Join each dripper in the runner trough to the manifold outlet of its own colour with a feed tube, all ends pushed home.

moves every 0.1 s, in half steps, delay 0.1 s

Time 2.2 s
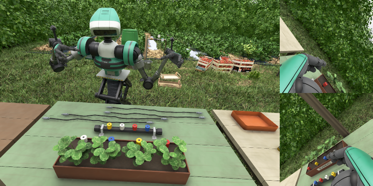C530 R398555446596516479477514404096t515488623i521606624m504606625r487607622l472604602e320606528 L549560454439507421421501562096t515512623i521394624m504394625r487393622l472396602e524634520

hold
Lm500502500
Li498500500m500519499r500511501l500502501
Li496500500m500544485r500542494l502524507
Li495500500m502556462r502564467l506554496
Lm502542456r503552448l507562468
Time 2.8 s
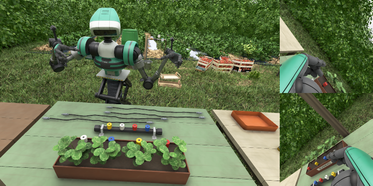C530 R398555446596516479477514404096t515488623i521606624m504606625r487607622l472604602e320606528 L549560454439507421421501562081t515512623i517394624m504438610r488436614l474422609e524634520

Li498500500m502519468r502525456l504539454
Ll502512462
Lm500501494r500500495
Lm500500495r500499495l501499494
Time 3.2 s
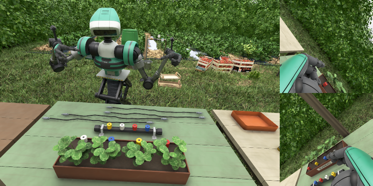C530 R398555446596516479477514404096t515488623i521606624m504606625r487607622l472604602e320606528 L549560454439507421421501562071t515512623i516395624m506457578r490461571l479461562e524634520

Rm500498500 Ll500500498
Ri498500500m500481499r500489501l500498501
Ri496500500m500456485r500458494l502476507
Ri495500500m502444462r502436467l506446496
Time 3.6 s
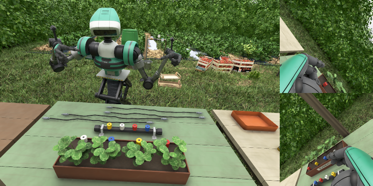C530 R398555446596516479477514404092t515488623i519606624m504585623r487591622l472598605e320606528 L549560454439507421421501562071t515512623i516395624m506457574r490460567l478461560e524634520

Rm502458456r503448447l507438468
Ri498500500m502481468r502475456l504461454
Rl502488462
Rm500499493
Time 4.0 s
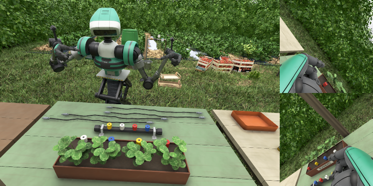C530 R398555446596516479477514404071t515488623i516604624m506544580r490539572l478538570e320606528 L549560454439507421421501562071t515512623i516395624m506457574r490460567l478461560e524634520

Rm500500495r500501495l501501494
R501494501l500500498e496490504 L501494501
R500480503e491470511 L500482503e500484503
R501464504e491448516 L500466503e498468507
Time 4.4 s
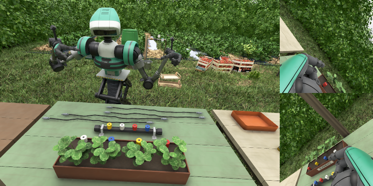C530 R398555446596516479477514404072t515488623i516605624m506544574r490540567l479539560e320605529 L549559454439507421421501562071t515512623i516395624m506457574r490460567l478461560e524634520

R501452504499500501500e493436517 L501452504e501456507
R500444503e495432512 L501444504499500501500e507450505
R500450500e497438511 L500450500e505454506
R500456497e498446510 L500456497500500500500e503456506
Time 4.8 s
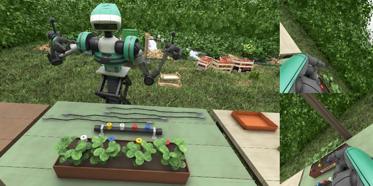C530 R398542447596516479477513404072t515488623i516605624m506544574r490540566l478539560e318589532 L550547455438506421421501562071t515512623i516395624m506457574r490460567l478461560e525622522

R499462499e499450511 L499460499e498458504
R499462499e499452511 L499462499e497460503
R499464499e499454511 L500462500e498460504
R499464499e501452510 L500462500e498460504
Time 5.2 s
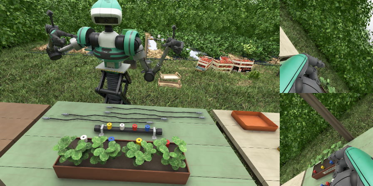C530 R398534447596516479477513404072t515488623i516605624m506544574r490540566l478539560e318578534 L549538455438506421421501562071t515512623i516395624m506457574r490460567l478461560e525613523

R499466499e499452511 L500466497501500499500e496460504
R500476497501500499500e499458517 L500476497e487466506
R500492497e498476513 L499490499
hold
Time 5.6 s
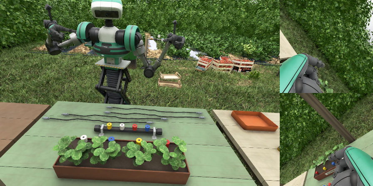C530 R398528446597516479477514404072t515488623i516605624m506544574r490540566l478539560e318570536 L550533455439507421421502562071t515512623i516395624m506457574r490460567l478461560e524607523

hold
hold
hold
hold
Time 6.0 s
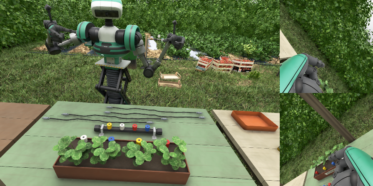C530 R398529446597516479477514404072t515488623i516605624m506544574r490540566l478539560e318570536 L549533454439507421421502562071t515512623i516395624m506457574r490460567l478461560e523607523

B502507504
B505518511
B509531519
B512543525
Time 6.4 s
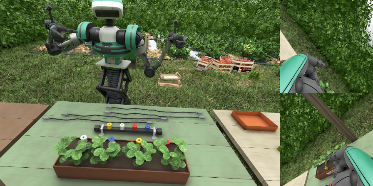C530 R405529442597515482480514403072t515488623i516605624m506544574r490540566l478539560e325570529 L556532455441507420419502559071t515512623i516395624m506457574r490460567l478461560e530607522

B515552530
B516558534
B516560536
B516559536
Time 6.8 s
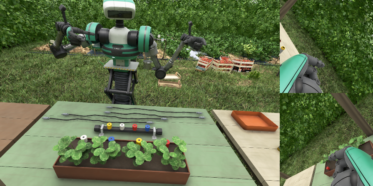C530 R440529426598516492490514402072t515488623i516605624m506544574r490540566l478539560e349570506 L589533454449507414414501551071t515512623i516395624m506457574r490460567l478461560e555607519

B515555534
B513549530
B511540524
B508529517
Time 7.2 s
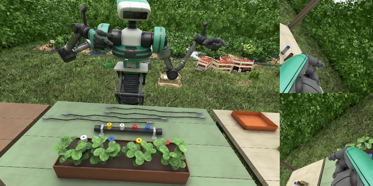C530 R472529416599516501499514401072t515488623i516605624m506544574r490540566l478539560e373570487 L618534457457507410410501543071t515512623i516395624m506457574r490460567l478461560e576607519

B505516510
hold
hold
hold
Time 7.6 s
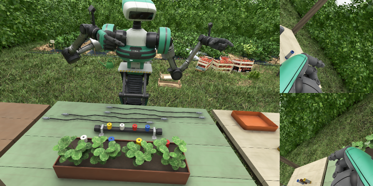C530 R476529415599516503500514401072t515488623i516605624m506544574r490540566l478539560e377570483 L622533459459507409409502542071t515512623i516395624m506457574r490460567l478461560e580607519

hold
hold
hold
hold
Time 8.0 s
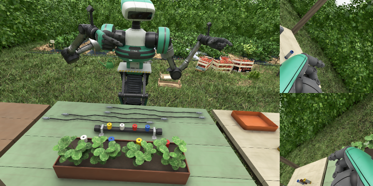C530 R477529414599516503500514401072t515488623i516605624m506544574r490540566l478539560e377570483 L622533458459507409409501541071t515512623i516395624m506457574r490460567l478461560e580607519

hold
hold
hold
hold
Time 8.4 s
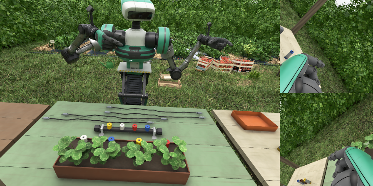C530 R476529415599516503500514401072t515488623i516605624m506544574r490540566l478539560e377570483 L621533459459507409409502541071t515512623i516395624m506457574r490460567l478461560e580607519

R504494502503500495500
R510486505508498485500
R512476508514494471500e507510496
R515464511522492459500e509514498
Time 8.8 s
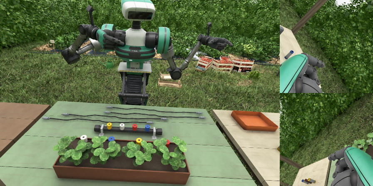C530 R478525416600504505504520402072t515488623i516605624m506544574r490540566l478539560e378571483 L622533459459507409409502541071t515512623i516395624m506457574r490460567l478461560e580607519

R515454511530490449500e513520496
R512444511536488438500e517526495
R505436509544484426500e520530495
R491432505551478416500e524536497
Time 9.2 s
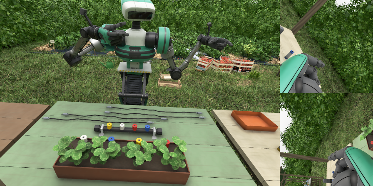C530 R480512418590458509527538412072t515488623i516605624m506544574r490540566l478539560e382576482 L622533459459507409409501541071t515512623i516395624m506457574r490460567l478461560e580607519

R475430499559472410500e528538499
R458434486568468402500e531542499
R439444474572462395500e535544500
R421460460574456385500e541548504
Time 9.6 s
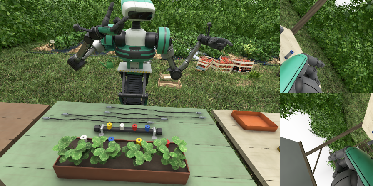C530 R469496415538408490575537445072t515488623i516605624m506544574r490540566l478539560e388584482 L622533459459507409409502541071t515512623i516395624m506457574r490460567l478461560e580607519

R400482442576454375500e544550507
R379510428573456369500e546550510
R360538419566464368500e546546512
R342566414559480371500e542538511
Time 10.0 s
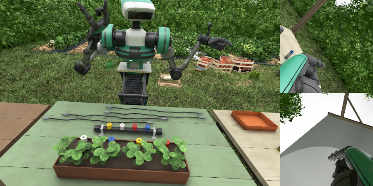C530 R441498398464428441593471479072t515488623i516605624m506544574r490540566l478539560e397594483 L622533459459507409409502541071t515512623i516395624m506457574r490460567l478461560e580607519

R327594419553502382500e535530509
R318616429552522397500e528522507
R314632449554534414500e520512504
R319644472560540430500e513508502
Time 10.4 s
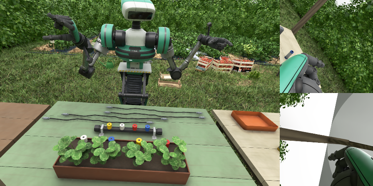C530 R406520383429491430552428455072t515488623i516605624m506544574r490540566l478539560e402598485 L622533459459507409409502541071t515512623i516395624m506457574r490460567l478461560e580607519

R336650497565540441500e509504498
R360648518568532450500e504500496
R388642534566522454500e502500496
R418628544563514457500e500498494
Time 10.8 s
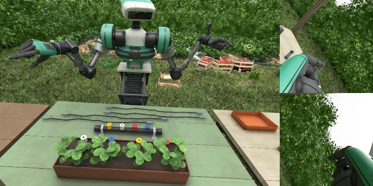C530 R370559386425557465504451413072t515488623i516605624m506544574r490540566l478539560e403599486 L622533458459507409409502541071t515512623i516395624m506457574r490460567l478461560e580607519

R444612548556506460500e500498494
R465592548549500464500e500498497
R481576544540496470500e500498497
R488558538531494475500e500498497
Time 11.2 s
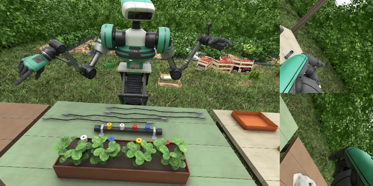C530 R363582397444582491496486401072t515488623i516606624m506544574r490540566l478539560e403599486 L622533459459507409409502541071t515512623i516395624m506457574r490460567l478461560e580607519

R494544529524494479500e500498497
R499528523516494485500e499498499
R501514513509496492500
hold
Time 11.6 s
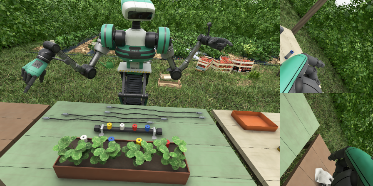C530 R362589402454589500499500400072t515488623i516606624m506544574r490540566l478539560e403599486 L622533459459507409409502541071t515512623i516395624m506457574r490460567l478461560e580607519

hold
hold
hold
Le499500484
Le498502456
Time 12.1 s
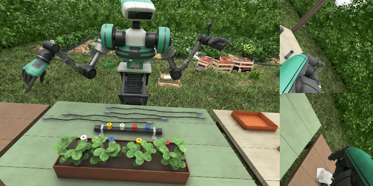C530 R363589402454589500499500400072t515488623i516606624m506544574r490540566l478539560e403599486 L622533459459507409409501541071t515512623i516395624m506457574r490460567l478461560e580607518

Le498500435
Le498496429
Le497492430
Le495488432
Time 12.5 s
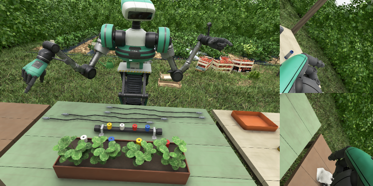C530 R363589402454589500499500400072t515488623i516606624m506544574r490540566l478539560e403599485 L622533459459507409409502541071t515512623i516395624m506457574r490460567l478461560e579606504

Rt500502500i500499500 L499498499t500498500i500501500e496484436
R500504500t500507502i500493502 L496496493505502493500t500493502i500507502e506490473
R500508500t500512501i500489501 L494496484509506486500t500488501i500511501e519496521
R500512500t500515501i500485501 L493494477514510479500t500485501i500515501e531496550
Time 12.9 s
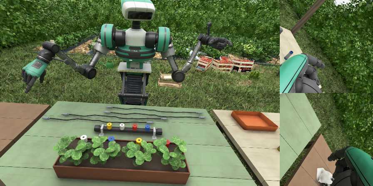C530 R362590402454589500499500400066t515492624i516601625m506544574r490540566l478539560e403599486 L621533457458510410409504542065t515508624i516399625m506457574r490460567l478461560e579604496

R500514503i499488500 L489492470516512473500i499512500e539488543
R501516501t500510500i500488500 L485490465519512470500t500490500i500512500
R500518500t500511500i500488500 L482492462519512470500t500489500i500512500
R499516499t500512500i500488500 L482492462519512470500t500488500i500512500
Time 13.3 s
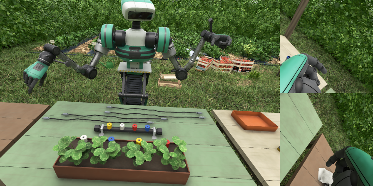C530 R363593402454589500499500400042t515507625i515584625m506544574r490540566l478539560e404601487 L618532451454531417416515552042t515493625i515416625m506457574r490460567l478461560e587602504

R499516499t500510500i500488500 L481494464519512470500t500490500i500512500
R500516500t500509500i500493500 L479496465517512468500t500491500i500507500
R501518501t500509500i500495500 L476498465517512468500t500491500i500505500
R500516500t500502499i500495499 L475502463519512470500t500498499i500505499r500500499
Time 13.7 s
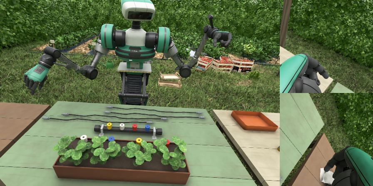C530 R363597402454589500499500400022t515521625i515572626m506543574r490540566l478539560e405602489 L613532442457555428427526564021t515479625i515428626m506457574r490460567l478461560e597594507

R500516500t501517495i502478494m500500498r500500498l501500498 L472504463519514470500t501483495i502522494m500500498r500500498l501500498
R499518501t500502500i500498500m500500501r500500499l501500500 L469508463519514470500t500498500i500502500m500500501r500500499l501500500
R499518501t501517496i502487496m500500499r500500498l500500499 L467512463519512470500t501483496i502513496m500500499r500500499l500500499
R500516500t499494502i498510503m500500501r500500501l500500501 L461518463519512470500t499506502i498490503m500500501r500500501l500500501
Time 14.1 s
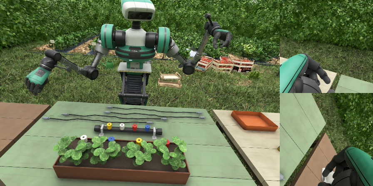C530 R362601402454589500499500400007t515530623i516561624m506543574r490540565l479539559e406603491 L607535434466574442441531575007t515470623i516439624m506457574r490460565l479461559e604587509

R500516500 L457522464517512468500
R500516500501500499500 L449532465517512468500
R500516500t500496501 L441542464517514471500t500504501
R500516500 L432554467516512473500
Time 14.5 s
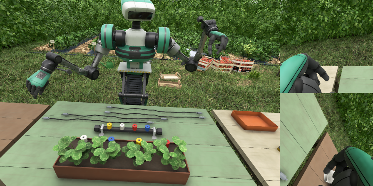C530 R363605402455589501499500400015t515525624i515568626m506543574r490540566l479539560e407604492 L597542426480588456456532584015t515475624i515432626m506457574r490460566l479461559e608581511

R500518500i500501500 L427568469517510474500i500499500
R500516500 L422574473514510477500
R500516500 L421574475512510478500e517470507
R500516500 L421576475512510481500e520460495
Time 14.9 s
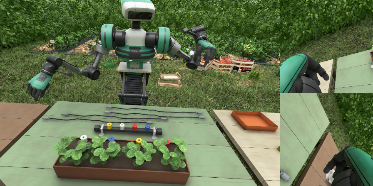C530 R363608402455589501499500400016t515525625i515568626m506543574r490540566l479539560e408605494 L581559420494595468468528591016t515475625i515432626m506457574r490460566l479461559e611576512

R499516501 L422576476512510481500e522448480
R500516500 L432566478511508482500e524436473
R500512500 L443552481509506486500e522428467
R500510500 L451546485508506488500e509454459
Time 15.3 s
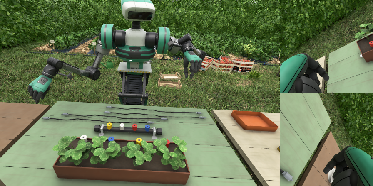C530 R362611402455589501499500400016t515525625i515568626m506543574r490540566l479539560e408606495 L567574416505597477478524595016t515475625i515432626m506457574r490460566l479461559e616562507

R501512501 L450552483508506488500e481524439
R500514500 L435564478509508484500e451578418
R499516499 L421574475512510481500
R499518499 L416578473512510478500
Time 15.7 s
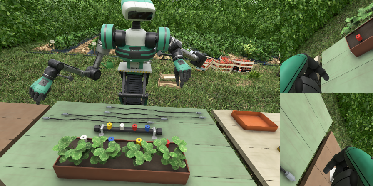C530 R363614402455589501499500400016t515525625i515568626m506543574r490540566l479539560e409606496 L556586412515597483484519597016t515475625i515432626m506457574r490460566l479461560e611569496

R500516500 L416578476512510478500
R500516500 L419578479512510478500
R501516501 L420578477512510478500
R501516501 L420580477512510478500
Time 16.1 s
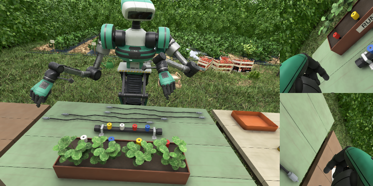C530 R362618402455589501499500400016t515525625i515568626m506543574r490540566l479539560e410607497 L539603407530595492493511599016t515475625i515432626m506457574r490460566l479461560e595583479

R500516500 L427574479512508481500
R500514500 L437564481509508484500
R500510500 L450550486508506488500
R500506500 L462538491506504492500
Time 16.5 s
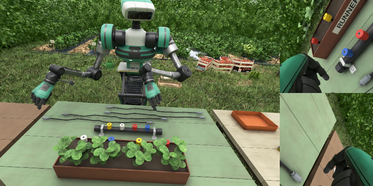C530 R362622402455589501499501400016t515525625i515568626m506543574r490540566l479539560e410608498 L524619402544590498500502600016t515475625i515432626m506457574r490460566l479461560e576590469

L478524493503504495500
R501502501 L492510497
R501500501
hold
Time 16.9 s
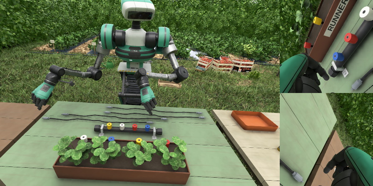C530 R363622402455589501499500400016t515525625i515568626m506543574r490540566l479539560e410608499 L521622401546589499502500600016t515475625i515432626m506457574r490460566l479461560e573590467

hold
hold
R500510500500500508500t500501500i500499500 L499510501499498493500t500499500i500501500
R503522500499500520500t501507499i501493499r500500499l500500499 L497522503498498483500t501493499i501507499r500500499
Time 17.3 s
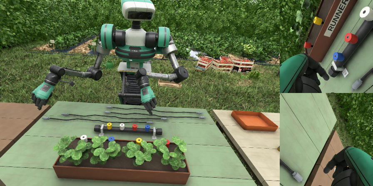C530 R362623402453588501499500400016t515525625i515568626m506543574r490540566l479539560e411608499 L521623401548588499502500600016t515475625i515432626m506457574r490460566l479461560e572590467

R503534500499498528500t500502500i500498500r500501500l501500500 L494534503499498472500t500498500i500502500r501500500
R503540500500498535500t500501500 L494542503498498464500t500499500r501500500
R503546500499500538500l500500501 L494546503498498462500r500500501e458502484
R503548500498500537500 L496548504499498463500r499500500e455502486
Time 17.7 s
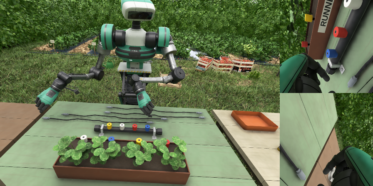C530 R362631402433574500500499400012t515528624i515566626m506543574r490541566l479539560e414611506 L521631402568574499500501600012t515472624i515434626m506457574r491460566l479461560e564591464

R503550500500498533500 L497548503497498470500
R501546501500498524500 L497548503498498477500
R503544503499500514500r500499500 L499544501
R501534501 L500534500500500497500
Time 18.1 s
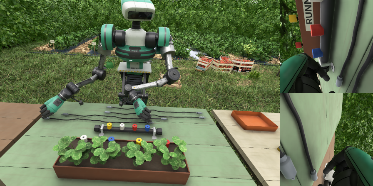C530 R362641402420560499500499400012t515527624i515566626m506543574r490541566l478539560e418613509 L521641403579561500499501600012t515473624i515434626m506457574r490460566l479461560e556593464

R501524499 L500524500
R500514500 L500514500
R500506500e491498502 L500506500
Re491498502
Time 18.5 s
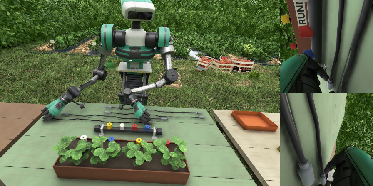C530 R362644402420560499500499400012t514527624i515566626m506543574r490540566l478539560e418613509 L521645402579561500499501600012t515473624i515434626m506457574r490460566l479461560e555594465

hold
hold
L500502500
L500504500
hold
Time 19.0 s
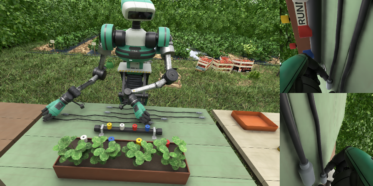C530 R362644402420560499500499400012t514528624i515566626m506543574r490540566l478539560e418612509 L521645403579561500499501600012t515473624i515434626m506457574r490460566l479461560e555594465

Rt502499500
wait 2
R500502500t501504500i500494500 L500502500t501495500i500506500
L500504500
R500504500i501493500 Lt501495500i501506500
Rt501504500i501492499 Lt501495500i501508499
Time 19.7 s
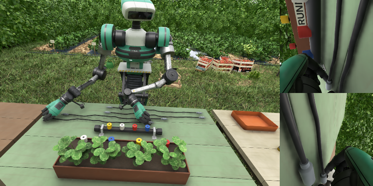C530 R362644402420560499500499400008t514530624i515563626m506543574r490540566l478539560e418612509 L521645402579561500499501600008t514469624i515436626m506457574r490460566l479461560e555594465

Rt501504500i501492499 Lt501495500i501509499
Rt500504500i501492499 Lt501495500
Rt500505500i501492499 Lt501495500i501509499
R499504501t501505498i501492497l501500499 Lt501490497i502513496m500500499r500500499l500500499
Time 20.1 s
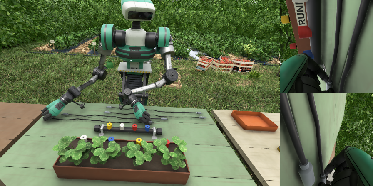C530 R362644402420560499500499400004t514533625i515559627m506543574r490540566l478539560e418613509 L521645402579561500499502600002t514466625i515440627m506457574r490460566l479461560e555594465

Rt502515495i503482493m500500498r500500497l501500497 Lt503481493i504522491m500500497r500500497l500500497
Rt503524490i505474487m500500497 Lt504473488i506530485l501500497
Rt503526489i505472486m500500497r500500497 Lm500500497r500500497
Rm500500497r500500497l501500497 Lt503474489i506531486m500500497r500500497l501499497
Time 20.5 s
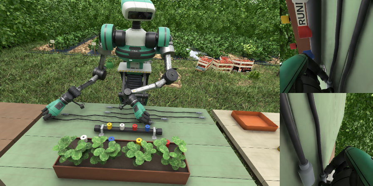C530 R362644402420560499500498400001t515535624i516557626m506544572r490540564l479539557e418612509 L521645402580561500499502600000t515463624i516441626m506457571r490460563l479461557e555594465

Ri505472487m500500497r500500497 Lm500500497
Rm500500497r500500497 Lm500500497r500500497
Rm500500497r500500497l500500498 Lm500500497r500499497l500500498
hold
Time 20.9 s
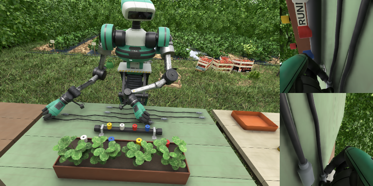C530 R362644402420560499500498400000t515535624i516557626m506544568r490539561l479539555e418613509 L521645402579561499499502600000t514464624i516441627m506456568r490460560l479460554e555594465

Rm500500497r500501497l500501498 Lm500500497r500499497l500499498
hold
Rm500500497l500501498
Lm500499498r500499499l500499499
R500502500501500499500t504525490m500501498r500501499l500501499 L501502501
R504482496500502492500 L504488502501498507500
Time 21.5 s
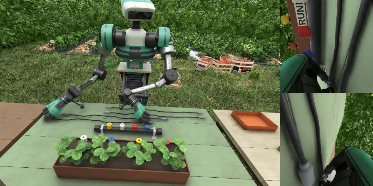C530 R362644402420560499500499400001t515535624i516558626m506544564r490540557l479541551e418612509 L521645402579561500499502600000t514464624i516441627m506455564r490458557l478458551e555594465

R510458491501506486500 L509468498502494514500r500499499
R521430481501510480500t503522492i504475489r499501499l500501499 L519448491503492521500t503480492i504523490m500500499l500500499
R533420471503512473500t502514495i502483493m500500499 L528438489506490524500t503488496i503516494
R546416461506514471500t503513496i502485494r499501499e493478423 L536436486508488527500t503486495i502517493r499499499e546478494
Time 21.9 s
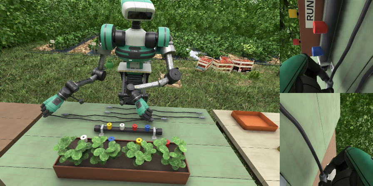C530 R367632398430571504494500400002t515534624i516557626m506545563r490542556l478542551e418611501 L524636401570571505494499600001t514465624i518442626m506455563r490458556l478458551e562592465

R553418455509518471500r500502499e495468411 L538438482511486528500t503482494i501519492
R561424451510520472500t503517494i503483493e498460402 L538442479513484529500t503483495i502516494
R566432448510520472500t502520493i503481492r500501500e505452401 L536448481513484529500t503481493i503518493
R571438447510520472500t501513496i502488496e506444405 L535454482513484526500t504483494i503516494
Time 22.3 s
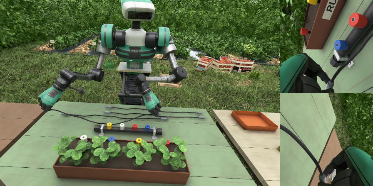C530 R381616388448583518481510402002t516533624i516556626m506545562r490543555l478542550e418603481 L532624398551584519484488598001t514466625i516443626m506455563r489457555l478458550e570588464

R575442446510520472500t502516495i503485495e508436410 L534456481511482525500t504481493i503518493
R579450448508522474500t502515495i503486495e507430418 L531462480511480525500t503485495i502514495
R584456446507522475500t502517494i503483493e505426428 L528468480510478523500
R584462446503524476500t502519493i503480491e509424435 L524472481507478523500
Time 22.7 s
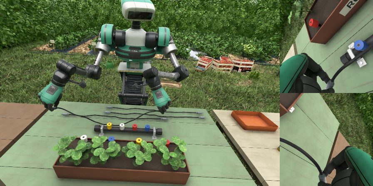C530 R399605377469590531469521407002t515533624i517557626m506545562r490543556l478542550e420588463 L538616394531590532473477593001t515465625i516442626m506455563r489457555l478458550e572585462

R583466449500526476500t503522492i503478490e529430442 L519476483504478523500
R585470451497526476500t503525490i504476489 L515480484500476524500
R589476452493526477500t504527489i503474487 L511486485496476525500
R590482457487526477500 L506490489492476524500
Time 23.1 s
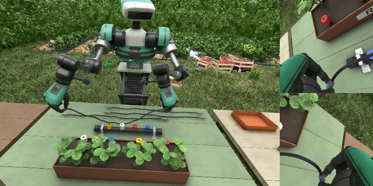C530 R419599367492594534456527414002t515534624i516556626m506545562r490543556l478542550e429573452 L540612391508593535462470587001t515465625i516442626m506455563r489457555l478458550e572585462

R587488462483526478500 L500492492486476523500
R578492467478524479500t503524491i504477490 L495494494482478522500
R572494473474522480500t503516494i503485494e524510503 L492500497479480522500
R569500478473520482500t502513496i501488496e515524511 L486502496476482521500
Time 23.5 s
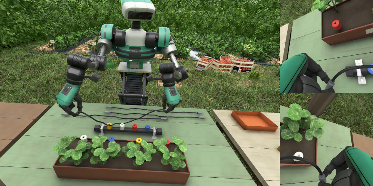C530 R438597359512597519445523420002t515534624i517556626m506545562r490543556l478542550e437571450 L538611389487597523452474584001t515465625i516442626m506455563r489457555l478458550e573589466

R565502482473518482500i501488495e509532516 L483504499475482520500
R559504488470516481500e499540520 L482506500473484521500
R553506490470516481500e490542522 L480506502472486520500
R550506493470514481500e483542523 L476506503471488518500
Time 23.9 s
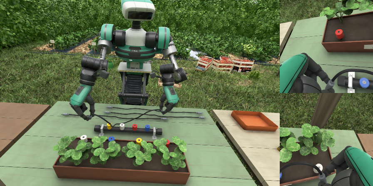C530 R450598355524597499438515423002t515533624i516557626m506545562r490543556l478542550e437576453 L535612387473596503446482582001t515465625i516442626m506455563r489457555l478458550e574594472

R548508494468512483500e479542524 L474508504471488518500
R545510497468512483500e474540528 L474508504471488521500
R543510499468510483500e472536528 L471508504471490521500
R537510502473508484500e473530527 L474508504472492517500
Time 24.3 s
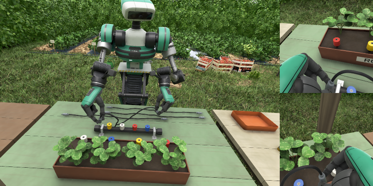C530 R462600353536589471431505428002t515533624i516557626m506545562r490543556l478542550e432587460 L528614387459588477440493580001t515465625i516442626m506455563r489457555l478458550e575602485

R530510503477506486500e478522523 L477508504477494513500
R521506503482504489500e482516516 L481506503482496510500
R514504501488502492500e487512512 L486504502488498508500
R507504499493502495500e493506507 L493504501494498505500
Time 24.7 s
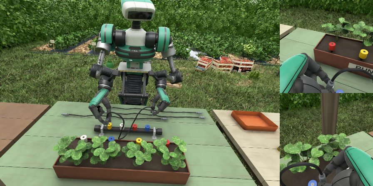C530 R467601353542580458429500430002t515533624i516557626m506545562r490543556l478542550e428591464 L523615387454581464438500579001t515465625i516442626m506455563r489457555l478458550e574606492

hold
hold
hold
hold
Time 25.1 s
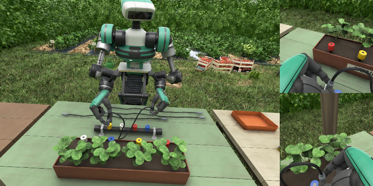C530 R467601352542580457428500430002t515533624i516557626m506545562r490543556l478542550e427591464 L523615387453580463438500578001t515465625i516442626m506455563r489457555l478458550e573606492

hold
hold
hold
hold
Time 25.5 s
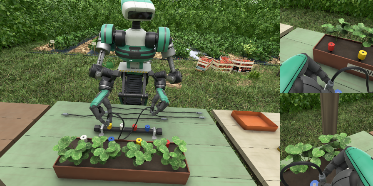C530 R467601352542580457428500430002t515533624i516557626m506545562r490543556l478542550e427591464 L523615387453580463438500578001t515465625i516442626m506455563r489457555l478458550e573606492

hold
hold
hold
Rt503513496
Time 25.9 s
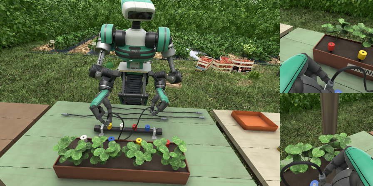C530 R467601352542580457428500430002t515533624i516557626m506545562r490543556l478542550e427591464 L523615387453580463438500578001t515465625i516442626m506455563r489457555l478458550e573606492

hold
hold
hold
hold
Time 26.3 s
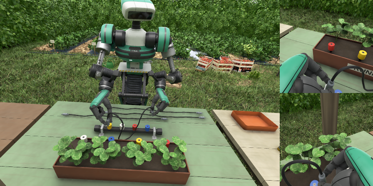C530 R467601352542580457428500430002t516533624i516557626m506545562r490543556l478542550e427591464 L523615387453580463438500578001t515465625i516442626m506455563r489457555l478458550e573606492

hold
hold
hold
hold
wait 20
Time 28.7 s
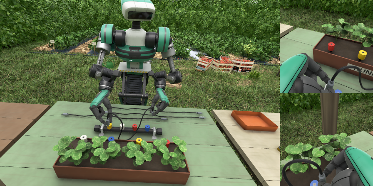C530 R467601352542580457428500430002t516533624i516557626m506545562r490543556l478542550e427591464 L523615387453580463438500578001t515465625i516442626m506455563r489457555l478458550e573606492

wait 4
Rt501514495i502488496
hold
hold
hold
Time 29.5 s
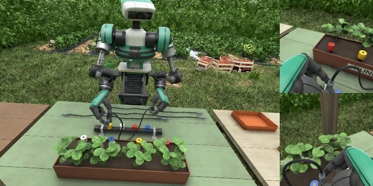C530 R467601352542580457428500430002t516534624i517558626m506545562r490543556l478542550e427591464 L523615387453580463438500578001t515465625i516442626m506455563r489457555l478458550e573606492

hold
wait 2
Rt501512496 Lt501484495
L499500501
R506510492497500500500e496494496 L493512495493500504500
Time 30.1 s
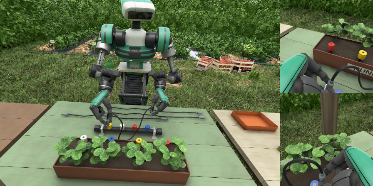C530 R467601352542580457428500430002t515534624i517558626m506545562r490543556l478542550e427591464 L523615387453580463438500578001t514465625i516442626m506455563r489457555l478458550e573606492

R510520481496500498500e493488490 L486528488487500509500
R511528474496500498500e495484486 L484538482484500515500
R513532472495500497500e499482484 L483540481482500516500
R510530478t502514496i501485495e503488492 L485536484485498511500t503482493i503516494
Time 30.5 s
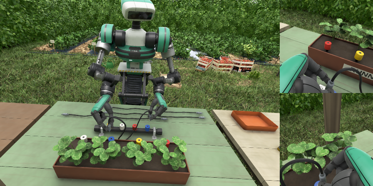C530 R469606348543578455428499430002t515534624i517558626m506545562r490543556l478542550e427588462 L520621384447572455438503578001t514465625i516442626m506455563r489457555l478458550e572608496

R505524488t502516495i502483494e507496496 L490530492490498507500t504479492i504519493
R503518495t502515495i502484494e506502500 L493520498t503484495i502514496
R501512499t502512496i502487495 L497514500499500501500t503485495i501514495
R501508501 L500508500t505486496i500515495
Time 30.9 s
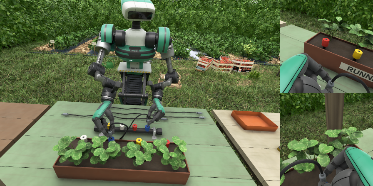C530 R471611345544577454428499430002t515534624i516557626m506545562r490543556l478542550e428587461 L518627382445567451437505578001t512464624i517441627m506455563r489457555l478458550e569610499

R501506501 L501506499
Rt502513496i502487496 L501506499
R500504500 L500506500t504484495i501516494
Lt504482493i502519492
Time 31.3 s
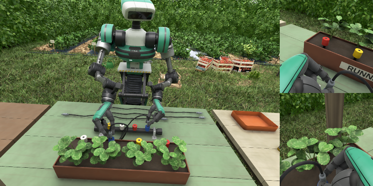C530 R471612346544577454428499430002t516534624i516558626m506545562r490543556l478542550e428587461 L518628382444567451437505578001t514464624i517441627m506455563r489457555l478458550e569610499

R500506500 L500508500t504479492i502522491
R500506500 L500510500t505477491i504524490
R500506500500502500500t501514496i502486495 L500512500t505474489i504526488
R501508499t501517494i503483493 Lt505472488i506528487
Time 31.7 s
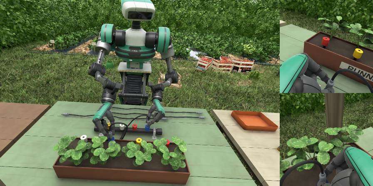C530 R471613346544577453428498431002t516534624i516558626m506545562r490543556l478542550e428588461 L518628382444566450437505578001t515464624i516442626m506455562r489457555l478458550e569610499

R501510499500500500500t502519493i504480492 L499514501
Rt502522492i504478491 Lt504472488
R499508499t502524490i504475489
Rt502526489i502473487
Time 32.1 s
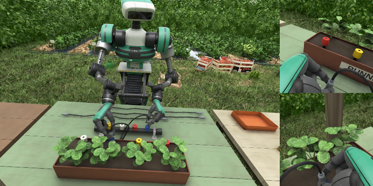C530 R471613346544576453428498431001t516535624i519557626m506545562r490543556l478542550e428588461 L518628382444566450437506578001t515464624i516442626m506455562r489457555l478458550e568610499

Ri504473487
L500514500
Rt503528487i506471485
R500510500500500503500t503530486i506469483
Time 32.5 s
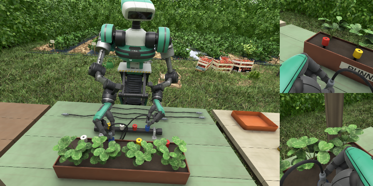C530 R471613346544576452428498431001t516535624i516557626m506545562r490543556l478542550e428588461 L518628382444566450437506578001t515464624i516442626m506455562r489457555l478458550e568610499

R503512500497500505500i506468483
R503518500497500505500
R503522500498500504500
R503524500
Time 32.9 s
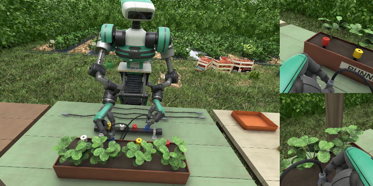C530 R471614346541576450428494431001t516535624i517557626m506545562r490543556l478542550e429589462 L518628382444566450437506578001t515464624i516442626m506455562r489457555l478458550e568610499

R501530501501500501500
R500534500
R500536500
R500536500
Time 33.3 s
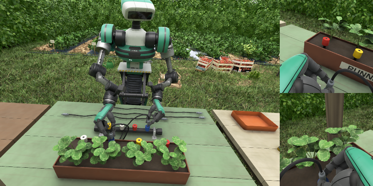C530 R471616346541576449428493431000t518536623i517558626m506545562r490543556l478542550e429590463 L518628382444566450437506578000t515464624i516442626m506455562r489457555l478458550e568610499

R501528499
hold
hold
L499508499
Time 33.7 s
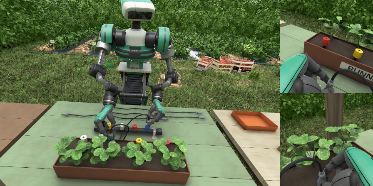C530 R471616346541575449428492431000t518536623i517558626m506545562r490543556l478542550e429590463 L518628382444566450437506578000t515464624i516442626m506455562r489457555l478458550e568610499

L499502499
L497502500
L496502498
L496502498
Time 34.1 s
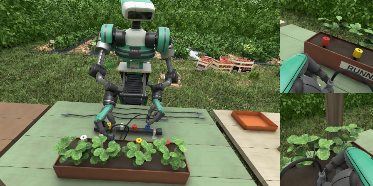C530 R471616346541576449428493431000t518536623i517558626m506545562r490543556l478542550e429590463 L518628383444567450437505578001t514464624i516442626m506455562r489457555l478458550e568610499

L496504498
Lt503479492i504522491
L500506497t503482494i503519493
L502506496t504480492i504521491
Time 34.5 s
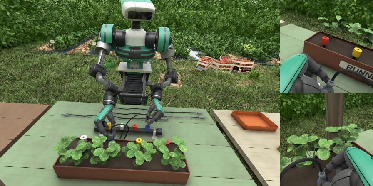C530 R471616346541576449428493431000t518536623i517558626m506545562r490543556l478542550e429590463 L517628383444567451437505578001t514464624i516442626m506455562r489457555l478458550e568610500

L505508493t503482494i503519493
L505510493t503479492i503521491
L505506493t503482494i498518493
Lt504479492i500521491
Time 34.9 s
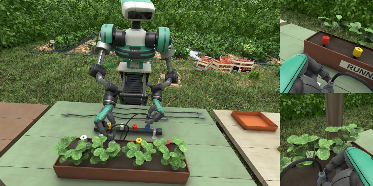C530 R471616346541575449428493431000t518536623i517558626m506545562r490543556l478542550e429590463 L518629383444567451437505578001t514465624i519442626m506455562r489457555l478458550e568610500

Lt505476491i501523490
Lt505474489i504526489
L502506496t505471488i504528487
hold
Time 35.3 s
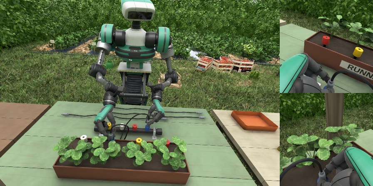C530 R471616346541575449428493431000t518536623i517558626m506545562r490543556l478542550e429590463 L518629383444567451437505578001t515465624i518442626m506455562r489457555l478458550e568610500

Lt505471487
L500508494t505472488
L502508493
L502510493
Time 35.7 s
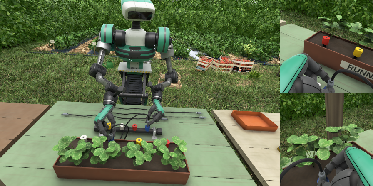C530 R471616346541575449428493431000t518536623i517558626m506545562r490543556l478542550e429590463 L518629382444567450437505578001t516465625i517442626m506455562r489457555l478458550e568610499

hold
L500512494
hold
L500512497
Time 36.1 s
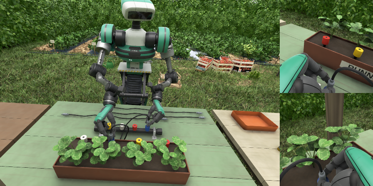C530 R471616346541575449428492431000t518536623i517558626m506545562r490543556l478542550e429590463 L518629382444566450437505578001t517465625i517442626m506455562r489457555l478458550e568610499

hold
hold
hold
L499514496501500499500t503468485i505532484
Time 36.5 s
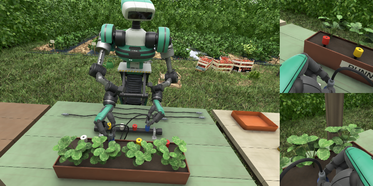C530 R471616346541575449428493431000t518536623i517558626m506545562r490543556l478542550e429590463 L518629382444566450437505578001t517464625i517442626m506455562r489457555l478458550e568610500

L500516497500500497500t503467484i505533483
L500520497
L499524499501500499500
L499526499
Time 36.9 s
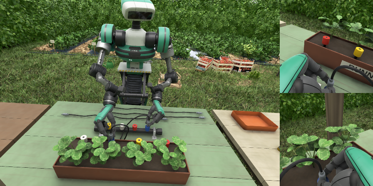C530 R471616346541575449428492431000t518536623i517558626m506545562r490543556l478542550e429590463 L518630382445566449437507578000t518464624i516442626m506455562r489457555l478458550e568610500

L499530499501500499500
L499532499e500500503
L499534499t500469485i507535482
L499532499
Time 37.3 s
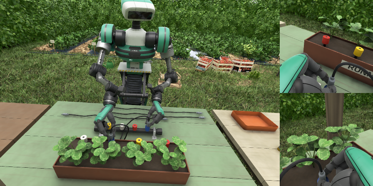C530 R471616346541575449428492431000t518536623i517558626m506545562r490543556l478542550e429589463 L518631382445565448437508578000t522463624i516442626m506455562r489457555l478458550e568610501

hold
hold
hold
L499520499t497474488i506530485
L499512499t498489496i502513495
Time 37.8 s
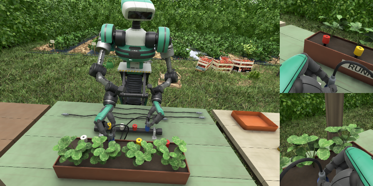C530 R471616346541575449428492431000t518536623i517558626m506545562r490543556l478542550e429589463 L518631383445565448437508577000t523462624i516441627m506455562r489457555l478458550e568610501

L499508499t500501500i500499500
L499504499
L500502497t500502500i500499500
L499498496503500500500t499502500i500499500
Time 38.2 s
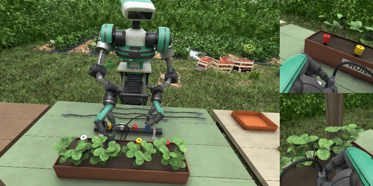C530 R471616346541576449428493431000t518536623i517558626m506545562r490543556l478542550e429590463 L518631383445567449437507578002t523464624i515439627m506455563r489457555l478458550e568610501

L497490494507500496500t499505500i500496499m500500501
L497482494512500492500t495508500i499494498m500500502r500501502l500501501
L497476494515500489500t494506501i499496499m500501507r500502506l501502505
L496474496518500490500t494502501i499499500m500501505r500501504l501503505
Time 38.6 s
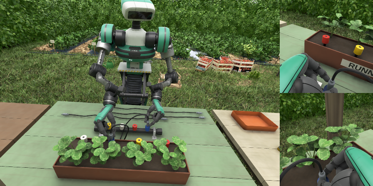C530 R471616346541576449428493431000t518536623i517558626m506545562r490543556l478542550e429590463 L518628383449573454437505578011t519471624i515434625m506456565r490458558l478459552e568609497

L495476494518500490500i500502500m500501507r500501507l501501506
L496480496515500489500t498499500m500500505
L499490496509500495500m500500505r500501505l501500503
Lr500500502l500500502
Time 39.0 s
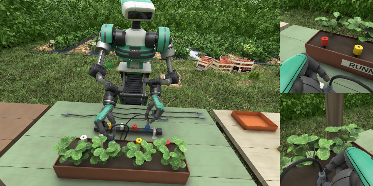C530 R471616346541576449428493431000t518536623i517558626m506545562r490543556l478542550e429590463 L517624383453580462437500578010t516471625i515435625m507457572r490459564l479461558e567608491

L500502494r500500502
Ll500500501
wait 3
L502504493
hold
L502504493
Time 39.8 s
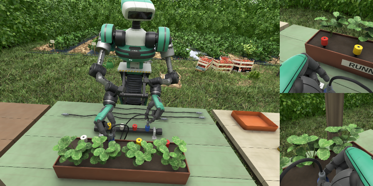C530 R471616346541576449428493431000t518536623i517558626m506545562r490543556l478542550e429590463 L517624383453580462437500578009t516471625i515435625m507457574r490459566l478461559e567608490

hold
hold
L500502497t499496500i500504500
Lt500495500i501505500
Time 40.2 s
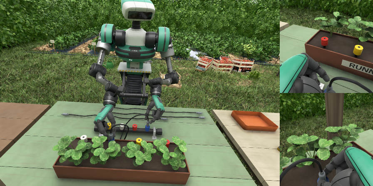C530 R471616346541576449428493431000t518536623i517558626m506545562r490543556l478542550e429590463 L517624382453580462437500578009t515471625i515435625m507457574r490459566l478461559e567608490

Lt500495500
L500504497t500495500i501505500
Lt500495500i500505500
Lt500495500i500505500
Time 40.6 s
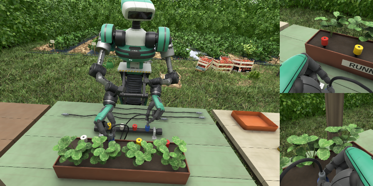C530 R471616346541576449428493431000t518536623i517558626m506545562r490543556l478542550e429590463 L517624382453580462437500578000t515464625i516442626m507457574r490459566l478461559e567608490

hold
Lt500494498i501506498r500500499
Lt501486495i502513495m500500497r500500497l501500498
Lt502480492i504520492
Lm500500497r500500497l501499497
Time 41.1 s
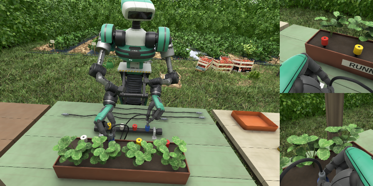C530 R471616346541576449428493431000t518536623i517558626m506545562r490543556l478542550e429590463 L517624382453580462437500578000t515462624i518444626m507456572r490459564l479461558e567608490

Lm500500497r500500497
Lt503485494i495516493m500500497l501500498
Lt503491497i492509496m500500497r500500497l500500498
Lt503496499i493505497m500500497l500500498
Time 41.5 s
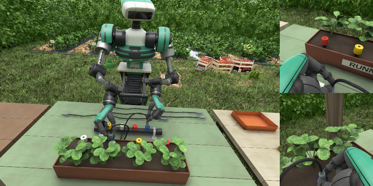C530 R471616346541576449428493431000t518536623i517558626m506545562r490543556l478542550e429590463 L517624383453580462437500578000t512456622i520449625m507456568r490459561l479460555e567608490

Lm500499499r500499498
hold
hold
Li500505499m500500499l500499499
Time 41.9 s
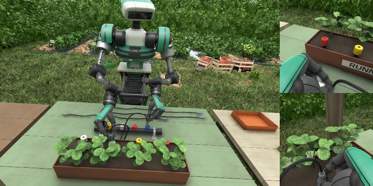C530 R471616346541576449428493431000t518536623i517558626m506545562r490543556l478542550e429590463 L517624382453580462437500578000t511456622i517448624m507456567r490459559l479460554e567608490

Lt504502502i499496501m500501507r500501507l500501506
Lt504501501i499500500r500501506
Lt504497499i500504498m500500504r500500504l501501503
Lt503494498i501507498m500500498r500499498l501499498
L500504497r500500497
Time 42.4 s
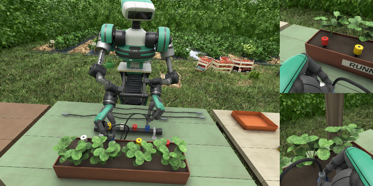C530 R471616346541576449428493431000t518536623i517558626m506545562r490543556l478542550e429590463 L517624383453580462437500578000t514457623i516446625m507456573r490459565l479461559e567608490

L502506496t502496499i501505499m500500497r500500497l501500497e509498498
L502508496i501505498m500500497r500500497l500500498
L502510496t502495499m500500497l500500498
L500514497t502494498i501506497m500500497r500500497l500499498
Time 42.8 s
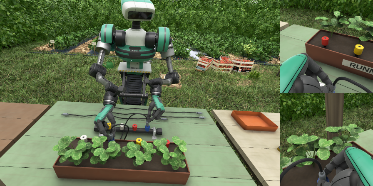C530 R471616346541576449428493431000t518536623i517558626m506545562r490543556l478542550e429590463 L518624383453580462437501578000t514457623i517447625m507456568r490459561l479460555e568607490

L500516497t502493498i501508498m500500497r500499497l500499498
Lt501492497i501509497
Lt501495498i500506498m500499499
L497504494i501506498m500499501r500500501l500500501
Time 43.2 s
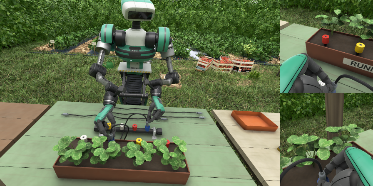C530 R471616346541576449428492431000t518536623i517558626m506545562r490543556l478542550e429590463 L518626383453580462437500578000t514457623i516447625m507456565r490458558l479459553e568608491

Lm500500502r500500502
Lt502495499i501505498
L499502496t502501500i500500499m500500502r500500502l500500502
Lt501508501i499493500m500500502r500500502l500500503
Lt501513501i498489501m500502505l501501505
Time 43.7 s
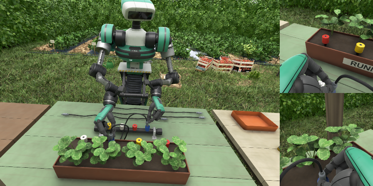C530 R471616346541576449428492431000t518536623i517558626m506545562r490543556l478542550e429590463 L518626383453580462437500578000t514458624i516446625m507456568r490459560l478459555e568608491

Li499489501r500500502l501502503
Li499492500m500501504r500500502l501501503
L502502496i500498500
Lr500500502l500500501
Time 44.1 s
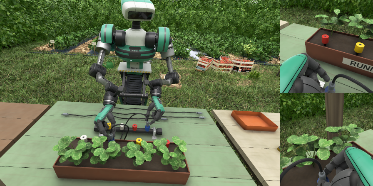C530 R471616346541576449428493431000t518536623i517558626m506545562r490543556l478542550e429590463 L518626383453580462437500578009t515470625i515435625m507458573r490459563l479461559e568608491

Lm499499501
Lr500500502
Lr500501501
Lr500501501
L500500497
L497492494
L495486491501500499500
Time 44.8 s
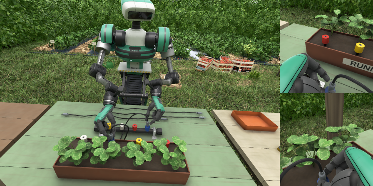C530 R471616346541576449428493431000t518536623i517558626m506545562r490543556l478542550e429590463 L518625383453580462437500578010t515471625i515435626m506457574r490460566l479461560e568608491

hold
hold
hold
L499502496t500498500i500502500
L496502496t500494500i500506500
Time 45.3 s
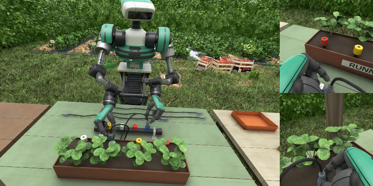C530 R471616346541576449428493431000t518536623i517558626m506545562r490543556l478542550e429590463 L517624382454580462437500578009t515470625i515435626m506457574r490460566l479461560e567607489

hold
Lt500494500i500506500
Lt500495500i501506500
Lt500495500i501506500
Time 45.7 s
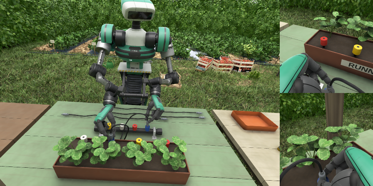C530 R471616346541576449428493431000t518536623i517558626m506545562r490543556l478542550e429590463 L517624382454580462437500578000t515464625i516442626m506457574r490460566l479461560e567607489

Lt500494500
Lt501493497i501507497
Lt501484494i502517494m500500497r500500497l500500498
Lt502479492i504522492l501500497
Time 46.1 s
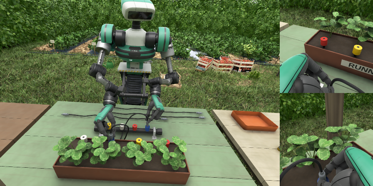C530 R471616346541576449428493431000t518536623i517558626m506545562r490543556l478542550e429590463 L517624382454580462437500578000t515462625i516444626m506457573r490460565l479461559e567607489

Lm501500497
Li504521492m501500497r500500497l501499497
Lm500500497
L499506496m500500497r500500497l500500498
L502506496m500500497r499500497l500500498
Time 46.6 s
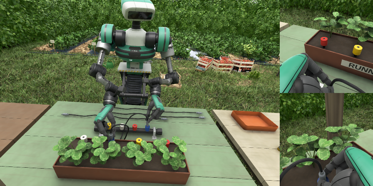C530 R471616346541576449428493431000t518536623i517558626m506545562r490543556l478542550e429590463 L517624382454580462437500578000t515462625i516445626m507457569r491460561l479460555e567607489

L504508499
L504510499m500500497r500499497l500499498
L504514499
L503516497
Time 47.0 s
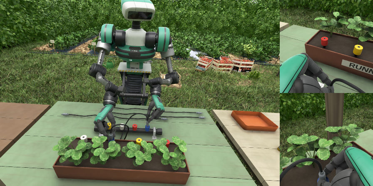C530 R471616346541575449428493431000t518536623i517558626m506545562r490543556l478542550e429590463 L517624382453580462437501578000t515462625i516445626m507457565r490459558l479460553e568607490

L503518497503500500500m500499498r499499499l500499498
L502518496
hold
Lm500499499r500498499
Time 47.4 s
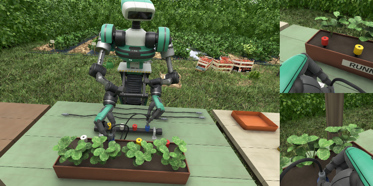C530 R471616346541575449428492431000t518536623i517558626m506545562r490543556l478542550e429590463 L518624382453579462437501578000t515462625i516446626m507456563r490458556l478459551e568607490

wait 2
L502520496
L502522496
L502526496
L500530497t500482493i503518492
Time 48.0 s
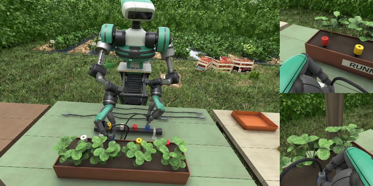C530 R471616346541575449428492431000t518536623i517558626m506545562r490543556l478542550e429590463 L518625382453579461437501578000t517461625i516446626m506455563r490457556l478459551e568608491

L501536499t499488496i502512496m500500501r500501501l500500501
L499540499t499491497i502508497m500501503r500501502l501501502
L499544499m500501504r500501503l501501503
L497548500
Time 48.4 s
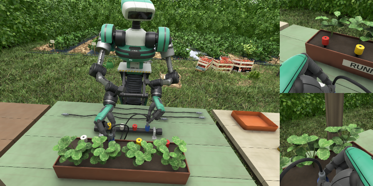C530 R471616346541575449428492431000t518536623i517558626m506545562r490543556l478542550e429590463 L518625382453579460437502578000t519461625i517447626m506455564r490458557l478459552e568608491

Lm500501503r500501503l500500502
hold
hold
L497548497
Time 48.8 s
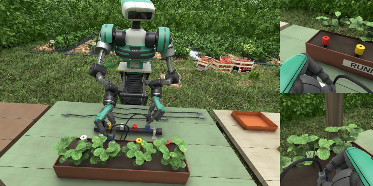C530 R471616346541575449428492431000t518537623i517558626m506545562r490543556l478542550e429590463 L518626382452578460437502578000t520461625i518447626m506457568r490459560l478460554e568608492

L500550497
L499552499
L496554501
L494554503
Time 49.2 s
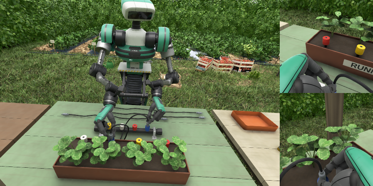C530 R471616346541575449428492431000t518537623i517559626m506545562r490543556l478542550e429590462 L519627383452578460437501578000t526458624i518447626m506457568r490459561l478459554e568608493

L490546498
Rt501527487i505466482 L489542494
L488512487
L488512487
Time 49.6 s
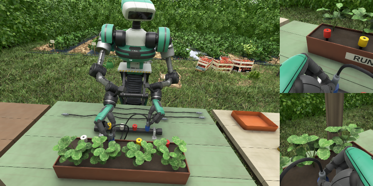C530 R471616346541576449428492431000t518537623i517559626m506545562r490543556l478542550e429590463 L519632384453580462437500578000t520458624i517448625m506457568r490459561l478459554e568609493

L488512484
L488512484
L485512484
L484512488
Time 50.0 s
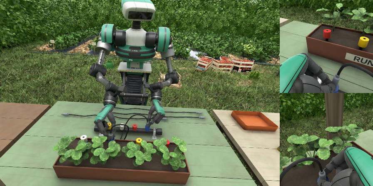C530 R471616346541576449428492431000t518537623i517559626m506545562r490543556l478542550e429590463 L519631383454580462437500578000t519459624i517448625m506457568r490459561l478459554e567608493

hold
L484514491
L483514493
L486514494
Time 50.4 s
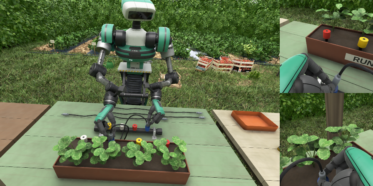C530 R471616346541576449428492431000t518537623i517559626m506545562r490543556l478542550e429590463 L519631383454580462437501578000t519458624i517448625m506457568r490459561l478459554e567609493

L489514491
hold
L489514491
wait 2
L492512491t496495498i500506498m500500501r500500501l501500501
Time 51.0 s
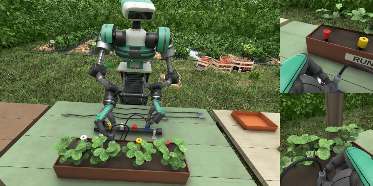C530 R471616346541576449428492431000t518537623i517559626m506545562r490543556l478542550e429590463 L519631383454580462437501578000t519458624i517448625m506457568r490459561l478459554e567608493

L495508494t496502500i499499500m500500503r500500502l500500502
L496506496t496510500i499491500m500500505r500500503l500500503
L497506494t496512501i499488500m500500505r500500503l500500502
L497504494i498487500l500500502
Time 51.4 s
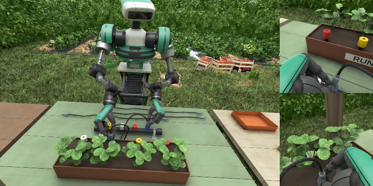C530 R471616346541576449428492431000t518536623i517558626m506545562r490543556l478542550e429590463 L519632383453580462437500578001t516465624i516442625m506457573r490459563l478460557e568608493

L497500494t499505500i499491500r500500502
L499492496i500498500
L497484494i500501500r500501501l500501501
L496478493r500501501e505494488
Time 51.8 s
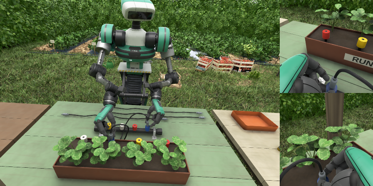C530 R471616346541576449428493431000t518536623i517558626m506545562r490543556l478542550e429590463 L518630383453580462437500578009t515470624i515435625m507457574r490459565l478460558e567608492

L495476494
L495478494l501501501
L495480494
L497490494501500501500
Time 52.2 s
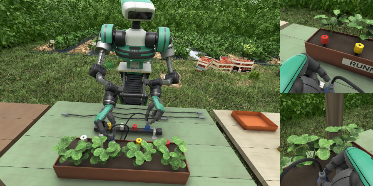C530 R471616346541576449428493431000t518536623i517558626m506545562r490543556l478542550e429590463 L517624382453580462437500578009t515470624i515435625m507457574r490460566l479461560e567607490

hold
hold
Lt500498500i500502500
L497502494t500496500i500505500
hold
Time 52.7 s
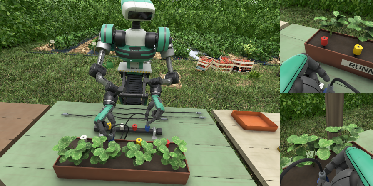C530 R471616346541576449428493431000t518536623i517558626m506545562r490543556l478542550e429590463 L517624382453580463437499578006t515469624i515437625m507457574r490460566l479461560e567607489

Lt500496500i500505500
L502504496t500496500i501505500
Li501505500
Lt500496500i501505500
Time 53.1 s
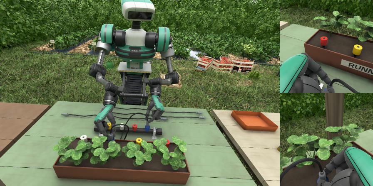C530 R471616346541576449428493431000t518536623i517558626m506545562r490543556l478542550e429590463 L517624382453580463437499578000t515464624i516443626m507457574r490460566l479461560e567607489

Lt500496500i500501500
Lt501495499i501506498r500500499l500500499
Lt501488496i502513495m500500497r500500497l500500498
Lt502484494i503518493l501500497
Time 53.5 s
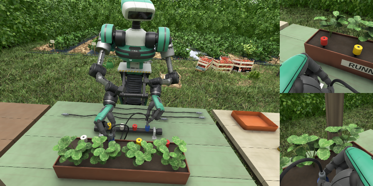C530 R471616346541576449428493431000t518536623i517558626m506545562r490543556l478542550e429590463 L517624382453580463437499578000t515463625i516444626m506457574r490460566l479461559e567607489

Lm500500497r500500497
Lm500500497r500500497l501499497
Lm500500497r500500497
L500504497m500500497r500500497l500500498
L503506497m500500497r500500497l500500498
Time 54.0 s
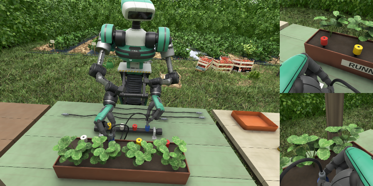C530 R471616346541576449428493431000t518536623i517558626m506545562r490543556l478542550e429590463 L517624382453580463437499578000t515462624i517445626m507457569r490460561l479460555e567607489

L504508499
L504512499m500500497r500499497l500499498
L503514497t501483494i502518493m500500497l500499498
L502516496
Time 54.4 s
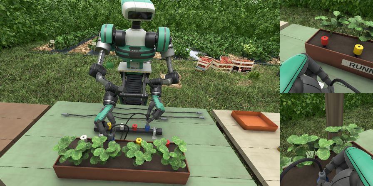C530 R471616346541576449428492431000t518536623i517558626m506545562r490543556l478542550e429590463 L518624382453580462437500578000t516462624i517445626m507456566r491460558l479460553e568607490

Lm500499498r499499499l500499499
Li504518492
hold
Lm500499499r500498499l500499499
L500516497
L503518497
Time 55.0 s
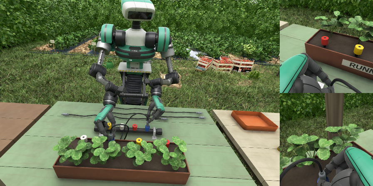C530 R471616346541575449428492431000t518536623i517558626m506545562r490543556l478542550e429590463 L518624382452579462437500578000t515462624i516446626m507455563r490458556l478458551e568607490

L503522497
L502526496
L500532497
L501536499t500486495i502515495
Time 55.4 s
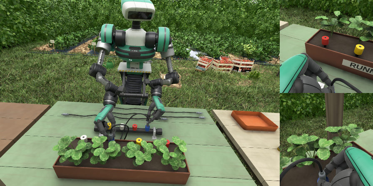C530 R471616346541575449428492431000t518536623i517558626m506545562r490543556l478542550e429590463 L518625382452579461437500578000t518462624i517447625m507455562r490457556l478458551e568608491

L500540500t498492497i501508497m500501502r500501501l501501501
L499546499t498492498i501507498m500501503r500501503l501501503
L497548500m500501504r500501504
hold
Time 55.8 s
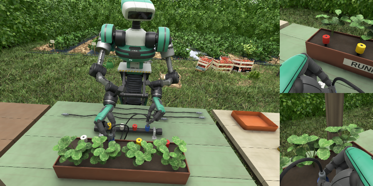C530 R471616346541575449428492431000t518537623i517558626m506545562r490543556l478542550e429590463 L519627382452578460437501578000t519463625i517448625m507456565r490458558l479459553e568608492

L496540498m500500503r500501502l500501502
hold
hold
R501520499t500515495i502482493 L496530498t497493497i500504498m500500501r500500501l501500501
R500512500t500499500i500499500 L497520497t496501499i499496500m500501503r500500502l501500502
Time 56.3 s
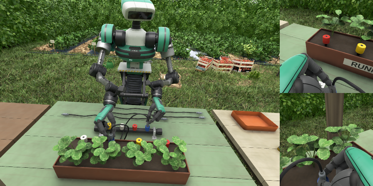C530 R471616346541576449428492431000t518537623i517559626m506545562r490543556l478542550e429590463 L519627382452578461437501578000t519463625i517447625m507456568r490459561l478460555e568608492

R500508500i500501500 L499514496t496509499i498487500m500501505r500501505l500500502
R499504501t500498500i500501500 L499508496t496511500i498484501m500500505r500501505
R500496500t500498500i500501500 L500504497t496511500i498484500m500500502r500501503l500500502
R497494503t500498500i500502500 L503492500i500493500m500500502
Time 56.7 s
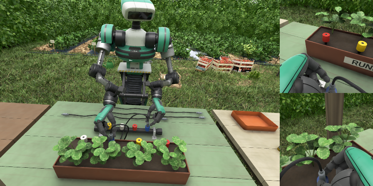C530 R471616346541577451428494431004t518534623i517561627m506545562r490543556l478542550e428590463 L519628382453580463437499578014t515473624i515433625m507456573r490460566l478460557e568608491

R488480516497500500500t498491500i499509499m500499504r500498504l500498503 L515480514497500500500t500502500i500498500l500500502
R473470533499500501500t498491501i499508499r500499504l500499503 L528470526497502500500e536492519
R453470550502496509500t498494501i499506499m500499508r500498507l501498506e436510528 L536468535500506492500i500501500
R439478560506490516500i499501500m500499507l501499503 L539472537504512480500l501501501
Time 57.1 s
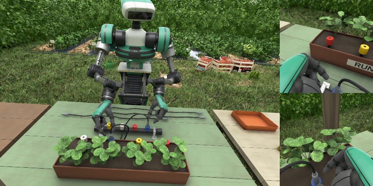C530 R465611353539578451429491430016t516525624i516569626m506544567r490541560l478540554e420592466 L524622386454581463439501579017t515476624i515431625m507457575r490460566l478460559e574606494

R429494561512484522500t499500500m500500506r500500504l501498503 L531486531506516473500
R426506556514482528500t499500500m500500502r500500502l501499503 L521496524509516471500
R428514554515480529500m500500502r500500502 L516502521511516471500
R428514554517480531500m500500502l500500502 L516502518510516469500
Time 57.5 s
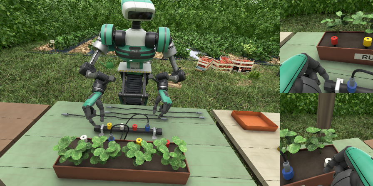C530 R451611364530586460439486422016t515525624i515569626m506543572r490541564l479539558e408592472 L529620392466590471448507585016t515476624i515431625m507457575r490460566l479461560e580603494

R426514556517482531500r500500502e430476533 L515502519510518469500
R428514554515482529500m500501501r500499501l500501501 L515504519510518472500
R429514556517482528500 L515504519509516471500
R429514556517482528500 L513504521510516469500
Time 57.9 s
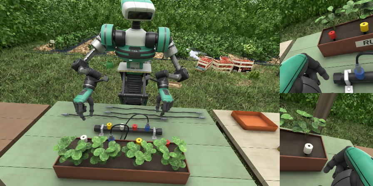C530 R433614378512596475455483412016t515525624i515569626m506543574r490540566l479539559e390586482 L534622397486598483463511592016t515476624i515431625m507457575r490460566l479461560e585599491

R428514554515482529500 L513504521510516469500
R429514553515482529500 L515504519511516471500
R431514554517482531500 L515504519510516472500
R431516554517482531500 L513504521509516471500
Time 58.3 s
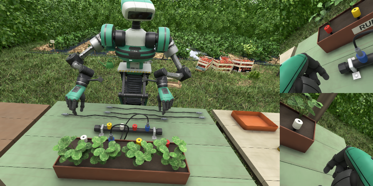C530 R416617390493599487471485405016t515525624i515569626m506544574r490540566l479539559e379579491 L538622402506599492477510597016t515476624i515431625m507457575r490460566l479461560e588596489

R429516556515482529500 L513504521510516469500
R429514556515482529500 L515504519510516469500
R429516556517482528500 L513506521509516471500
R432516556517482528500 L513506521510516472500e513484491
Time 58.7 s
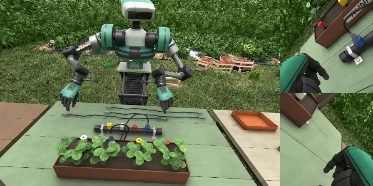C530 R400621402472596495488491401016t515525624i515569626m506544574r490540566l479539559e370569501 L542623407528596496491506599016t515476624i515431625m507457575r490460566l479461560e590594487

R439512549513484526500 L513504518510514475500
R448510541510488520500 L511504515507512478500
R461510532509492516500 L508504512507510483500
R472508523508494512500 L505502509503506489500
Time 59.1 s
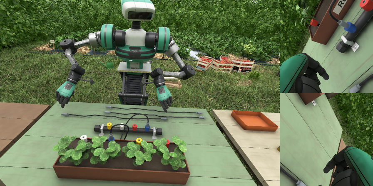C530 R388623411457590499498498400016t515525624i515569626m506544574r490540566l479539559e365559507 L544624410543590499501501600016t515476624i515431625m507457575r490460566l479461560e591591485

R487504512 L504500504502502493500
hold
R501498499500500500500
hold
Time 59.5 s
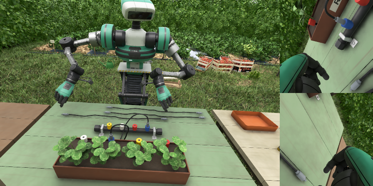C530 R386623413455589500500500400016t515525624i515569626m506544574r490540566l479539559e365557508 L545624411546589499502500600016t515476624i515431625m507457575r490460566l479461560e591591485

R500500500
hold
L499500501
L498498504
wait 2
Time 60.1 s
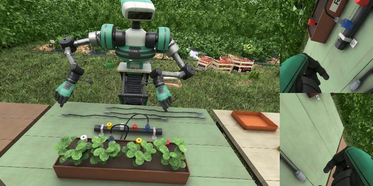C530 R386624413455589500500500400016t515525624i515569626m506544574r490540566l479539559e365557508 L545624411546589499502500600016t515476624i515431625m507457575r490460566l479461560e591591485

R501508499500500508500t500501500i500497500 L499508501499500493500t500499500
R501518499499500520500t500504499i500495499 L497520503498500483500t500498500i500502500
R501528499499500528500t500511498i501488497m500500498r500501498l500500498 L496530501499500472500t501493499i501507499m500500498r500499499l500500499
R500536497500500535500t500501500i500500499m500500501r500501500l500499500e521552476 L494536503499498466500t500499500i500501500m499500500r500499500l499500500
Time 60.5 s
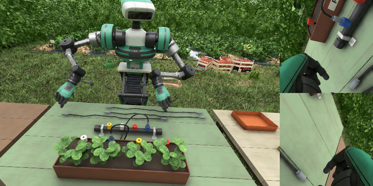C530 R386625413449586500500500400014t515526624i515567626m506544574r490540566l479539559e366561507 L545626412551586499502500600015t515475624i515431625m507457575r490460566l479461560e590592485

R502540496499500538500i500503501m500500501r500500501 L494542503498498462500t500493499i500506499m500500499r500500499l500500499
R503540497499500538500r500500501l500500501 L496544504496498463500t499502500i499498500m500500501r500500501l500500501
R503542500500500533500 L496546504497500470500t500495499i500505499m500500499r499500500l501500499
R503544500500500524500 L497544503498500477500t500503501i500498501m500500501r500500501l500500501
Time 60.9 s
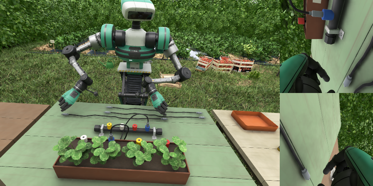C530 R385634412426567500499499400012t515528624i516566626m506544575r490540566l479539559e373575501 L545635412574567499501501600009t515470624i515435625m507457574r490460566l479461559e581597481

R503540500499500514500 L499540501499500487500
R500534500 L499534501
R500524500 L500524500500500500500
R501514501 L500514500
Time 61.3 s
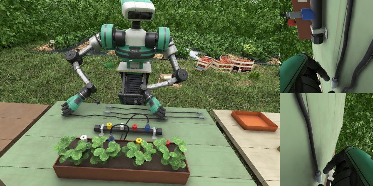C530 R385642412420560500499499400013t515527624i516566626m506544575r490540566l478539559e376581500 L545643413579561499501501600011t515472625i516434626m507457574r490460566l478461560e577598481

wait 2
L500502500
Lt501501500
R500502500 Lt502501500
R500504500i499500499 L501504501
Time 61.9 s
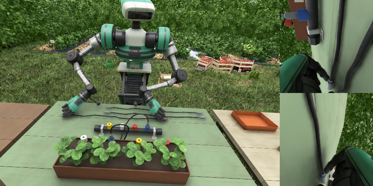C530 R385643412420560500499499400013t515527624i516566626m506544575r490540566l478539559e376581500 L544644412579561499501501600011t514472624i516434626m507457574r490460566l478461560e577599481

R500506500 L501506501
Lt503501500
hold
Rt501501500 Lt505502501
Rt502508499i501493499m500500498r500500499l501500499 Lt505502501
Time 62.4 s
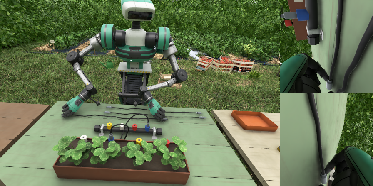C530 R385644412420560500499499400013t514527624i515566625m507544575r490540566l478539559e377581500 L544644413579561499501501600011t513472624i516434626m507457574r490460566l478461560e577599481

Rt502515496i502487496m500500497r500500497l501500497
Rt503518495i503483495 L501506499t506502501
Rt502508497i502490497m500500497r500500497 L501508499
Rt500499501i500499501m500500497r500500497l501500498 Lt507502501
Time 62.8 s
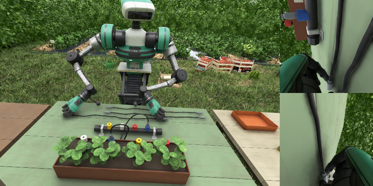C530 R385644412420560500499499400001t515536622i516561624m507544571r490540563l479539557e377581500 L544645412579561499501501600012t512473624i516434626m507457574r490460566l478461560e577599481

Rt500493502i499504502m500500497l500500498
Rr500501498l500501499 Lt509502501
Rm499500500r500501501l500501501
Rt501497500m500500502r500500502l500500502 Lt510502500
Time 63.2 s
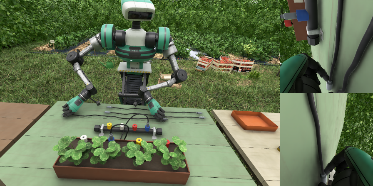C530 R386643412420560500499499400007t514530624i515561625m506544569r490541561l479540556e377581500 L544644412579561499501501600012t512472624i516434626m507457574r490460566l478461560e577599481

Rm500500503r500500503 L503508500
Rl500499502 L503510500t511502500
L501512501
L501512501500500500500t512502501
Ri500503500m500500501
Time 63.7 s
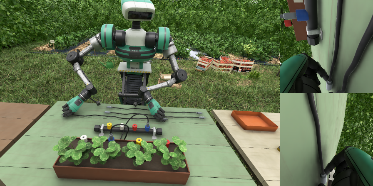C530 R386643412420560500499499400008t514529624i515562625m507544572r490541564l479539558e377581500 L544645412580561499501501600012t512473624i516434626m507457574r490460566l478461560e577599481

Lt513502501
Lt514502501
Rr500500501
Lt515501501
L504514502t516501501
L504516502
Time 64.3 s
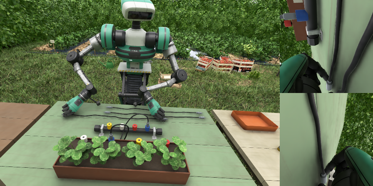C530 R385644412420560500499499400009t514529624i515563624m507544572r490541565l479539558e377581500 L544645412580560499501501600012t512473624i516434626m507457574r490460566l478461560e576599481

Lt517501500
L504516502
Lt518502500
Lt519502500
hold
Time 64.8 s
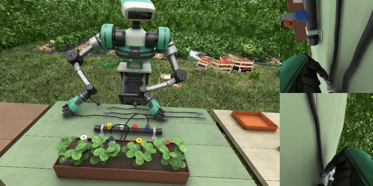C530 R385644412420560500499499400009t514529624i515563624m507544572r490541565l479539558e377581500 L544645412580560499501501600012t512473624i516434626m507457574r490460566l478461560e576599481

L504518502t520501500i499499500
L504520502t521501500
hold
Lt523501500
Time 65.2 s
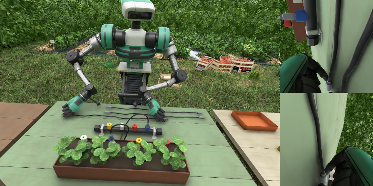C530 R385644412420560500499499400009t514529624i515563624m507544572r490541565l479539558e377581500 L544645412580560499501500600013t511473624i515433626m507457575r490460566l478461560e576599481

hold
Lt524501500
Rt501505500i500498500 Lt514498501i500504500
Rt502513498i502490498m500500499r500500499l500500499 L504522502t507495501i501506500
Rt503522494i503481494m500500497r500500497l500501498 Lt505495500i501506500
Rt503524490i504476490l501501497 Lt505493500i501508500
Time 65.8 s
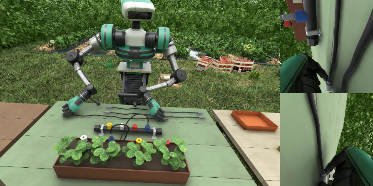C530 R385643412420560500499498400001t515536623i516560624m507544571r490541564l478539557e377581500 L544645412580560499501501600011t510472625i515435626m507457575r490460566l478461560e576599481

Rt503521491m500500497r500500497 L507522502t505497500i501509499
Rt503521491m500500497r500500497l501501498 Li502511499
Rm500500497l500500498 Li502513498
Ri494483492m500500497r499500497l500500498 Li502513498
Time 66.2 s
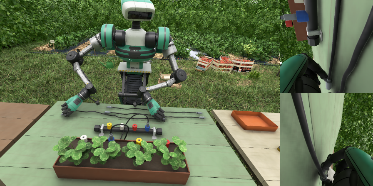C530 R384641411419559499499497400000t508540621i526554623m507544567r491541560l479540554e376581499 L544645412580560498501503600011t509473625i515437628m507457575r490460566l478461560e576599481

Rt509517493i493485493m500500497l500500498 Li502514497
Li502514497
Ri496484493m500501497r500501498l500501498 Li502514497
Rt513520493i502481491 Li502514497
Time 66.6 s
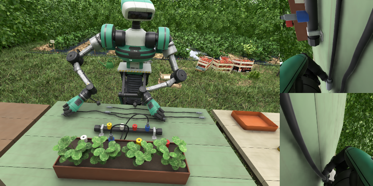C530 R386643412420560499499498400000t505537621i516557624m507544564r490541558l479541552e377581500 L544645412580560498501503600010t509473625i515439628m507457575r490460566l478461560e576599481

Lt506493499i502513497l500500499
Rt510521492r500501499 Lt507484497i504521494m500500498r500500498l501500498
Lt508475492i506530488m500500497r500500497l501500497
Lt508470489i507536484m500500497
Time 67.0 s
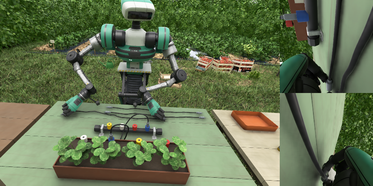C530 R385642412419559499499497400000t506540621i522556624m507545563r490542556l478541551e376581500 L544645412580560497501503600001t510466624i516443627m507457573r490460565l479461558e576599481

Rt509518493r500501499l500501500 Lt508474490i507534484m500500497r500500497l501500497
Lm500500497r500500497
Lm500500497l501500497
Lm500500497r500500497
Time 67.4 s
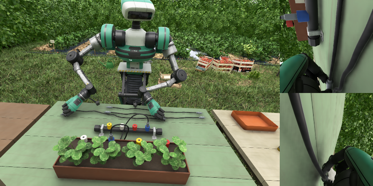C530 R384642412419559499499497400000t505540621i522555623m507545563r490543556l478542551e376581500 L544645412580560497501504600000t510465623i516443627m507457569r491460561l480461555e576599481

Lm500500497l500500498
Lt508475490m500500497r499500497l500499498
hold
R500502497500500500500 L500502497500500500500m500500497r500499498
Lm500499498l500499499
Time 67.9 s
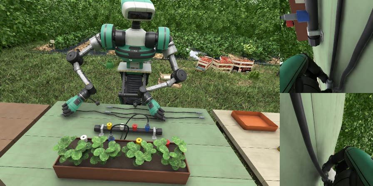C530 R384642412419559499499497400000t505540621i523555623m507545563r490543556l478542551e376581500 L544645412580560497501504600000t510465623i516444627m507457565r490460558l479460552e576599481

hold
R503502500i497485493
Rt513519493i497482492 Li506532484m500499499r499499499l500499499
R500500500500500500500 L500500500500500500500
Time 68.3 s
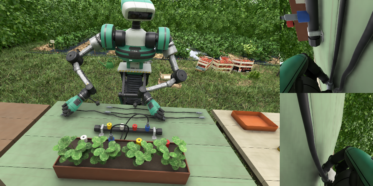C530 R385642411419559499499497400000t504541620i522555624m507545563r490543556l478542551e376581500 L544645411580560497501504600001t510466624i516446626m507456564r490459557l479459551e576599481

hold
Ri502477489 Lr500498499
hold
Rt510516495i503481492
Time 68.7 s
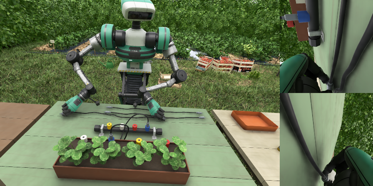C530 R384642411419559499499497400000t504539621i517557625m507545563r490543556l478542551e376581500 L544645411580560496501504600001t509466624i517446626m507455563r490457556l478458551e576599481

Rt504507498i501493497 Lt508480493i504523490m500501502r500501502l500500501
Rt499500500i499501500 Lt506495498i500504497m500502507r500503504l501501503
Rt499498500i496503500 Lt506507500i499488499m500501507r500502508l501502507
Rt500498500i498502500 Lt506508501i499485499m500500506r500501505l500502505
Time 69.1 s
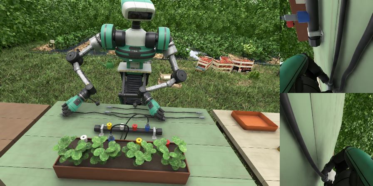C530 R384642411419559499499497400000t503538622i518559625m507545563r490543556l478542551e376581500 L544645411580560497501504600003t511468623i516443626m507457569r490460560l479460554e576599481

Rt501498500i499502500 Lt506509501i499484499m500500502l500501503
Rt502494500i499505500m500500501r500500501l500500501 Lt506509502i499492500m500500502r500500502l500500502
Rt507489502i499509500m500499505r500498504l501498503 Lt506508501i499499500m500500502
Rt508490502i499507500m500499506r500497505l501497504 Lt507508501i500502500r500500502l500500502
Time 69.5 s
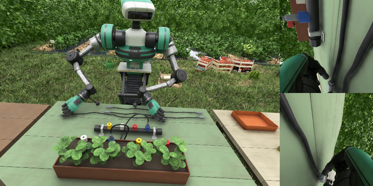C530 R384642411419559499499497400008t506532622i517565625m507545564r490542557l478542552e376581500 L544644411580560496501504600015t512473624i515429625m507456572r490460564l479461558e576599481

Rt508494502i499504500m500500506r500498506l500499503 Li500502500m500500502r500500502
Rt505497501m499500506l500499502 Lt508507501
Ri499500500m499500505l500500502 Lm499500502
R500498500m500500502r500500502 L500502503t509507502
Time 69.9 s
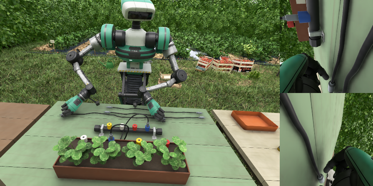C530 R384642411419559499499497400016t514525624i516569625m506544572r490540563l478540556e376581500 L544644411580560496501504600015t513474623i515431625m507457574r490460566l478461559e576599480

R501488501503500497500m500500502r500500502l500500502 L501496504504500502500
R503474503r500500502 L504486507t509507502
R500460503501500489500r500500502l500500502 L507464507501500510500
R494450503500500479500 L507444505500500521500t504502500
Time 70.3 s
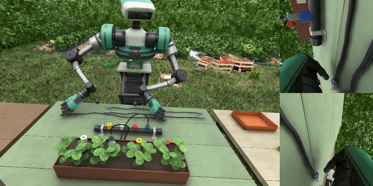C530 R385637412422562500499498400017t514525624i515569625m506544574r490540565l478540558e374578501 L544641412578563497502502600022t521481625i515431625m506457574r490460566l478461559e578598481

R493454501499500472500 L508444500501500528500t496496499
R494464500502498469500l501500501 L508454500503500530500t494494499
R496470501502498469500 L508460500503500530500t494495499
R496470501502500469500 L510462502503500530500
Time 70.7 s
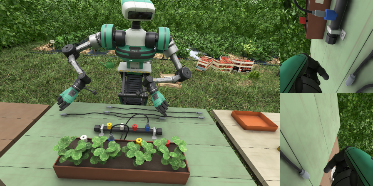C530 R384629412437578499500499400017t514525624i515569625m506544574r490540566l479540559e368567505 L545631412562578498501501600017t516476624i515431625m506457574r490460566l478461559e586595484

R496472501501500472500 L510466502503500527500
R496476501501500477500 L508470500502500523500
R496482501501500483500 L506478500502500517500e521486505
R497488500499500487500 L504486502502500511500
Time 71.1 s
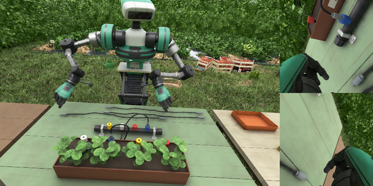C530 R384624412452587500500500400017t514525624i515569625m506544574r490540566l479540559e365558508 L546625413548588499501500600016t515475624i515431625m506457574r490460566l478461559e592592487

R499494499499500493500 L503492500501500507500
hold
hold
R499506501501498507500t501501500i500499500 L497508500499500493500t500499500i500502500
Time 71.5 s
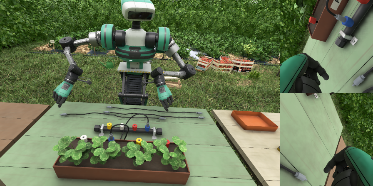C530 R384624412454589500500499400017t514525624i515569625m506544574r490540566l479540559e365557508 L546624413545589500501500600016t515475624i515431625m506457574r490460566l478461559e593591487

R499514501499494514500t501502500i500498500 L493516501499500484500t500498500i500503500
R500524500497490521500t501511498i501489498m500500498r500500498l500500499 L489524499498500477500t500490498i501511498m500500498r500500498l501500499
R501530499497488527500t500501500i500499500m500500501r499500500l500499500 L487530501497502473500t499500500i500501500m501500500r499500500l501500500
R501532501497488530500t501510498i501490498m500500499r500500499l500500499 L486532502497502470500t500491498i501509498m500500499r500500499l500500499
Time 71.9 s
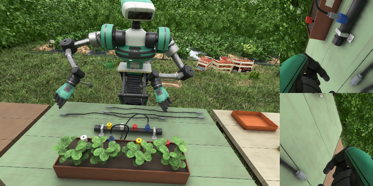C530 R383627412444583496505499400008t515530623i516563624m506544573r490540565l479540559e365560508 L545628413556583499502500600008t515470623i516437625m506457573r490460565l479461559e589593485

R501532501497488530500t500496501i499504501m500500502r500500501l500500501 L486532502497502470500t500503501i499496501m500500501r500500501l500500501
R501532501497488530500m500500501 L486534502497502470500
R501536501497488527500 L487536504497502470500
R501540501497490524500 L489540502500502476500
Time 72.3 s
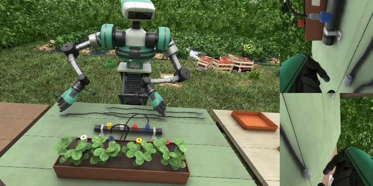C530 R383635412427567488515499401012t515528624i515566625m506544574r490540566l479539559e369569506 L543635413575566497503501600011t515472624i515435625m506457574r490460566l479461559e580597481

R500542500498492518500 L491542502499502484500
R500536500 L496538501499500493500
R501528501500498503500 L499530501500500497500
R501520501 L500518500
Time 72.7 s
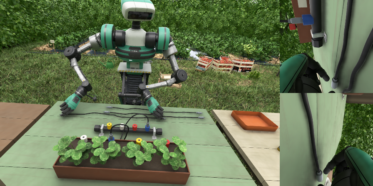C530 R382642412422560485519500402012t515527624i515566625m506544575r490540566l479539559e371575506 L542643413580560496504501600011t515472624i515434625m506457574r490460566l479461560e576599481

R500512500 L500510500
hold
hold
L501502499
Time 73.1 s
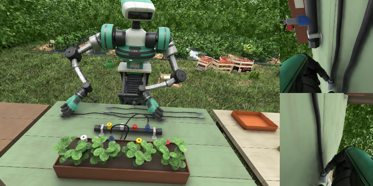C530 R383643412421560484519499402013t514527624i515566625m506544575r490540566l479539559e372576506 L542644413580560496504501600011t514472624i515434625m506457574r490460566l479461560e576600481

Lt502501500
Lt502501501
Rt502500501 L501504499
L501506499t503501501
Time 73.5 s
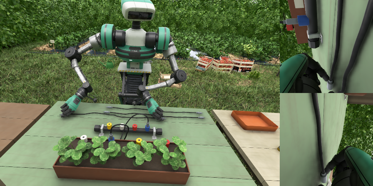C530 R383643412421560484519499402013t514527624i515566625m506544575r490540566l479539559e372576506 L541644413580560496504501600011t513472624i515434625m506457574r490460566l479461560e576600481

L503506500
Lt504501500
Rt503500500
Lt505502500
L503506500
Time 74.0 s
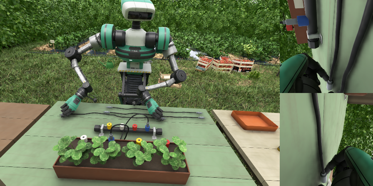C530 R383643412421560484519499402012t514528625i515566625m506544575r490540566l479539559e372576506 L541644413580560496504501600011t513472624i515434625m506457574r490460566l479461560e575600481

Ri501501501 L503508500t506502501
Rt504500500 L503510500
Lt507502501
Lt508502501
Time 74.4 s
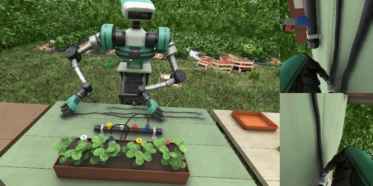C530 R383643412421560484519499402012t515528624i515566626m506544574r490540566l479539559e372575506 L541645413580560496504501600011t512472624i515434625m506457574r490460566l479461560e575600481

Ri500501500 Lt509502501
Rt504499500
Lt510502501
L504512499
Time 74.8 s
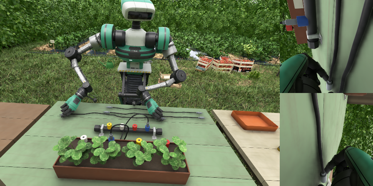C530 R382643412421560484519499402012t515527624i515566626m506544574r490540566l479539559e372575506 L541645413580560496504501600011t512472624i515434625m506457574r490460566l479461560e575600481

R500506500 Lt511503501
L506512500t512502501
Lt513502501
Ri500501500
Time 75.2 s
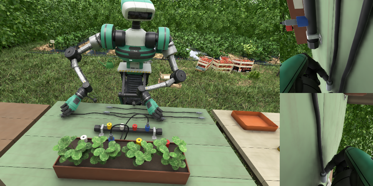C530 R382643412421560484519499402012t515527624i515566626m506544574r490540566l479539559e372575506 L541645413580560496504501600012t512473624i515434625m506457574r490460566l479461560e575600481

Lt514502500
Lt515502500
L506516500
Lt516502501
L504516502t517501501
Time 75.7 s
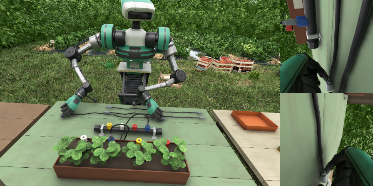C530 R382643412421560484519499402012t515528624i515566625m506544574r490540566l479539559e372575506 L541645413580560496504501600013t512473624i515434625m506457574r490460566l479461560e575600481

Rt505499501
Lt518501500
Lt519501500
Lt520501500
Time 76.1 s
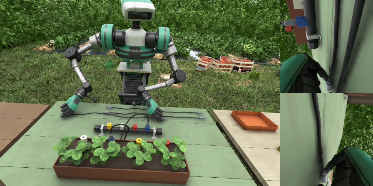C530 R382643412421560484519499402012t515528624i515567625m506544574r490540566l479539559e372576506 L541645413580559496504500600012t512473624i515434625m506457574r490460566l479461560e575600481

hold
Rt505498500 L506518500t521500500
Ri499501500 L506522500
Ri499500500 Lt522500500
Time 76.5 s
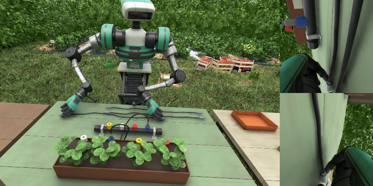C530 R382643412421560484519499402012t515528624i515567625m506544574r490540566l479539559e372576506 L541645413580559496504500600013t512473624i515434625m506457574r490460566l479461560e575600481

Lt523500500
Lt524499499
Ri500499500 Lt525499499
Rt503500501i500497500 Lt515496500i500502500
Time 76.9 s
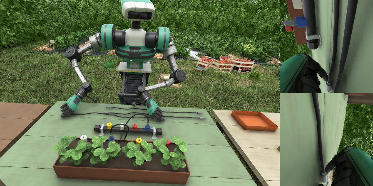C530 R382643412421560484519499402012t514528624i515567626m506544574r490540566l479539559e372576506 L541645413581559496504500600013t511474624i515434625m506457574r490460566l479461560e575600481

Rt501503501i501494500 L505522503t507495500i501505500
R500504497t501504501i501494500 L505524503t505495500
Rt501505500i501493500 L507524502t505494501i501506500
Rt501507499i501492499 Lt505499500i501508499
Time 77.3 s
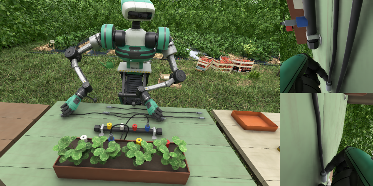C530 R382643412421560484519499402008t514531625i515563626m506544574r490540566l479539559e372576506 L541645413580559496504502600012t510472624i515434626m506457574r490460566l479461560e574600481

Rt501507499i501491499
Ri501491499 Li502509499
R500504500t501501500i501495499 Li502509499
Rt501510497i502486495m500500498r500500499l500500499
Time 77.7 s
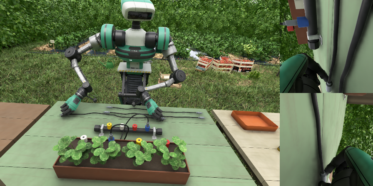C530 R382643412421560484519499402002t515534625i515560627m506544574r490540566l479539559e372575506 L541645413580559495504503600012t509474624i515438627m506457574r490460566l479461560e575600481

Rt502520492i504477490m500500497r500500497l500500497 Li502510499
Rt503527488i505472486l501500497 Li501509499
Rm500500497r500500497 Li501510499
Ri505472487m500500497r500500497l501501498 Lt505499500i502511497
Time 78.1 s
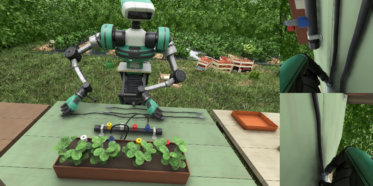C530 R382643412421560484519499402000t515537624i516559626m506544571r490540563l479539557e372575506 L541645413580559495504503600010t510474624i515441627m506457574r490460566l479461560e575600481

Rt503525489i505471487m500500497l501501498 Li502512497
Rm500500497r500500497l500500498 Lt506492499i502514496
Rm500500497r500500497l500500498 Lt507482496i504522492m500500497r500500497l500500498
Lt508473492i506531486l501500497
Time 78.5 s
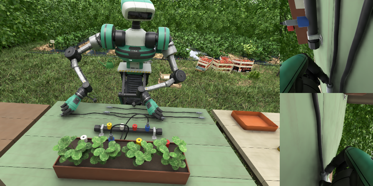C530 R382643412421560484519499402000t515536624i516559626m506544568r490540560l479540554e372575506 L541645412580559495504503600006t510471623i516443627m506457574r490460565l479461559e575600481

Rm500500497r500501498l500501498 Lt507473491i506533484m500500497r500500497
Li507533484m500500497r500500497l501499497
Lm500500497r500500497
Rm500501498r499501499l500501499 Lt507478492i507534484m500500497l500500498
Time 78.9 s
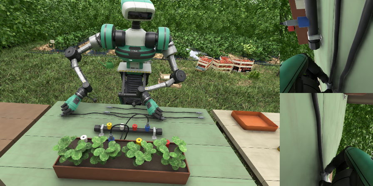C530 R382643412421560484519499402000t515536624i516559626m506544565r490541558l479541552e372575506 L541645412580559494504504600000t511466623i516444627m506457570r490460562l479460556e575600481

L500502497500500500500m500500497r500500497l500500498
Lt507477491i507534483m500500497l500500498
Rm500500499r500501499l500500499
Lt508473490m500500497r500499498l500499498
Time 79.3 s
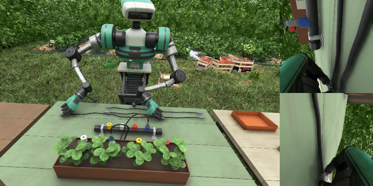C530 R382643412421559484519499402001t515536624i516558626m507545563r490541557l478542551e372575506 L541645412581559494505505600001t509469623i517449626m506457566r490460559l479460553e575600481

hold
L500500500500500500500
Lm500499499r499499499l500499499
hold
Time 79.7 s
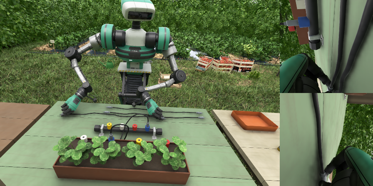C530 R382643412421560484519499402001t515536624i516558626m507545563r490542556l478542551e372575506 L541645412581559494504505600001t509469624i517449625m506456564r490459557l478459552e575600481

hold
Lt506479494i504522490r500499499
Lt502493498i501508497r501500500
Lt500501500i500499500
Li500499500r500501501
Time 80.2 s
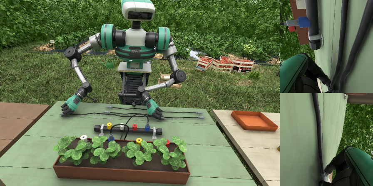C530 R382643412421560484519499402001t515536624i516558626m507545563r490542556l478542551e372575506 L541645412581559494504504600003t508470624i517448626m506456563r490458556l478458551e575600481

Lt501501500i500499500
Lt501502500i500498500
Lt501505500i499493500m500500502r500500501l500501501
Lt504510500i498483498m500499504r500501504l500502503
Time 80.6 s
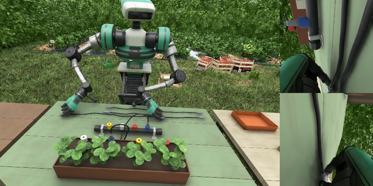C530 R382643412421560484519499402001t515536624i516558626m507545563r490542556l478542551e372575506 L541645412581559494504505600007t509473624i516446626m506456563r490459557l478458551e575600481

Lt506509500i498482498m500501504l501502506
Lt507506501i499490500m500503505r500499505l500500504
Lt508502501i500498501m500502505r500500505l500500502
Lt508499501r500500504l500500502
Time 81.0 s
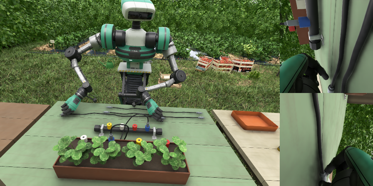C530 R382643412421560484519499402001t515536624i516558626m507545563r490542556l478542551e372575506 L541645412581559494505505600021t511479623i515429624m506457568r490460561l478460556e575600481

L499502501t508498501r500501503
L500494503504500502500t509497501m500500502
L503484506504500504500t509497501m500500502l500500501
L505462503501500513500t508498500
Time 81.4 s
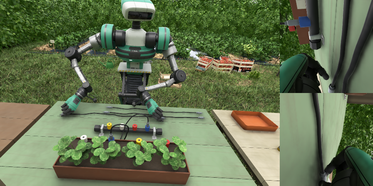C530 R382643412421559484519499402001t515536624i516558626m507545563r490542556l478542551e372575506 L541643412580560495505503600017t516477625i515431625m506458572r490460566l478460558e576600481

Rt504526489i505473487r500501499 L506444500500500521500t502498500m500499501l500500501
L507444499501500526500t496499500m500499501l501501501
L508456500504500529500t494500500m500499501
L510462502504500531500
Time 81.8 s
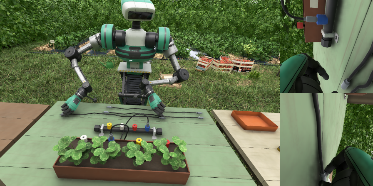C530 R382643412421559484519499402001t515536624i516558626m507545563r490543556l478542551e372575506 L542633413569572495504503600016t518475625i515431625m506457573r490460566l479461559e583597483

L510464502504500531500
L508466500504500526500
L506472500503500521500
L504480499502500517500e521486505
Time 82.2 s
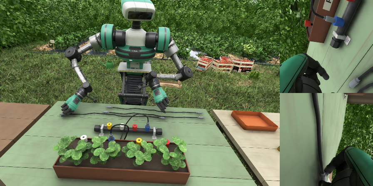C530 R382643412421559484519499402001t515536624i516558626m507545563r490543556l478542551e372575506 L543626413552585497504501600016t515475625i515431625m506457574r490460566l479461559e589594487

L504486499502500511500
L501492499501500507500
L500498500
hold
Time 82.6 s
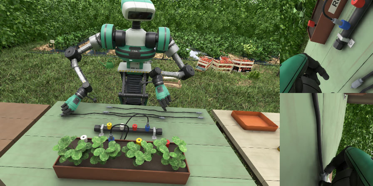C530 R382643412421559484519499402001t515536624i516558626m507545563r490543556l478542551e372575506 L544624413545589498504501600016t515475625i515431625m506457574r490460566l479461559e591593487

hold
L499508499500502492500t500497500i500503500
L497516500499504484500t500495499i500504499
L493524501497504479500t501486497i502512497m500500498r500499498l500500498
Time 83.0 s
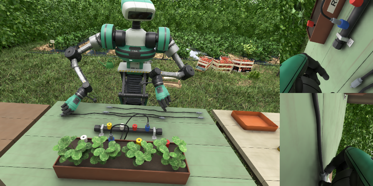C530 R382643412421559484519499402001t515536624i516558626m507545563r490543556l478542551e372575506 L544625413550586497505500600013t515473625i515433625m506457574r490460566l479461559e590593487

L491530502497506473500t500499500i500501500m500500501r500499500l500500501
L491532502497506470500t499503501r500500501l500500501
L491532502496506471500
L491536502496508471500
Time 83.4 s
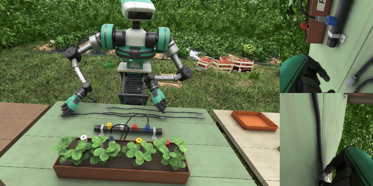C530 R382643412421559484519499402001t515536624i516558626m507545563r490543556l478542551e372575506 L543632414567574493510501599011t515472625i516434625m506457574r490460566l479461560e586596485

L493538504496508471500t500501500
Rt505526489 L496540501497506476500
L496542501498504483500
L497538500
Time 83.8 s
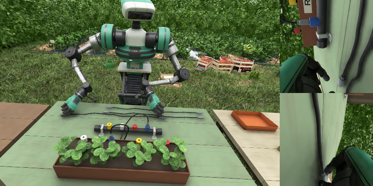C530 R382643412421559484519499402001t516536624i516558626m507545563r490543556l478542551e372575506 L542640414579561488515501599012t515473625i515434625m506457575r490460566l479461560e581598484

L499530501500500497500
L500520500
L499512499
hold
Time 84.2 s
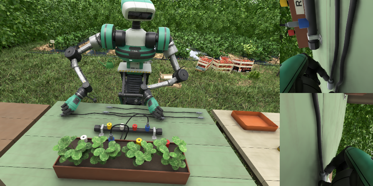C530 R382643412421559484519499402001t516536624i516558626m507545563r490543556l478542551e372575506 L542644414579559488515500599012t513473624i515434625m506457575r490460566l479461560e580599484

L501504499t502500500
Lt503500500
Lt504500500
hold
L501504499t505500500
L501506499
Lt506499500
hold
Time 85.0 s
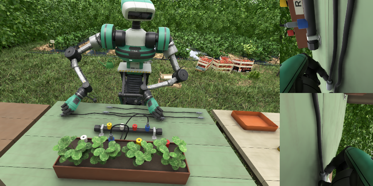C530 R382643412421559484519499402001t516536624i516558626m507545563r490543556l478542551e372575506 L542645414579559488515500599013t512473624i515434625m506457575r490460566l479461560e580599484

Lt507499500
hold
Lt508499501
hold
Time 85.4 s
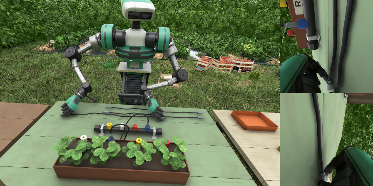C530 R382643412421559484519499402001t516536624i516558626m507545563r490543556l478542551e372575506 L542645414579559488515500599013t513473624i515434625m506457575r490460566l479461560e580599484

Lt509498501
L501508499
L501510499t509498500
L501510499t510498500
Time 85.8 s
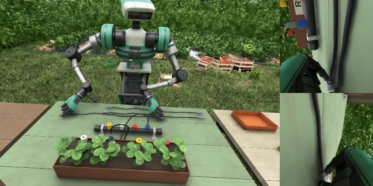C530 R382643412421559484519499402001t516536624i516558626m507545563r490543556l478542551e372575506 L542645414580559488515500599012t513473625i515434625m506457575r490460566l479461560e580599484

hold
Lt511498500
hold
Lt512498499
L503510500
L503512500t513497499
L501514499t513497500
Lt514497500
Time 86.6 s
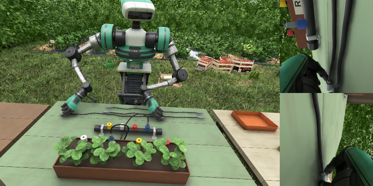C530 R382643412421560484519499402001t516536624i516558626m507545563r490543556l478542551e372575506 L542645414580559488515500599013t513474624i515434625m506457575r490460566l479461560e579600484

hold
Lt515496500
hold
Lt506499500i500504500
L503514500t503500500
L503516500i500505500
Lt503500500i501506500
Li501506500
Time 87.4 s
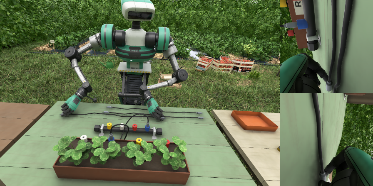C530 R382643412421560484519499402001t516536624i516558626m507545563r490543556l478542551e372575506 L542645414580559487515501599013t511475624i515436626m506457575r490460566l479461560e579600484

Li501507499
Li501508499
Li501508499
Lt504499500i501508499
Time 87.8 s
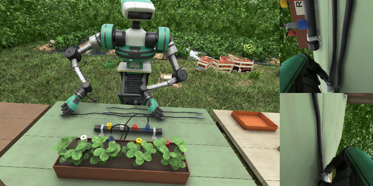C530 R382643412421560484519499402001t516536624i516558626m507545563r490543556l478542551e372575506 L542645414580559487515502599013t511476624i515438627m506457575r490460566l479461560e579600484

Li502510499
Li502510498
Li502511498
Li502512497
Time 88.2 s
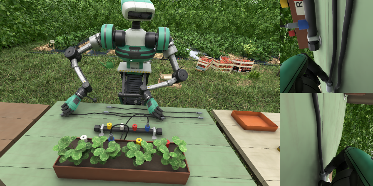C530 R382643412421560484519499402001t516536624i516558626m507545563r490543556l478542551e372575506 L542645414580559486515502599012t511476624i515440627m506457575r490460566l479461560e579600484

L504516504t504499500
Lt504497500i502510497
Lt504488498i503519494m500500498r500500498l500500498
Lt505479495i505528489m500500497r500500497
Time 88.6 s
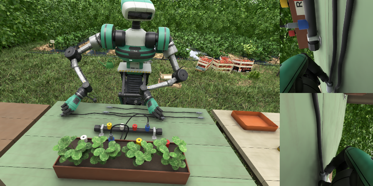C530 R382643412421560484519499402001t516536624i516558626m507545563r490543556l478542551e372575506 L542645414580559487515502599011t512475624i515441627m506457574r490460566l479461559e579600484

Lt506473491i507535484m500500497l501500497
Lt505477492m500500497r500500497l501499497
Li506531485m500500497r500500497
Lm500500497r500500497l500500498
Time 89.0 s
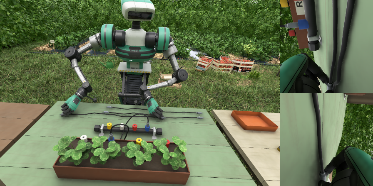C530 R382643412421560484519499402001t516536624i516558626m507545563r490543556l478542551e372575506 L542645413580559487515502599001t512468623i516446626m506457570r491460562l479460556e579600484

L500500497500500500500t505478492i506532484m500500497r500500497l500500498
Lm500500497r500500497l500500498
L501502499
Lt506475492i506531484m500500497r500499498l500499498
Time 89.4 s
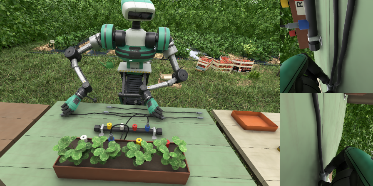C530 R382643412421559484519499402001t516536624i516558626m507545563r490543556l478542551e372575506 L542645413580559486515503599002t512469623i517448626m507457567r491460559l479460553e579600484

hold
L500500500500500500500
Lt506474491m500499498r499499498l500499499
hold
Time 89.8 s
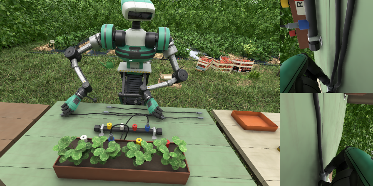C530 R382643412421559484519499402001t516536624i516558626m507545563r490543556l478542551e372575506 L542645413580559486515503599003t511471624i517449625m507456564r490459557l479459552e579600484

hold
Lm500499499r500499500
Lt506479493i504520490m500500502r500500501l500500501
Lt505492498i501500498m500500506r500500504l500500503
Lt504503500i498484500m500501510r500501508l500501505
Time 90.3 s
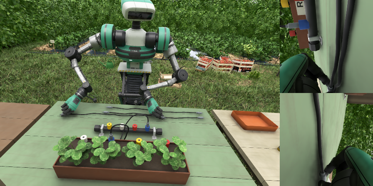C530 R382643412421559484519499402001t516536624i516558626m507545563r490543556l478542551e372575506 L542645413580559486515503599003t511470624i517448626m507456565r490459558l478459552e579600484

Lt504505501i498482500m500501509r500501507
Lt504506501i498483499
Lt504506501i499493500r500500502l500500502
Lt505506501i500499500r500500502
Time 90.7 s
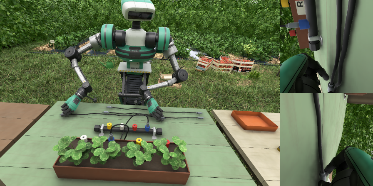C530 R382643412421559484519499402001t516536624i516558626m507545563r490543556l478542551e372575506 L542644413580559486515503599014t512473624i515429625m507457574r490460565l478460557e579600484

Lt505506501
Lt506506501i500502500
Ll501501501
L501492501504500502500t506505501
L503478503
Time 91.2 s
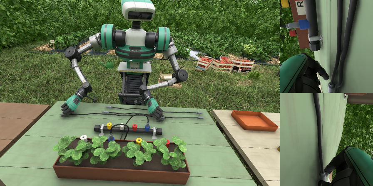C530 R382643412421559484519499402001t516536624i516558626m507545563r490543556l478542551e372575506 L542644413580559487515502599017t515476624i515431625m507457574r490460566l479460559e580599484

L504460502504500510500l500501501
L504446499503500521500t498498500
L507450499506500527500t497497500
L508458500507500529500t497497499
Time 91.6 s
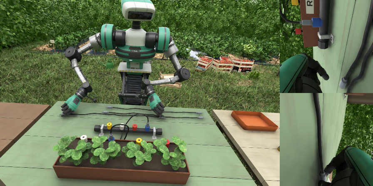C530 R382643412421559484519499402001t516536624i516558626m507545563r490543556l478542551e372575506 L542635414573568488515501599019t518478625i515431625m507457574r490460566l478461559e583597485

L508464500505500530500t498498500
L508466500505500530500
L506468500507500526500
L506472500506500522500
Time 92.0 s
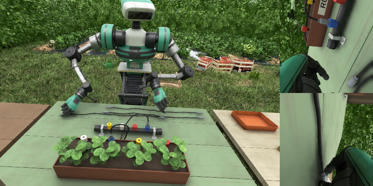C530 R382643412421559484519499402001t516536624i516558626m507545563r490543556l478542551e372575506 L543627414554584492515500599016t515475625i515431625m507457574r490460566l478461559e591593488

Rt503526488 L506480500505500517500e521484505
L503486500504500513500e517486504
L501492499501500507500
hold
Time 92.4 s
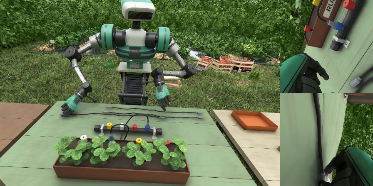C530 R382643412421559484519499402001t515536624i516558626m507545563r490543556l478542551e372575506 L544624414545589494515499599016t515475625i515431625m507457574r490460566l478461559e595590489

hold
L496510498498502491500t500498499
L494520500495502483500t500491498i501507499m500500499r500500499l501500499
L492530500494504473500t500498500i500502500m499500500l501500500
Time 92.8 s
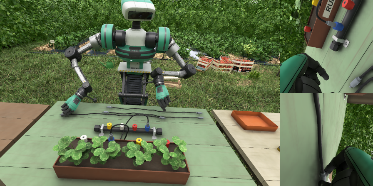C530 R382643412421559484519499402001t515536624i516558626m507545563r490543556l478542551e372575506 L544626414550586492516500599013t515473624i515432625m507457574r490460566l479461559e593591489

L490538501492506467500t500495499i500505499
L489542502491506463500t501487496i502513496m500500498r500500497l500499498
L490542501492506464500t500502500i500499500m500500501r500500501l500500501
L490542501492506470500r500500501l500500501
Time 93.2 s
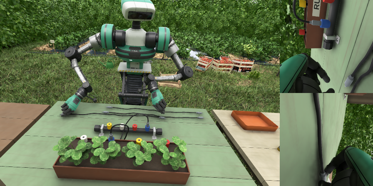C530 R382643412421559484519499402001t515536624i516558626m507545563r490543556l478542551e372575506 L543634414570569485521501598000t516463622i517442623m506457573r490460564l479461558e587596487

L493542501493504477500
L496540501496502487500t500504501
L499534499500502494500i499499501
L498520491
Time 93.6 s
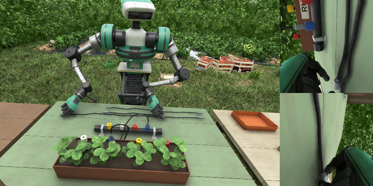C530 R382643412421559484519499402001t515536624i516558626m507545563r490543556l478542551e372575506 L542642414578560481523501597012t515473624i515434625m506457575r490460566l479461560e583598487

L495508486500500500500
L497504484
L496504487
L498508491
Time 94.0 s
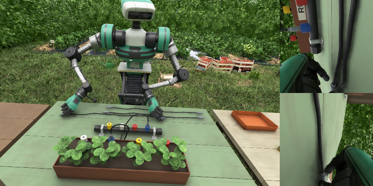C530 R382643412421559484519499402001t515536624i516558626m507545563r490543556l478542551e372575506 L542644412578560481523501597012t515473624i515434626m506457575r490460566l479461560e582599486

L499510496
L500506500
hold
hold
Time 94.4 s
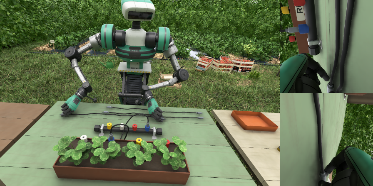C530 R382643412421559484519499402001t515536624i516558626m507545563r490543556l478542551e372575506 L541645411578560481523501597012t515473624i515434626m506457575r490460566l479461560e581599485

hold
L500504500
L500506500
hold
Lt502501501
hold
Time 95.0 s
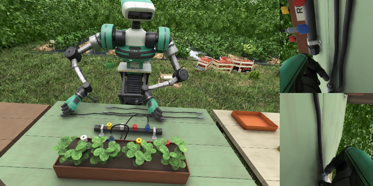C530 R382643412421559484519499402001t515536624i516558626m507545563r490543556l478542551e372575506 L541645411578560481523501597012t514472624i515433626m506457575r490460566l479461560e581599485

hold
Lt503501500i501500499
L501504499t502495500i501507500
Li501506500
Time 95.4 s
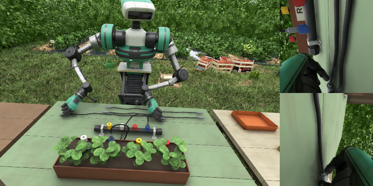C530 R382643412421559484519499402001t515536624i516558626m507545563r490543556l478542551e372575506 L541645411578560481523501597012t513472624i515433626m506457575r490460566l479461560e581599485

hold
Lt501494500i501508499
Lt501494500i501508499
Li501508499
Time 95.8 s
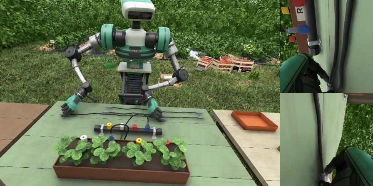C530 R382643412421559484519499402001t515536624i516558626m507545563r490543556l478542551e372575506 L541645411578560481523501597005t514467625i515437626m506457575r490460566l479461560e581599485

L501504501t501494499i501509499
Lt501494498i501509497m500500499
Lt502484494i503518493m500500497r500500498l500500498
Lt503476490i505527488r500500497
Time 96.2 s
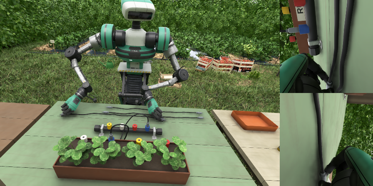C530 R382643412421559484519499402001t515536624i516558626m507545563r490543556l478542551e372575506 L541645411578560481523502597001t514464625i515439627m506457575r490460566l479461560e581599485

Lt504474488i506529486m500500497l501500497
Lt504475489m500500497r500500497l501499497
Lm500500497r500500497
Lm500500497r500500497l500500498
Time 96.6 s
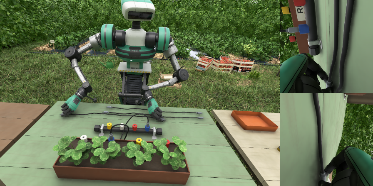C530 R382643412421559484519499402001t515536624i516558626m507545563r490543556l478542551e372575506 L541645411578560481523502597000t514463624i515440626m506456570r490460562l479460556e581599485

Lm500500497r500500497l500500498
hold
Lm500500497r500499497l500499498
hold
Lm500500497l500499498
Lm500500497r500499498
hold
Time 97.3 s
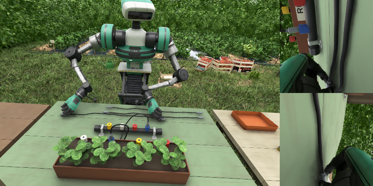C530 R382643412421559484519499402001t515536624i516558626m507545563r490543556l478542551e372575506 L541645411578560481523502597000t514463624i515440626m506456565r490459558l478459552e581599485

hold
Lm500499499r499499499l500499499
hold
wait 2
R503490500502504490500 L500482500504498507500e509492495
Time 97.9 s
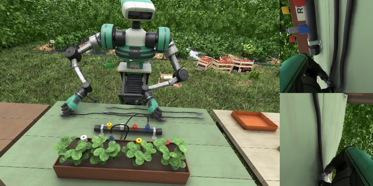C530 R382643412421559484519499402001t515536624i516558626m507545563r490543556l478542551e372575506 L541645411578560481523502597000t514463624i515440626m506455563r490458556l478458551e581599485

R503472500504508483500 L500458500505494514500e515488492
R502452496504510478500t503523491i504476489 L500436497506490522500e515486492
R503444497506512473500t502515495i502483493 L500428497510488526500t503477491i505526489r500499500e510488491
R506442497510516472500t502512496i502487495 L496422496513486529500t502484495i503519493e502488485
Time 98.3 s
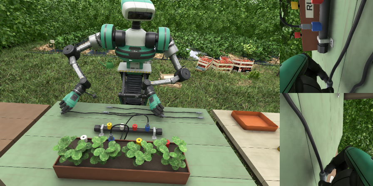C530 R383637412429570490513499401001t515535624i516558626m507545563r490543556l478542551e370571506 L541636411571570487518500598000t514463624i516441626m506455563r490458556l478458551e583597484

R509444495511518471500t502514496i503486495 L493424493515484529500t502482494i504521492
R513448491513520470500 L492428488517482528500t502484494i503519493
R519452491514520471500t501513496i501486495 L491436484517482528500t502485495i503516494
R525456489516520473500t501515495i501485494 L488442481517482528500t502487496i501514495
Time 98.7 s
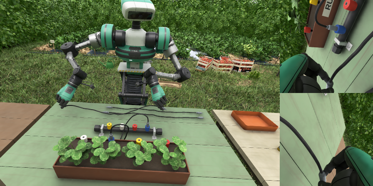C530 R387624411448585507498508400002t516535624i517558626m507545563r490543556l478542551e368566503 L538619409552585506505491599001t514464624i516441626m506455563r490457556l478458551e581595479

R529462487514522474500t501513496i501486496 L489446475517480525500
R532466485513524475500t502513496 L488452468516478523500
R536470481511526474500 L486456461514476525500
R545474478510526475500 L485462454513476526500
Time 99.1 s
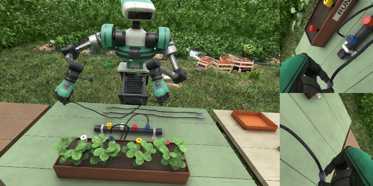C530 R395617408469592523484519403002t516535624i516558626m507545563r490543556l478542551e372570495 L535608403532592523491479597001t514465625i516441626m506455563r490457556l478458551e571593470

R551476476508526476500 L486466445511476525500
R557480473503528476500 L486472437506474524500
R561486472498530477500 L484476431500472524500t502485495i502515495
R565492471494530478500 L484482428496472522500t503482494i503518494
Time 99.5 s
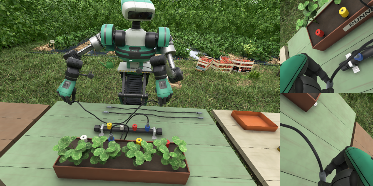C530 R408613403492595531468527409002t516535624i516558627m507545563r490543556l478542551e380576485 L531602390508594532477470593001t514464625i516441626m506455563r490457556l478458551e561588460

R568494471488528478500 L486486424492474524500t503480492i504520492e473470470
R571496471486526478500 L486492424486476523500t503477491i504523490e490468474
R569498473481524479500 L485496427482476522500t503475489i504525488e495472480
R568502474477522480500 L487498431479478522500t505474488i502528486e502478487
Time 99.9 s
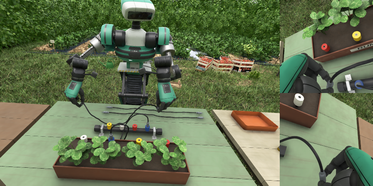C530 R424612396513597520455524414002t516535624i516558627m507545563r490543556l478542551e387582480 L527601373487596524464473589000t511463624i520442626m506455562r490457556l478458551e557581454

R565506479475522482500 L484502437476480521500t508474489e502490493
R562506482474520480500t500513496i502486495 L483504442473480521500t511474489i503527487e497504500
R559506482471518480500 L481506449473482521500e503508506
R555508486470516481500 L480506456472484520500e512510508
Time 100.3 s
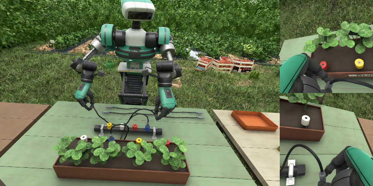C530 R438614391529596499445515418002t516535624i516558626m507545563r490543556l478542551e392588481 L522601360469595504455482588000t511464624i516442626m506455562r490457556l478458551e557580454

R553508490470514481500e512526522 L481508464471486521500t510473488i505526488e509520513
R550510493470512481500e511526525 L477512472471486521500e503532521
R546510494470512481500e514528528 L474508477471488521500
R538510498474510483500 L475510487474490518500
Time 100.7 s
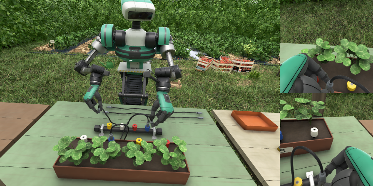C530 R449615388540588475438506422002t515535624i516558626m507545563r490543556l478542551e395594487 L517603352457588481449493585001t514464624i516442626m506455562r490457556l478458551e558585457

R530508500477508486500 L478508493477492516500t507475490i504523490
R524506500482506489500 L482506498482494513500t506482494i502517494
R517506501488504492500 L487504501488496508500t506487496i501512496
R508502500493502495500 L494502503494498505500i502512496
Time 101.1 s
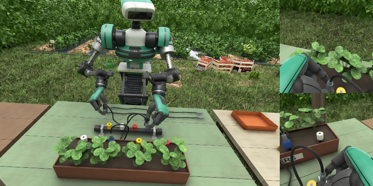C530 R455617387546580461435501424002t515535624i516558626m507545563r490543556l478542551e397598491 L513604351450580468445500583001t516464624i516441626m506455562r490457556l478458551e557590461

hold
L500500500t502486495
hold
hold
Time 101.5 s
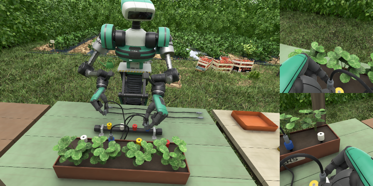C530 R455617387546579460434500424002t515534624i516558626m507545563r490543556l478542551e397599492 L512604351449579467445500583001t518464624i516441626m506455562r490457556l478458551e557591462

Lt500487496i502513495
hold
hold
hold
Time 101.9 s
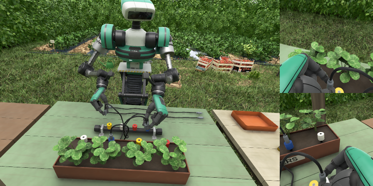C530 R455617387546579460434500424002t515534624i516558626m507545563r490543556l478542551e397599492 L512604351449579467445500583001t517465625i516441626m506455563r490457556l478458551e557591462

R506508492497500500500 L490510492496500498500e504496496
R514518482494500500500 L479520486492500500500e505492493
R520524477494500500500 L477526483489500499500e496496496
R522524477494500500500 L475526482489500499500t499487496e492496497
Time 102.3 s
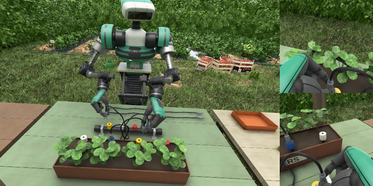C530 R457620384546578458435498424002t515534624i516558626m507545563r490543556l478542551e400600490 L509608348450578463445505583001t517464625i516441626m506455563r490457556l478458551e557590461

R518524484 L481526488492500500500e496496496
R509522492497502500500 L489520494e500496497
R503516497 L496516498497500500500i502513496
R500512500 L499512499
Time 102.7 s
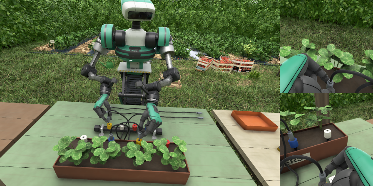C530 R460625382546577456434497425002t514534624i516558626m507545563r490543556l478542551e403601490 L506613346450577460445508583001t515465625i516441626m506455563r490457556l478458551e557589460

R500508500 L500508500
R500506500 L500506500
R500504500 L500506500
R500502500 L500508500t501485495i503515495
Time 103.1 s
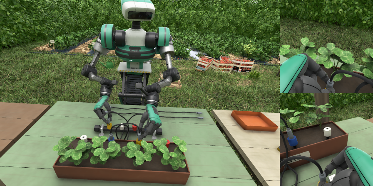C530 R460626382546577456434497425002t514534624i516558626m507545563r490543556l478542551e404602490 L506614346450576459445509583001t515465625i516441626m506455563r490457556l478458551e556589461

R500504500 Lt501482494i503518494
R500504500 L501508499t500480492i503520492
R500504500 Lt500477491i503522491
R501504499 L501510501t501475490i505525489
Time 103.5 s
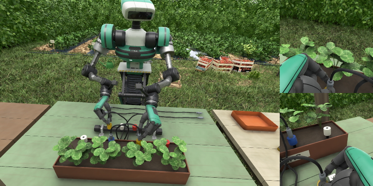C530 R460627382546577456434497425002t515534624i516558626m507545563r490543556l478542551e404602491 L506614346450576459445509583001t516464624i516441626m506455562r490457556l478458551e556589461

R500506497 Lt501473488i505527487
R499506499 L501512499
Rt502517494i503485494
Rt502520493i503482493
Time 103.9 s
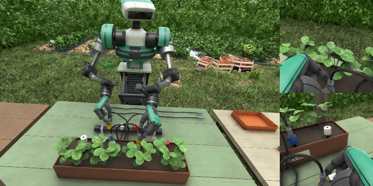C530 R460627382546577456434497425002t515534625i516558626m507545563r490543556l478542551e404602491 L506615346450576459445509583000t516464624i517442626m506455562r490457556l478458551e556590461

Rt503522491i504480491
Rt502525490i504477490
Rt503528488i504474487 Lt501471486i505530485
Ri502473487 L500510497503498500500t501469485i505531483
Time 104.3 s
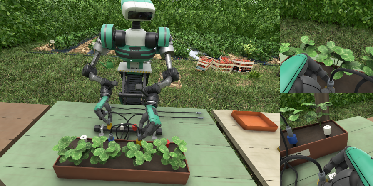C530 R460628382546577456434497425001t515535624i518557626m507545563r490543556l478542551e404602491 L506615346450576459445509583000t516464624i517442626m506455562r490457556l478458551e556590461

L500512497i505532483
Rt504527489i504474488 L501516499504500502500i506532483
L501522499
L501526499504500499500
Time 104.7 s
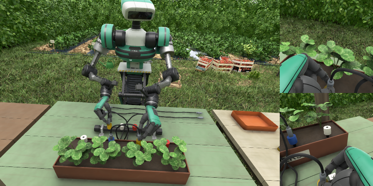C530 R460627382546577456434497425001t515535624i516557626m507545563r490543556l478542551e404602491 L506616346449576459445507583000t516463624i516442626m506455563r490457556l478458551e556590461

L501530499
L501534499
L500538500
Lt502469485
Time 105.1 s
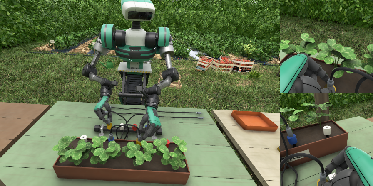C530 R460627382546577456434496425001t516535624i516557626m507545563r490543556l478542551e404602491 L506617346449576459445507583000t517463624i516442626m506455563r490457556l478458551e555590461

hold
Rt503525489i505476489
Rt503528488i505474488
hold
R500504494t503527488
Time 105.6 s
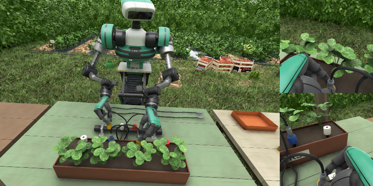C530 R460627382546577456434496425001t516535624i516558626m507545563r490543556l478542551e404602491 L506617346449576459445507583000t518463624i517441626m506455563r490457556l478458551e555590461

R500506494
hold
hold
R502508496499500501500t504531486i506470485
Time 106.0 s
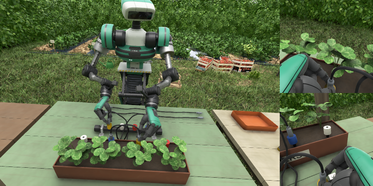C530 R460628382546577456434496425001t516535624i516558626m507545563r490543556l478542551e404602491 L506617346449576459445508583000t518463624i517441626m506455563r490457556l478458551e555590461

R502512496t504532485i506469484
R503516497500500503500
R503522497500500503500
R503526497
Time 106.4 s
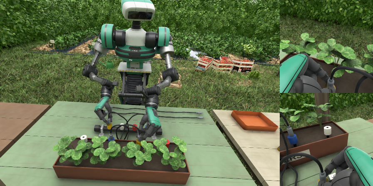C530 R460628382545577454434494425001t516536624i516558626m507545563r490543556l478542551e405603491 L506617346449576459445508583000t518463624i516441626m506455563r490457556l478458551e555590461

R503532497
R503532497
R501534499i506468483
R501534499
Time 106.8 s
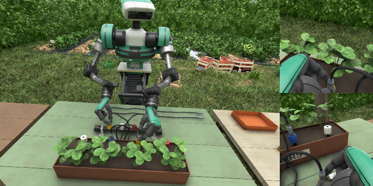C530 R460630382545576453434493425000t518537624i516558626m507545563r490543556l478542551e405603492 L506617346449576459445508583000t518462624i516441626m506455563r490457556l478458551e555590461

hold
hold
hold
R503522497t499523490i504474488 L500528497
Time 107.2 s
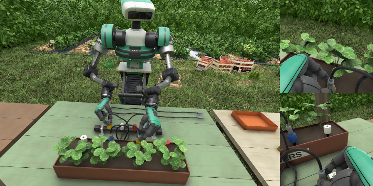C530 R460630382545576453434493425000t520537624i516559626m507545563r490543556l478542551e405603492 L506617346449576459445508583000t518462624i516441626m506455563r490457556l478458551e555590461

R500514497t499508497i501491497
R500508497t500499500i499500500e493496495
R500504497t500498500i499501500
R499500496t500498500
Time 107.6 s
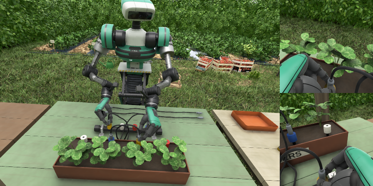C530 R460630383545577454434494425003t520535624i516561627m507545563r490543556l478542551e404603491 L506617346449576459445508583000t518463624i516441626m506455563r490457556l478458551e555590461

R500496494t499498500i500501500
R500492494503500500500t499495500i500505499m500500502r500499501l500499501
R500486494506500500500t497494500r500499502
R502480493507500499500t496496500i499503499m500499507r500499505l501498505
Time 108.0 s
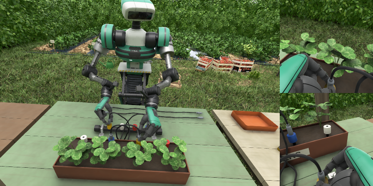C530 R460628383544578456434495425009t519530624i516564626m507545564r490542557l478541551e404602490 L506617346449576459445507583000t518463624i516441626m506455563r490457556l478458551e555590461

R503478492507500499500t496499501m500499504r500499504l501499504
R502480493507500499500m500499507r500499507l501498504
R500484494507500499500i500499500m500500505l500499505
R500490494m500500505r500499505
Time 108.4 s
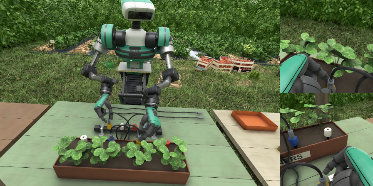C530 R461623382545580460434499425010t515529625i515565625m507543571r490541564l479539557e404601488 L506617346449576459445507583000t518463624i516441626m506455563r490457556l478458551e555590461

Rr500500502
Rr500500501
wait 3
R500506494
R500508492
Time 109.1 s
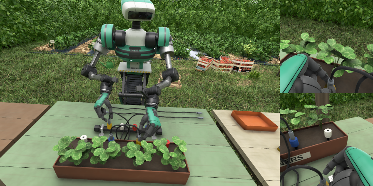C530 R461623382545580460434500425010t515529625i515565625m507543574r490540566l478539559e404601487 L506617346449576459445507583000t518463624i516441626m506455563r490457556l478458551e555590461

hold
R499502493
hold
hold
R500504497t500504500i500497500
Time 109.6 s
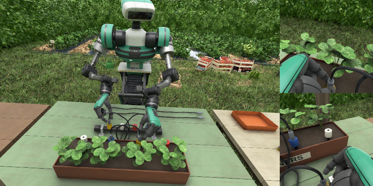C530 R461623381545580460434500425010t515529625i515565625m507543574r490540566l478539559e405601487 L506617346449576459445507583000t518463624i516441626m506455563r490457556l478458551e555590461

R501504499t500506500i500495500
Rt500506500
Rt500501500i501495500
Ri501495500
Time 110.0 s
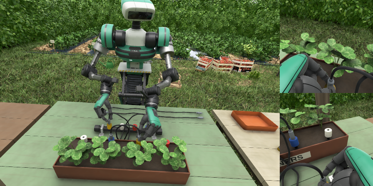C530 R461623382545580460434500425003t515534625i516560626m507543574r490540566l478539559e405601487 L506617346449576459445507583000t518463624i516441626m506455563r490457556l478458551e555590461

Rt499503499i500499500
Rt500510497i500495498m500500499r500500499l501501499
Rt501514496i501492497m500500497r500500497l501501497
Rt501510497i501493497
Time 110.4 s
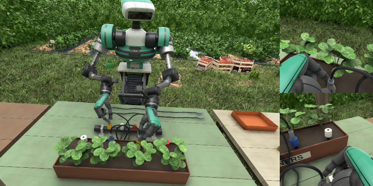C530 R461623382545580460434500425001t515535624i516558625m507544573r490540565l479539558e405601487 L506617346449576459445507583000t518463624i516441626m506455563r490457556l478458551e555590461

Rt501510497i502492497m500500497r500500497
Ri501492497m500500497r500500497l501500498
Rm500500497l501500498
Rt501508498i501493498m500500497r500500497l500500498
Rm500500497r500500497l500500498
R499506496
R497508497m500500497r500501498l500501498
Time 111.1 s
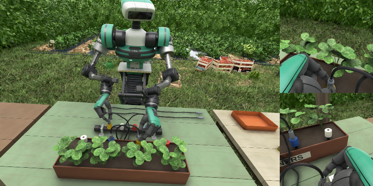C530 R461623382545580460434500425001t516535624i516558625m507544567r490540559l479540554e405601487 L506617346449576459445507583000t518463624i516441626m506455563r490457556l478458551e555590461

R497510497t501509497i501492497
R499512496t500511497i501490497m500501498r499501498
R499516496t500513496i501489496m500501498r499501499l500501499
R499518496t500515495i502487495
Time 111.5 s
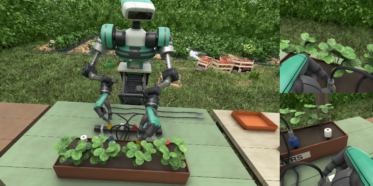C530 R460623382546579459434499425001t516535624i516558625m507544564r490541557l479541552e404601488 L506617346449576459445508583000t518463624i516441626m506455563r490457556l478458551e555590461

Rt500516494i502485494r500501499l500501499
Rt500518494i503484494r500501499
R500518497
Rr500501499
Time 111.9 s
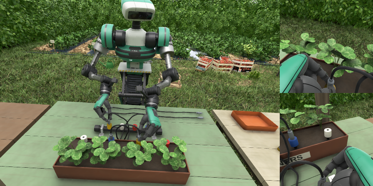C530 R460624382546579459434499425001t517536624i516558625m507545563r490542556l478542551e404601488 L506617346449576459445508583000t518463624i516441626m506455563r490457556l478458551e555590461

R500516497t499513496i501487496
R500512497t500504499i500495499
R500510494t500499500i499500500r500499500
R500508494t500498500i500501500
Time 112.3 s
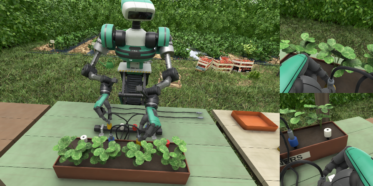C530 R460624382545579459434499425001t518536625i517559626m507545563r490543556l478542551e404601488 L506617346449576459445508583000t518463624i516441626m506455563r490457556l478458551e555590461

R500506494t500498500i500502500
R502502496t499498499i500502499
R502498496t499497499i500503499
R503494495t499497500
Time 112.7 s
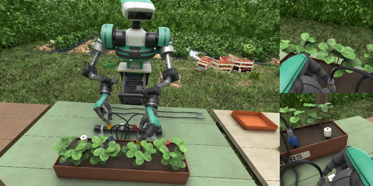C530 R460624382545580460434500425005t517533624i517561625m507545563r490542556l478542551e405601488 L506617346449576459445507583000t518463624i516441626m506455563r490457556l478458551e555590461

R503490495501498501500t499497500i499501500m500499503r500499502l500499501
R503492495i499501500m500499506r500499503l501497503
Rt499499500r500499507l500499504
Rm500498505l500499503
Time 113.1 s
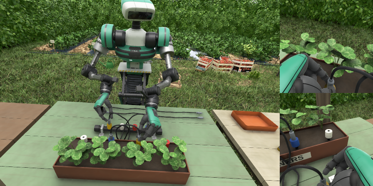C530 R461622382545580461435500424009t516530624i516564625m507544567r490541558l478540553e405601487 L506617346449576459445507583000t518463624i516441626m506455563r490457556l478458551e555590461

Rt499500500m499498504r500499504l500500502
Rt499503500m499500505r500500504l501499505
Rt499505500i500497500
hold
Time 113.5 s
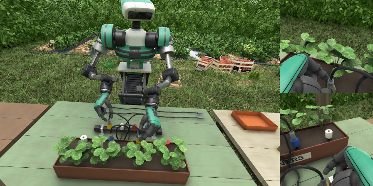C530 R461622382545580461435500424008t515531624i516564625m506542572r490540565l479539558e405601487 L506617346449576459445507583000t518463624i516441626m506455563r490457556l478458551e555590461

Rt500504500
Rt500504500i500497500
Rt500504500i500497500
Rt500504500i500497500
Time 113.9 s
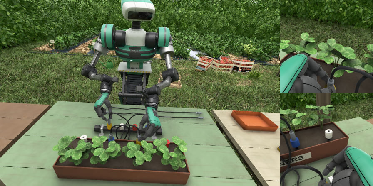C530 R461622382545580461435500424002t515535624i516561625m506543574r490540566l479539560e405601487 L506617346449576459445507583000t518463624i516441626m506455563r490457556l478458551e555590461

Rt500499500i500497501
Ri500497501
Ri501495500
Ri501493499
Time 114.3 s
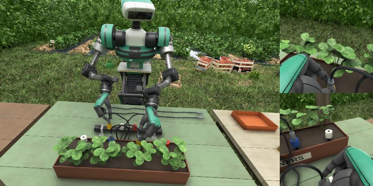C530 R461622382545580461435500424000t515536625i516558626m506543574r490540566l479539560e405601487 L506617346449576459445507583000t518463624i516441626m506455563r490457556l478458551e555590461

R499504496t500504499i501495498
Rt501512496i502490496m500500498r500500498l500500498
Rt502518494i503484493m500500497r500500497
R500502494t502519493i503483493l501500497
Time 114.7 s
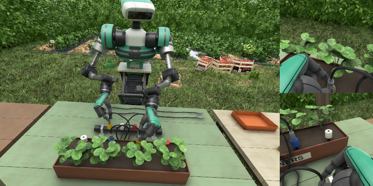C530 R461622382545580461435500424000t515536624i517554625m506543573r490540565l479539559e405601487 L506617346449576459445507583000t518463624i516441626m506455563r490457556l478458551e555590461

Rm500500497r500500497l501501497
Rt501517494m500500497r500500497
Rm500500497l500500498
Rm500500497r500500497l500500498
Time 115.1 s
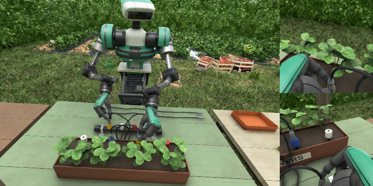C530 R461622382545580461435500424000t516537624i520554626m506543569r490540561l479540555e405601487 L506617346449576459445507583000t518463624i516441626m506455563r490457556l478458551e555590461

hold
Rm500500497r500501497l500501498
hold
Rm501500497r500501498l500501498
hold
Rm500501498r499501498l500501499
R499502496
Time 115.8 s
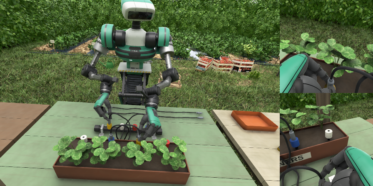C530 R461622382545580461435500424000t515537624i520554626m507544563r490542557l478541552e405601487 L506617346449576459445507583000t518463624i516441626m506455563r490457556l478458551e555590461

hold
R499504496
R497506497
R497508497
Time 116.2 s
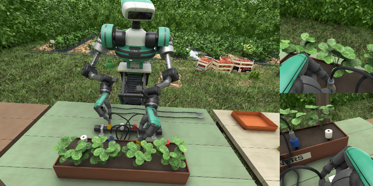C530 R461622382545580461435500424000t516537624i520554626m506544563r490542556l478542551e405601487 L506617346449576459445507583000t518463624i516441626m506455563r490457556l478458551e555590461

R497512497
R497514497
R497516497
R499516496
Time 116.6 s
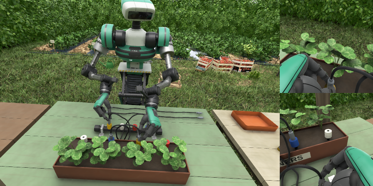C530 R460623382545580460435499424000t516537624i520554626m506544563r490542556l478542551e404601487 L506617346449576459445508583000t518463624i516441626m506455563r490457556l478458551e555590461

R499516496
hold
hold
R499518496
R497522494e497498500
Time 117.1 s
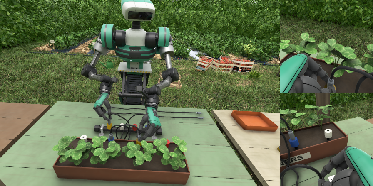C530 R460623382546580460435499424000t516537624i520554626m506544563r490542556l478542551e404601487 L506617346449576459445508583000t518463624i516441626m506455563r490457556l478458551e555590461

R499528496e497498500
R497532497
R497538497t499513496i498486495m500501500r500501500
R497544497t498507498i497492497m500500501r500501501
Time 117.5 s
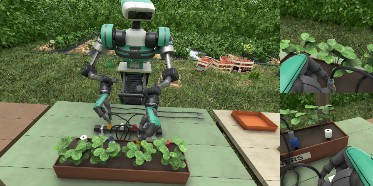C530 R460623382546579459435499424000t518538624i521554626m506544563r490542556l478542551e404600487 L506617346449576459445508583000t518463624i516441626m506455563r490457556l478458551e555590461

R499550499t497506498i498492497m500500503r500500502l501499502
R500554500m500499504r500499503l501499503
hold
hold
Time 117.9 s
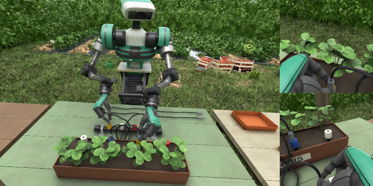C530 R460624381546578458435497424000t520537624i518555626m506544567r490542559l479541554e404601488 L506617346449576459445508583000t518462624i516441626m506455563r490457556l478458551e555590461

R497554500m500500502r500500502l500500501
R496556501
R496556504
R500546500
R507512496
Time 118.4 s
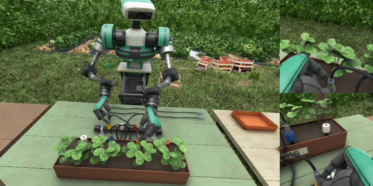C530 R459629383545580460435499424000t517539623i517551624m506544568r490542561l478541555e403602490 L506617346449576459445508583000t518463624i516441626m506455563r490457556l478458551e555590461

R510512499t499506498i500495498
R511512498t500507498i501494497m500500499r500500499
R510512493t499505499i501495498l501500499
R508512490t499504500i500496499l501500500
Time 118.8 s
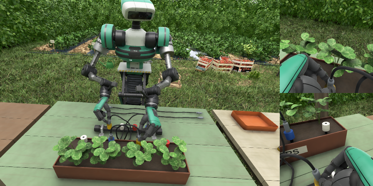C530 R459630383545580460434499425000t516540623i517552624m506544568r490542561l478541555e404602490 L506617346449576459445508583000t518462624i516441626m506455563r490457556l478458551e555590461

R508512488
R509512486t500504499i501496499m500500501r500500501
R509514486t500506498i501494498
R512514489t500507497i501492497m501500500r500500499
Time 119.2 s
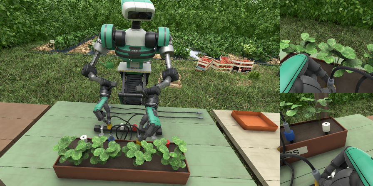C530 R459629383545580460434499425000t515540624i517552625m506544568r490542561l479541555e404601489 L506617346449576459445508583000t518462624i516441626m506455563r490457556l478458551e555590461

R515514492t501509497i502491497m500500499l500500499
R513514494
R513514494501500499500t501510497i502489496m500500498r500500498l500500499
R510514493t501511496i502488495r500501498l500500499
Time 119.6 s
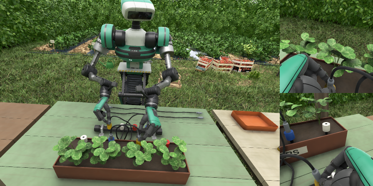C530 R459629383545580460434499425000t516540623i517551625m506544567r490542559l478541554e404602489 L506617346450576459445508583000t518462624i516441626m506455563r490457556l478458551e555590461

Rt501512495i502487494m500501498l500501498
R509514492t501513495i502486494m500501498r500501498
hold
hold
R507510493t501512496i502488495
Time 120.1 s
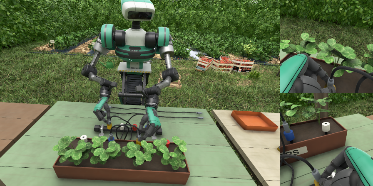C530 R459629383545580460434499425000t516541623i517551625m507545564r490543557l478541552e404602489 L506617346449576459445508583000t518462624i516441626m506455563r490457556l478458551e555590461

R503508495t500503498i500498498m500500502r500499502l500500501
R502506493t500492501i499509501m500497505r500498507l500499504
R502504493t499489501i498513501m500499508r500498505l501498507
R500504494t499489502i498514501
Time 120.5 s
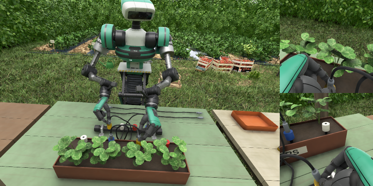C530 R459629383545580460434500425000t515538623i516555625m507543568r490541561l478541554e404602489 L506617346449576459445508583000t518463624i516441626m506455563r490457556l478458551e555590461

R500502494t500491501i499508500m500501505r500500502
R502494496t501497500i500502500
R503486495r500500502l500500501
R506480492t500501500r500500502
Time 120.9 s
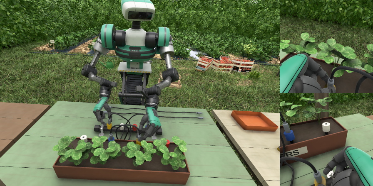C530 R459628382545580460434500425011t515528624i515565625m507544574r490540564l479539559e404601489 L506617346449576459445507583000t518463624i516441626m506455563r490457556l478458551e555590461

R508476490r500500502
R507478493
R505482493501502499500
R503492495
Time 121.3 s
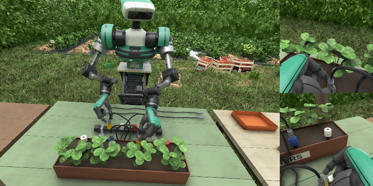C530 R460623382545580460434500425010t515529624i515564625m507544574r490540566l479539560e405601487 L506617346449576459445507583000t518463624i516441626m506455563r490457556l478458551e555590461

R502500496500500500500
hold
hold
R502502493t500503500i500497500
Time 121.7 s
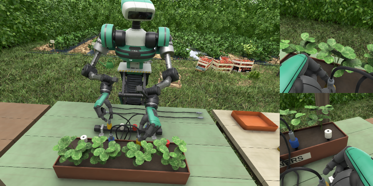C530 R461622382545580460434500425010t515529624i515564625m507544574r490540566l479539560e405601487 L506617346449576459445507583000t518463624i516441626m506455563r490457556l478458551e555590461

R503502492t500505500i500495500
hold
Rt500505500i501495500
Rt500504500i501495500
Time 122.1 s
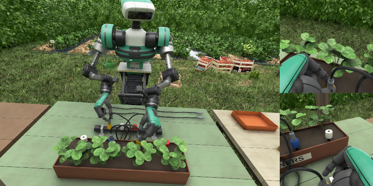C530 R461622381545580460434500425003t515534624i516559626m507544574r490540566l479539560e405601486 L506617346449576459445507583000t518463624i516441626m506455563r490457556l478458551e555590461

Rt500505500i501495500
Rt500499500i500495500
Rt500502499i500498499
Rt501508497i501493497m500500499r500500499l500500499
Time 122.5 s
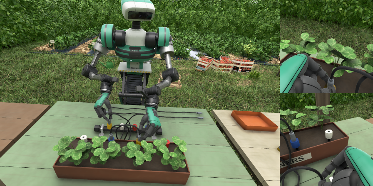C530 R461622381545580460434500425000t515534625i516555626m507544574r490540566l479539560e405601486 L506617346449576459445507583000t518463624i516441626m506455563r490457556l478458551e555590461

Rt501516495i502488495m500500497r500500497l500500497
Rt502518493i503484493l501500497
R500504494t502517494m500500497r500500497
Rt501512496i502489496m500500497r500500497l501501498
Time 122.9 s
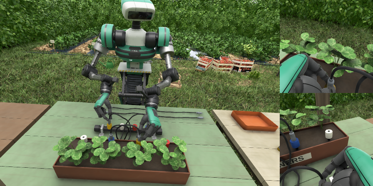C530 R461622381545580460434500425000t515537624i516555625m507544571r490540563l479539557e406601486 L506617346449576459445507583000t518463624i516441626m506455563r490457556l478458551e555590461

Rt501507498i501493498m500500497l500500498
R497506497m500500497r500500497l500500498
R496508498m500500497r500500497l500500498e490496501
R494510500m500500497l500501498
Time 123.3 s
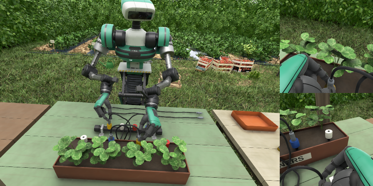C530 R461622381545580460434500425000t515537624i516555625m507544568r490540560l479540555e405601487 L506617346449576459445507583000t519463624i516441626m506455563r490457556l478458551e555590461

R496512498t501510497i502491497m500500497r499501498l500501498
R497516497t501511497i502489496m500500497l500501498
R499518496t501513496i502487495r500501498
Rt500515495i502486494m500501498r500501499l500501499
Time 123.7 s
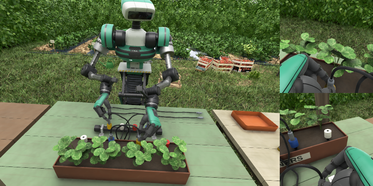C530 R460623382545579459434500425000t517537624i517555625m507544564r490541557l478541552e404600487 L506617346449576459445508583000t519463624i516441626m506455563r490457556l478458551e555590461

Rt500516494i502484493r500501499
Rt500517494i503483493r500501499
Ri503484493r500501499
R500516497
R500518497
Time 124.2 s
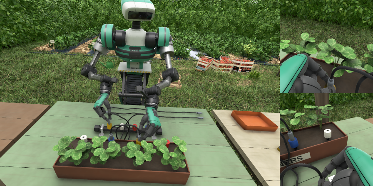C530 R460623382546579459434500425000t517537624i517555625m507545563r490542556l478542551e404601487 L506617346449576459445508583000t519463624i516441626m506455563r490457556l478458551e555590461

R499520499
R499526499
R499532499
R500538500t499512496i502488496
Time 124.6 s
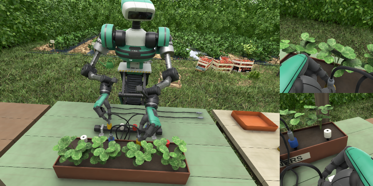C530 R460623382546579459434499425000t518537624i517555625m507545563r490543556l478542551e404601488 L506617346449576459445508583000t519462624i516441626m506455563r490457556l478458551e555590461

R500544500t498507498i501493498m500499502r500500501l500499501
R500548500i500494498m500499503r500499503l501499502
R500550500m500499504l501499503
hold
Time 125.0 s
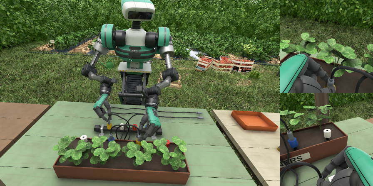C530 R460624382546578457434498425000t520537624i517555625m507544566r490542558l479541553e404601488 L506617346449576459445508583000t519462624i516441626m506455563r490457556l478458551e555590461

Rt496507498m500500503r500500502
R503542497
hold
R503540497t496507498r500500501l500500501 Lt500477490i504526488
R502532496t496503499i500499500m499500502r500500502 L500520497t500492497i501509497
R502522496t495495500i499507501l501498503 L500514497t500501500i500499500
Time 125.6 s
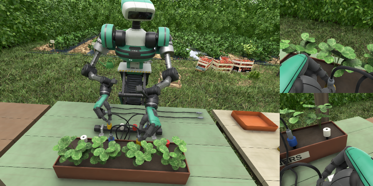C530 R460625382546578458434498425000t520536624i516554625m507544568r490542561l479541555e404601489 L506617346449576459445508583000t519462624i516440626m506455563r490457556l478458551e555590461

R500514494t495490500i498513501m500501503r500500502l500499504 L500508497t500502500i500499500
R500508494t495489500i498514500m500500502r499500502l500499504 L500500497t499502500i500499500
R499496496t496491500m500500502l500500502 L499494499t499502500i500498500
R499490501t499497500i500504500m500500502r500500502 L503490503t499505500i499495500m500500502r500501501l500501501
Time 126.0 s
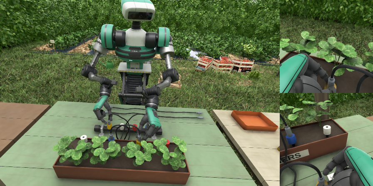C530 R460626381545580460434500425014t515526624i515567625m506544572r490541563l478539559e404601488 L507618346450577461444506583004t519466624i516439626m506455563r490457556l478458551e555590461

R492482510m500500502 L514476512t498510500i499493499r500501502
R483470518t501501500 L529460523t497509500m500501507r500502506l501502505e539502511
R475458526497500500500m500499501r500499501 L544440533499500501500t497505500m500503506r500501504l501501504e557500516
R470448530 L554426543m500501507r500501507l501501506
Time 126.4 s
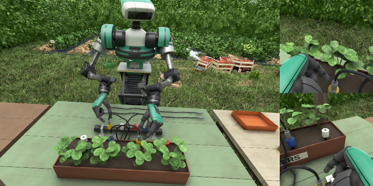C530 R458622383545580460434500425017t515525624i515569626m506544574r490541565l479539559e402600489 L509613348450577460444506583015t517474624i516432625m506455565r490458558l478459552e560591462

R468448537500496503500r500499501e457476518 L558418547m500500505
R471454542502494509500e454474515 L560420548499502499500r500501504l500501504
R479468543505492514500 L567430547500502497500m500500502r500500502l500500502
R488484540509488519500 L577442549502504496500l500500501
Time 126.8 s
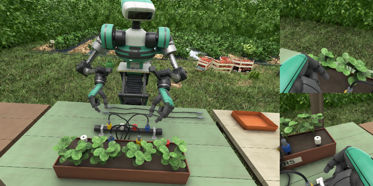C530 R450610392543581461436497423016t515525624i515569626m506543574r490540566l479539559e391595493 L523594359450576459445508583016t515475624i515431625m506457573r490460565l478461559e576589468

R494494535509486522500 L588462550503504492500m500500501
R500500533509488522500 L596480550503506489500
R501504531509488522500 L599490551505506488500e579474555
R504508529507488520500 L601494549506506486500
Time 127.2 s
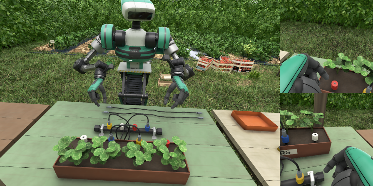C530 R449609400533590470444492417016t515525624i515569626m506543574r490540566l479539559e388592493 L542587370454580462448510585016t515475624i515431625m506457574r490459566l478461559e592586478

R503512527509488519500 L601496549506506486500
R503512527510488520500 L601496549505506488500
R504512526509488522500 L599496548505506488500
R506512524509488522500 L601498549506506486500
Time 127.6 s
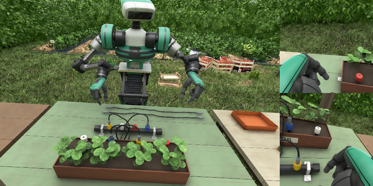C530 R449612406520595478453490412016t515525624i515569626m506543574r490540566l479539559e387591493 L564585382460586467452512587016t515475624i515431625m506457574r490459566l478461559e607577493

R506512522509488522500 L599498551506506486500
R506512522510488520500 L598500552505508485500
R506512522510488520500 L593506553507508481500
R505512520509488522500 L588516556508510476500
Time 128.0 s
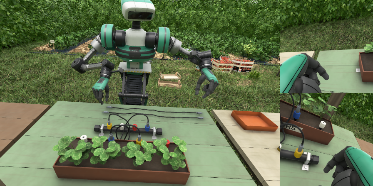C530 R450615411507599486463489408016t515525624i515569626m506543574r490540566l479539559e388590490 L585585393469591472459513590016t515475624i515431625m506457574r490459566l478461559e615566509

R503512519507488520500 L569530556510512472500
R503512516507488520500 L548544551512512468500
R505514514510488520500 L523554541512512465500
R505514514510488520500 L507562532513514464500
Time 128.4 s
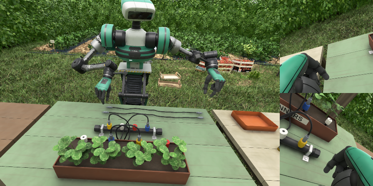C530 R450617415494599491472489405016t515525624i515569626m506543574r490540566l479539559e389590489 L597591404484597480469514594016t515475624i515431625m506457574r490459566l478461559e614570517

R504512513509488522500 L503562527512514465500
R504512513509488522500e507494483 L507560526512514465500
R505512512507488520500e508494482 L514560525513514467500
R504512510507488520500 L519560524512516468500
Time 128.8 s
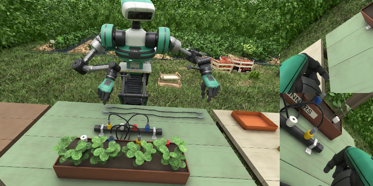C530 R450620419476597497484493402016t515525624i515569626m506543574r490540566l479539559e391590484 L600605411511599491485511598016t515475624i515431625m506457574r490459566l478461559e614570522

R504514510510488520500 L520560522512516468500
R505514509510488520500 L522556521510514467500
R503512506508490517500 L522550518509512471500
R503510506506492516500 L519544515508510476500
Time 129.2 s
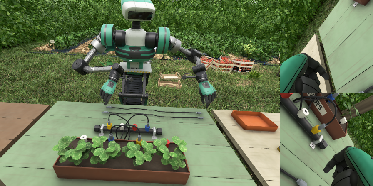C530 R451623421462592500493497400016t515525624i515569626m506543574r490540566l479539559e394590482 L606618416534594497498504600016t515475624i515431625m506457574r490459566l478461559e614569524

R501506504505492512500 L514532512507508481500
R501504501504494507500 L510522508504506486500
R501504501501498504500 L504512504502502493500
hold
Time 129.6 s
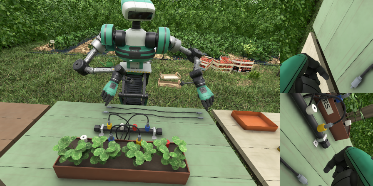C530 R451625421455589501498500400016t515525624i515569626m506543574r490540566l479539559e395590480 L609624419545589498504500600016t515475624i515431625m506457574r490459566l478461559e614568524

hold
hold
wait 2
R500496503
R500496506
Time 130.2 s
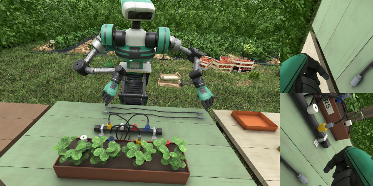C530 R451624422454589501498500400016t515525624i515569626m506543574r490540566l479539559e395590480 L609624419546589499503500600016t515475624i515431625m506457574r490459566l478461559e614568524

hold
L501500501
hold
hold
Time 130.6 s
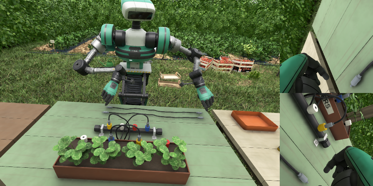C530 R451624422454589501498500400016t515525624i515569626m506543574r490540566l479539559e395590480 L609624419546589499503500600016t515475624i515431625m506457574r490459566l478461559e614568524

R500508500500500508500t500501500i500498500 L496508498500500492500
R499518499500500518500t500506499i500494499m500500499r500500499 L492520500500498482500t501493499i501507499m500500499r500500499e506490473
R496528498501498528500t500502500i500497500m499500500r500500501 L489528497499496472500t500499500i499501500m500499500r500501500e502500463
R496534498500498535500t500506499i500495499r499500500 L487534498499494466500t500494499i500505499
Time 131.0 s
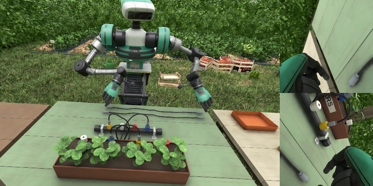C530 R450628422444583501499500400011t515528624i515565625m506543574r490540566l479539559e398591478 L608628419556583500502499600010t515471624i516435625m506457573r490460566l478461559e615568519

R496538498498498537500t500499500i500501500m500500501r500500501 L487538498499492463500t501484495i502515495m500500498r500500498l501500498
R496540498500500535500 L486542499499494463500t500498500i500503500m500500501r500499500l501500500
R497542500501500531500 L486542499499496469500t501490497i501510497m500500498r500499498l500500499
R497544500500498524500 L489544499498496477500t499511503i498490503m500500502r500500501l500500501
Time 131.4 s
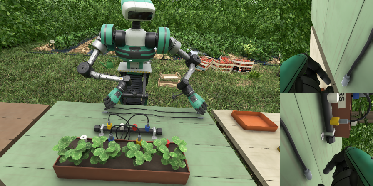C530 R449635422426567500499499400012t515528624i515566625m506543574r490540566l479539559e404593476 L607635419574567502497500600000t516464622i516442623m507456573r490460565l479461559e610578515

R497540500 L493540498499498487500r500500501
R500534500500500503500 L496534498500500494500
R500524500e506502497 L499524501t500504501r500500501
R501514501500500500500 L500514500
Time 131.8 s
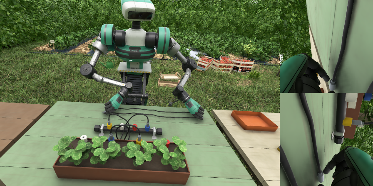C530 R448643422420560500499499400012t515527624i515566625m506543574r490540566l479539559e409595476 L606643418580560503496500600012t515473624i515434625m507456575r490460566l479461559e604588513

hold
R500502500 L500500500
Rt501504499i500496499m500500499r500500499
Rt501509498i501492498m500500497r500500497l500500498
Rt502514497i502487497
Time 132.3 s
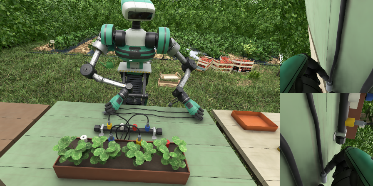C530 R448644421420560500499499400011t514529624i515565625m506543574r490540566l479539559e409595475 L606644419580560503496500600012t515473624i515434625m507456575r490460566l479461559e604588513

Rt502514496i502486496m500500497r500500497l501500497 L500502500
Rt501506499i501493498m500500497r500500497l501501497 L500504500
Rt500497501i500501500m500500497r500500497 L500504500
Rt500494502i500504501m500500497r500500497l500500498
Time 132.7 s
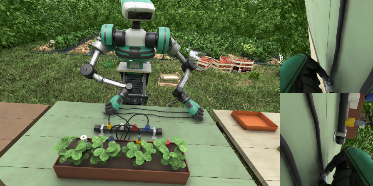C530 R448644421420560500500499400002t515535623i516560624m507543569r490540561l479540555e409595475 L606644418580560503496500600012t514473624i515434625m507456575r490460566l479461559e603588513

Rr500501499 Lt502499500
Rt500497501m500500501r500501501l500500501
Rt500497500i499504501m500500503r500500503l500500502
Rt501502500i500500501m500500504l500500503 Lt502497500i500502500
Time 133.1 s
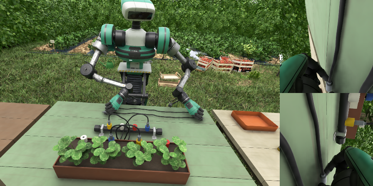C530 R448644422420560500499499400007t514530624i516562624m507543569r491541562l479540555e409595475 L606644419580560503496500600012t514473624i515434625m507456575r490460566l479461559e603588513

Rt502510497i501492498m500500502l500500501 Lt501495500i500504500
Rt503520494i503482494m500501498r499501498l500500499 Li500505500
Rt503524491i504476490m500500497r500500497l501501498 Lt501495500i501506500
Rm500500497r500500497l501501498 L501504501t501495500i501506500
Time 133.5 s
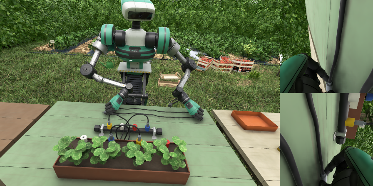C530 R448643421420560500499499400000t515536623i516560624m507544569r490541561l479540556e409595475 L606644418580560503496501600007t514469624i515436626m507456575r490460566l479461559e603588513

Rm500500497r500500497l501501498 Lt501495500i501507500
Ri501478490m500500497l500500498 Lt501495500i501508499
Rt504520492m500500497r500501497l500500498 Lt500495500i501509499
Rt504521491m500500497l500500498 Lt501495498i502510497m500500499
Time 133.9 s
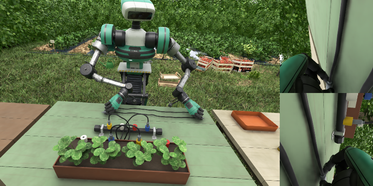C530 R447642421420560500499498400000t513537622i523558624m507544565r490541558l479541553e409595475 L606644418580560503496501600002t514465625i515439627m507456575r490460566l479461559e603588513

Lt502485494i503519493m500500497r500500498l500500498
Rt506520492m500501498r499501499l500501499 Lt503476489i505528487r500500497
Lt504473488i506529486m500500497l501500497
Lt503474489m500500497r500500497
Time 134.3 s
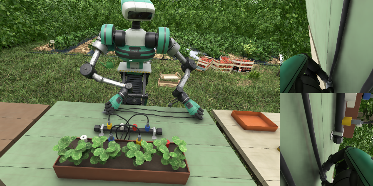C530 R447642421420560499499497400000t510539622i524557624m507544563r490542557l478541552e409595475 L606644418580560503496501600000t515463624i516441626m507456572r490460564l479461558e603588513

Lt503475489m500500497r500500497l501499498
Lm500500497l500500498
Lm500500497r500500497l500500498
hold
Lm500500497r500499497l500499498
hold
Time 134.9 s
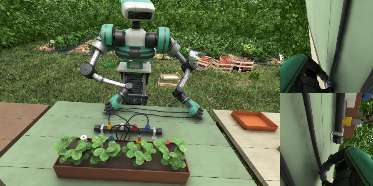C530 R447642421420560499499497400000t510539622i524557624m507545563r490542557l478542551e409595475 L606644418580560503496501600000t515463624i516441626m507456567r490460559l479460554e603588513

Lm500500497r500499498l500499498
hold
Lm500499498r499499498l500499498
hold
hold
Lr500498499
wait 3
R501500499500500500500
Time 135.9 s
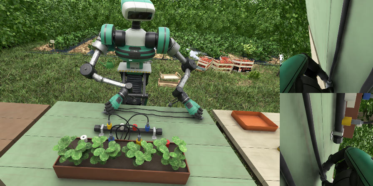C530 R447642421420560499499497400000t510539622i524557624m507545563r490542557l478542551e409595475 L606644418580560503496501600000t515463624i516441626m507455563r490457555l478458551e603588513

hold
hold
hold
R500500500500500500500
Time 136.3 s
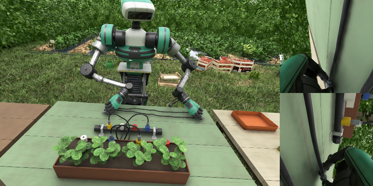C530 R448642420420560499499497400000t509540621i525556624m507545563r490542557l478542551e409595475 L606644418580560503496501600000t515463624i516441626m507455563r490457555l478458551e604588513

hold
hold
hold
hold
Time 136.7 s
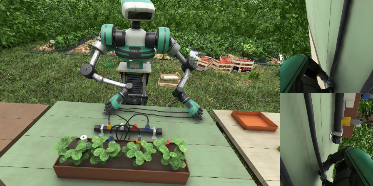C530 R448642420420560499498497400000t509540621i525556624m507545563r490542557l478542551e409595475 L606644418580560503496501600000t515463624i516441626m507455563r490457555l478458551e604588513

Rt505509497i495489495
Rt500499500i500499500
Ri501501500
Rt501499500i502501500
Rt501499500i502502500
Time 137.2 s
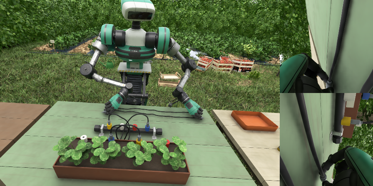C530 R447642420420559499498497400000t508538622i525558624m507545563r490542557l478542551e409595475 L606644418580560503496501600000t515463624i516441626m507455563r490457555l478458551e603588513

Rt501497500i501503500m500500501
Rt503490501i499510501m500499505r500500503l500499503
Rt504489502i498511502
Rt502493501i498511502r500500502
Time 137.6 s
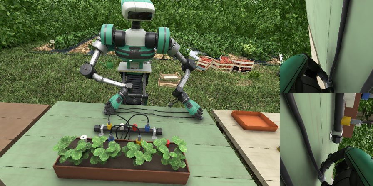C530 R447642421420560499499497400006t510532622i525563624m507544566r490542558l478541553e409595475 L606644418580560503496501600000t515463624i516441626m507455563r490457555l478458551e603588513

Rt500498500i496506501r500499501
Rt499501500i497502500r500499501 L501506501
Rt501500501i497499500m500500502r500500502l501499502
R500490500503498497500t502499501i496498500m500500504r500500502l501498503
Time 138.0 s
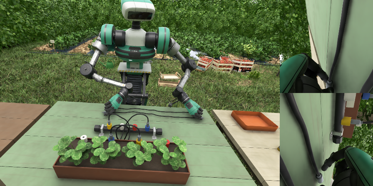C530 R447642420420560499499497400014t511528623i521570626m507544568r490541560l478541554e409595475 L606644418580560503496501600000t515463624i516441626m507455563r490457555l478458551e603588513

R501472501t503498501i496498500m500500505r500500502
R499458501501500489500r500500502l501499502
R494450503500502476500i497499500m499500503r500500502l500500502
R491448502502500466500t501499500r500500502
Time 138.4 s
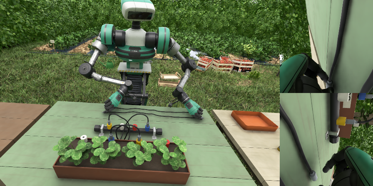C530 R447635421424565499499498400015t514526624i517568626m507543573r490541563l479539558e404593476 L606644418580560503496501600000t515463624i516441626m507455563r490457555l478458551e603588513

R493454501502500460500m500500501r500500502
R493462501502500463500l501500501
R494470503502500469500r500500501
R496476501500500476500r500499501
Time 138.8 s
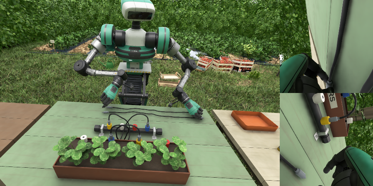C530 R447627421442582500499499400015t515525624i515568626m506543574r490541565l478539559e396590479 L606644418580560503496501600000t515463624i516441626m507455563r490457555l478458551e603588513

R497482500501500483500
R497490500501500489500e484488503
hold
hold
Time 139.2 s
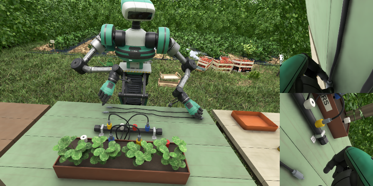C530 R446624422455589500499500400015t515525624i515568626m507543574r490540566l479539559e391588482 L606644418580560503496501600000t515463624i516441626m507455563r490457555l478458551e604588513

hold
hold
hold
R503506500501498507500t500502500i500496499
R506514500499494514500t501509498i501489497m500500499r500500499l500501499
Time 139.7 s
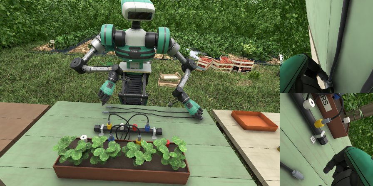C530 R446624422453588500500500400015t515526624i515568626m507543574r490540566l479539559e391588482 L606644418580560503496501600000t515463624i516441626m507455563r490457555l478458551e604588513

R507522499499492523500t500502500i500496499m499500500r500500501l500501500
R508528500499492528500t501509498i501491498m500500499r500500499l500500499
R508530500497492530500t499497501i499506501m500500501r500500501l500500501
R508532500497492530500t500497501
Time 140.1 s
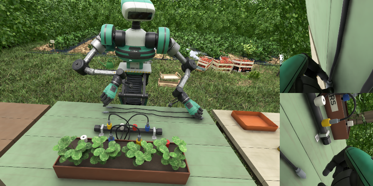C530 R447630422437578496506499400004t516533623i516559624m506543573r490540565l479539559e396590479 L606644418580560503496501600000t515463624i516441626m507455563r490457555l478458551e604588513

R507534502499492528500
R507536502499490528500
R507540502497492524500t500499500
R506540500499494517500
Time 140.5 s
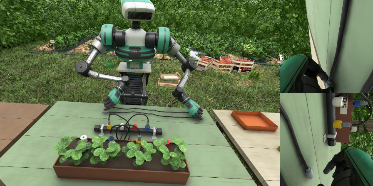C530 R448637422423563490512499401012t515528624i515566625m506543574r490540566l479539560e402593477 L606644418580560503496501600000t515463624i516441626m507455563r490457555l478458551e604588513

R503536500500498508500
R501530501
R500520500
R500512500
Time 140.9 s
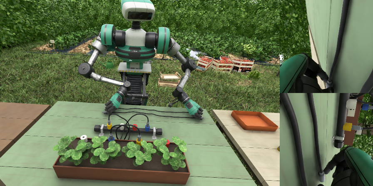C530 R448643422421560489513499401012t515528624i515566625m506543574r490540566l479539560e404595478 L606644418580560503496501600000t515463624i516441626m507455563r490457555l478458551e604588513

hold
hold
Rt502506499i501496499m500500499r500500499l500500499
R500502500t502515496i502487496m500500497r500500497l500500497
Rt504524492i504478492l501500497 Lt504474489i505528487
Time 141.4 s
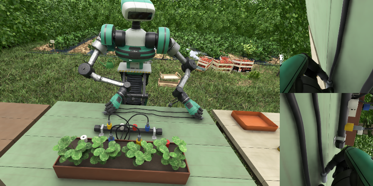C530 R448644422421560489513499401010t514529624i515565625m506543574r490540566l478539559e404595478 L606644418580560503496501600000t515463624i516441626m507455563r490457555l478458551e604588513

R500504500t503522492i504479492m500500497r500500497
Ri504481493m500500497r500500497l501501498
R501504501i503481493m500500497l501500498
Rt502518493m500500497r500500497l500500498
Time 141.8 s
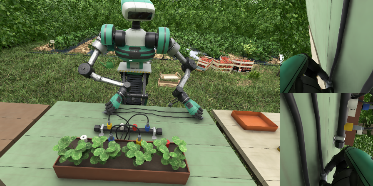C530 R448643422421560489513498401000t515537622i518560624m507544569r490540562l479540556e404595478 L606644418580560503496501600000t515463624i516441626m507455563r490457555l478458551e604588513

Rt503519493i502480492m500500497r500500497l500500498
Rt503520492i503479491m500500497l500500498
Rm500500497r500501497l500501498
hold
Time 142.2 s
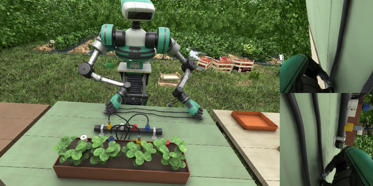C530 R448644422421560489513499401000t514537622i516560624m507544565r490540558l479540553e404595478 L606644418580560503496501600000t515463624i516441626m507455563r490457555l478458551e604588513

Rt504520492i504478491m500501498l500501498
hold
Rm500501498r500501499l500501499
hold
hold
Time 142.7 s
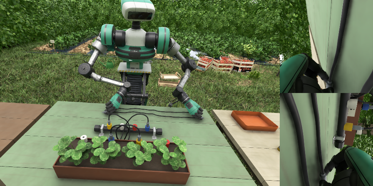C530 R448643422421560489513498401000t515537622i518560624m507545564r490541557l478541551e404595478 L606644418580560503496501600000t515463624i516441626m507455563r490457555l478458551e604588513

Rr499501499
Lt505474489
hold
hold
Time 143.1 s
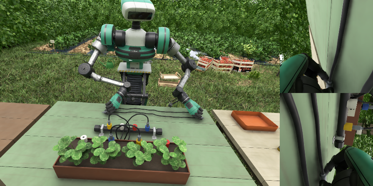C530 R448643422421560489513498401000t515537623i518560624m507545563r490542556l478542551e404595478 L606644418580560503496501600000t515463624i516441626m507455563r490457555l478458551e604588513

R501490501503502492500e492492497 L500486500501498507500
R503472500505506485500 L500462500501494516500
R502452496504510478500t504518493i501481492r500501500 L501438499503492521500t504477490i503525489m500500499
R501444499506512473500t504510497i499489496r500501499l500500499 L499428499506490524500t503485495i501517494
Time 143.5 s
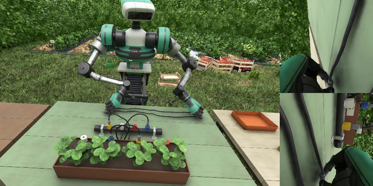C530 R448640422425566492510500400000t515537623i519559624m507545563r490542556l478542551e402593477 L606639418575566505493501600000t516463624i517441626m507455563r490457555l478458551e607584513

R504440496509514471500t503507498i498492497 L495422497506486527500t503487496i501515495
R507442493511518471500t503509497i499491497 L489424494508486527500t503484494i501518493
R510448491514520471500t502508498i501493498 L484430488511484528500t503481493i504521492
R513452488514520471500t501511497i501490497 L481436482511482528500t501487496i502514495
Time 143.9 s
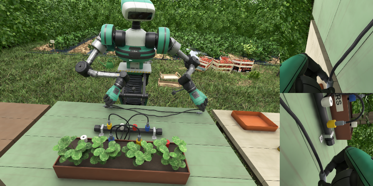C530 R450628421441581505498506400002t517536623i516560624m507545563r490543555l478542550e401592477 L604623418560579515484493598001t517464624i516441626m507455562r490457555l478458551e608582509

R515456484513520472500t501508498i501492498e517496482 L477442475511482528500
R518462481511522474500t500509497i501491497e513482470 L473448470510482526500
R520466477511524474500l501500501e508468461 L467452463509480525500
R521470473511524474500i501490497e509468462 L461458454507478523500
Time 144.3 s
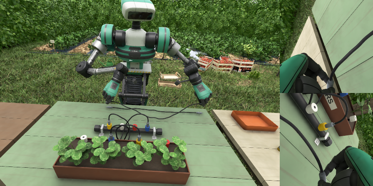C530 R455619418462590522485517403001t517536623i516560624m507545562r490543555l478542550e404588471 L598611412539587528472482594001t517465625i516441626m507455562r490457555l478458551e602585495

R523474469508526474500e518482473 L455462444506476524500
R525480464504528475500e525496480 L450466435503476524500
R526482460500528476500 L446472428496476522500
R528486459497528476500 L443478422492476524500t500485495i503515495
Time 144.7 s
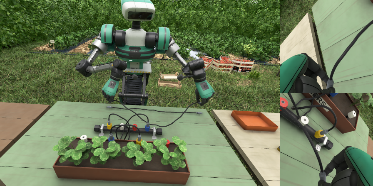C530 R461614412485594532470527408001t516536623i516560625m507545562r490543555l478542551e409586466 L587604400517592536460473587001t517465624i516441626m507455562r490457555l478458551e590585476

R529490458490526477500 L441482416486476523500t500483494i503518494
R529496458486526478500t500511497i502488496 L439488415483476520500t501480492i504520492
R528500459481524479500t500509498i502490497 L441492419479478522500t501478491i504523490
R529502460478522479500 L442496423475480520500t501476490i504526489
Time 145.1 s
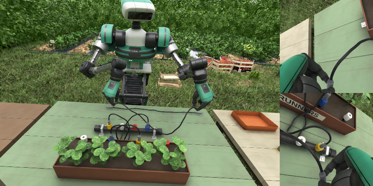C530 R468612402508596526457527414001t516536624i516560625m507545562r490543555l478542551e415588465 L573601381495596528449473582001t516464624i517441626m507455562r490457555l478458551e577582462

R527502465477522480500t500510497 L444500429472480520500t502474488i504528486
R529504469475520482500 L447502435469482520500i506528487
R530506473473518482500i501489497 L451504442469484520500i505528487
R530506476470516481500 L453506448469486520500t503474489
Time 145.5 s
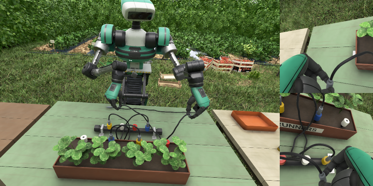C530 R475613394524597507447519417001t514536624i516560625m507545562r490543555l478542551e417592467 L561602365478597507441481579000t516464624i516441626m507455562r490457555l478458551e568583459

R529508479471514483500t502511497 L456508457468486518500
R531510483471514483500i502489496 L457508464466486519500
R532508488470512481500 L458510471466488519500e489532523
R530508492470510481500t503512496i502488496 L462510478468490518500t502476490i504525489
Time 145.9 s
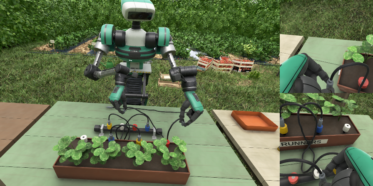C530 R482615389536592483440509420001t514536624i516559625m507545562r490543555l478542551e418596472 L550603355466592482435491576001t516464624i516441626m507455562r490457555l478458551e564588461

R527508494473508484500t503511496i502490496 L467508487472492517500t503474489i505528487
R526508499478506488500e500514518 L472508496475494514500t501481493i503521492
R520506501482506489500e501510513 L480506499481496512500t501488496i502514495
R513504499488504492500 L487504501488496508500
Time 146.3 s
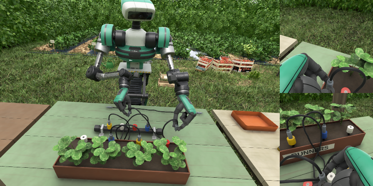C530 R488616387544582465436501423001t515536624i517559625m507545562r490543555l478542551e419600476 L543605351458582463432499573001t515464624i516441626m507455562r490457555l478458551e562595467

R507502502493502495500 L493502501493498504500
R503500500
L500500500
hold
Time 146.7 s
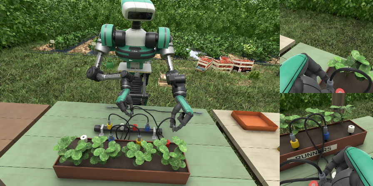C530 R490617387546579461435500424001t515536624i517559625m507545562r490543555l478542551e419601477 L542605351456579458431500573001t515464624i516441626m507455562r490457555l478458551e561596468

hold
R499500501
hold
hold
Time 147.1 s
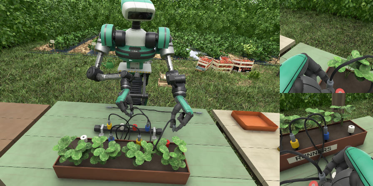C530 R490617387546579461435500424001t515536624i517559625m507545562r490543555l478542551e419601477 L542605351456580458431500573001t515464624i516441626m507455562r490457555l478458551e561596468

hold
hold
hold
hold
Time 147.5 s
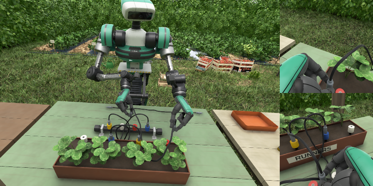C530 R490617387546579461435500424001t516536624i517559625m507545562r490543555l478542551e419601477 L542605351456580458431500573001t515464624i516441626m507455562r490457555l478458551e561596468

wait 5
R509508492496500498500 L490508492497500500500
R517518482493502495500 L481516485496500501500
R522526480492502494500 L476522479496500501500
R522528480492502494500 L474524477494498500500e490496492
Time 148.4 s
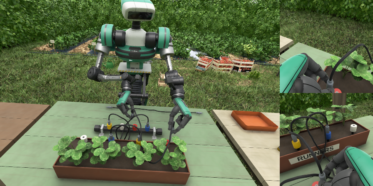C530 R493620384548577457435499424001t516536624i517559625m507545562r490543555l478542551e421601477 L539608348456578457431501573001t515464624i516441626m507455562r490457555l478458551e559596467

R516526485 L481524485494498500500e503494495
R509522492497500497500 L490520492e507496499
R506514497497500497500 L497516497e503500500
R500512500 L497512500e501502501
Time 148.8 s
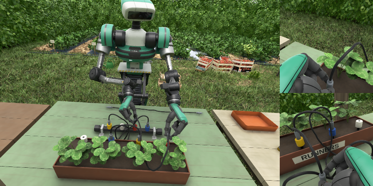C530 R495625381550574455434498425001t516536624i517559625m507545562r490543555l478542551e424602478 L536613345456577454431503572001t515464624i516441626m507455562r490457555l478458551e559595466

R500508500 L499508501
L500504500
R500504500 L500504500
R499504501 L500504500
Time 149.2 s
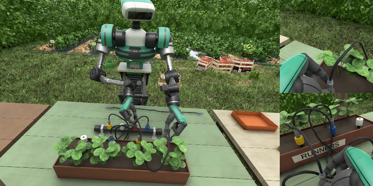C530 R495626381550574455434498425001t516536624i517559625m507545562r490543555l478542551e424603478 L536614345456577454431503572001t516464624i516441626m507455562r490457555l478458551e559595467

R499506501 L500504500
R499506499t500513496i501487496 L500506500
R500508497t501516494i502485494 Lt499487496
R501508499t501519493i503482493 L500508500t499484495i503517494
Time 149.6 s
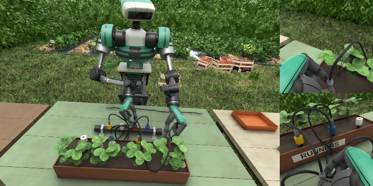C530 R495627381550574454434498425001t517536624i516559625m507545562r490543555l478542551e424603478 L536615346456577454431504572001t516464624i516441626m507455562r490457555l478458551e559595467

R500510500t501521492i504480492 Lt499482493i503520492
R500510500t501523490i503477490 L500510497t500479492i504522491
Rt501524489i502476489 L500510497t501477490i505525489
Rt501524490 Lt501475489i505527487
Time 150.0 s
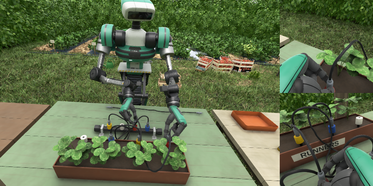C530 R495627382550574454434498425000t517537623i520559625m507545562r490543555l478542551e424603478 L536615346456577454431504572000t516464624i519441626m507455562r490457555l478458551e559595467

Lt501474489i502528487
hold
hold
L500512500499500499500t502472487i506531485
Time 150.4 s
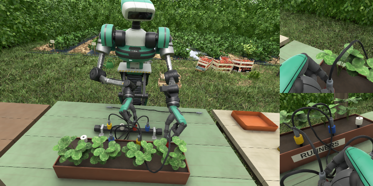C530 R495627381550574454434498425000t517537624i516559625m507545562r490543555l478542551e424603478 L536615345456577454431504572000t515463624i516441626m507455562r490457555l478458551e559595467

L499514501496500496500t502470486i506533484
L497518503497500494500i506533483
L499524501499500496500i506533483
L499528501
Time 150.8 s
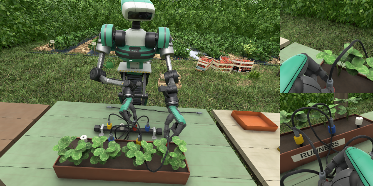C530 R495627381550574454434498425000t517537624i516559625m507545562r490543555l478542551e424603478 L536616346458577451431508572000t516463624i517441626m507455562r490457555l478458551e559597468

L500530500501500499500
L500534500
L497536500
Lt502470486i506534482
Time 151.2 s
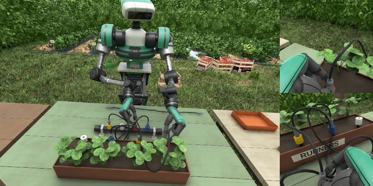C530 R495627382550574454434498425000t517537624i516559625m507545562r490543555l478542551e424603478 L536617346458576450431510572000t517462624i517441626m507455562r490457555l478458551e559597469

hold
hold
hold
R502510496501500501500 Lt502472487i506533484
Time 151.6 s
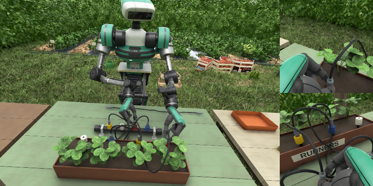C530 R495627382550574454434498425000t517537624i516559625m507545562r490543555l478542551e424603478 L536617346458576450431510572000t518462624i516441626m507455562r490457555l478458551e559597469

R503512497498500504500t502528487i505473487 L500524500t500486495i502517494
R506514500494500508500i506472486 L500516500t499500500i501500500
R507518502494500508500t502529486 L499510499t499501500i500499500
R505522503495500507500i505471486 L499502499t499502500i500499500
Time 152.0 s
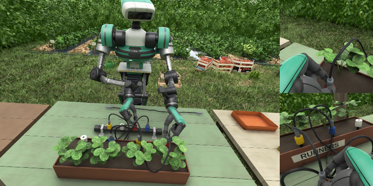C530 R495628382547573451434492425000t518537623i516559625m507545562r490543555l478542551e424603479 L536618346459577451431509572002t518463624i516438627m507455562r490457555l478458551e559597469

R504524502 L497494497t500502500i500500499
R503528503 L499492499t500503500i500498499
R503530503501500501500 L500490497503500500500t499505500i500496499m500500502r500501502l500501501
R503532503 L502486496507500502500t498505501i499497499m500501507r500502506l501502505
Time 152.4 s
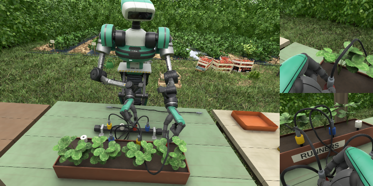C530 R496629382546573449434489426000t520538623i517560625m507545562r490543555l478542551e425604479 L535616346459577452431508572005t518466624i516436626m507455562r490457555l478458551e559597468

L500482494508500503500i499499499r500502505l500502504
R503530500 L500478494510500502500i499501500r500502507l501501506
L502478493510500502500t499501500i500502500m499500502
L502484493508500503500m499500502r500501504l501500504
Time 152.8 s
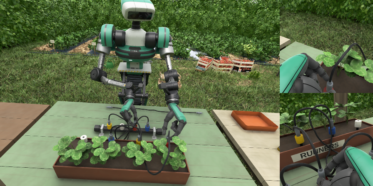C530 R496630382546572448434488426000t522539623i517560625m507545562r490543555l478542551e425604480 L535611346457579457431502572010t516470625i515434626m507456569r490460564l479461557e558594465

L502492496r500500502l500500502
L502500496m500500502
Lm500500502r500500501
Lm500500502
Lm500500502
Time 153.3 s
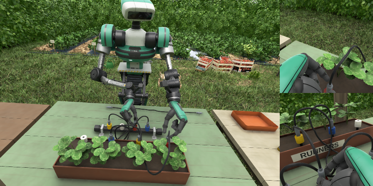C530 R496630382546572448434488426000t522540622i517560625m507545562r490543555l478542551e425604480 L535609346456580458431500572010t515471625i515435625m506457573r490460566l478461559e558593464

Lm500500502
L500504494m500500502
L503506492
L503506492
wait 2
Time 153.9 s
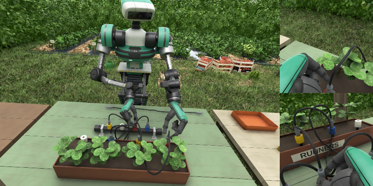C530 R496630382546572448434488426000t522540622i517560625m507545562r490543555l478542551e425604480 L536610346456580458431500572010t515471625i515435625m506457574r490460566l478461559e558593464

R503520500t498526488r500500501 Lt500497500i500503500
R501512499t496518492i503477490m500500502r500499502l500499501 Lt499495500i500505500
R501508499t494502499i500492497m500499507r500499504l501499503 Li500505500
R500504500t493491502i497502500m500497509r500498508l501497506e495494494 L500502497t500495500i501505500
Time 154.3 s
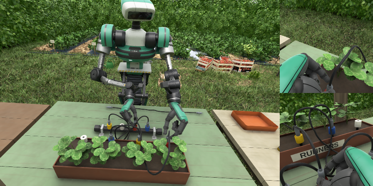C530 R495630382545573449434489426000t521538623i520561625m507544565r490542557l478541552e424604480 L536610345456580458431500572004t515467625i515439626m506457574r490460566l478461559e558593464

R500502497t493490502i495504500m499499508r500499505l501498507e495494494 Lt500495500i500505500
R499500499t495491501m499500506 Lt500495500i500505500
R501486499506500500500t498495500i498504500r500500502 L499500501t500495500i500506500
R500478497508500500500t500499500l500500501 Lt501496498i501505498
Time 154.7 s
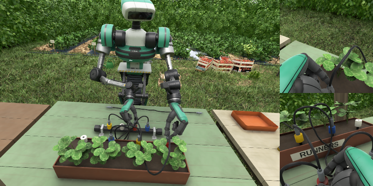C530 R495630382545574450434490425010t514529624i515564625m506543573r490541563l479539559e424603479 L536610345456580458431500572000t515463625i516443626m506457574r490460566l478461559e558593464

R502472496513500499500t501501500i499501500r500500502l500500501 Lt501487496i502513496m500500498r500499498l501500498
R503472495514500501500r500500502 Lt502480493i504520492m500500497r500500497
R503472495514500501500 Lt502479493i504521492m500500497l501500497
R502476496511500501500i499499500r500499501 Lm500500497r500500497
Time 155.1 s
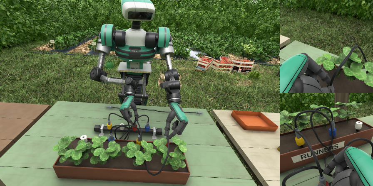C530 R496623381545579458434498425011t515529624i515566626m506543574r490541566l478539560e426601475 L536610345456580458431500572000t516462625i521444627m506456571r490460564l479461557e558593464

Lm500500497r500500497l500500498
R500496500503500500500i500498500 Lm500500497r500500497l500500498
L501506501m500500497r500500497l500500498
hold
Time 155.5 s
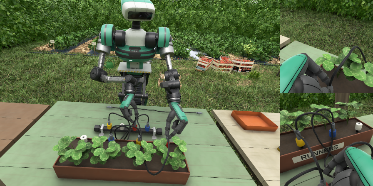C530 R496621381545580461434500425010t515529624i515565626m506543574r490540566l478539560e427600474 L535610345456580458431500572000t513461625i516444626m506456568r490460560l479460554e558593464

Ri500498499 L504510502m500500497r500499497l500499498
L504512502
L504516502m500500497l500499498
L501518501r499499499
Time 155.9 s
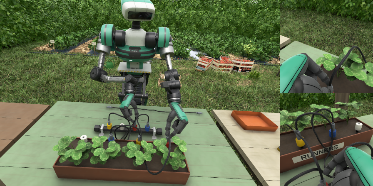C530 R496621381545580460434500425009t515529624i515564625m506543574r490540566l478539560e427600474 L536610345456579458431500572000t513461625i516444626m506456565r490459558l479460553e558593464

L501518501
Lm500499498r500499499l500499499
hold
Ri499500500
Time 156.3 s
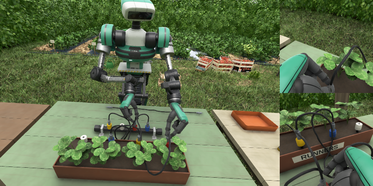C530 R496621381545580461434500425009t515529624i515563625m506543574r490540566l478539560e427600474 L536611345456579457431500572000t517461625i516445626m506455563r490458556l478458551e559593464

Lr499499499
Ri499501501
hold
R502500496
hold
Ri500499499
hold
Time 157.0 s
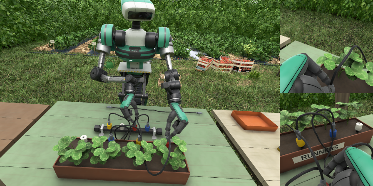C530 R496621381545580460434500425010t515529624i515564625m506543574r490540566l478539560e427600474 L536611345456579457431501572000t517461625i516445626m506455562r489458556l478458551e559593464

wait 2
R501502499t500505500i500496500 L499518501
L499520501
Rt500505500i500496500 L497526503t499485495i502516494m500500501
Rt500505500i501495500 L498532504t498491497i501510497m500500502r500500501l501501501
R501502499t500504500i501495500 L498538504m500501504r500501503l501501502
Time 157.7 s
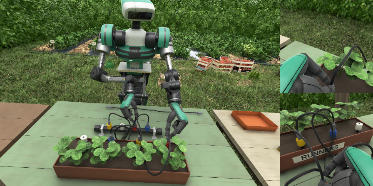C530 R496621381545580460434500425003t515534624i515561625m506543574r490540566l478539560e427600474 L536611346456579457431501572000t518461625i516445626m506455563r489458556l478458551e559594465

Rt500504500i501495500 L499544501
Rt500504500i500496500 L497548503m500501503r500501503l500501503
Rt500504500i500500499 L497552503
Ri500500499
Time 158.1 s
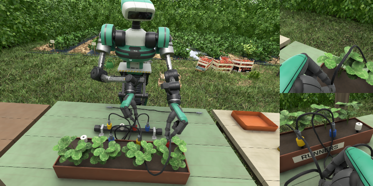C530 R496621382545580460434500425000t515538625i516558626m506543574r490540566l478539560e427600474 L536613346456578456431502572000t518462625i516445626m506456567r490459559l478460554e559594466

Rt501507498i502490498m500500499r500500499l500500499 L496544501
Rt501507497i502488497m500500497r500501498l500501498
Rr500500497l501500497
Rt500508497i501490497m500500497r500500497l501501497 Lm500500501r500500501l501500501
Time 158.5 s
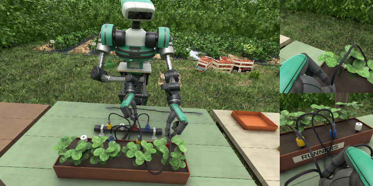C530 R496621382545580460434500425000t515539625i517556626m506543573r490540565l478539558e427600474 L537613346456578455431502572000t518462625i516445626m506456567r490459560l478460555e559595466

Rm500500497r500500498
R500506494r500501498
R499508496
R499512496
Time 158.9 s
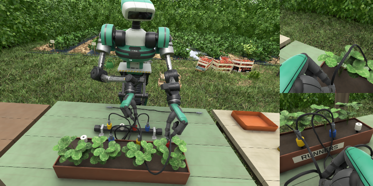C530 R496621382545580460434500425000t515539624i516555626m506543569r490541562l479540556e427600474 L537613346456578455431502572000t518462625i516445626m506457568r490459561l479460555e559595466

R499514496
R499516496
R497520494
hold
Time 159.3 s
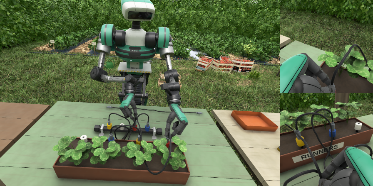C530 R496621382545580460434500425000t516539624i516555626m506543569r490541561l479540556e427601475 L537613346456578455431502572000t518462625i516445626m506457568r490459561l479460555e559595466

hold
hold
R503506495
R502504496t501500500i501498499m500500501r500500501
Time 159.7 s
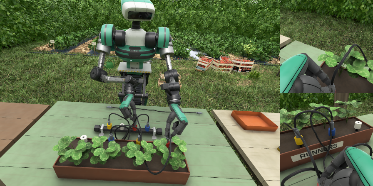C530 R495623382545580460434500425000t515543623i516553625m506543569r490541561l479540556e426601475 L537613346456578455431502572000t518462625i516445626m506457568r490459561l479460555e559595466

R502504496t500493501i499506500m500500502r500500502l500500502
R502504496t500487501i498510500m500499504r500499504l500499503
R500502494t500488501i498511500m500500502
Ri498510500m500500502r500500502
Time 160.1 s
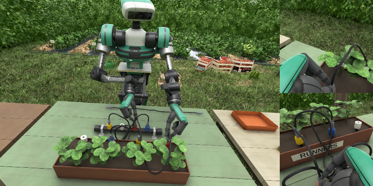C530 R495623383545580460434500425004t515532624i516560625m506543573r490540565l479539558e426601475 L537613346456578455431502572000t518462625i516445626m506457568r490459561l479460555e559595466

R502498490i499507500m500501502r500500501l500500501
R505494488500500500500i499505500
Ri500502500m500500501
Ri500499500
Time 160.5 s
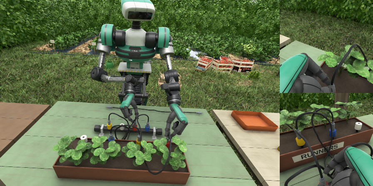C530 R496621382545580460434500425011t515529625i515567625m506544575r490540566l478539559e427600474 L537613346456578455431502572000t518462625i516445626m506457568r490459561l479460555e559595466

hold
Ri500498500
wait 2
R500504492
R502506490i500499501
R502506490
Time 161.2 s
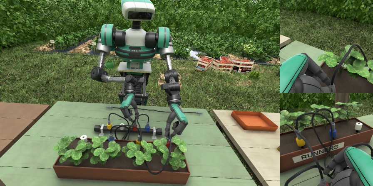C530 R496622381545580460434500425010t515529625i515565625m506543574r490540566l478539559e427600474 L537613346456578455431502572000t518462625i516445626m506457568r490459561l479460555e559595466

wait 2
Rt500501500i500498500
Rt500505500i501492500
hold
Rt500505500i501492499
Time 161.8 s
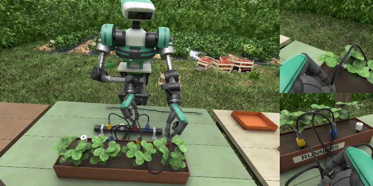C530 R496622381545580460434500425007t515530625i515562626m506543574r490540566l478539559e427600474 L537613346456578455431502572000t518462625i516445626m506457568r490459561l479460555e559595466

Rt500505500i500497499
Rt500505500
Rt500502500i500498500
Rt501507497i502490497m500500499r500500499
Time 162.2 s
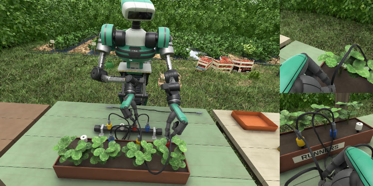C530 R496622381545580460434500425000t515536625i516557626m506543574r490540566l478539559e427600474 L537613346456578455431502572000t518462625i516445626m506457568r490459561l479460555e559595466

Rt501514495i503483494m500500497r500500497l501500497
Rt502518493i504479492
Rm500500497r500500497
Rm500500497r500500497l501500498
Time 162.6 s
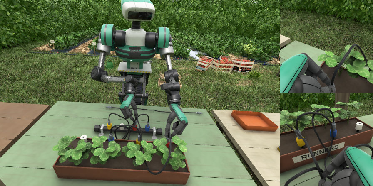C530 R496622381545580460434500425000t515537624i516555626m506543572r490540563l479539557e427600474 L537613346456578455431502572000t518462625i516445626m506456568r490459561l479460555e559595466

Rm500500497l500500498
R500504494m500500497r500500497l500500498
Rm500500497r500500497l500500498
hold
Rm500500497r500501498l500501498
hold
Rm500500497r499501498
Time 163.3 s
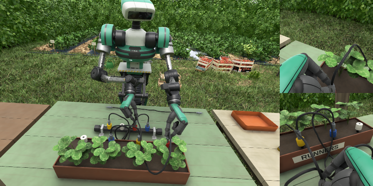C530 R496622381545580460434500425000t515537624i516554626m506544565r491541558l479540552e427600474 L537613346456578455431502572000t518462625i516445626m506457568r490459561l479460555e559595466

hold
Rm500501498r499501499l500501499
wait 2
R500506494r500502499l500501499
R499508496
R499510496
R497512494
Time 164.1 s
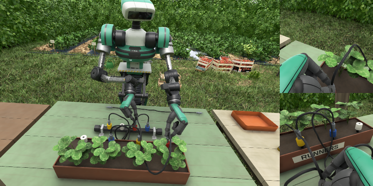C530 R496622381545580460434499425000t515537624i516554626m506545563r490543556l478542551e427601474 L537613346456578455431502572000t518462625i516445626m506457568r490459561l479460555e559595466

R497514494
R499518496
R499518496e494498500
hold
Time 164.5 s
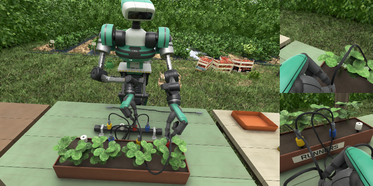C530 R496622381545579459434499425000t516537624i516554626m506545563r490543556l478542551e427600474 L537613346456578455431502572000t518462625i516445626m506456568r490459561l479460555e559594466

R497518494
hold
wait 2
R497522494
R497526494
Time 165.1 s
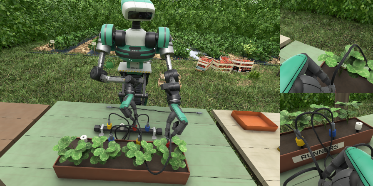C530 R496622381546579459434499425000t516537624i517554626m506545563r490543556l478542551e426600474 L537613346456578455431502572000t518462625i516445626m506456568r490459561l479460555e559594466

R497532494
R497536494
R497540497
R497544497
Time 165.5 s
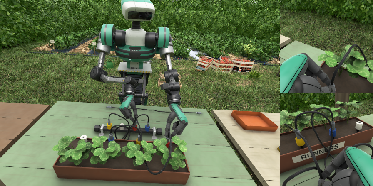C530 R495623381546578458434499425000t517537624i517554626m506545563r490543556l478542551e426601475 L537613346456578455431502572000t518462625i516445626m506456568r490459561l479460555e559594466

R497548497
R502542496
R502542496t499515495i502484494
Rt498509497i501489496m500500501r500500501l501499501
Rt498508498i501491497m500500503r500499503l501499502
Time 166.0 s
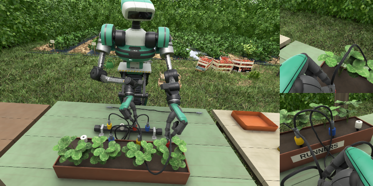C530 R495624381546578458434498425000t517537624i516554626m506545563r490543556l478542551e426601475 L536613346456578455430502572000t518461625i516444626m506456568r490459561l479460555e559594466

Rm500500502r500499502
R502534496t498506498i501494498m500500502r500499502 L495538497t497493498i501508497m500500501
R502524496t498499499i500503499m500500502r500500502l500500502 L497526497t497502499i500499499m500500503r500500502l500500502
R500516494t498491500i499512500m500498505r500498507l501498505 L499518496t497511499i499490499m500500505r500502503
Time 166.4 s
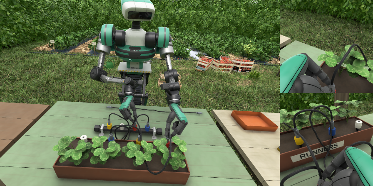C530 R495624381546579459434499425000t517536624i517554626m506545566r490542559l478541553e426601475 L536613346456579456431502572000t518461625i516444626m506457569r490459561l478460556e559594466

R500508494t498489500i499514500m500500504l500499504 L500510494t497514499i499488499m500500505r500502503
R499502496t497489500i498516500m500500502 L500504497t497514500i499486500m500500502r500501503l500500502
R500492497i499511499m500500502r500500502l500500502 L500490500t499507500i500493500m500500501
R494484508t499498500i498508499m500500502 L507480510t500502500i500498500
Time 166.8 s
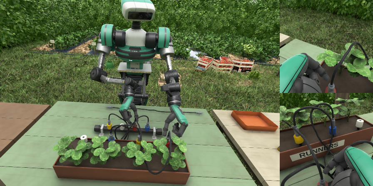C530 R495625380545580460434500425016t515525624i516568625m506544570r490540565l478540557e426601475 L537614345456580458431500572016t515475624i515431625m506457574r490461565l478460558e558594465

R485472516i499505500m500500502r500500501 L517466519t500499500r500499501e524502508
R473458524497500500500t500501501m500500502l500500501e466498507 L531450531499500499500l501501501e536504513
R464446532i500501501m500500502e456496510 L542434540497500500500
R458442540499496501500i500496501m500500502 L547422546
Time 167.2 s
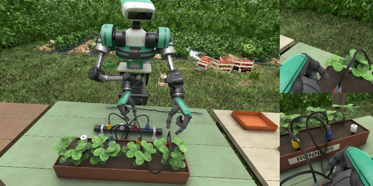C530 R490616385545579459434499425019t515524625i514574625m506544572r490540566l478540559e420601476 L543603352457579457430501572016t515475624i515431625m506457574r490460566l479461560e565595468

R455448549501494507500i500495501m500500502 L548418551
R453464556505492514500 L552426555500502497500
R453480558509488519500 L556438560500504494500
R459498556510486523500 L563462567503508489500
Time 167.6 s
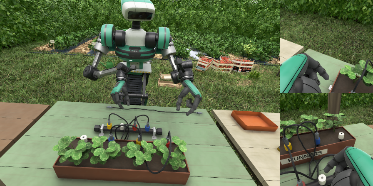C530 R479608397540584464439495421017t515525625i515570626m506543574r490540566l478540559e409599480 L553586364458580457431503573016t515475624i515431625m506457574r490460566l479461560e574594472

R463510552511486525500i500499499e457486512 L567486574507514481500
R465514551511486525500 L568506576510516475500
R466514549510486526500 L568516576511516474500
R468514548510486526500 L567520577511516474500
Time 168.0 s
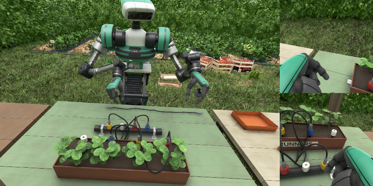C530 R471610408527593474449490414016t515525625i515569625m506544574r490540566l478540559e400596483 L568586380468588466440509580016t515475624i515431625m506457574r490460566l479461560e587594484

R469514547511486525500 L567522577511518474500
R469516544513486526500 L567522577511518474500
R471516542511486525500 L567522577511516474500
R474514540511486525500 L567524577513516472500
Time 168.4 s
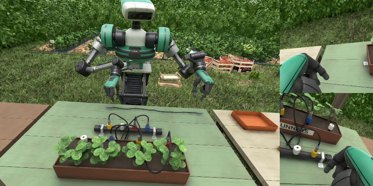C530 R464614418511598483460489409016t515525625i515569625m506544574r490540566l478540559e394594486 L582590397482595476453513587016t515475624i515431625m506457574r490460566l479461560e598593501

R477514537511486525500 L565528576513518472500
R478514533511486525500 L560532570511518471500
R480516532511486525500e485484498 L555538564513518470500
R480516529511486525500 L547544558513518470500
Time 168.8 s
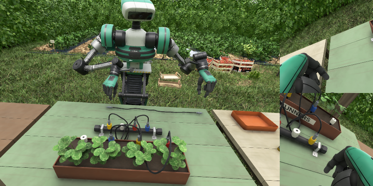C530 R459616425496599490471490405016t515525625i515569625m506544574r490540566l478540559e392592487 L594596412498599485466514593016t515475624i515431625m506457574r490460566l479461560e601591514

R483514526511486525500 L540548550513518470500
R486516523511486525500 L535552541513518470500
R489516521509486525500 L531554537511518471500
R489516518509486525500 L525558534511518471500
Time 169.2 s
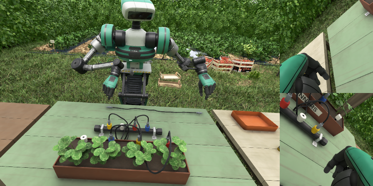C530 R454620432476597497484493401016t515525625i515569625m506544574r490540566l478540559e390590486 L604608423521598494485509598016t515475624i515431625m506457574r490460566l479461560e601589530

R491514516511486525500 L522560531511516471500
R494514514510486523500 L517556525511516474500
R494514511509488519500 L515550519511514477500
R495510507506492516500 L511540515508512482500
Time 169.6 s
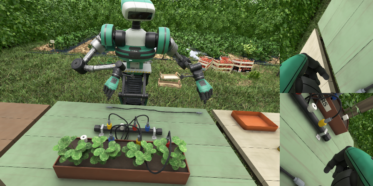C530 R452623435460592500495498400016t515525625i515569625m506544574r490540566l478540559e391589484 L609620429540592499498502600016t515475624i515431625m506457574r490460566l479461560e600587537

R497508505505494512500 L507530510504508486500
R498504504503496506500 L503520506503504492500
hold
hold
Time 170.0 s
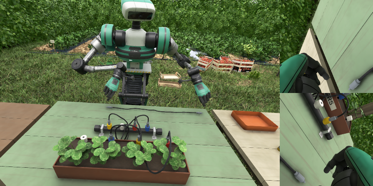C530 R451624436455589501498500400016t515525625i515569625m506544574r490540566l478540559e392589484 L610624431546589499502499600016t515475624i515431625m506457574r490460566l479461560e600587539

R500500500
hold
hold
R501498504 L500496503
R500496506 L498496504
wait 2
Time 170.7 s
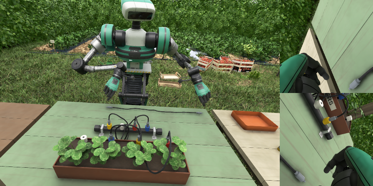C530 R451624436455589501498500400016t515525625i515569625m506544574r490540566l478540559e391589484 L610624431546589499502500600016t515475624i515431625m506457574r490460566l479461560e600587539

hold
R501508501501500510500t500502499i500498500 L499508501499502490500t500498500i500503500
R507516499499500517500t501506499i501497500e530528500 L499516501498502483500t500496499i500504499r500500499l500500499
R519514494496496514500t500502499i500499500e558576550 L497518500498500483500t500499500i500501500r500500499l500500499e499502501
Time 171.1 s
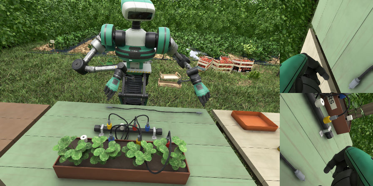C530 R452625436449586501498500400014t515527624i515567625m506544574r490540566l478540559e394592483 L610626431551586498503500600013t515474624i515433625m506457574r490460566l479461560e599587540

R507512499499500514500t500504500i500498500e579604603 L499514501498500486500t500497499i500503499
R488514505502504517500t501509498i501492498m500500498r500500498l501500499e565574590 L497512503499500487500t501492498i501509498m500500498r500500498l500500498
R488514505501504516500t500501500i500499500m499500500r500501500l501499500e536532543 L497512503499500487500t500501500i499500500m500500501r500500501l500500501
R497512500499500514500t500496501m500500501r500500501e521512514 L497512500499500487500t500496499i500504499m500500499r500500499l501500500
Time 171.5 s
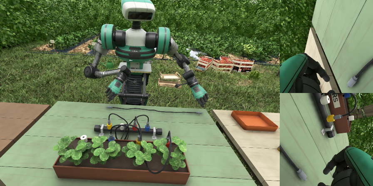C530 R451628436441581502497500400005t515533623i516563624m506544573r490540565l479540559e406606498 L609628432559581498503500600006t515469623i516438624m506457573r490460565l478461558e599587540

R501514499499500514500m500500501r500500501l500500501e517508507 L497512500499500487500t499504502i499495502m500500501r500500501l500500501
R504524499499500520500e528514510 L497522500498500480500t500498500i500503500
R504536499500502530500t500499500e542520516 L497536503497502470500t500504501i500496501r500500501l500500501
R503542500501502531500e544520519 L497542503497502470500i500498500
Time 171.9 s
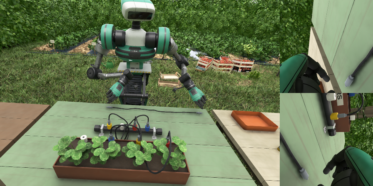C530 R451633436428570502496500400012t515527625i516566625m506544574r490540566l479539559e413610501 L609633432572570497504501600008t515470624i515437625m507457574r490460566l478461559e596590539

R503542500500500527500e537516520 L496544501499500474500t500503501
R503542500499500517500e528512526 L494542500499500484500
R501536499e523510528 L497534500
R500526500e516508526 L500524500499502499500
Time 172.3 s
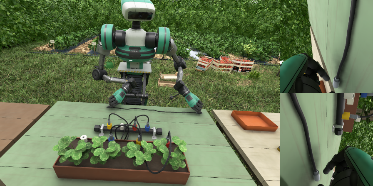C530 R451641436420560503496499400012t515527625i516566625m506544574r490540566l479539559e420613506 L609641432580560496504501600012t515473625i515434625m507457574r490460566l479461560e593594538

R499516501e510506520 L500516500
R500506500e505502512 L500508500500500500500
R500502500
hold
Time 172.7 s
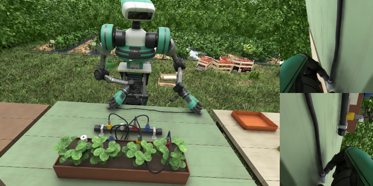C530 R451644436420560503496499400012t515527625i516566625m506544574r490540566l479539559e422614509 L609644432580560496505501600012t515473625i515434625m507457574r490460566l479461560e592595538

hold
R500502500 L500502500
R500504500e508504512
L500502500
hold
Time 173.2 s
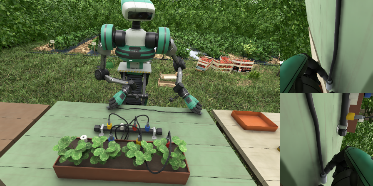C530 R451644436420560503496499400012t514528624i515566625m506544574r490540566l479539559e423614511 L609644432580560496505501600012t514473624i515434625m507457574r490460566l479461560e592595538

hold
R500504500t501506500i500497500e504500507 L500502500t501494500i500504500
Re508502512 L500504500
Ri500496501 Lt501494500i500504500
Rt502506500i501495500 Lt501494500i500505500
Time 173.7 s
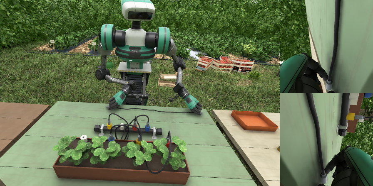C530 R451644436420560502496499400009t513531625i515565625m506543574r490540566l479539559e424614512 L609644432580560496505501600008t514470625i515436625m507457574r490460566l479461560e592595538

Ri501494500 Lt502494500i501506500
Rt501505500i501492499 Lt501494500i501506500
Rt501506500 Lt501494500i501508500
Ri501491499 Lt501494498i501508498
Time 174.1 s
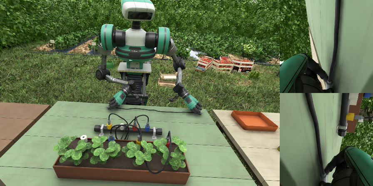C530 R451644436420560502496499400003t514535625i515563626m506543574r490540566l479539559e424614512 L609644432580560495505501600002t514465625i515438626m507457574r490460566l479461560e592595538

Rt501506498i501491497 Lt502484494i503518493m500500498r500499498l500500498
Rt502515494i503481493m500500497r500500497l500500498 Lt504475489i505527488m500500497r500500497l501500497
Rt504525489i506472488 Lt504473488i506529486m500500497
Rt504526488i506470487m500500497r500500497l501500497 Li506530486m500500497r500500497l501499497
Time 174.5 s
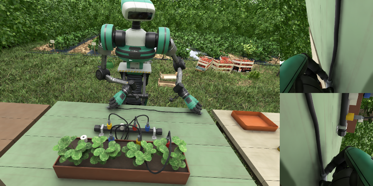C530 R451644436420560502496498400000t514538624i515561626m506544573r490540565l479539558e424614512 L609644432580560495505501600000t514462624i515439626m507456572r490460564l479461558e592595538

Rt504526488m500500497r500500497 Lm500500497r500500497
Rm500500497r500500497l501501498 Lm500500497l500500498
Rt504525489m500500497r500500497l500500498 Lm500500497r500500497l500500498
Rm500500497r500500497l500500498
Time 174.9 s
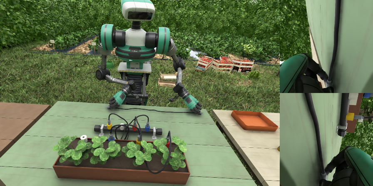C530 R451644436420560502496498400000t514539624i515561626m506544569r490540561l479540556e424614512 L609644432580560495505501600000t514462624i515440626m507456568r490460561l479460555e592595538

Lm500500497r500499497l500499498
Rm500500497r500501497l500501498
Lm500500497r500499498l500499498
Rm500500497l500501498
R499502501 L500502503
R499482501502502493500m500501498r499501499e508502515 L499488501501496507500m500499498r499499499l500499499
R497458500501506486500l500501499e517504522 L497470500501492516500
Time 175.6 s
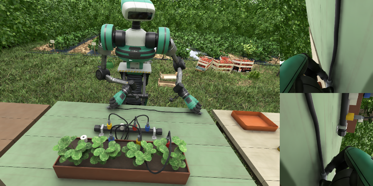C530 R451644436420560502496499400000t514539624i515561626m507544564r490541557l478541552e425615513 L609644432580560496505501600000t514462624i515440626m507456564r490459557l478459552e592595538

R495436491500510479500t503518493i504477491m500501499e521502508 L493452495500490521500t503477490i505526489
R490424482503512473500t502515494i503481493r500501499 L484444491504488526500t502485494i503518493r500499499
R482418471507514472500t502518493i504478491 L471440483507484529500t502488496i503515495
R478420458509516471500t503521491i505476490r500501499 L459440475510482529500t502486495i503517494r500499499
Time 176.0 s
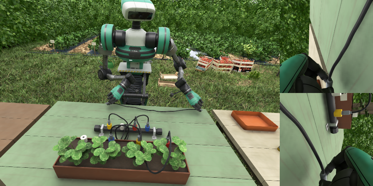C530 R450630434432573509489502401000t514538624i515561626m507545563r490542556l478542551e430615511 L606634431568573503496500600001t514463624i515440626m507455562r490458556l478458551e593596534

R474426448509518471500t503524490i505474489 L446446470511480528500t502486496i503515495
R469432439510518472500t504527488i506472487 L435452467511480528500t502483495i503517494
R467438430508520474500 L424456463511478528500t502486496i502515495
R464446424507522475500t503520492i504478491r500501500 L416460460510478526500
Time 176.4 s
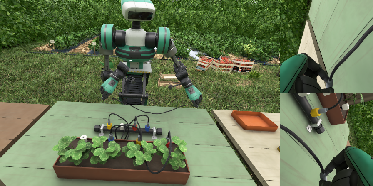C530 R445615422452585523477513404000t514538624i515560626m507545563r490543556l478542551e439612495 L593624425550585518482490598001t514463625i517440626m507455562r490457556l478458551e588603514

R462454421506522476500t502516494i503482493e541462414 L410466457509478525500
R460460420504520478500t502514495i503484495e537456418 L407470457507478523500t502484494i502518494
R463468420503520479500t502517494i503482493e513452421 L407476460505478520500t502481493i503520492
R464472422500520482500t503520492i504479492e487450426 L406480461502478520500t503478491i504523490
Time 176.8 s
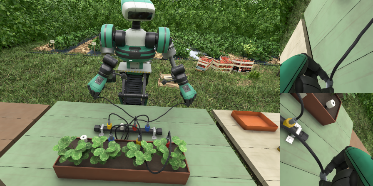C530 R438606406473590534465524409001t514537624i516560626m507545563r490543556l478542551e445602477 L573617416530591530468480592001t514463625i515440626m507455562r490457556l478458551e575606492

R466476423497520484500t503522491i504476490e470450433 L406482461499478520500t503476490i505525489e380514441
R466482423494520484500t503525490i504474489e461450441 L406486461495478518500t504473489i505527488e351514457
R464486424491522484500t504527488i503471487e456452451 L403490464493478517500t504472488i505528487e377500468
R467488427488522484500e460454458 L404492465491478516500e419490473
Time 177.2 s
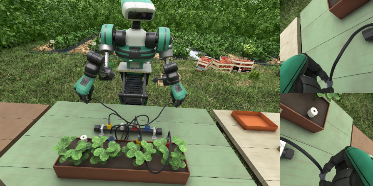C530 R432601389491593535455528415000t511539624i521559626m507545563r490543556l478542551e438591463 L552615407511594532456476586000t514463625i516441626m507455562r490457556l478458551e549607481

R474492429484520482500t510525489e473460467 L405496467486478518500e449488479
R478494431480520483500t512525489i504472487 L405498469483478518500e474488483
R481496434477522483500 L407498471479480519500e494490484
R483500440475520485500e491484490 L409500474476480519500e499494490
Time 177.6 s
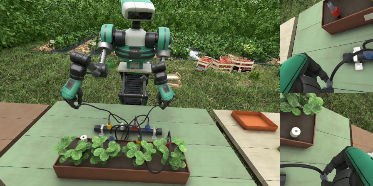C530 R428599373508596525446526420000t511538624i516560626m507545563r490543556l478542551e435583457 L530614399495597522445479580000t514463625i516441626m507455562r490457556l478458551e542604477

R489504446473518484500e480498499 L415502477475480520500e493500498
R493504453470518484500e478508506 L420504480473482521500e496502504
R498508462468518486500e479518513 L424506485472484520500t504475489i505525489e505504506
R503508468468516486500t502527488e482524519 L433506488471484518500t502483494i503517494e514504506
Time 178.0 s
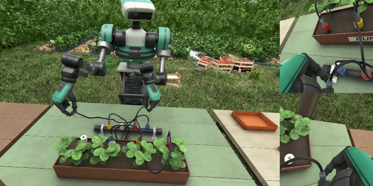C530 R427600361523597504439518423000t518538624i515560626m507545563r490543556l478542551e431583457 L511615393480598502436486576000t514463625i516441626m507455562r490457556l478458551e542604477

R508508474470512484500e483530523 L439508493471486518500t503481493i504519493e519506507
R515510478470510484500t500520492i504479492e484534527 L444508494471488518500t502486495i502514495e522506507
R518510484468510486500t499512496i502486496e484538533 L448508496469488520500e521506508
R521510487467510484500i502486495e485538535 L452508497469490520500e518506511
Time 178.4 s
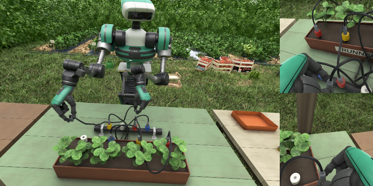C530 R429601354533592480433508426000t518538624i517560626m507545563r490543556l478542551e427590463 L498617390469592477430494571001t514463625i516440626m507455562r490457556l478458551e546605478

R522510494473508484500e483532534 L460508501475492517500e519504510
R523508498477506486500e483526532 L470508503478494514500e520502504
R518504500481504490500e486520523 L479506503482494510500e517500501
R514506501488502495500t501514495e491514516 L486504502488496508500e513500499
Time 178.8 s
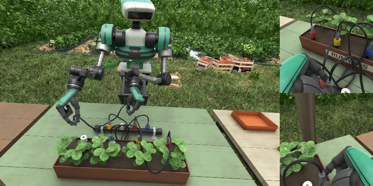C530 R434603352541582461429501429001t516537625i515560626m507545563r490543556l478542551e424596469 L489618389461583459426499567001t514464625i515440626m507455562r490457556l478458551e550606480

R506502500495502497500e494506508 L492500500494498505500
L497500500
hold
hold
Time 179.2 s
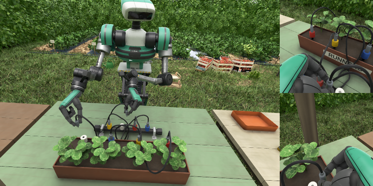C530 R435603352542580457428500430001t516537625i515560626m507545563r490543556l478542551e423596470 L488619389460580455425500566001t514464625i515440626m507455562r490457556l478458551e550606480

hold
hold
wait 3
R510508493496500498500t500514495e494500503 L492508491e504492486
R519518485492500497500e487500504 L483518481499500501500e501484475
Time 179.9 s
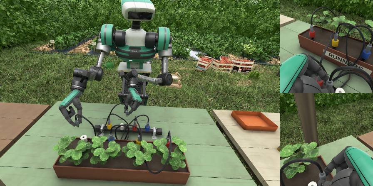C530 R436603352542580457428500430001t516537625i515560626m507545563r490543556l478542551e423596470 L488619389460580455425499566001t514464625i515440626m507455562r490457556l478458551e550606480

R524524481489500497500e486498502 L479522473e493486477
R524526481489500497500e489498502 L479524473499500501500
R518524487492500497500e497500503 L484524482
R510520493 L489520491
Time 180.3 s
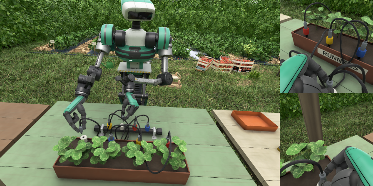C530 R441609348544575450428496431001t515537625i515560626m507545563r490543556l478542551e421596471 L483625383459579454425499566001t514464625i515440626m507455562r490457556l478458551e548603475

R504516499497500500500 L496516496
R501512499 L499512499
R500508500 L500508500
R500504500 L500506500
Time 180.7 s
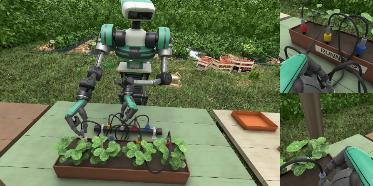C530 R441612347544574449428495431001t515537625i515560626m507545563r490543556l478542551e421597471 L483627383459579454425500566001t514464625i515440626m507455562r490457556l478458551e547603475

R500504500 L500504500
L500504500
R500504500
R500504500 L500504500
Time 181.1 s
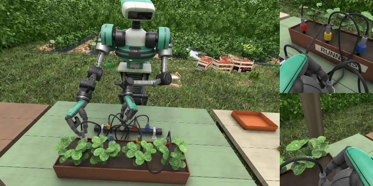C530 R441612347544574449428495431001t515537625i515560626m507545563r490543556l478542551e421597471 L483628383459579454425500566001t514464625i515440626m507455562r490457556l478458551e547603476

R500506500 L500504500
R500506500t500516494i503483494 L500506500
R500508500t501519493i504481493 L500506500t502485495i503516495
R500510500t501522491i504478491 L500508500t502482493i503519493
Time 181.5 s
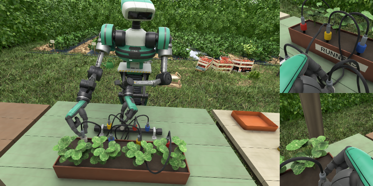C530 R441613347544574449428495431001t515537624i516560626m507545563r490543556l478542551e421597471 L483629383459579454425500566001t515464625i516440626m507455562r490457556l478458551e547603476

Rt501524490i503476490 Lt502479492i504521492
Rt502526489i503473488 Lt502477491i504524490
Rt502527488i502472487 Lt503475489i505526488
Lt503472488i503528487
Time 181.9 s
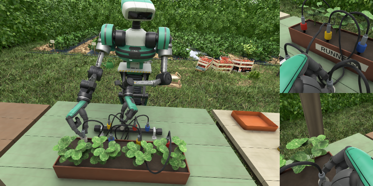C530 R442613348544574449428495431000t513538624i517560626m507545563r490543556l478542551e422597472 L483629383459579454425500566000t515463624i518441626m507455562r490457556l478458551e547604476

Rt505526488
hold
hold
R499510496504500499500t506530487i506470486
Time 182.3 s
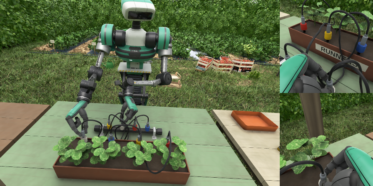C530 R442613347544574449428495431000t513537624i516559626m507545563r490543556l478542551e422597472 L483629383459579454425500566000t515463624i516441626m507455562r490457556l478458551e547604476

R499514496506500495500t506531485i506469484
R499518496506500495500t506532485i506468484
R500522497506500497500
R501524499
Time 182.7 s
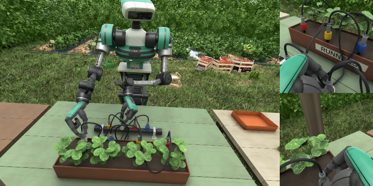C530 R441614347546574451428499430000t516537624i516559626m507545563r490543556l478542551e422596470 L483629383459579454425500566000t515463624i516441626m507455562r490457556l478458551e547604476

R500530500
R500534500
R500536500
hold
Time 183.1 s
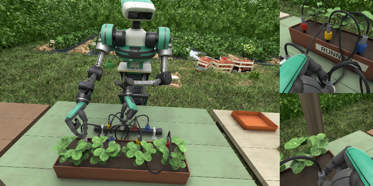C530 R441615347546573450428498430000t518538624i517559626m507545563r490543556l478542551e422596471 L483629383459579454425500566000t515463624i516441626m507455562r490457556l478458551e547604476

R503534500
hold
hold
R501524499t500524490i504475489 L496508496499500499500t504470486i505530485
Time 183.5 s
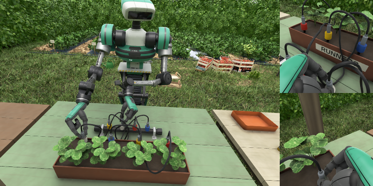C530 R441615347546573450428498430000t519538624i517560626m507545563r490543556l478542551e422597471 L483629383459579454425500566000t515463624i516441626m507455562r490457556l478458551e547604476

R501516499t500508497i501491497 L496512496497500497500t504468485i505532484
R501510499t500499500i501500500 L497516497499500496500i506532483
R501504499t500499500i501501500 L496522498t504467484
R501502499t499498500i500501500 L497526500500500497500
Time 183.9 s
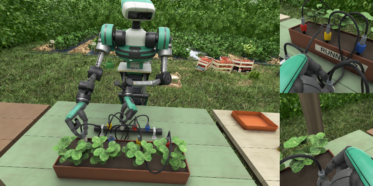C530 R441615347546574452428499430002t519536624i517562626m507545563r490543556l478542551e422597471 L482630383461578452425503566000t515463624i516441626m507455562r490457556l478458551e547604476

R501498499t500498500i500501500 L497528500
R500492497503500500500t499493500i499504499m500500502r500499501l500499501 L499534501
R500484494505500503500t498494500m500501504r500500503l500500503 L499536501
R502478493505500506500t497496500m500499505r500499505l501498505
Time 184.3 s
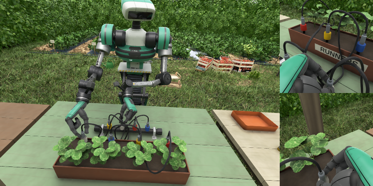C530 R442613348546576453428500430009t518531624i516565625m507545565r490543557l478541552e422595470 L482631383461577450425504566000t517462624i516441626m507455562r490457556l478458551e547604477

R500476492505500506500i499499500m500498507r500497505l500499503
R499480493507500505500r500498505l501498505
R500484494507500505500m499501503r500500503
R500492494m499500502r500501503l501499503
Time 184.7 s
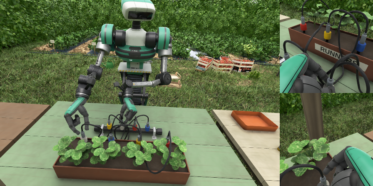C530 R442608347542579456428500430010t516530624i515565626m507544571r490541563l479539558e423593467 L482631383461577450425504566000t518462624i516440626m507455562r490457556l478458551e547604477

Rm500500502r500500502l500500502
R499502496t499500500m500499503
Rm500500502r500499501
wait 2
R497504494
R496506490
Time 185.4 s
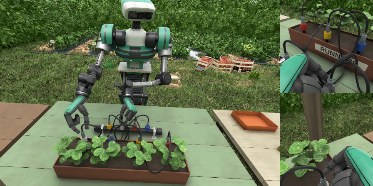C530 R442607347542580456428500430009t515530624i515565626m506543574r490540566l478539560e423593466 L482631383461577450425504566000t518462624i516440626m507455562r490457556l478458551e547604477

hold
hold
hold
R500504497t500505500i501494500 L500522500t501471486i506531485m500500501r500500501
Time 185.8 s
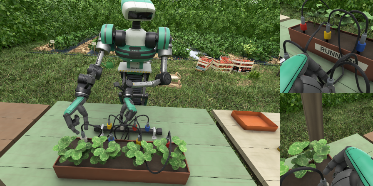C530 R442608346542580456428500430009t515530624i515565626m506543574r490540566l478539560e423592466 L482631383461577450425504566000t518462624i516440626m507455562r490457556l478458551e547604477

L500514500t499484493i503519492m500501505r500501502l500500502
Ri501494500 L500508500t497501499i500503498m499501510r500502505l501502504
Rt500504500i500494500 L500504500t497508500i499496499m499501507r500502508l501503507
Rt500504500i500495500 L500502500t497509500i499495500
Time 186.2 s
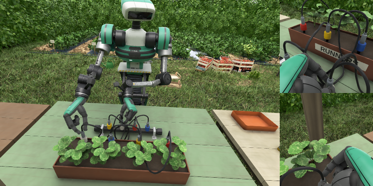C530 R442608346542580457428500430002t515534624i516559626m506543574r490540566l478539560e423592466 L482631383461578451425504566001t517464624i516440625m506457569r490459559l478459554e547604477

Rt500504500i501494500 L499498501t498508500m500500502
Rt500502499i500496499 L499490501503500500500t499503501i499496501m500500502r500500502l500500502
Rt501509497i502490496m500500498r500500499l501500498 L500484500m500500502r500500502e503494492
R500502500t501518494i503481493m500500497r500500497 L501478499503500500500t500498500i500499500m500500502e503494489
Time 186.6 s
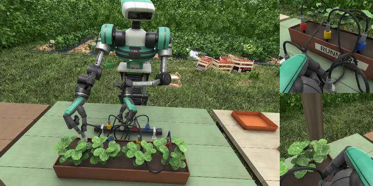C530 R441608346542580457428500430000t515535625i516555626m506543574r490540566l478539560e423592466 L482630383461579453425502566011t514472624i515435626m506457572r490460565l478461559e547604476

Rt502520493i504480492m500500497l501500497 L501474499503500500500i500501500m500500502
Rm500500497r500500497 L501476499504500502500
Rm500500497r500500497l501500497 L501480499
Rm500500497 L500488500
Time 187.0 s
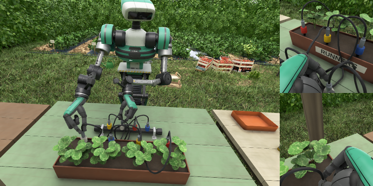C530 R442608346542580457428500430000t515536625i516554626m506544570r490540562l479539557e423592466 L482625383461580455425501566009t515470624i515435626m506457574r490460566l478461559e547603474

Rm500500497r500500497l500500498
R500504500m500500497r500500497l500500498
R499504501
R497508503m500500497r500501498l500501498
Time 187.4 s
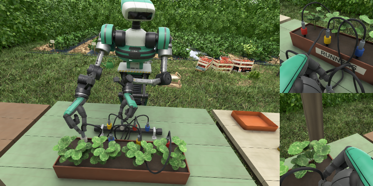C530 R441608346542580456428500430000t515536625i516554626m506544566r491540559l479539553e423593466 L482624383461580455425500566009t515470624i515435626m506457574r490460566l478461559e546603474

R499510501
R499514501
R499516501m500501498r499501499l500501499
hold
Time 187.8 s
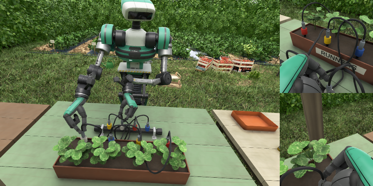C530 R441609346542579456428500430000t515537624i516554626m506544564r490541557l479540552e423593467 L482624383461580454425501566009t515470624i515435626m506457574r490460566l478461559e546603474

hold
Rr500501499l500501499
hold
L500502497
L499502496
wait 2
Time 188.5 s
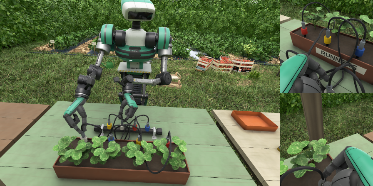C530 R441609346542579456428500430000t515537624i516554626m506545563r490542556l478542551e423593467 L482624383461580454425500566009t515470624i515435626m506457574r490460566l478461559e546603474

hold
R497518500 L500500500t501496500i501506500
R497522500
R497526503 L500502500t500496500i501507500
R497532503 Lt500496500i501506500
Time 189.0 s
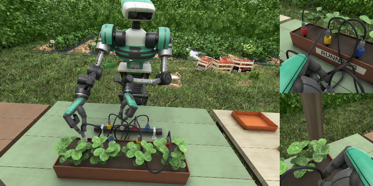C530 R441609347542579455428499430000t516537624i517554626m506545563r490542556l478542551e422593467 L482624383461580454425501566003t515467624i516441626m506457574r490460566l478461559e546603474

R497538503 Li501506500
R499542501 Lt500496500i500502499
R499546501 Lt500496500
R500544503 Lt500498499i500506498
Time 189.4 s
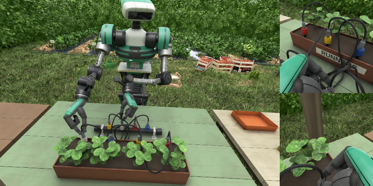C530 R441610346543578454428498430000t518537624i517554626m506545563r490542556l478542551e422594468 L483624383461580454425501566000t515464625i516443626m506457574r490460566l478461559e547603474

Lt501493497i502513496m500500498r500500498l501500499
Lt501487495i503518494m500500497r500500497l501500497
Lt501492497i502512496m500500497
Lt500493498i501509497m500500497r500500497
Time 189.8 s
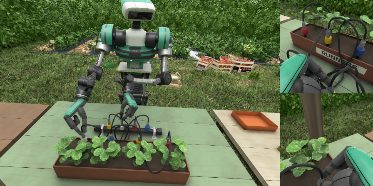C530 R441610347543578454428498430000t518537624i517554626m506545563r490542556l478542551e422594468 L483624383461580454425501566000t515464624i516446626m506456571r490460563l479461557e547603474

Lm500500497r500500497l501500498
Lm500500497l501499498
L499506496m500500497r500500497l500499498
L499508496
L500510497i502510497m500500497r500499497l500500498
L500512497t501490497i502511496m500500497l500499498
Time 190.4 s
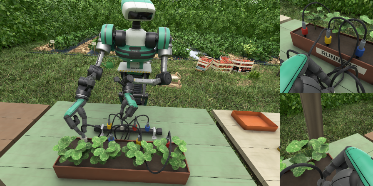C530 R441610347543578454428498430000t518537624i517554626m506545563r490542556l478542551e422594468 L483624383460580454425501566000t515464624i516446626m506456567r490460559l479460554e547603474

L499514496t500489496i502513495m500500497r500499498
L499518496t500487495i502515494m500499498r500499498l500499499
Lt501485495i503516494m500499498l500499499
Lt501483494i503517493r500499499
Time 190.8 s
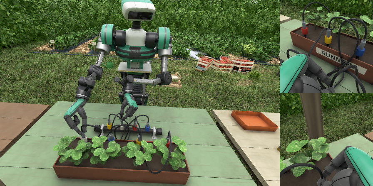C530 R441610347543578454428498430000t518537624i517555626m506545563r490542556l478542551e422594468 L483625383460579454425501566000t516464624i516447625m506456564r490458557l478459552e547603475

Lr499499499
hold
hold
L499518496
L499522493
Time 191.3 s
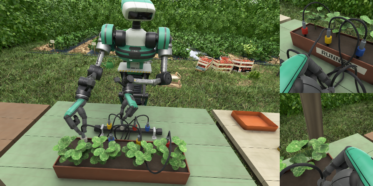C530 R441610347543578454428498430000t518537624i517555626m506545563r490542556l478542551e422594468 L483625383460579454425501566000t516464624i517447625m506455563r490458556l478458551e547603475

L500526492
L502532493
L502538496
L500542497
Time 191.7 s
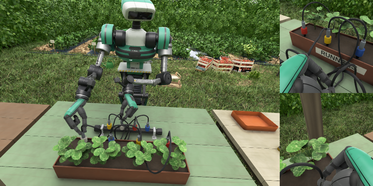C530 R441610347543578454428498430000t518537624i517555626m506545563r490542556l478542551e423594468 L483626383460578453425501566000t518464624i517448625m506455563r490458556l478458551e547603475

L499544499t499489497i502511496
L499548499t498494498i501506498m500500502r500500501l501501501
Lm500501503r500501503l501501502
Lt497493498m500501504r500501504l501501503
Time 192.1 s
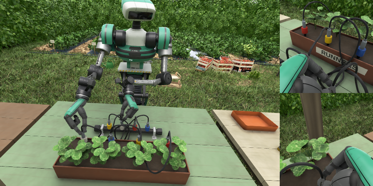C530 R441610347542578454428498430000t518538624i517555626m506545563r490542556l478542551e423594468 L483626383459578452425502566000t519465624i518449625m506455564r490458557l478459552e547604476

hold
L493538495
Rr500501500 L493536495i500505498m500500502r500500501l501500501
R499532499t498510496i501487495m500500502r500500501l500499501 L495528497t497497499i499500499m500500503r500500502l500500502
R500522497t497497499i499502498m500499504r500499506l501499503 L497518497t497505500i498490500m500500505r500502503l501502503
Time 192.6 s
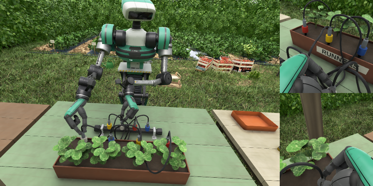C530 R441610347542578454428498430000t518538624i517555626m506545563r490542556l478542551e423594468 L484627383460578452425501566000t518464624i518448625m506456568r490459560l479459555e547604476

R500516497t497488500i498512499m500499510l501498507e496494496 L499512496t497510500i498484500m500500506r500502504l501502503
R500510497t497487500i498514499m500499506r500499504l501499505 L500506497t497512501i498484501m500500502l500501503
R499502499t497487501i498514500r500498504l500499502 L500494497i499489501m500500502r500500502
R500488503t499495500i499506500m500500502l500500502 L503488503t499503500i499496500r500499502e506496495
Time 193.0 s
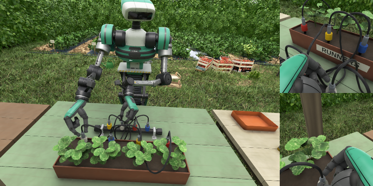C530 R441612346542580457428500431013t515527624i515566625m506544571r490541562l479540557e422593467 L483628383461580455425500566014t515474624i516433625m506456573r490461564l479461558e547604476

R492476512t500499500i500501500r500499503 L513476515e518498500
R482464522t500502500i500498500m500500502 L524460527499500501500e528504507
R473446533497500500500m500500502r500501501l500500501 L538440539e537506515
R462436542t500501500r500501501 L548430548499500501500e546506518
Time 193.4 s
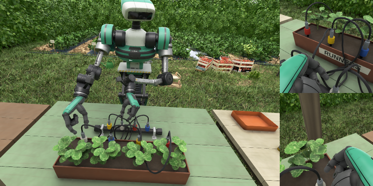C530 R439607348542580456428500430018t515524624i515570625m506543572r490539565l478540558e420593468 L486623386460579454425500566016t515475624i515431625m506456574r490460566l478461559e551604476

R459426545 L565432549e557504521
R461428546499500501500l501499501 L581444545497500500500e567502526
R463432552 L593462537e576498534
R464442559 L602476532e583492541
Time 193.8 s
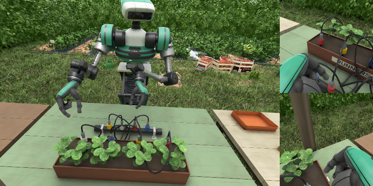C530 R430590359542579454428498431016t515525624i515569625m506543574r490540566l479539559e411595473 L502607397460578452425501566016t515475624i515431625m506456574r490460566l478461559e567605483

R471466572500500500500 L605482530e587486546
R477492585500502500500 L606484528501498499500e587478551
R487516590503504500500 L606486528e586470557
R493530587503504500500 L606484528501500499500e586462563
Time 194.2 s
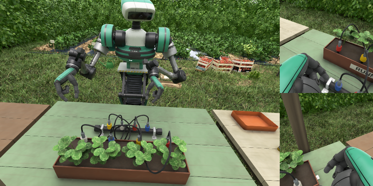C530 R424584375541579453427498432016t515525624i515569625m506543574r490540566l479539560e404599484 L524603403460578453425501566016t515475624i515431625m506456574r490460566l478461559e586600494

R497540586503504500500 L606488525e584454567
R496546585504504502500 L602488521e576446566
R496554579506504500500 L582492504504500499500e553454544
R496558571506504500500 L559502485e526470517
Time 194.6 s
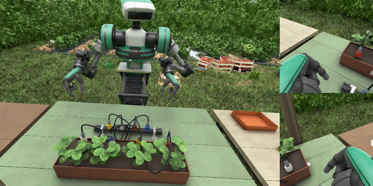C530 R422593394538580454425498434016t515525624i515569625m506543574r490540566l479539560e402605503 L546600409460579454425501566016t515475624i515431625m506456574r490460566l478461559e602590508

R497560556504504502500 L537526472504498496500e508490503
R499556541504504502500 L524544473504498496500e500502500
R499546525504504502500 L522542486503500497500
R499534517 L526530499503500497500
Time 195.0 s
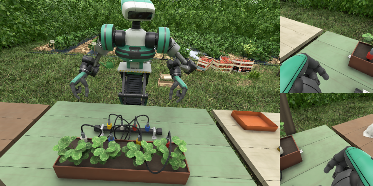C530 R422606405536582455423500437016t515525624i515569625m506543574r490540566l479539560e402607516 L554606404461581456425500566016t515475624i515431625m506456574r490460566l478461559e603588509

R501516510 L518514502
hold
hold
R499502499
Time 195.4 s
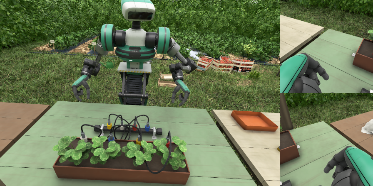C530 R422609407536582455422500437016t515525624i515569625m506543574r490540566l479539560e403608518 L557609404462582457425500566016t515475624i515431625m506456574r490460566l478461559e604588510

hold
R500500500
R501498501 L501500501
R501496504
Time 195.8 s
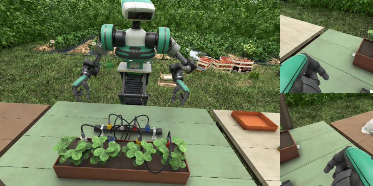C530 R422609407536582455422500437016t515525624i515569625m506543574r490540566l479539560e403608518 L557609404462582457425500566016t515475624i515431625m506456574r490460566l478461559e604588510

L501498501
hold
hold
hold
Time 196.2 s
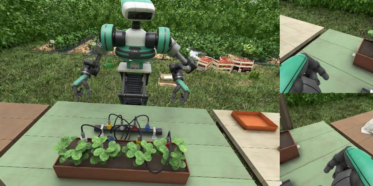C530 R422609407536582455422500437016t515525624i515569625m506543574r490540566l479539560e403608519 L557608404462582457425500566016t515475624i515431625m506456574r490460566l478461559e604587511

L500500500
hold
hold
hold
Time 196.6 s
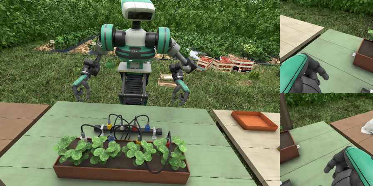C530 R422609407536582455422500437016t515525624i515569625m506543574r490540566l479539560e403608519 L557608404462582457425500566016t515475624i515431625m506456574r490460566l478461559e604587511

hold
hold
hold
hold
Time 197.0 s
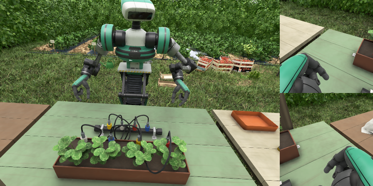C530 R422609407536582455422500437016t515525624i515569625m506543574r490540566l479539560e403608519 L557608404462582457425500566016t515475624i515431625m506456574r490460566l478461559e604587511

done
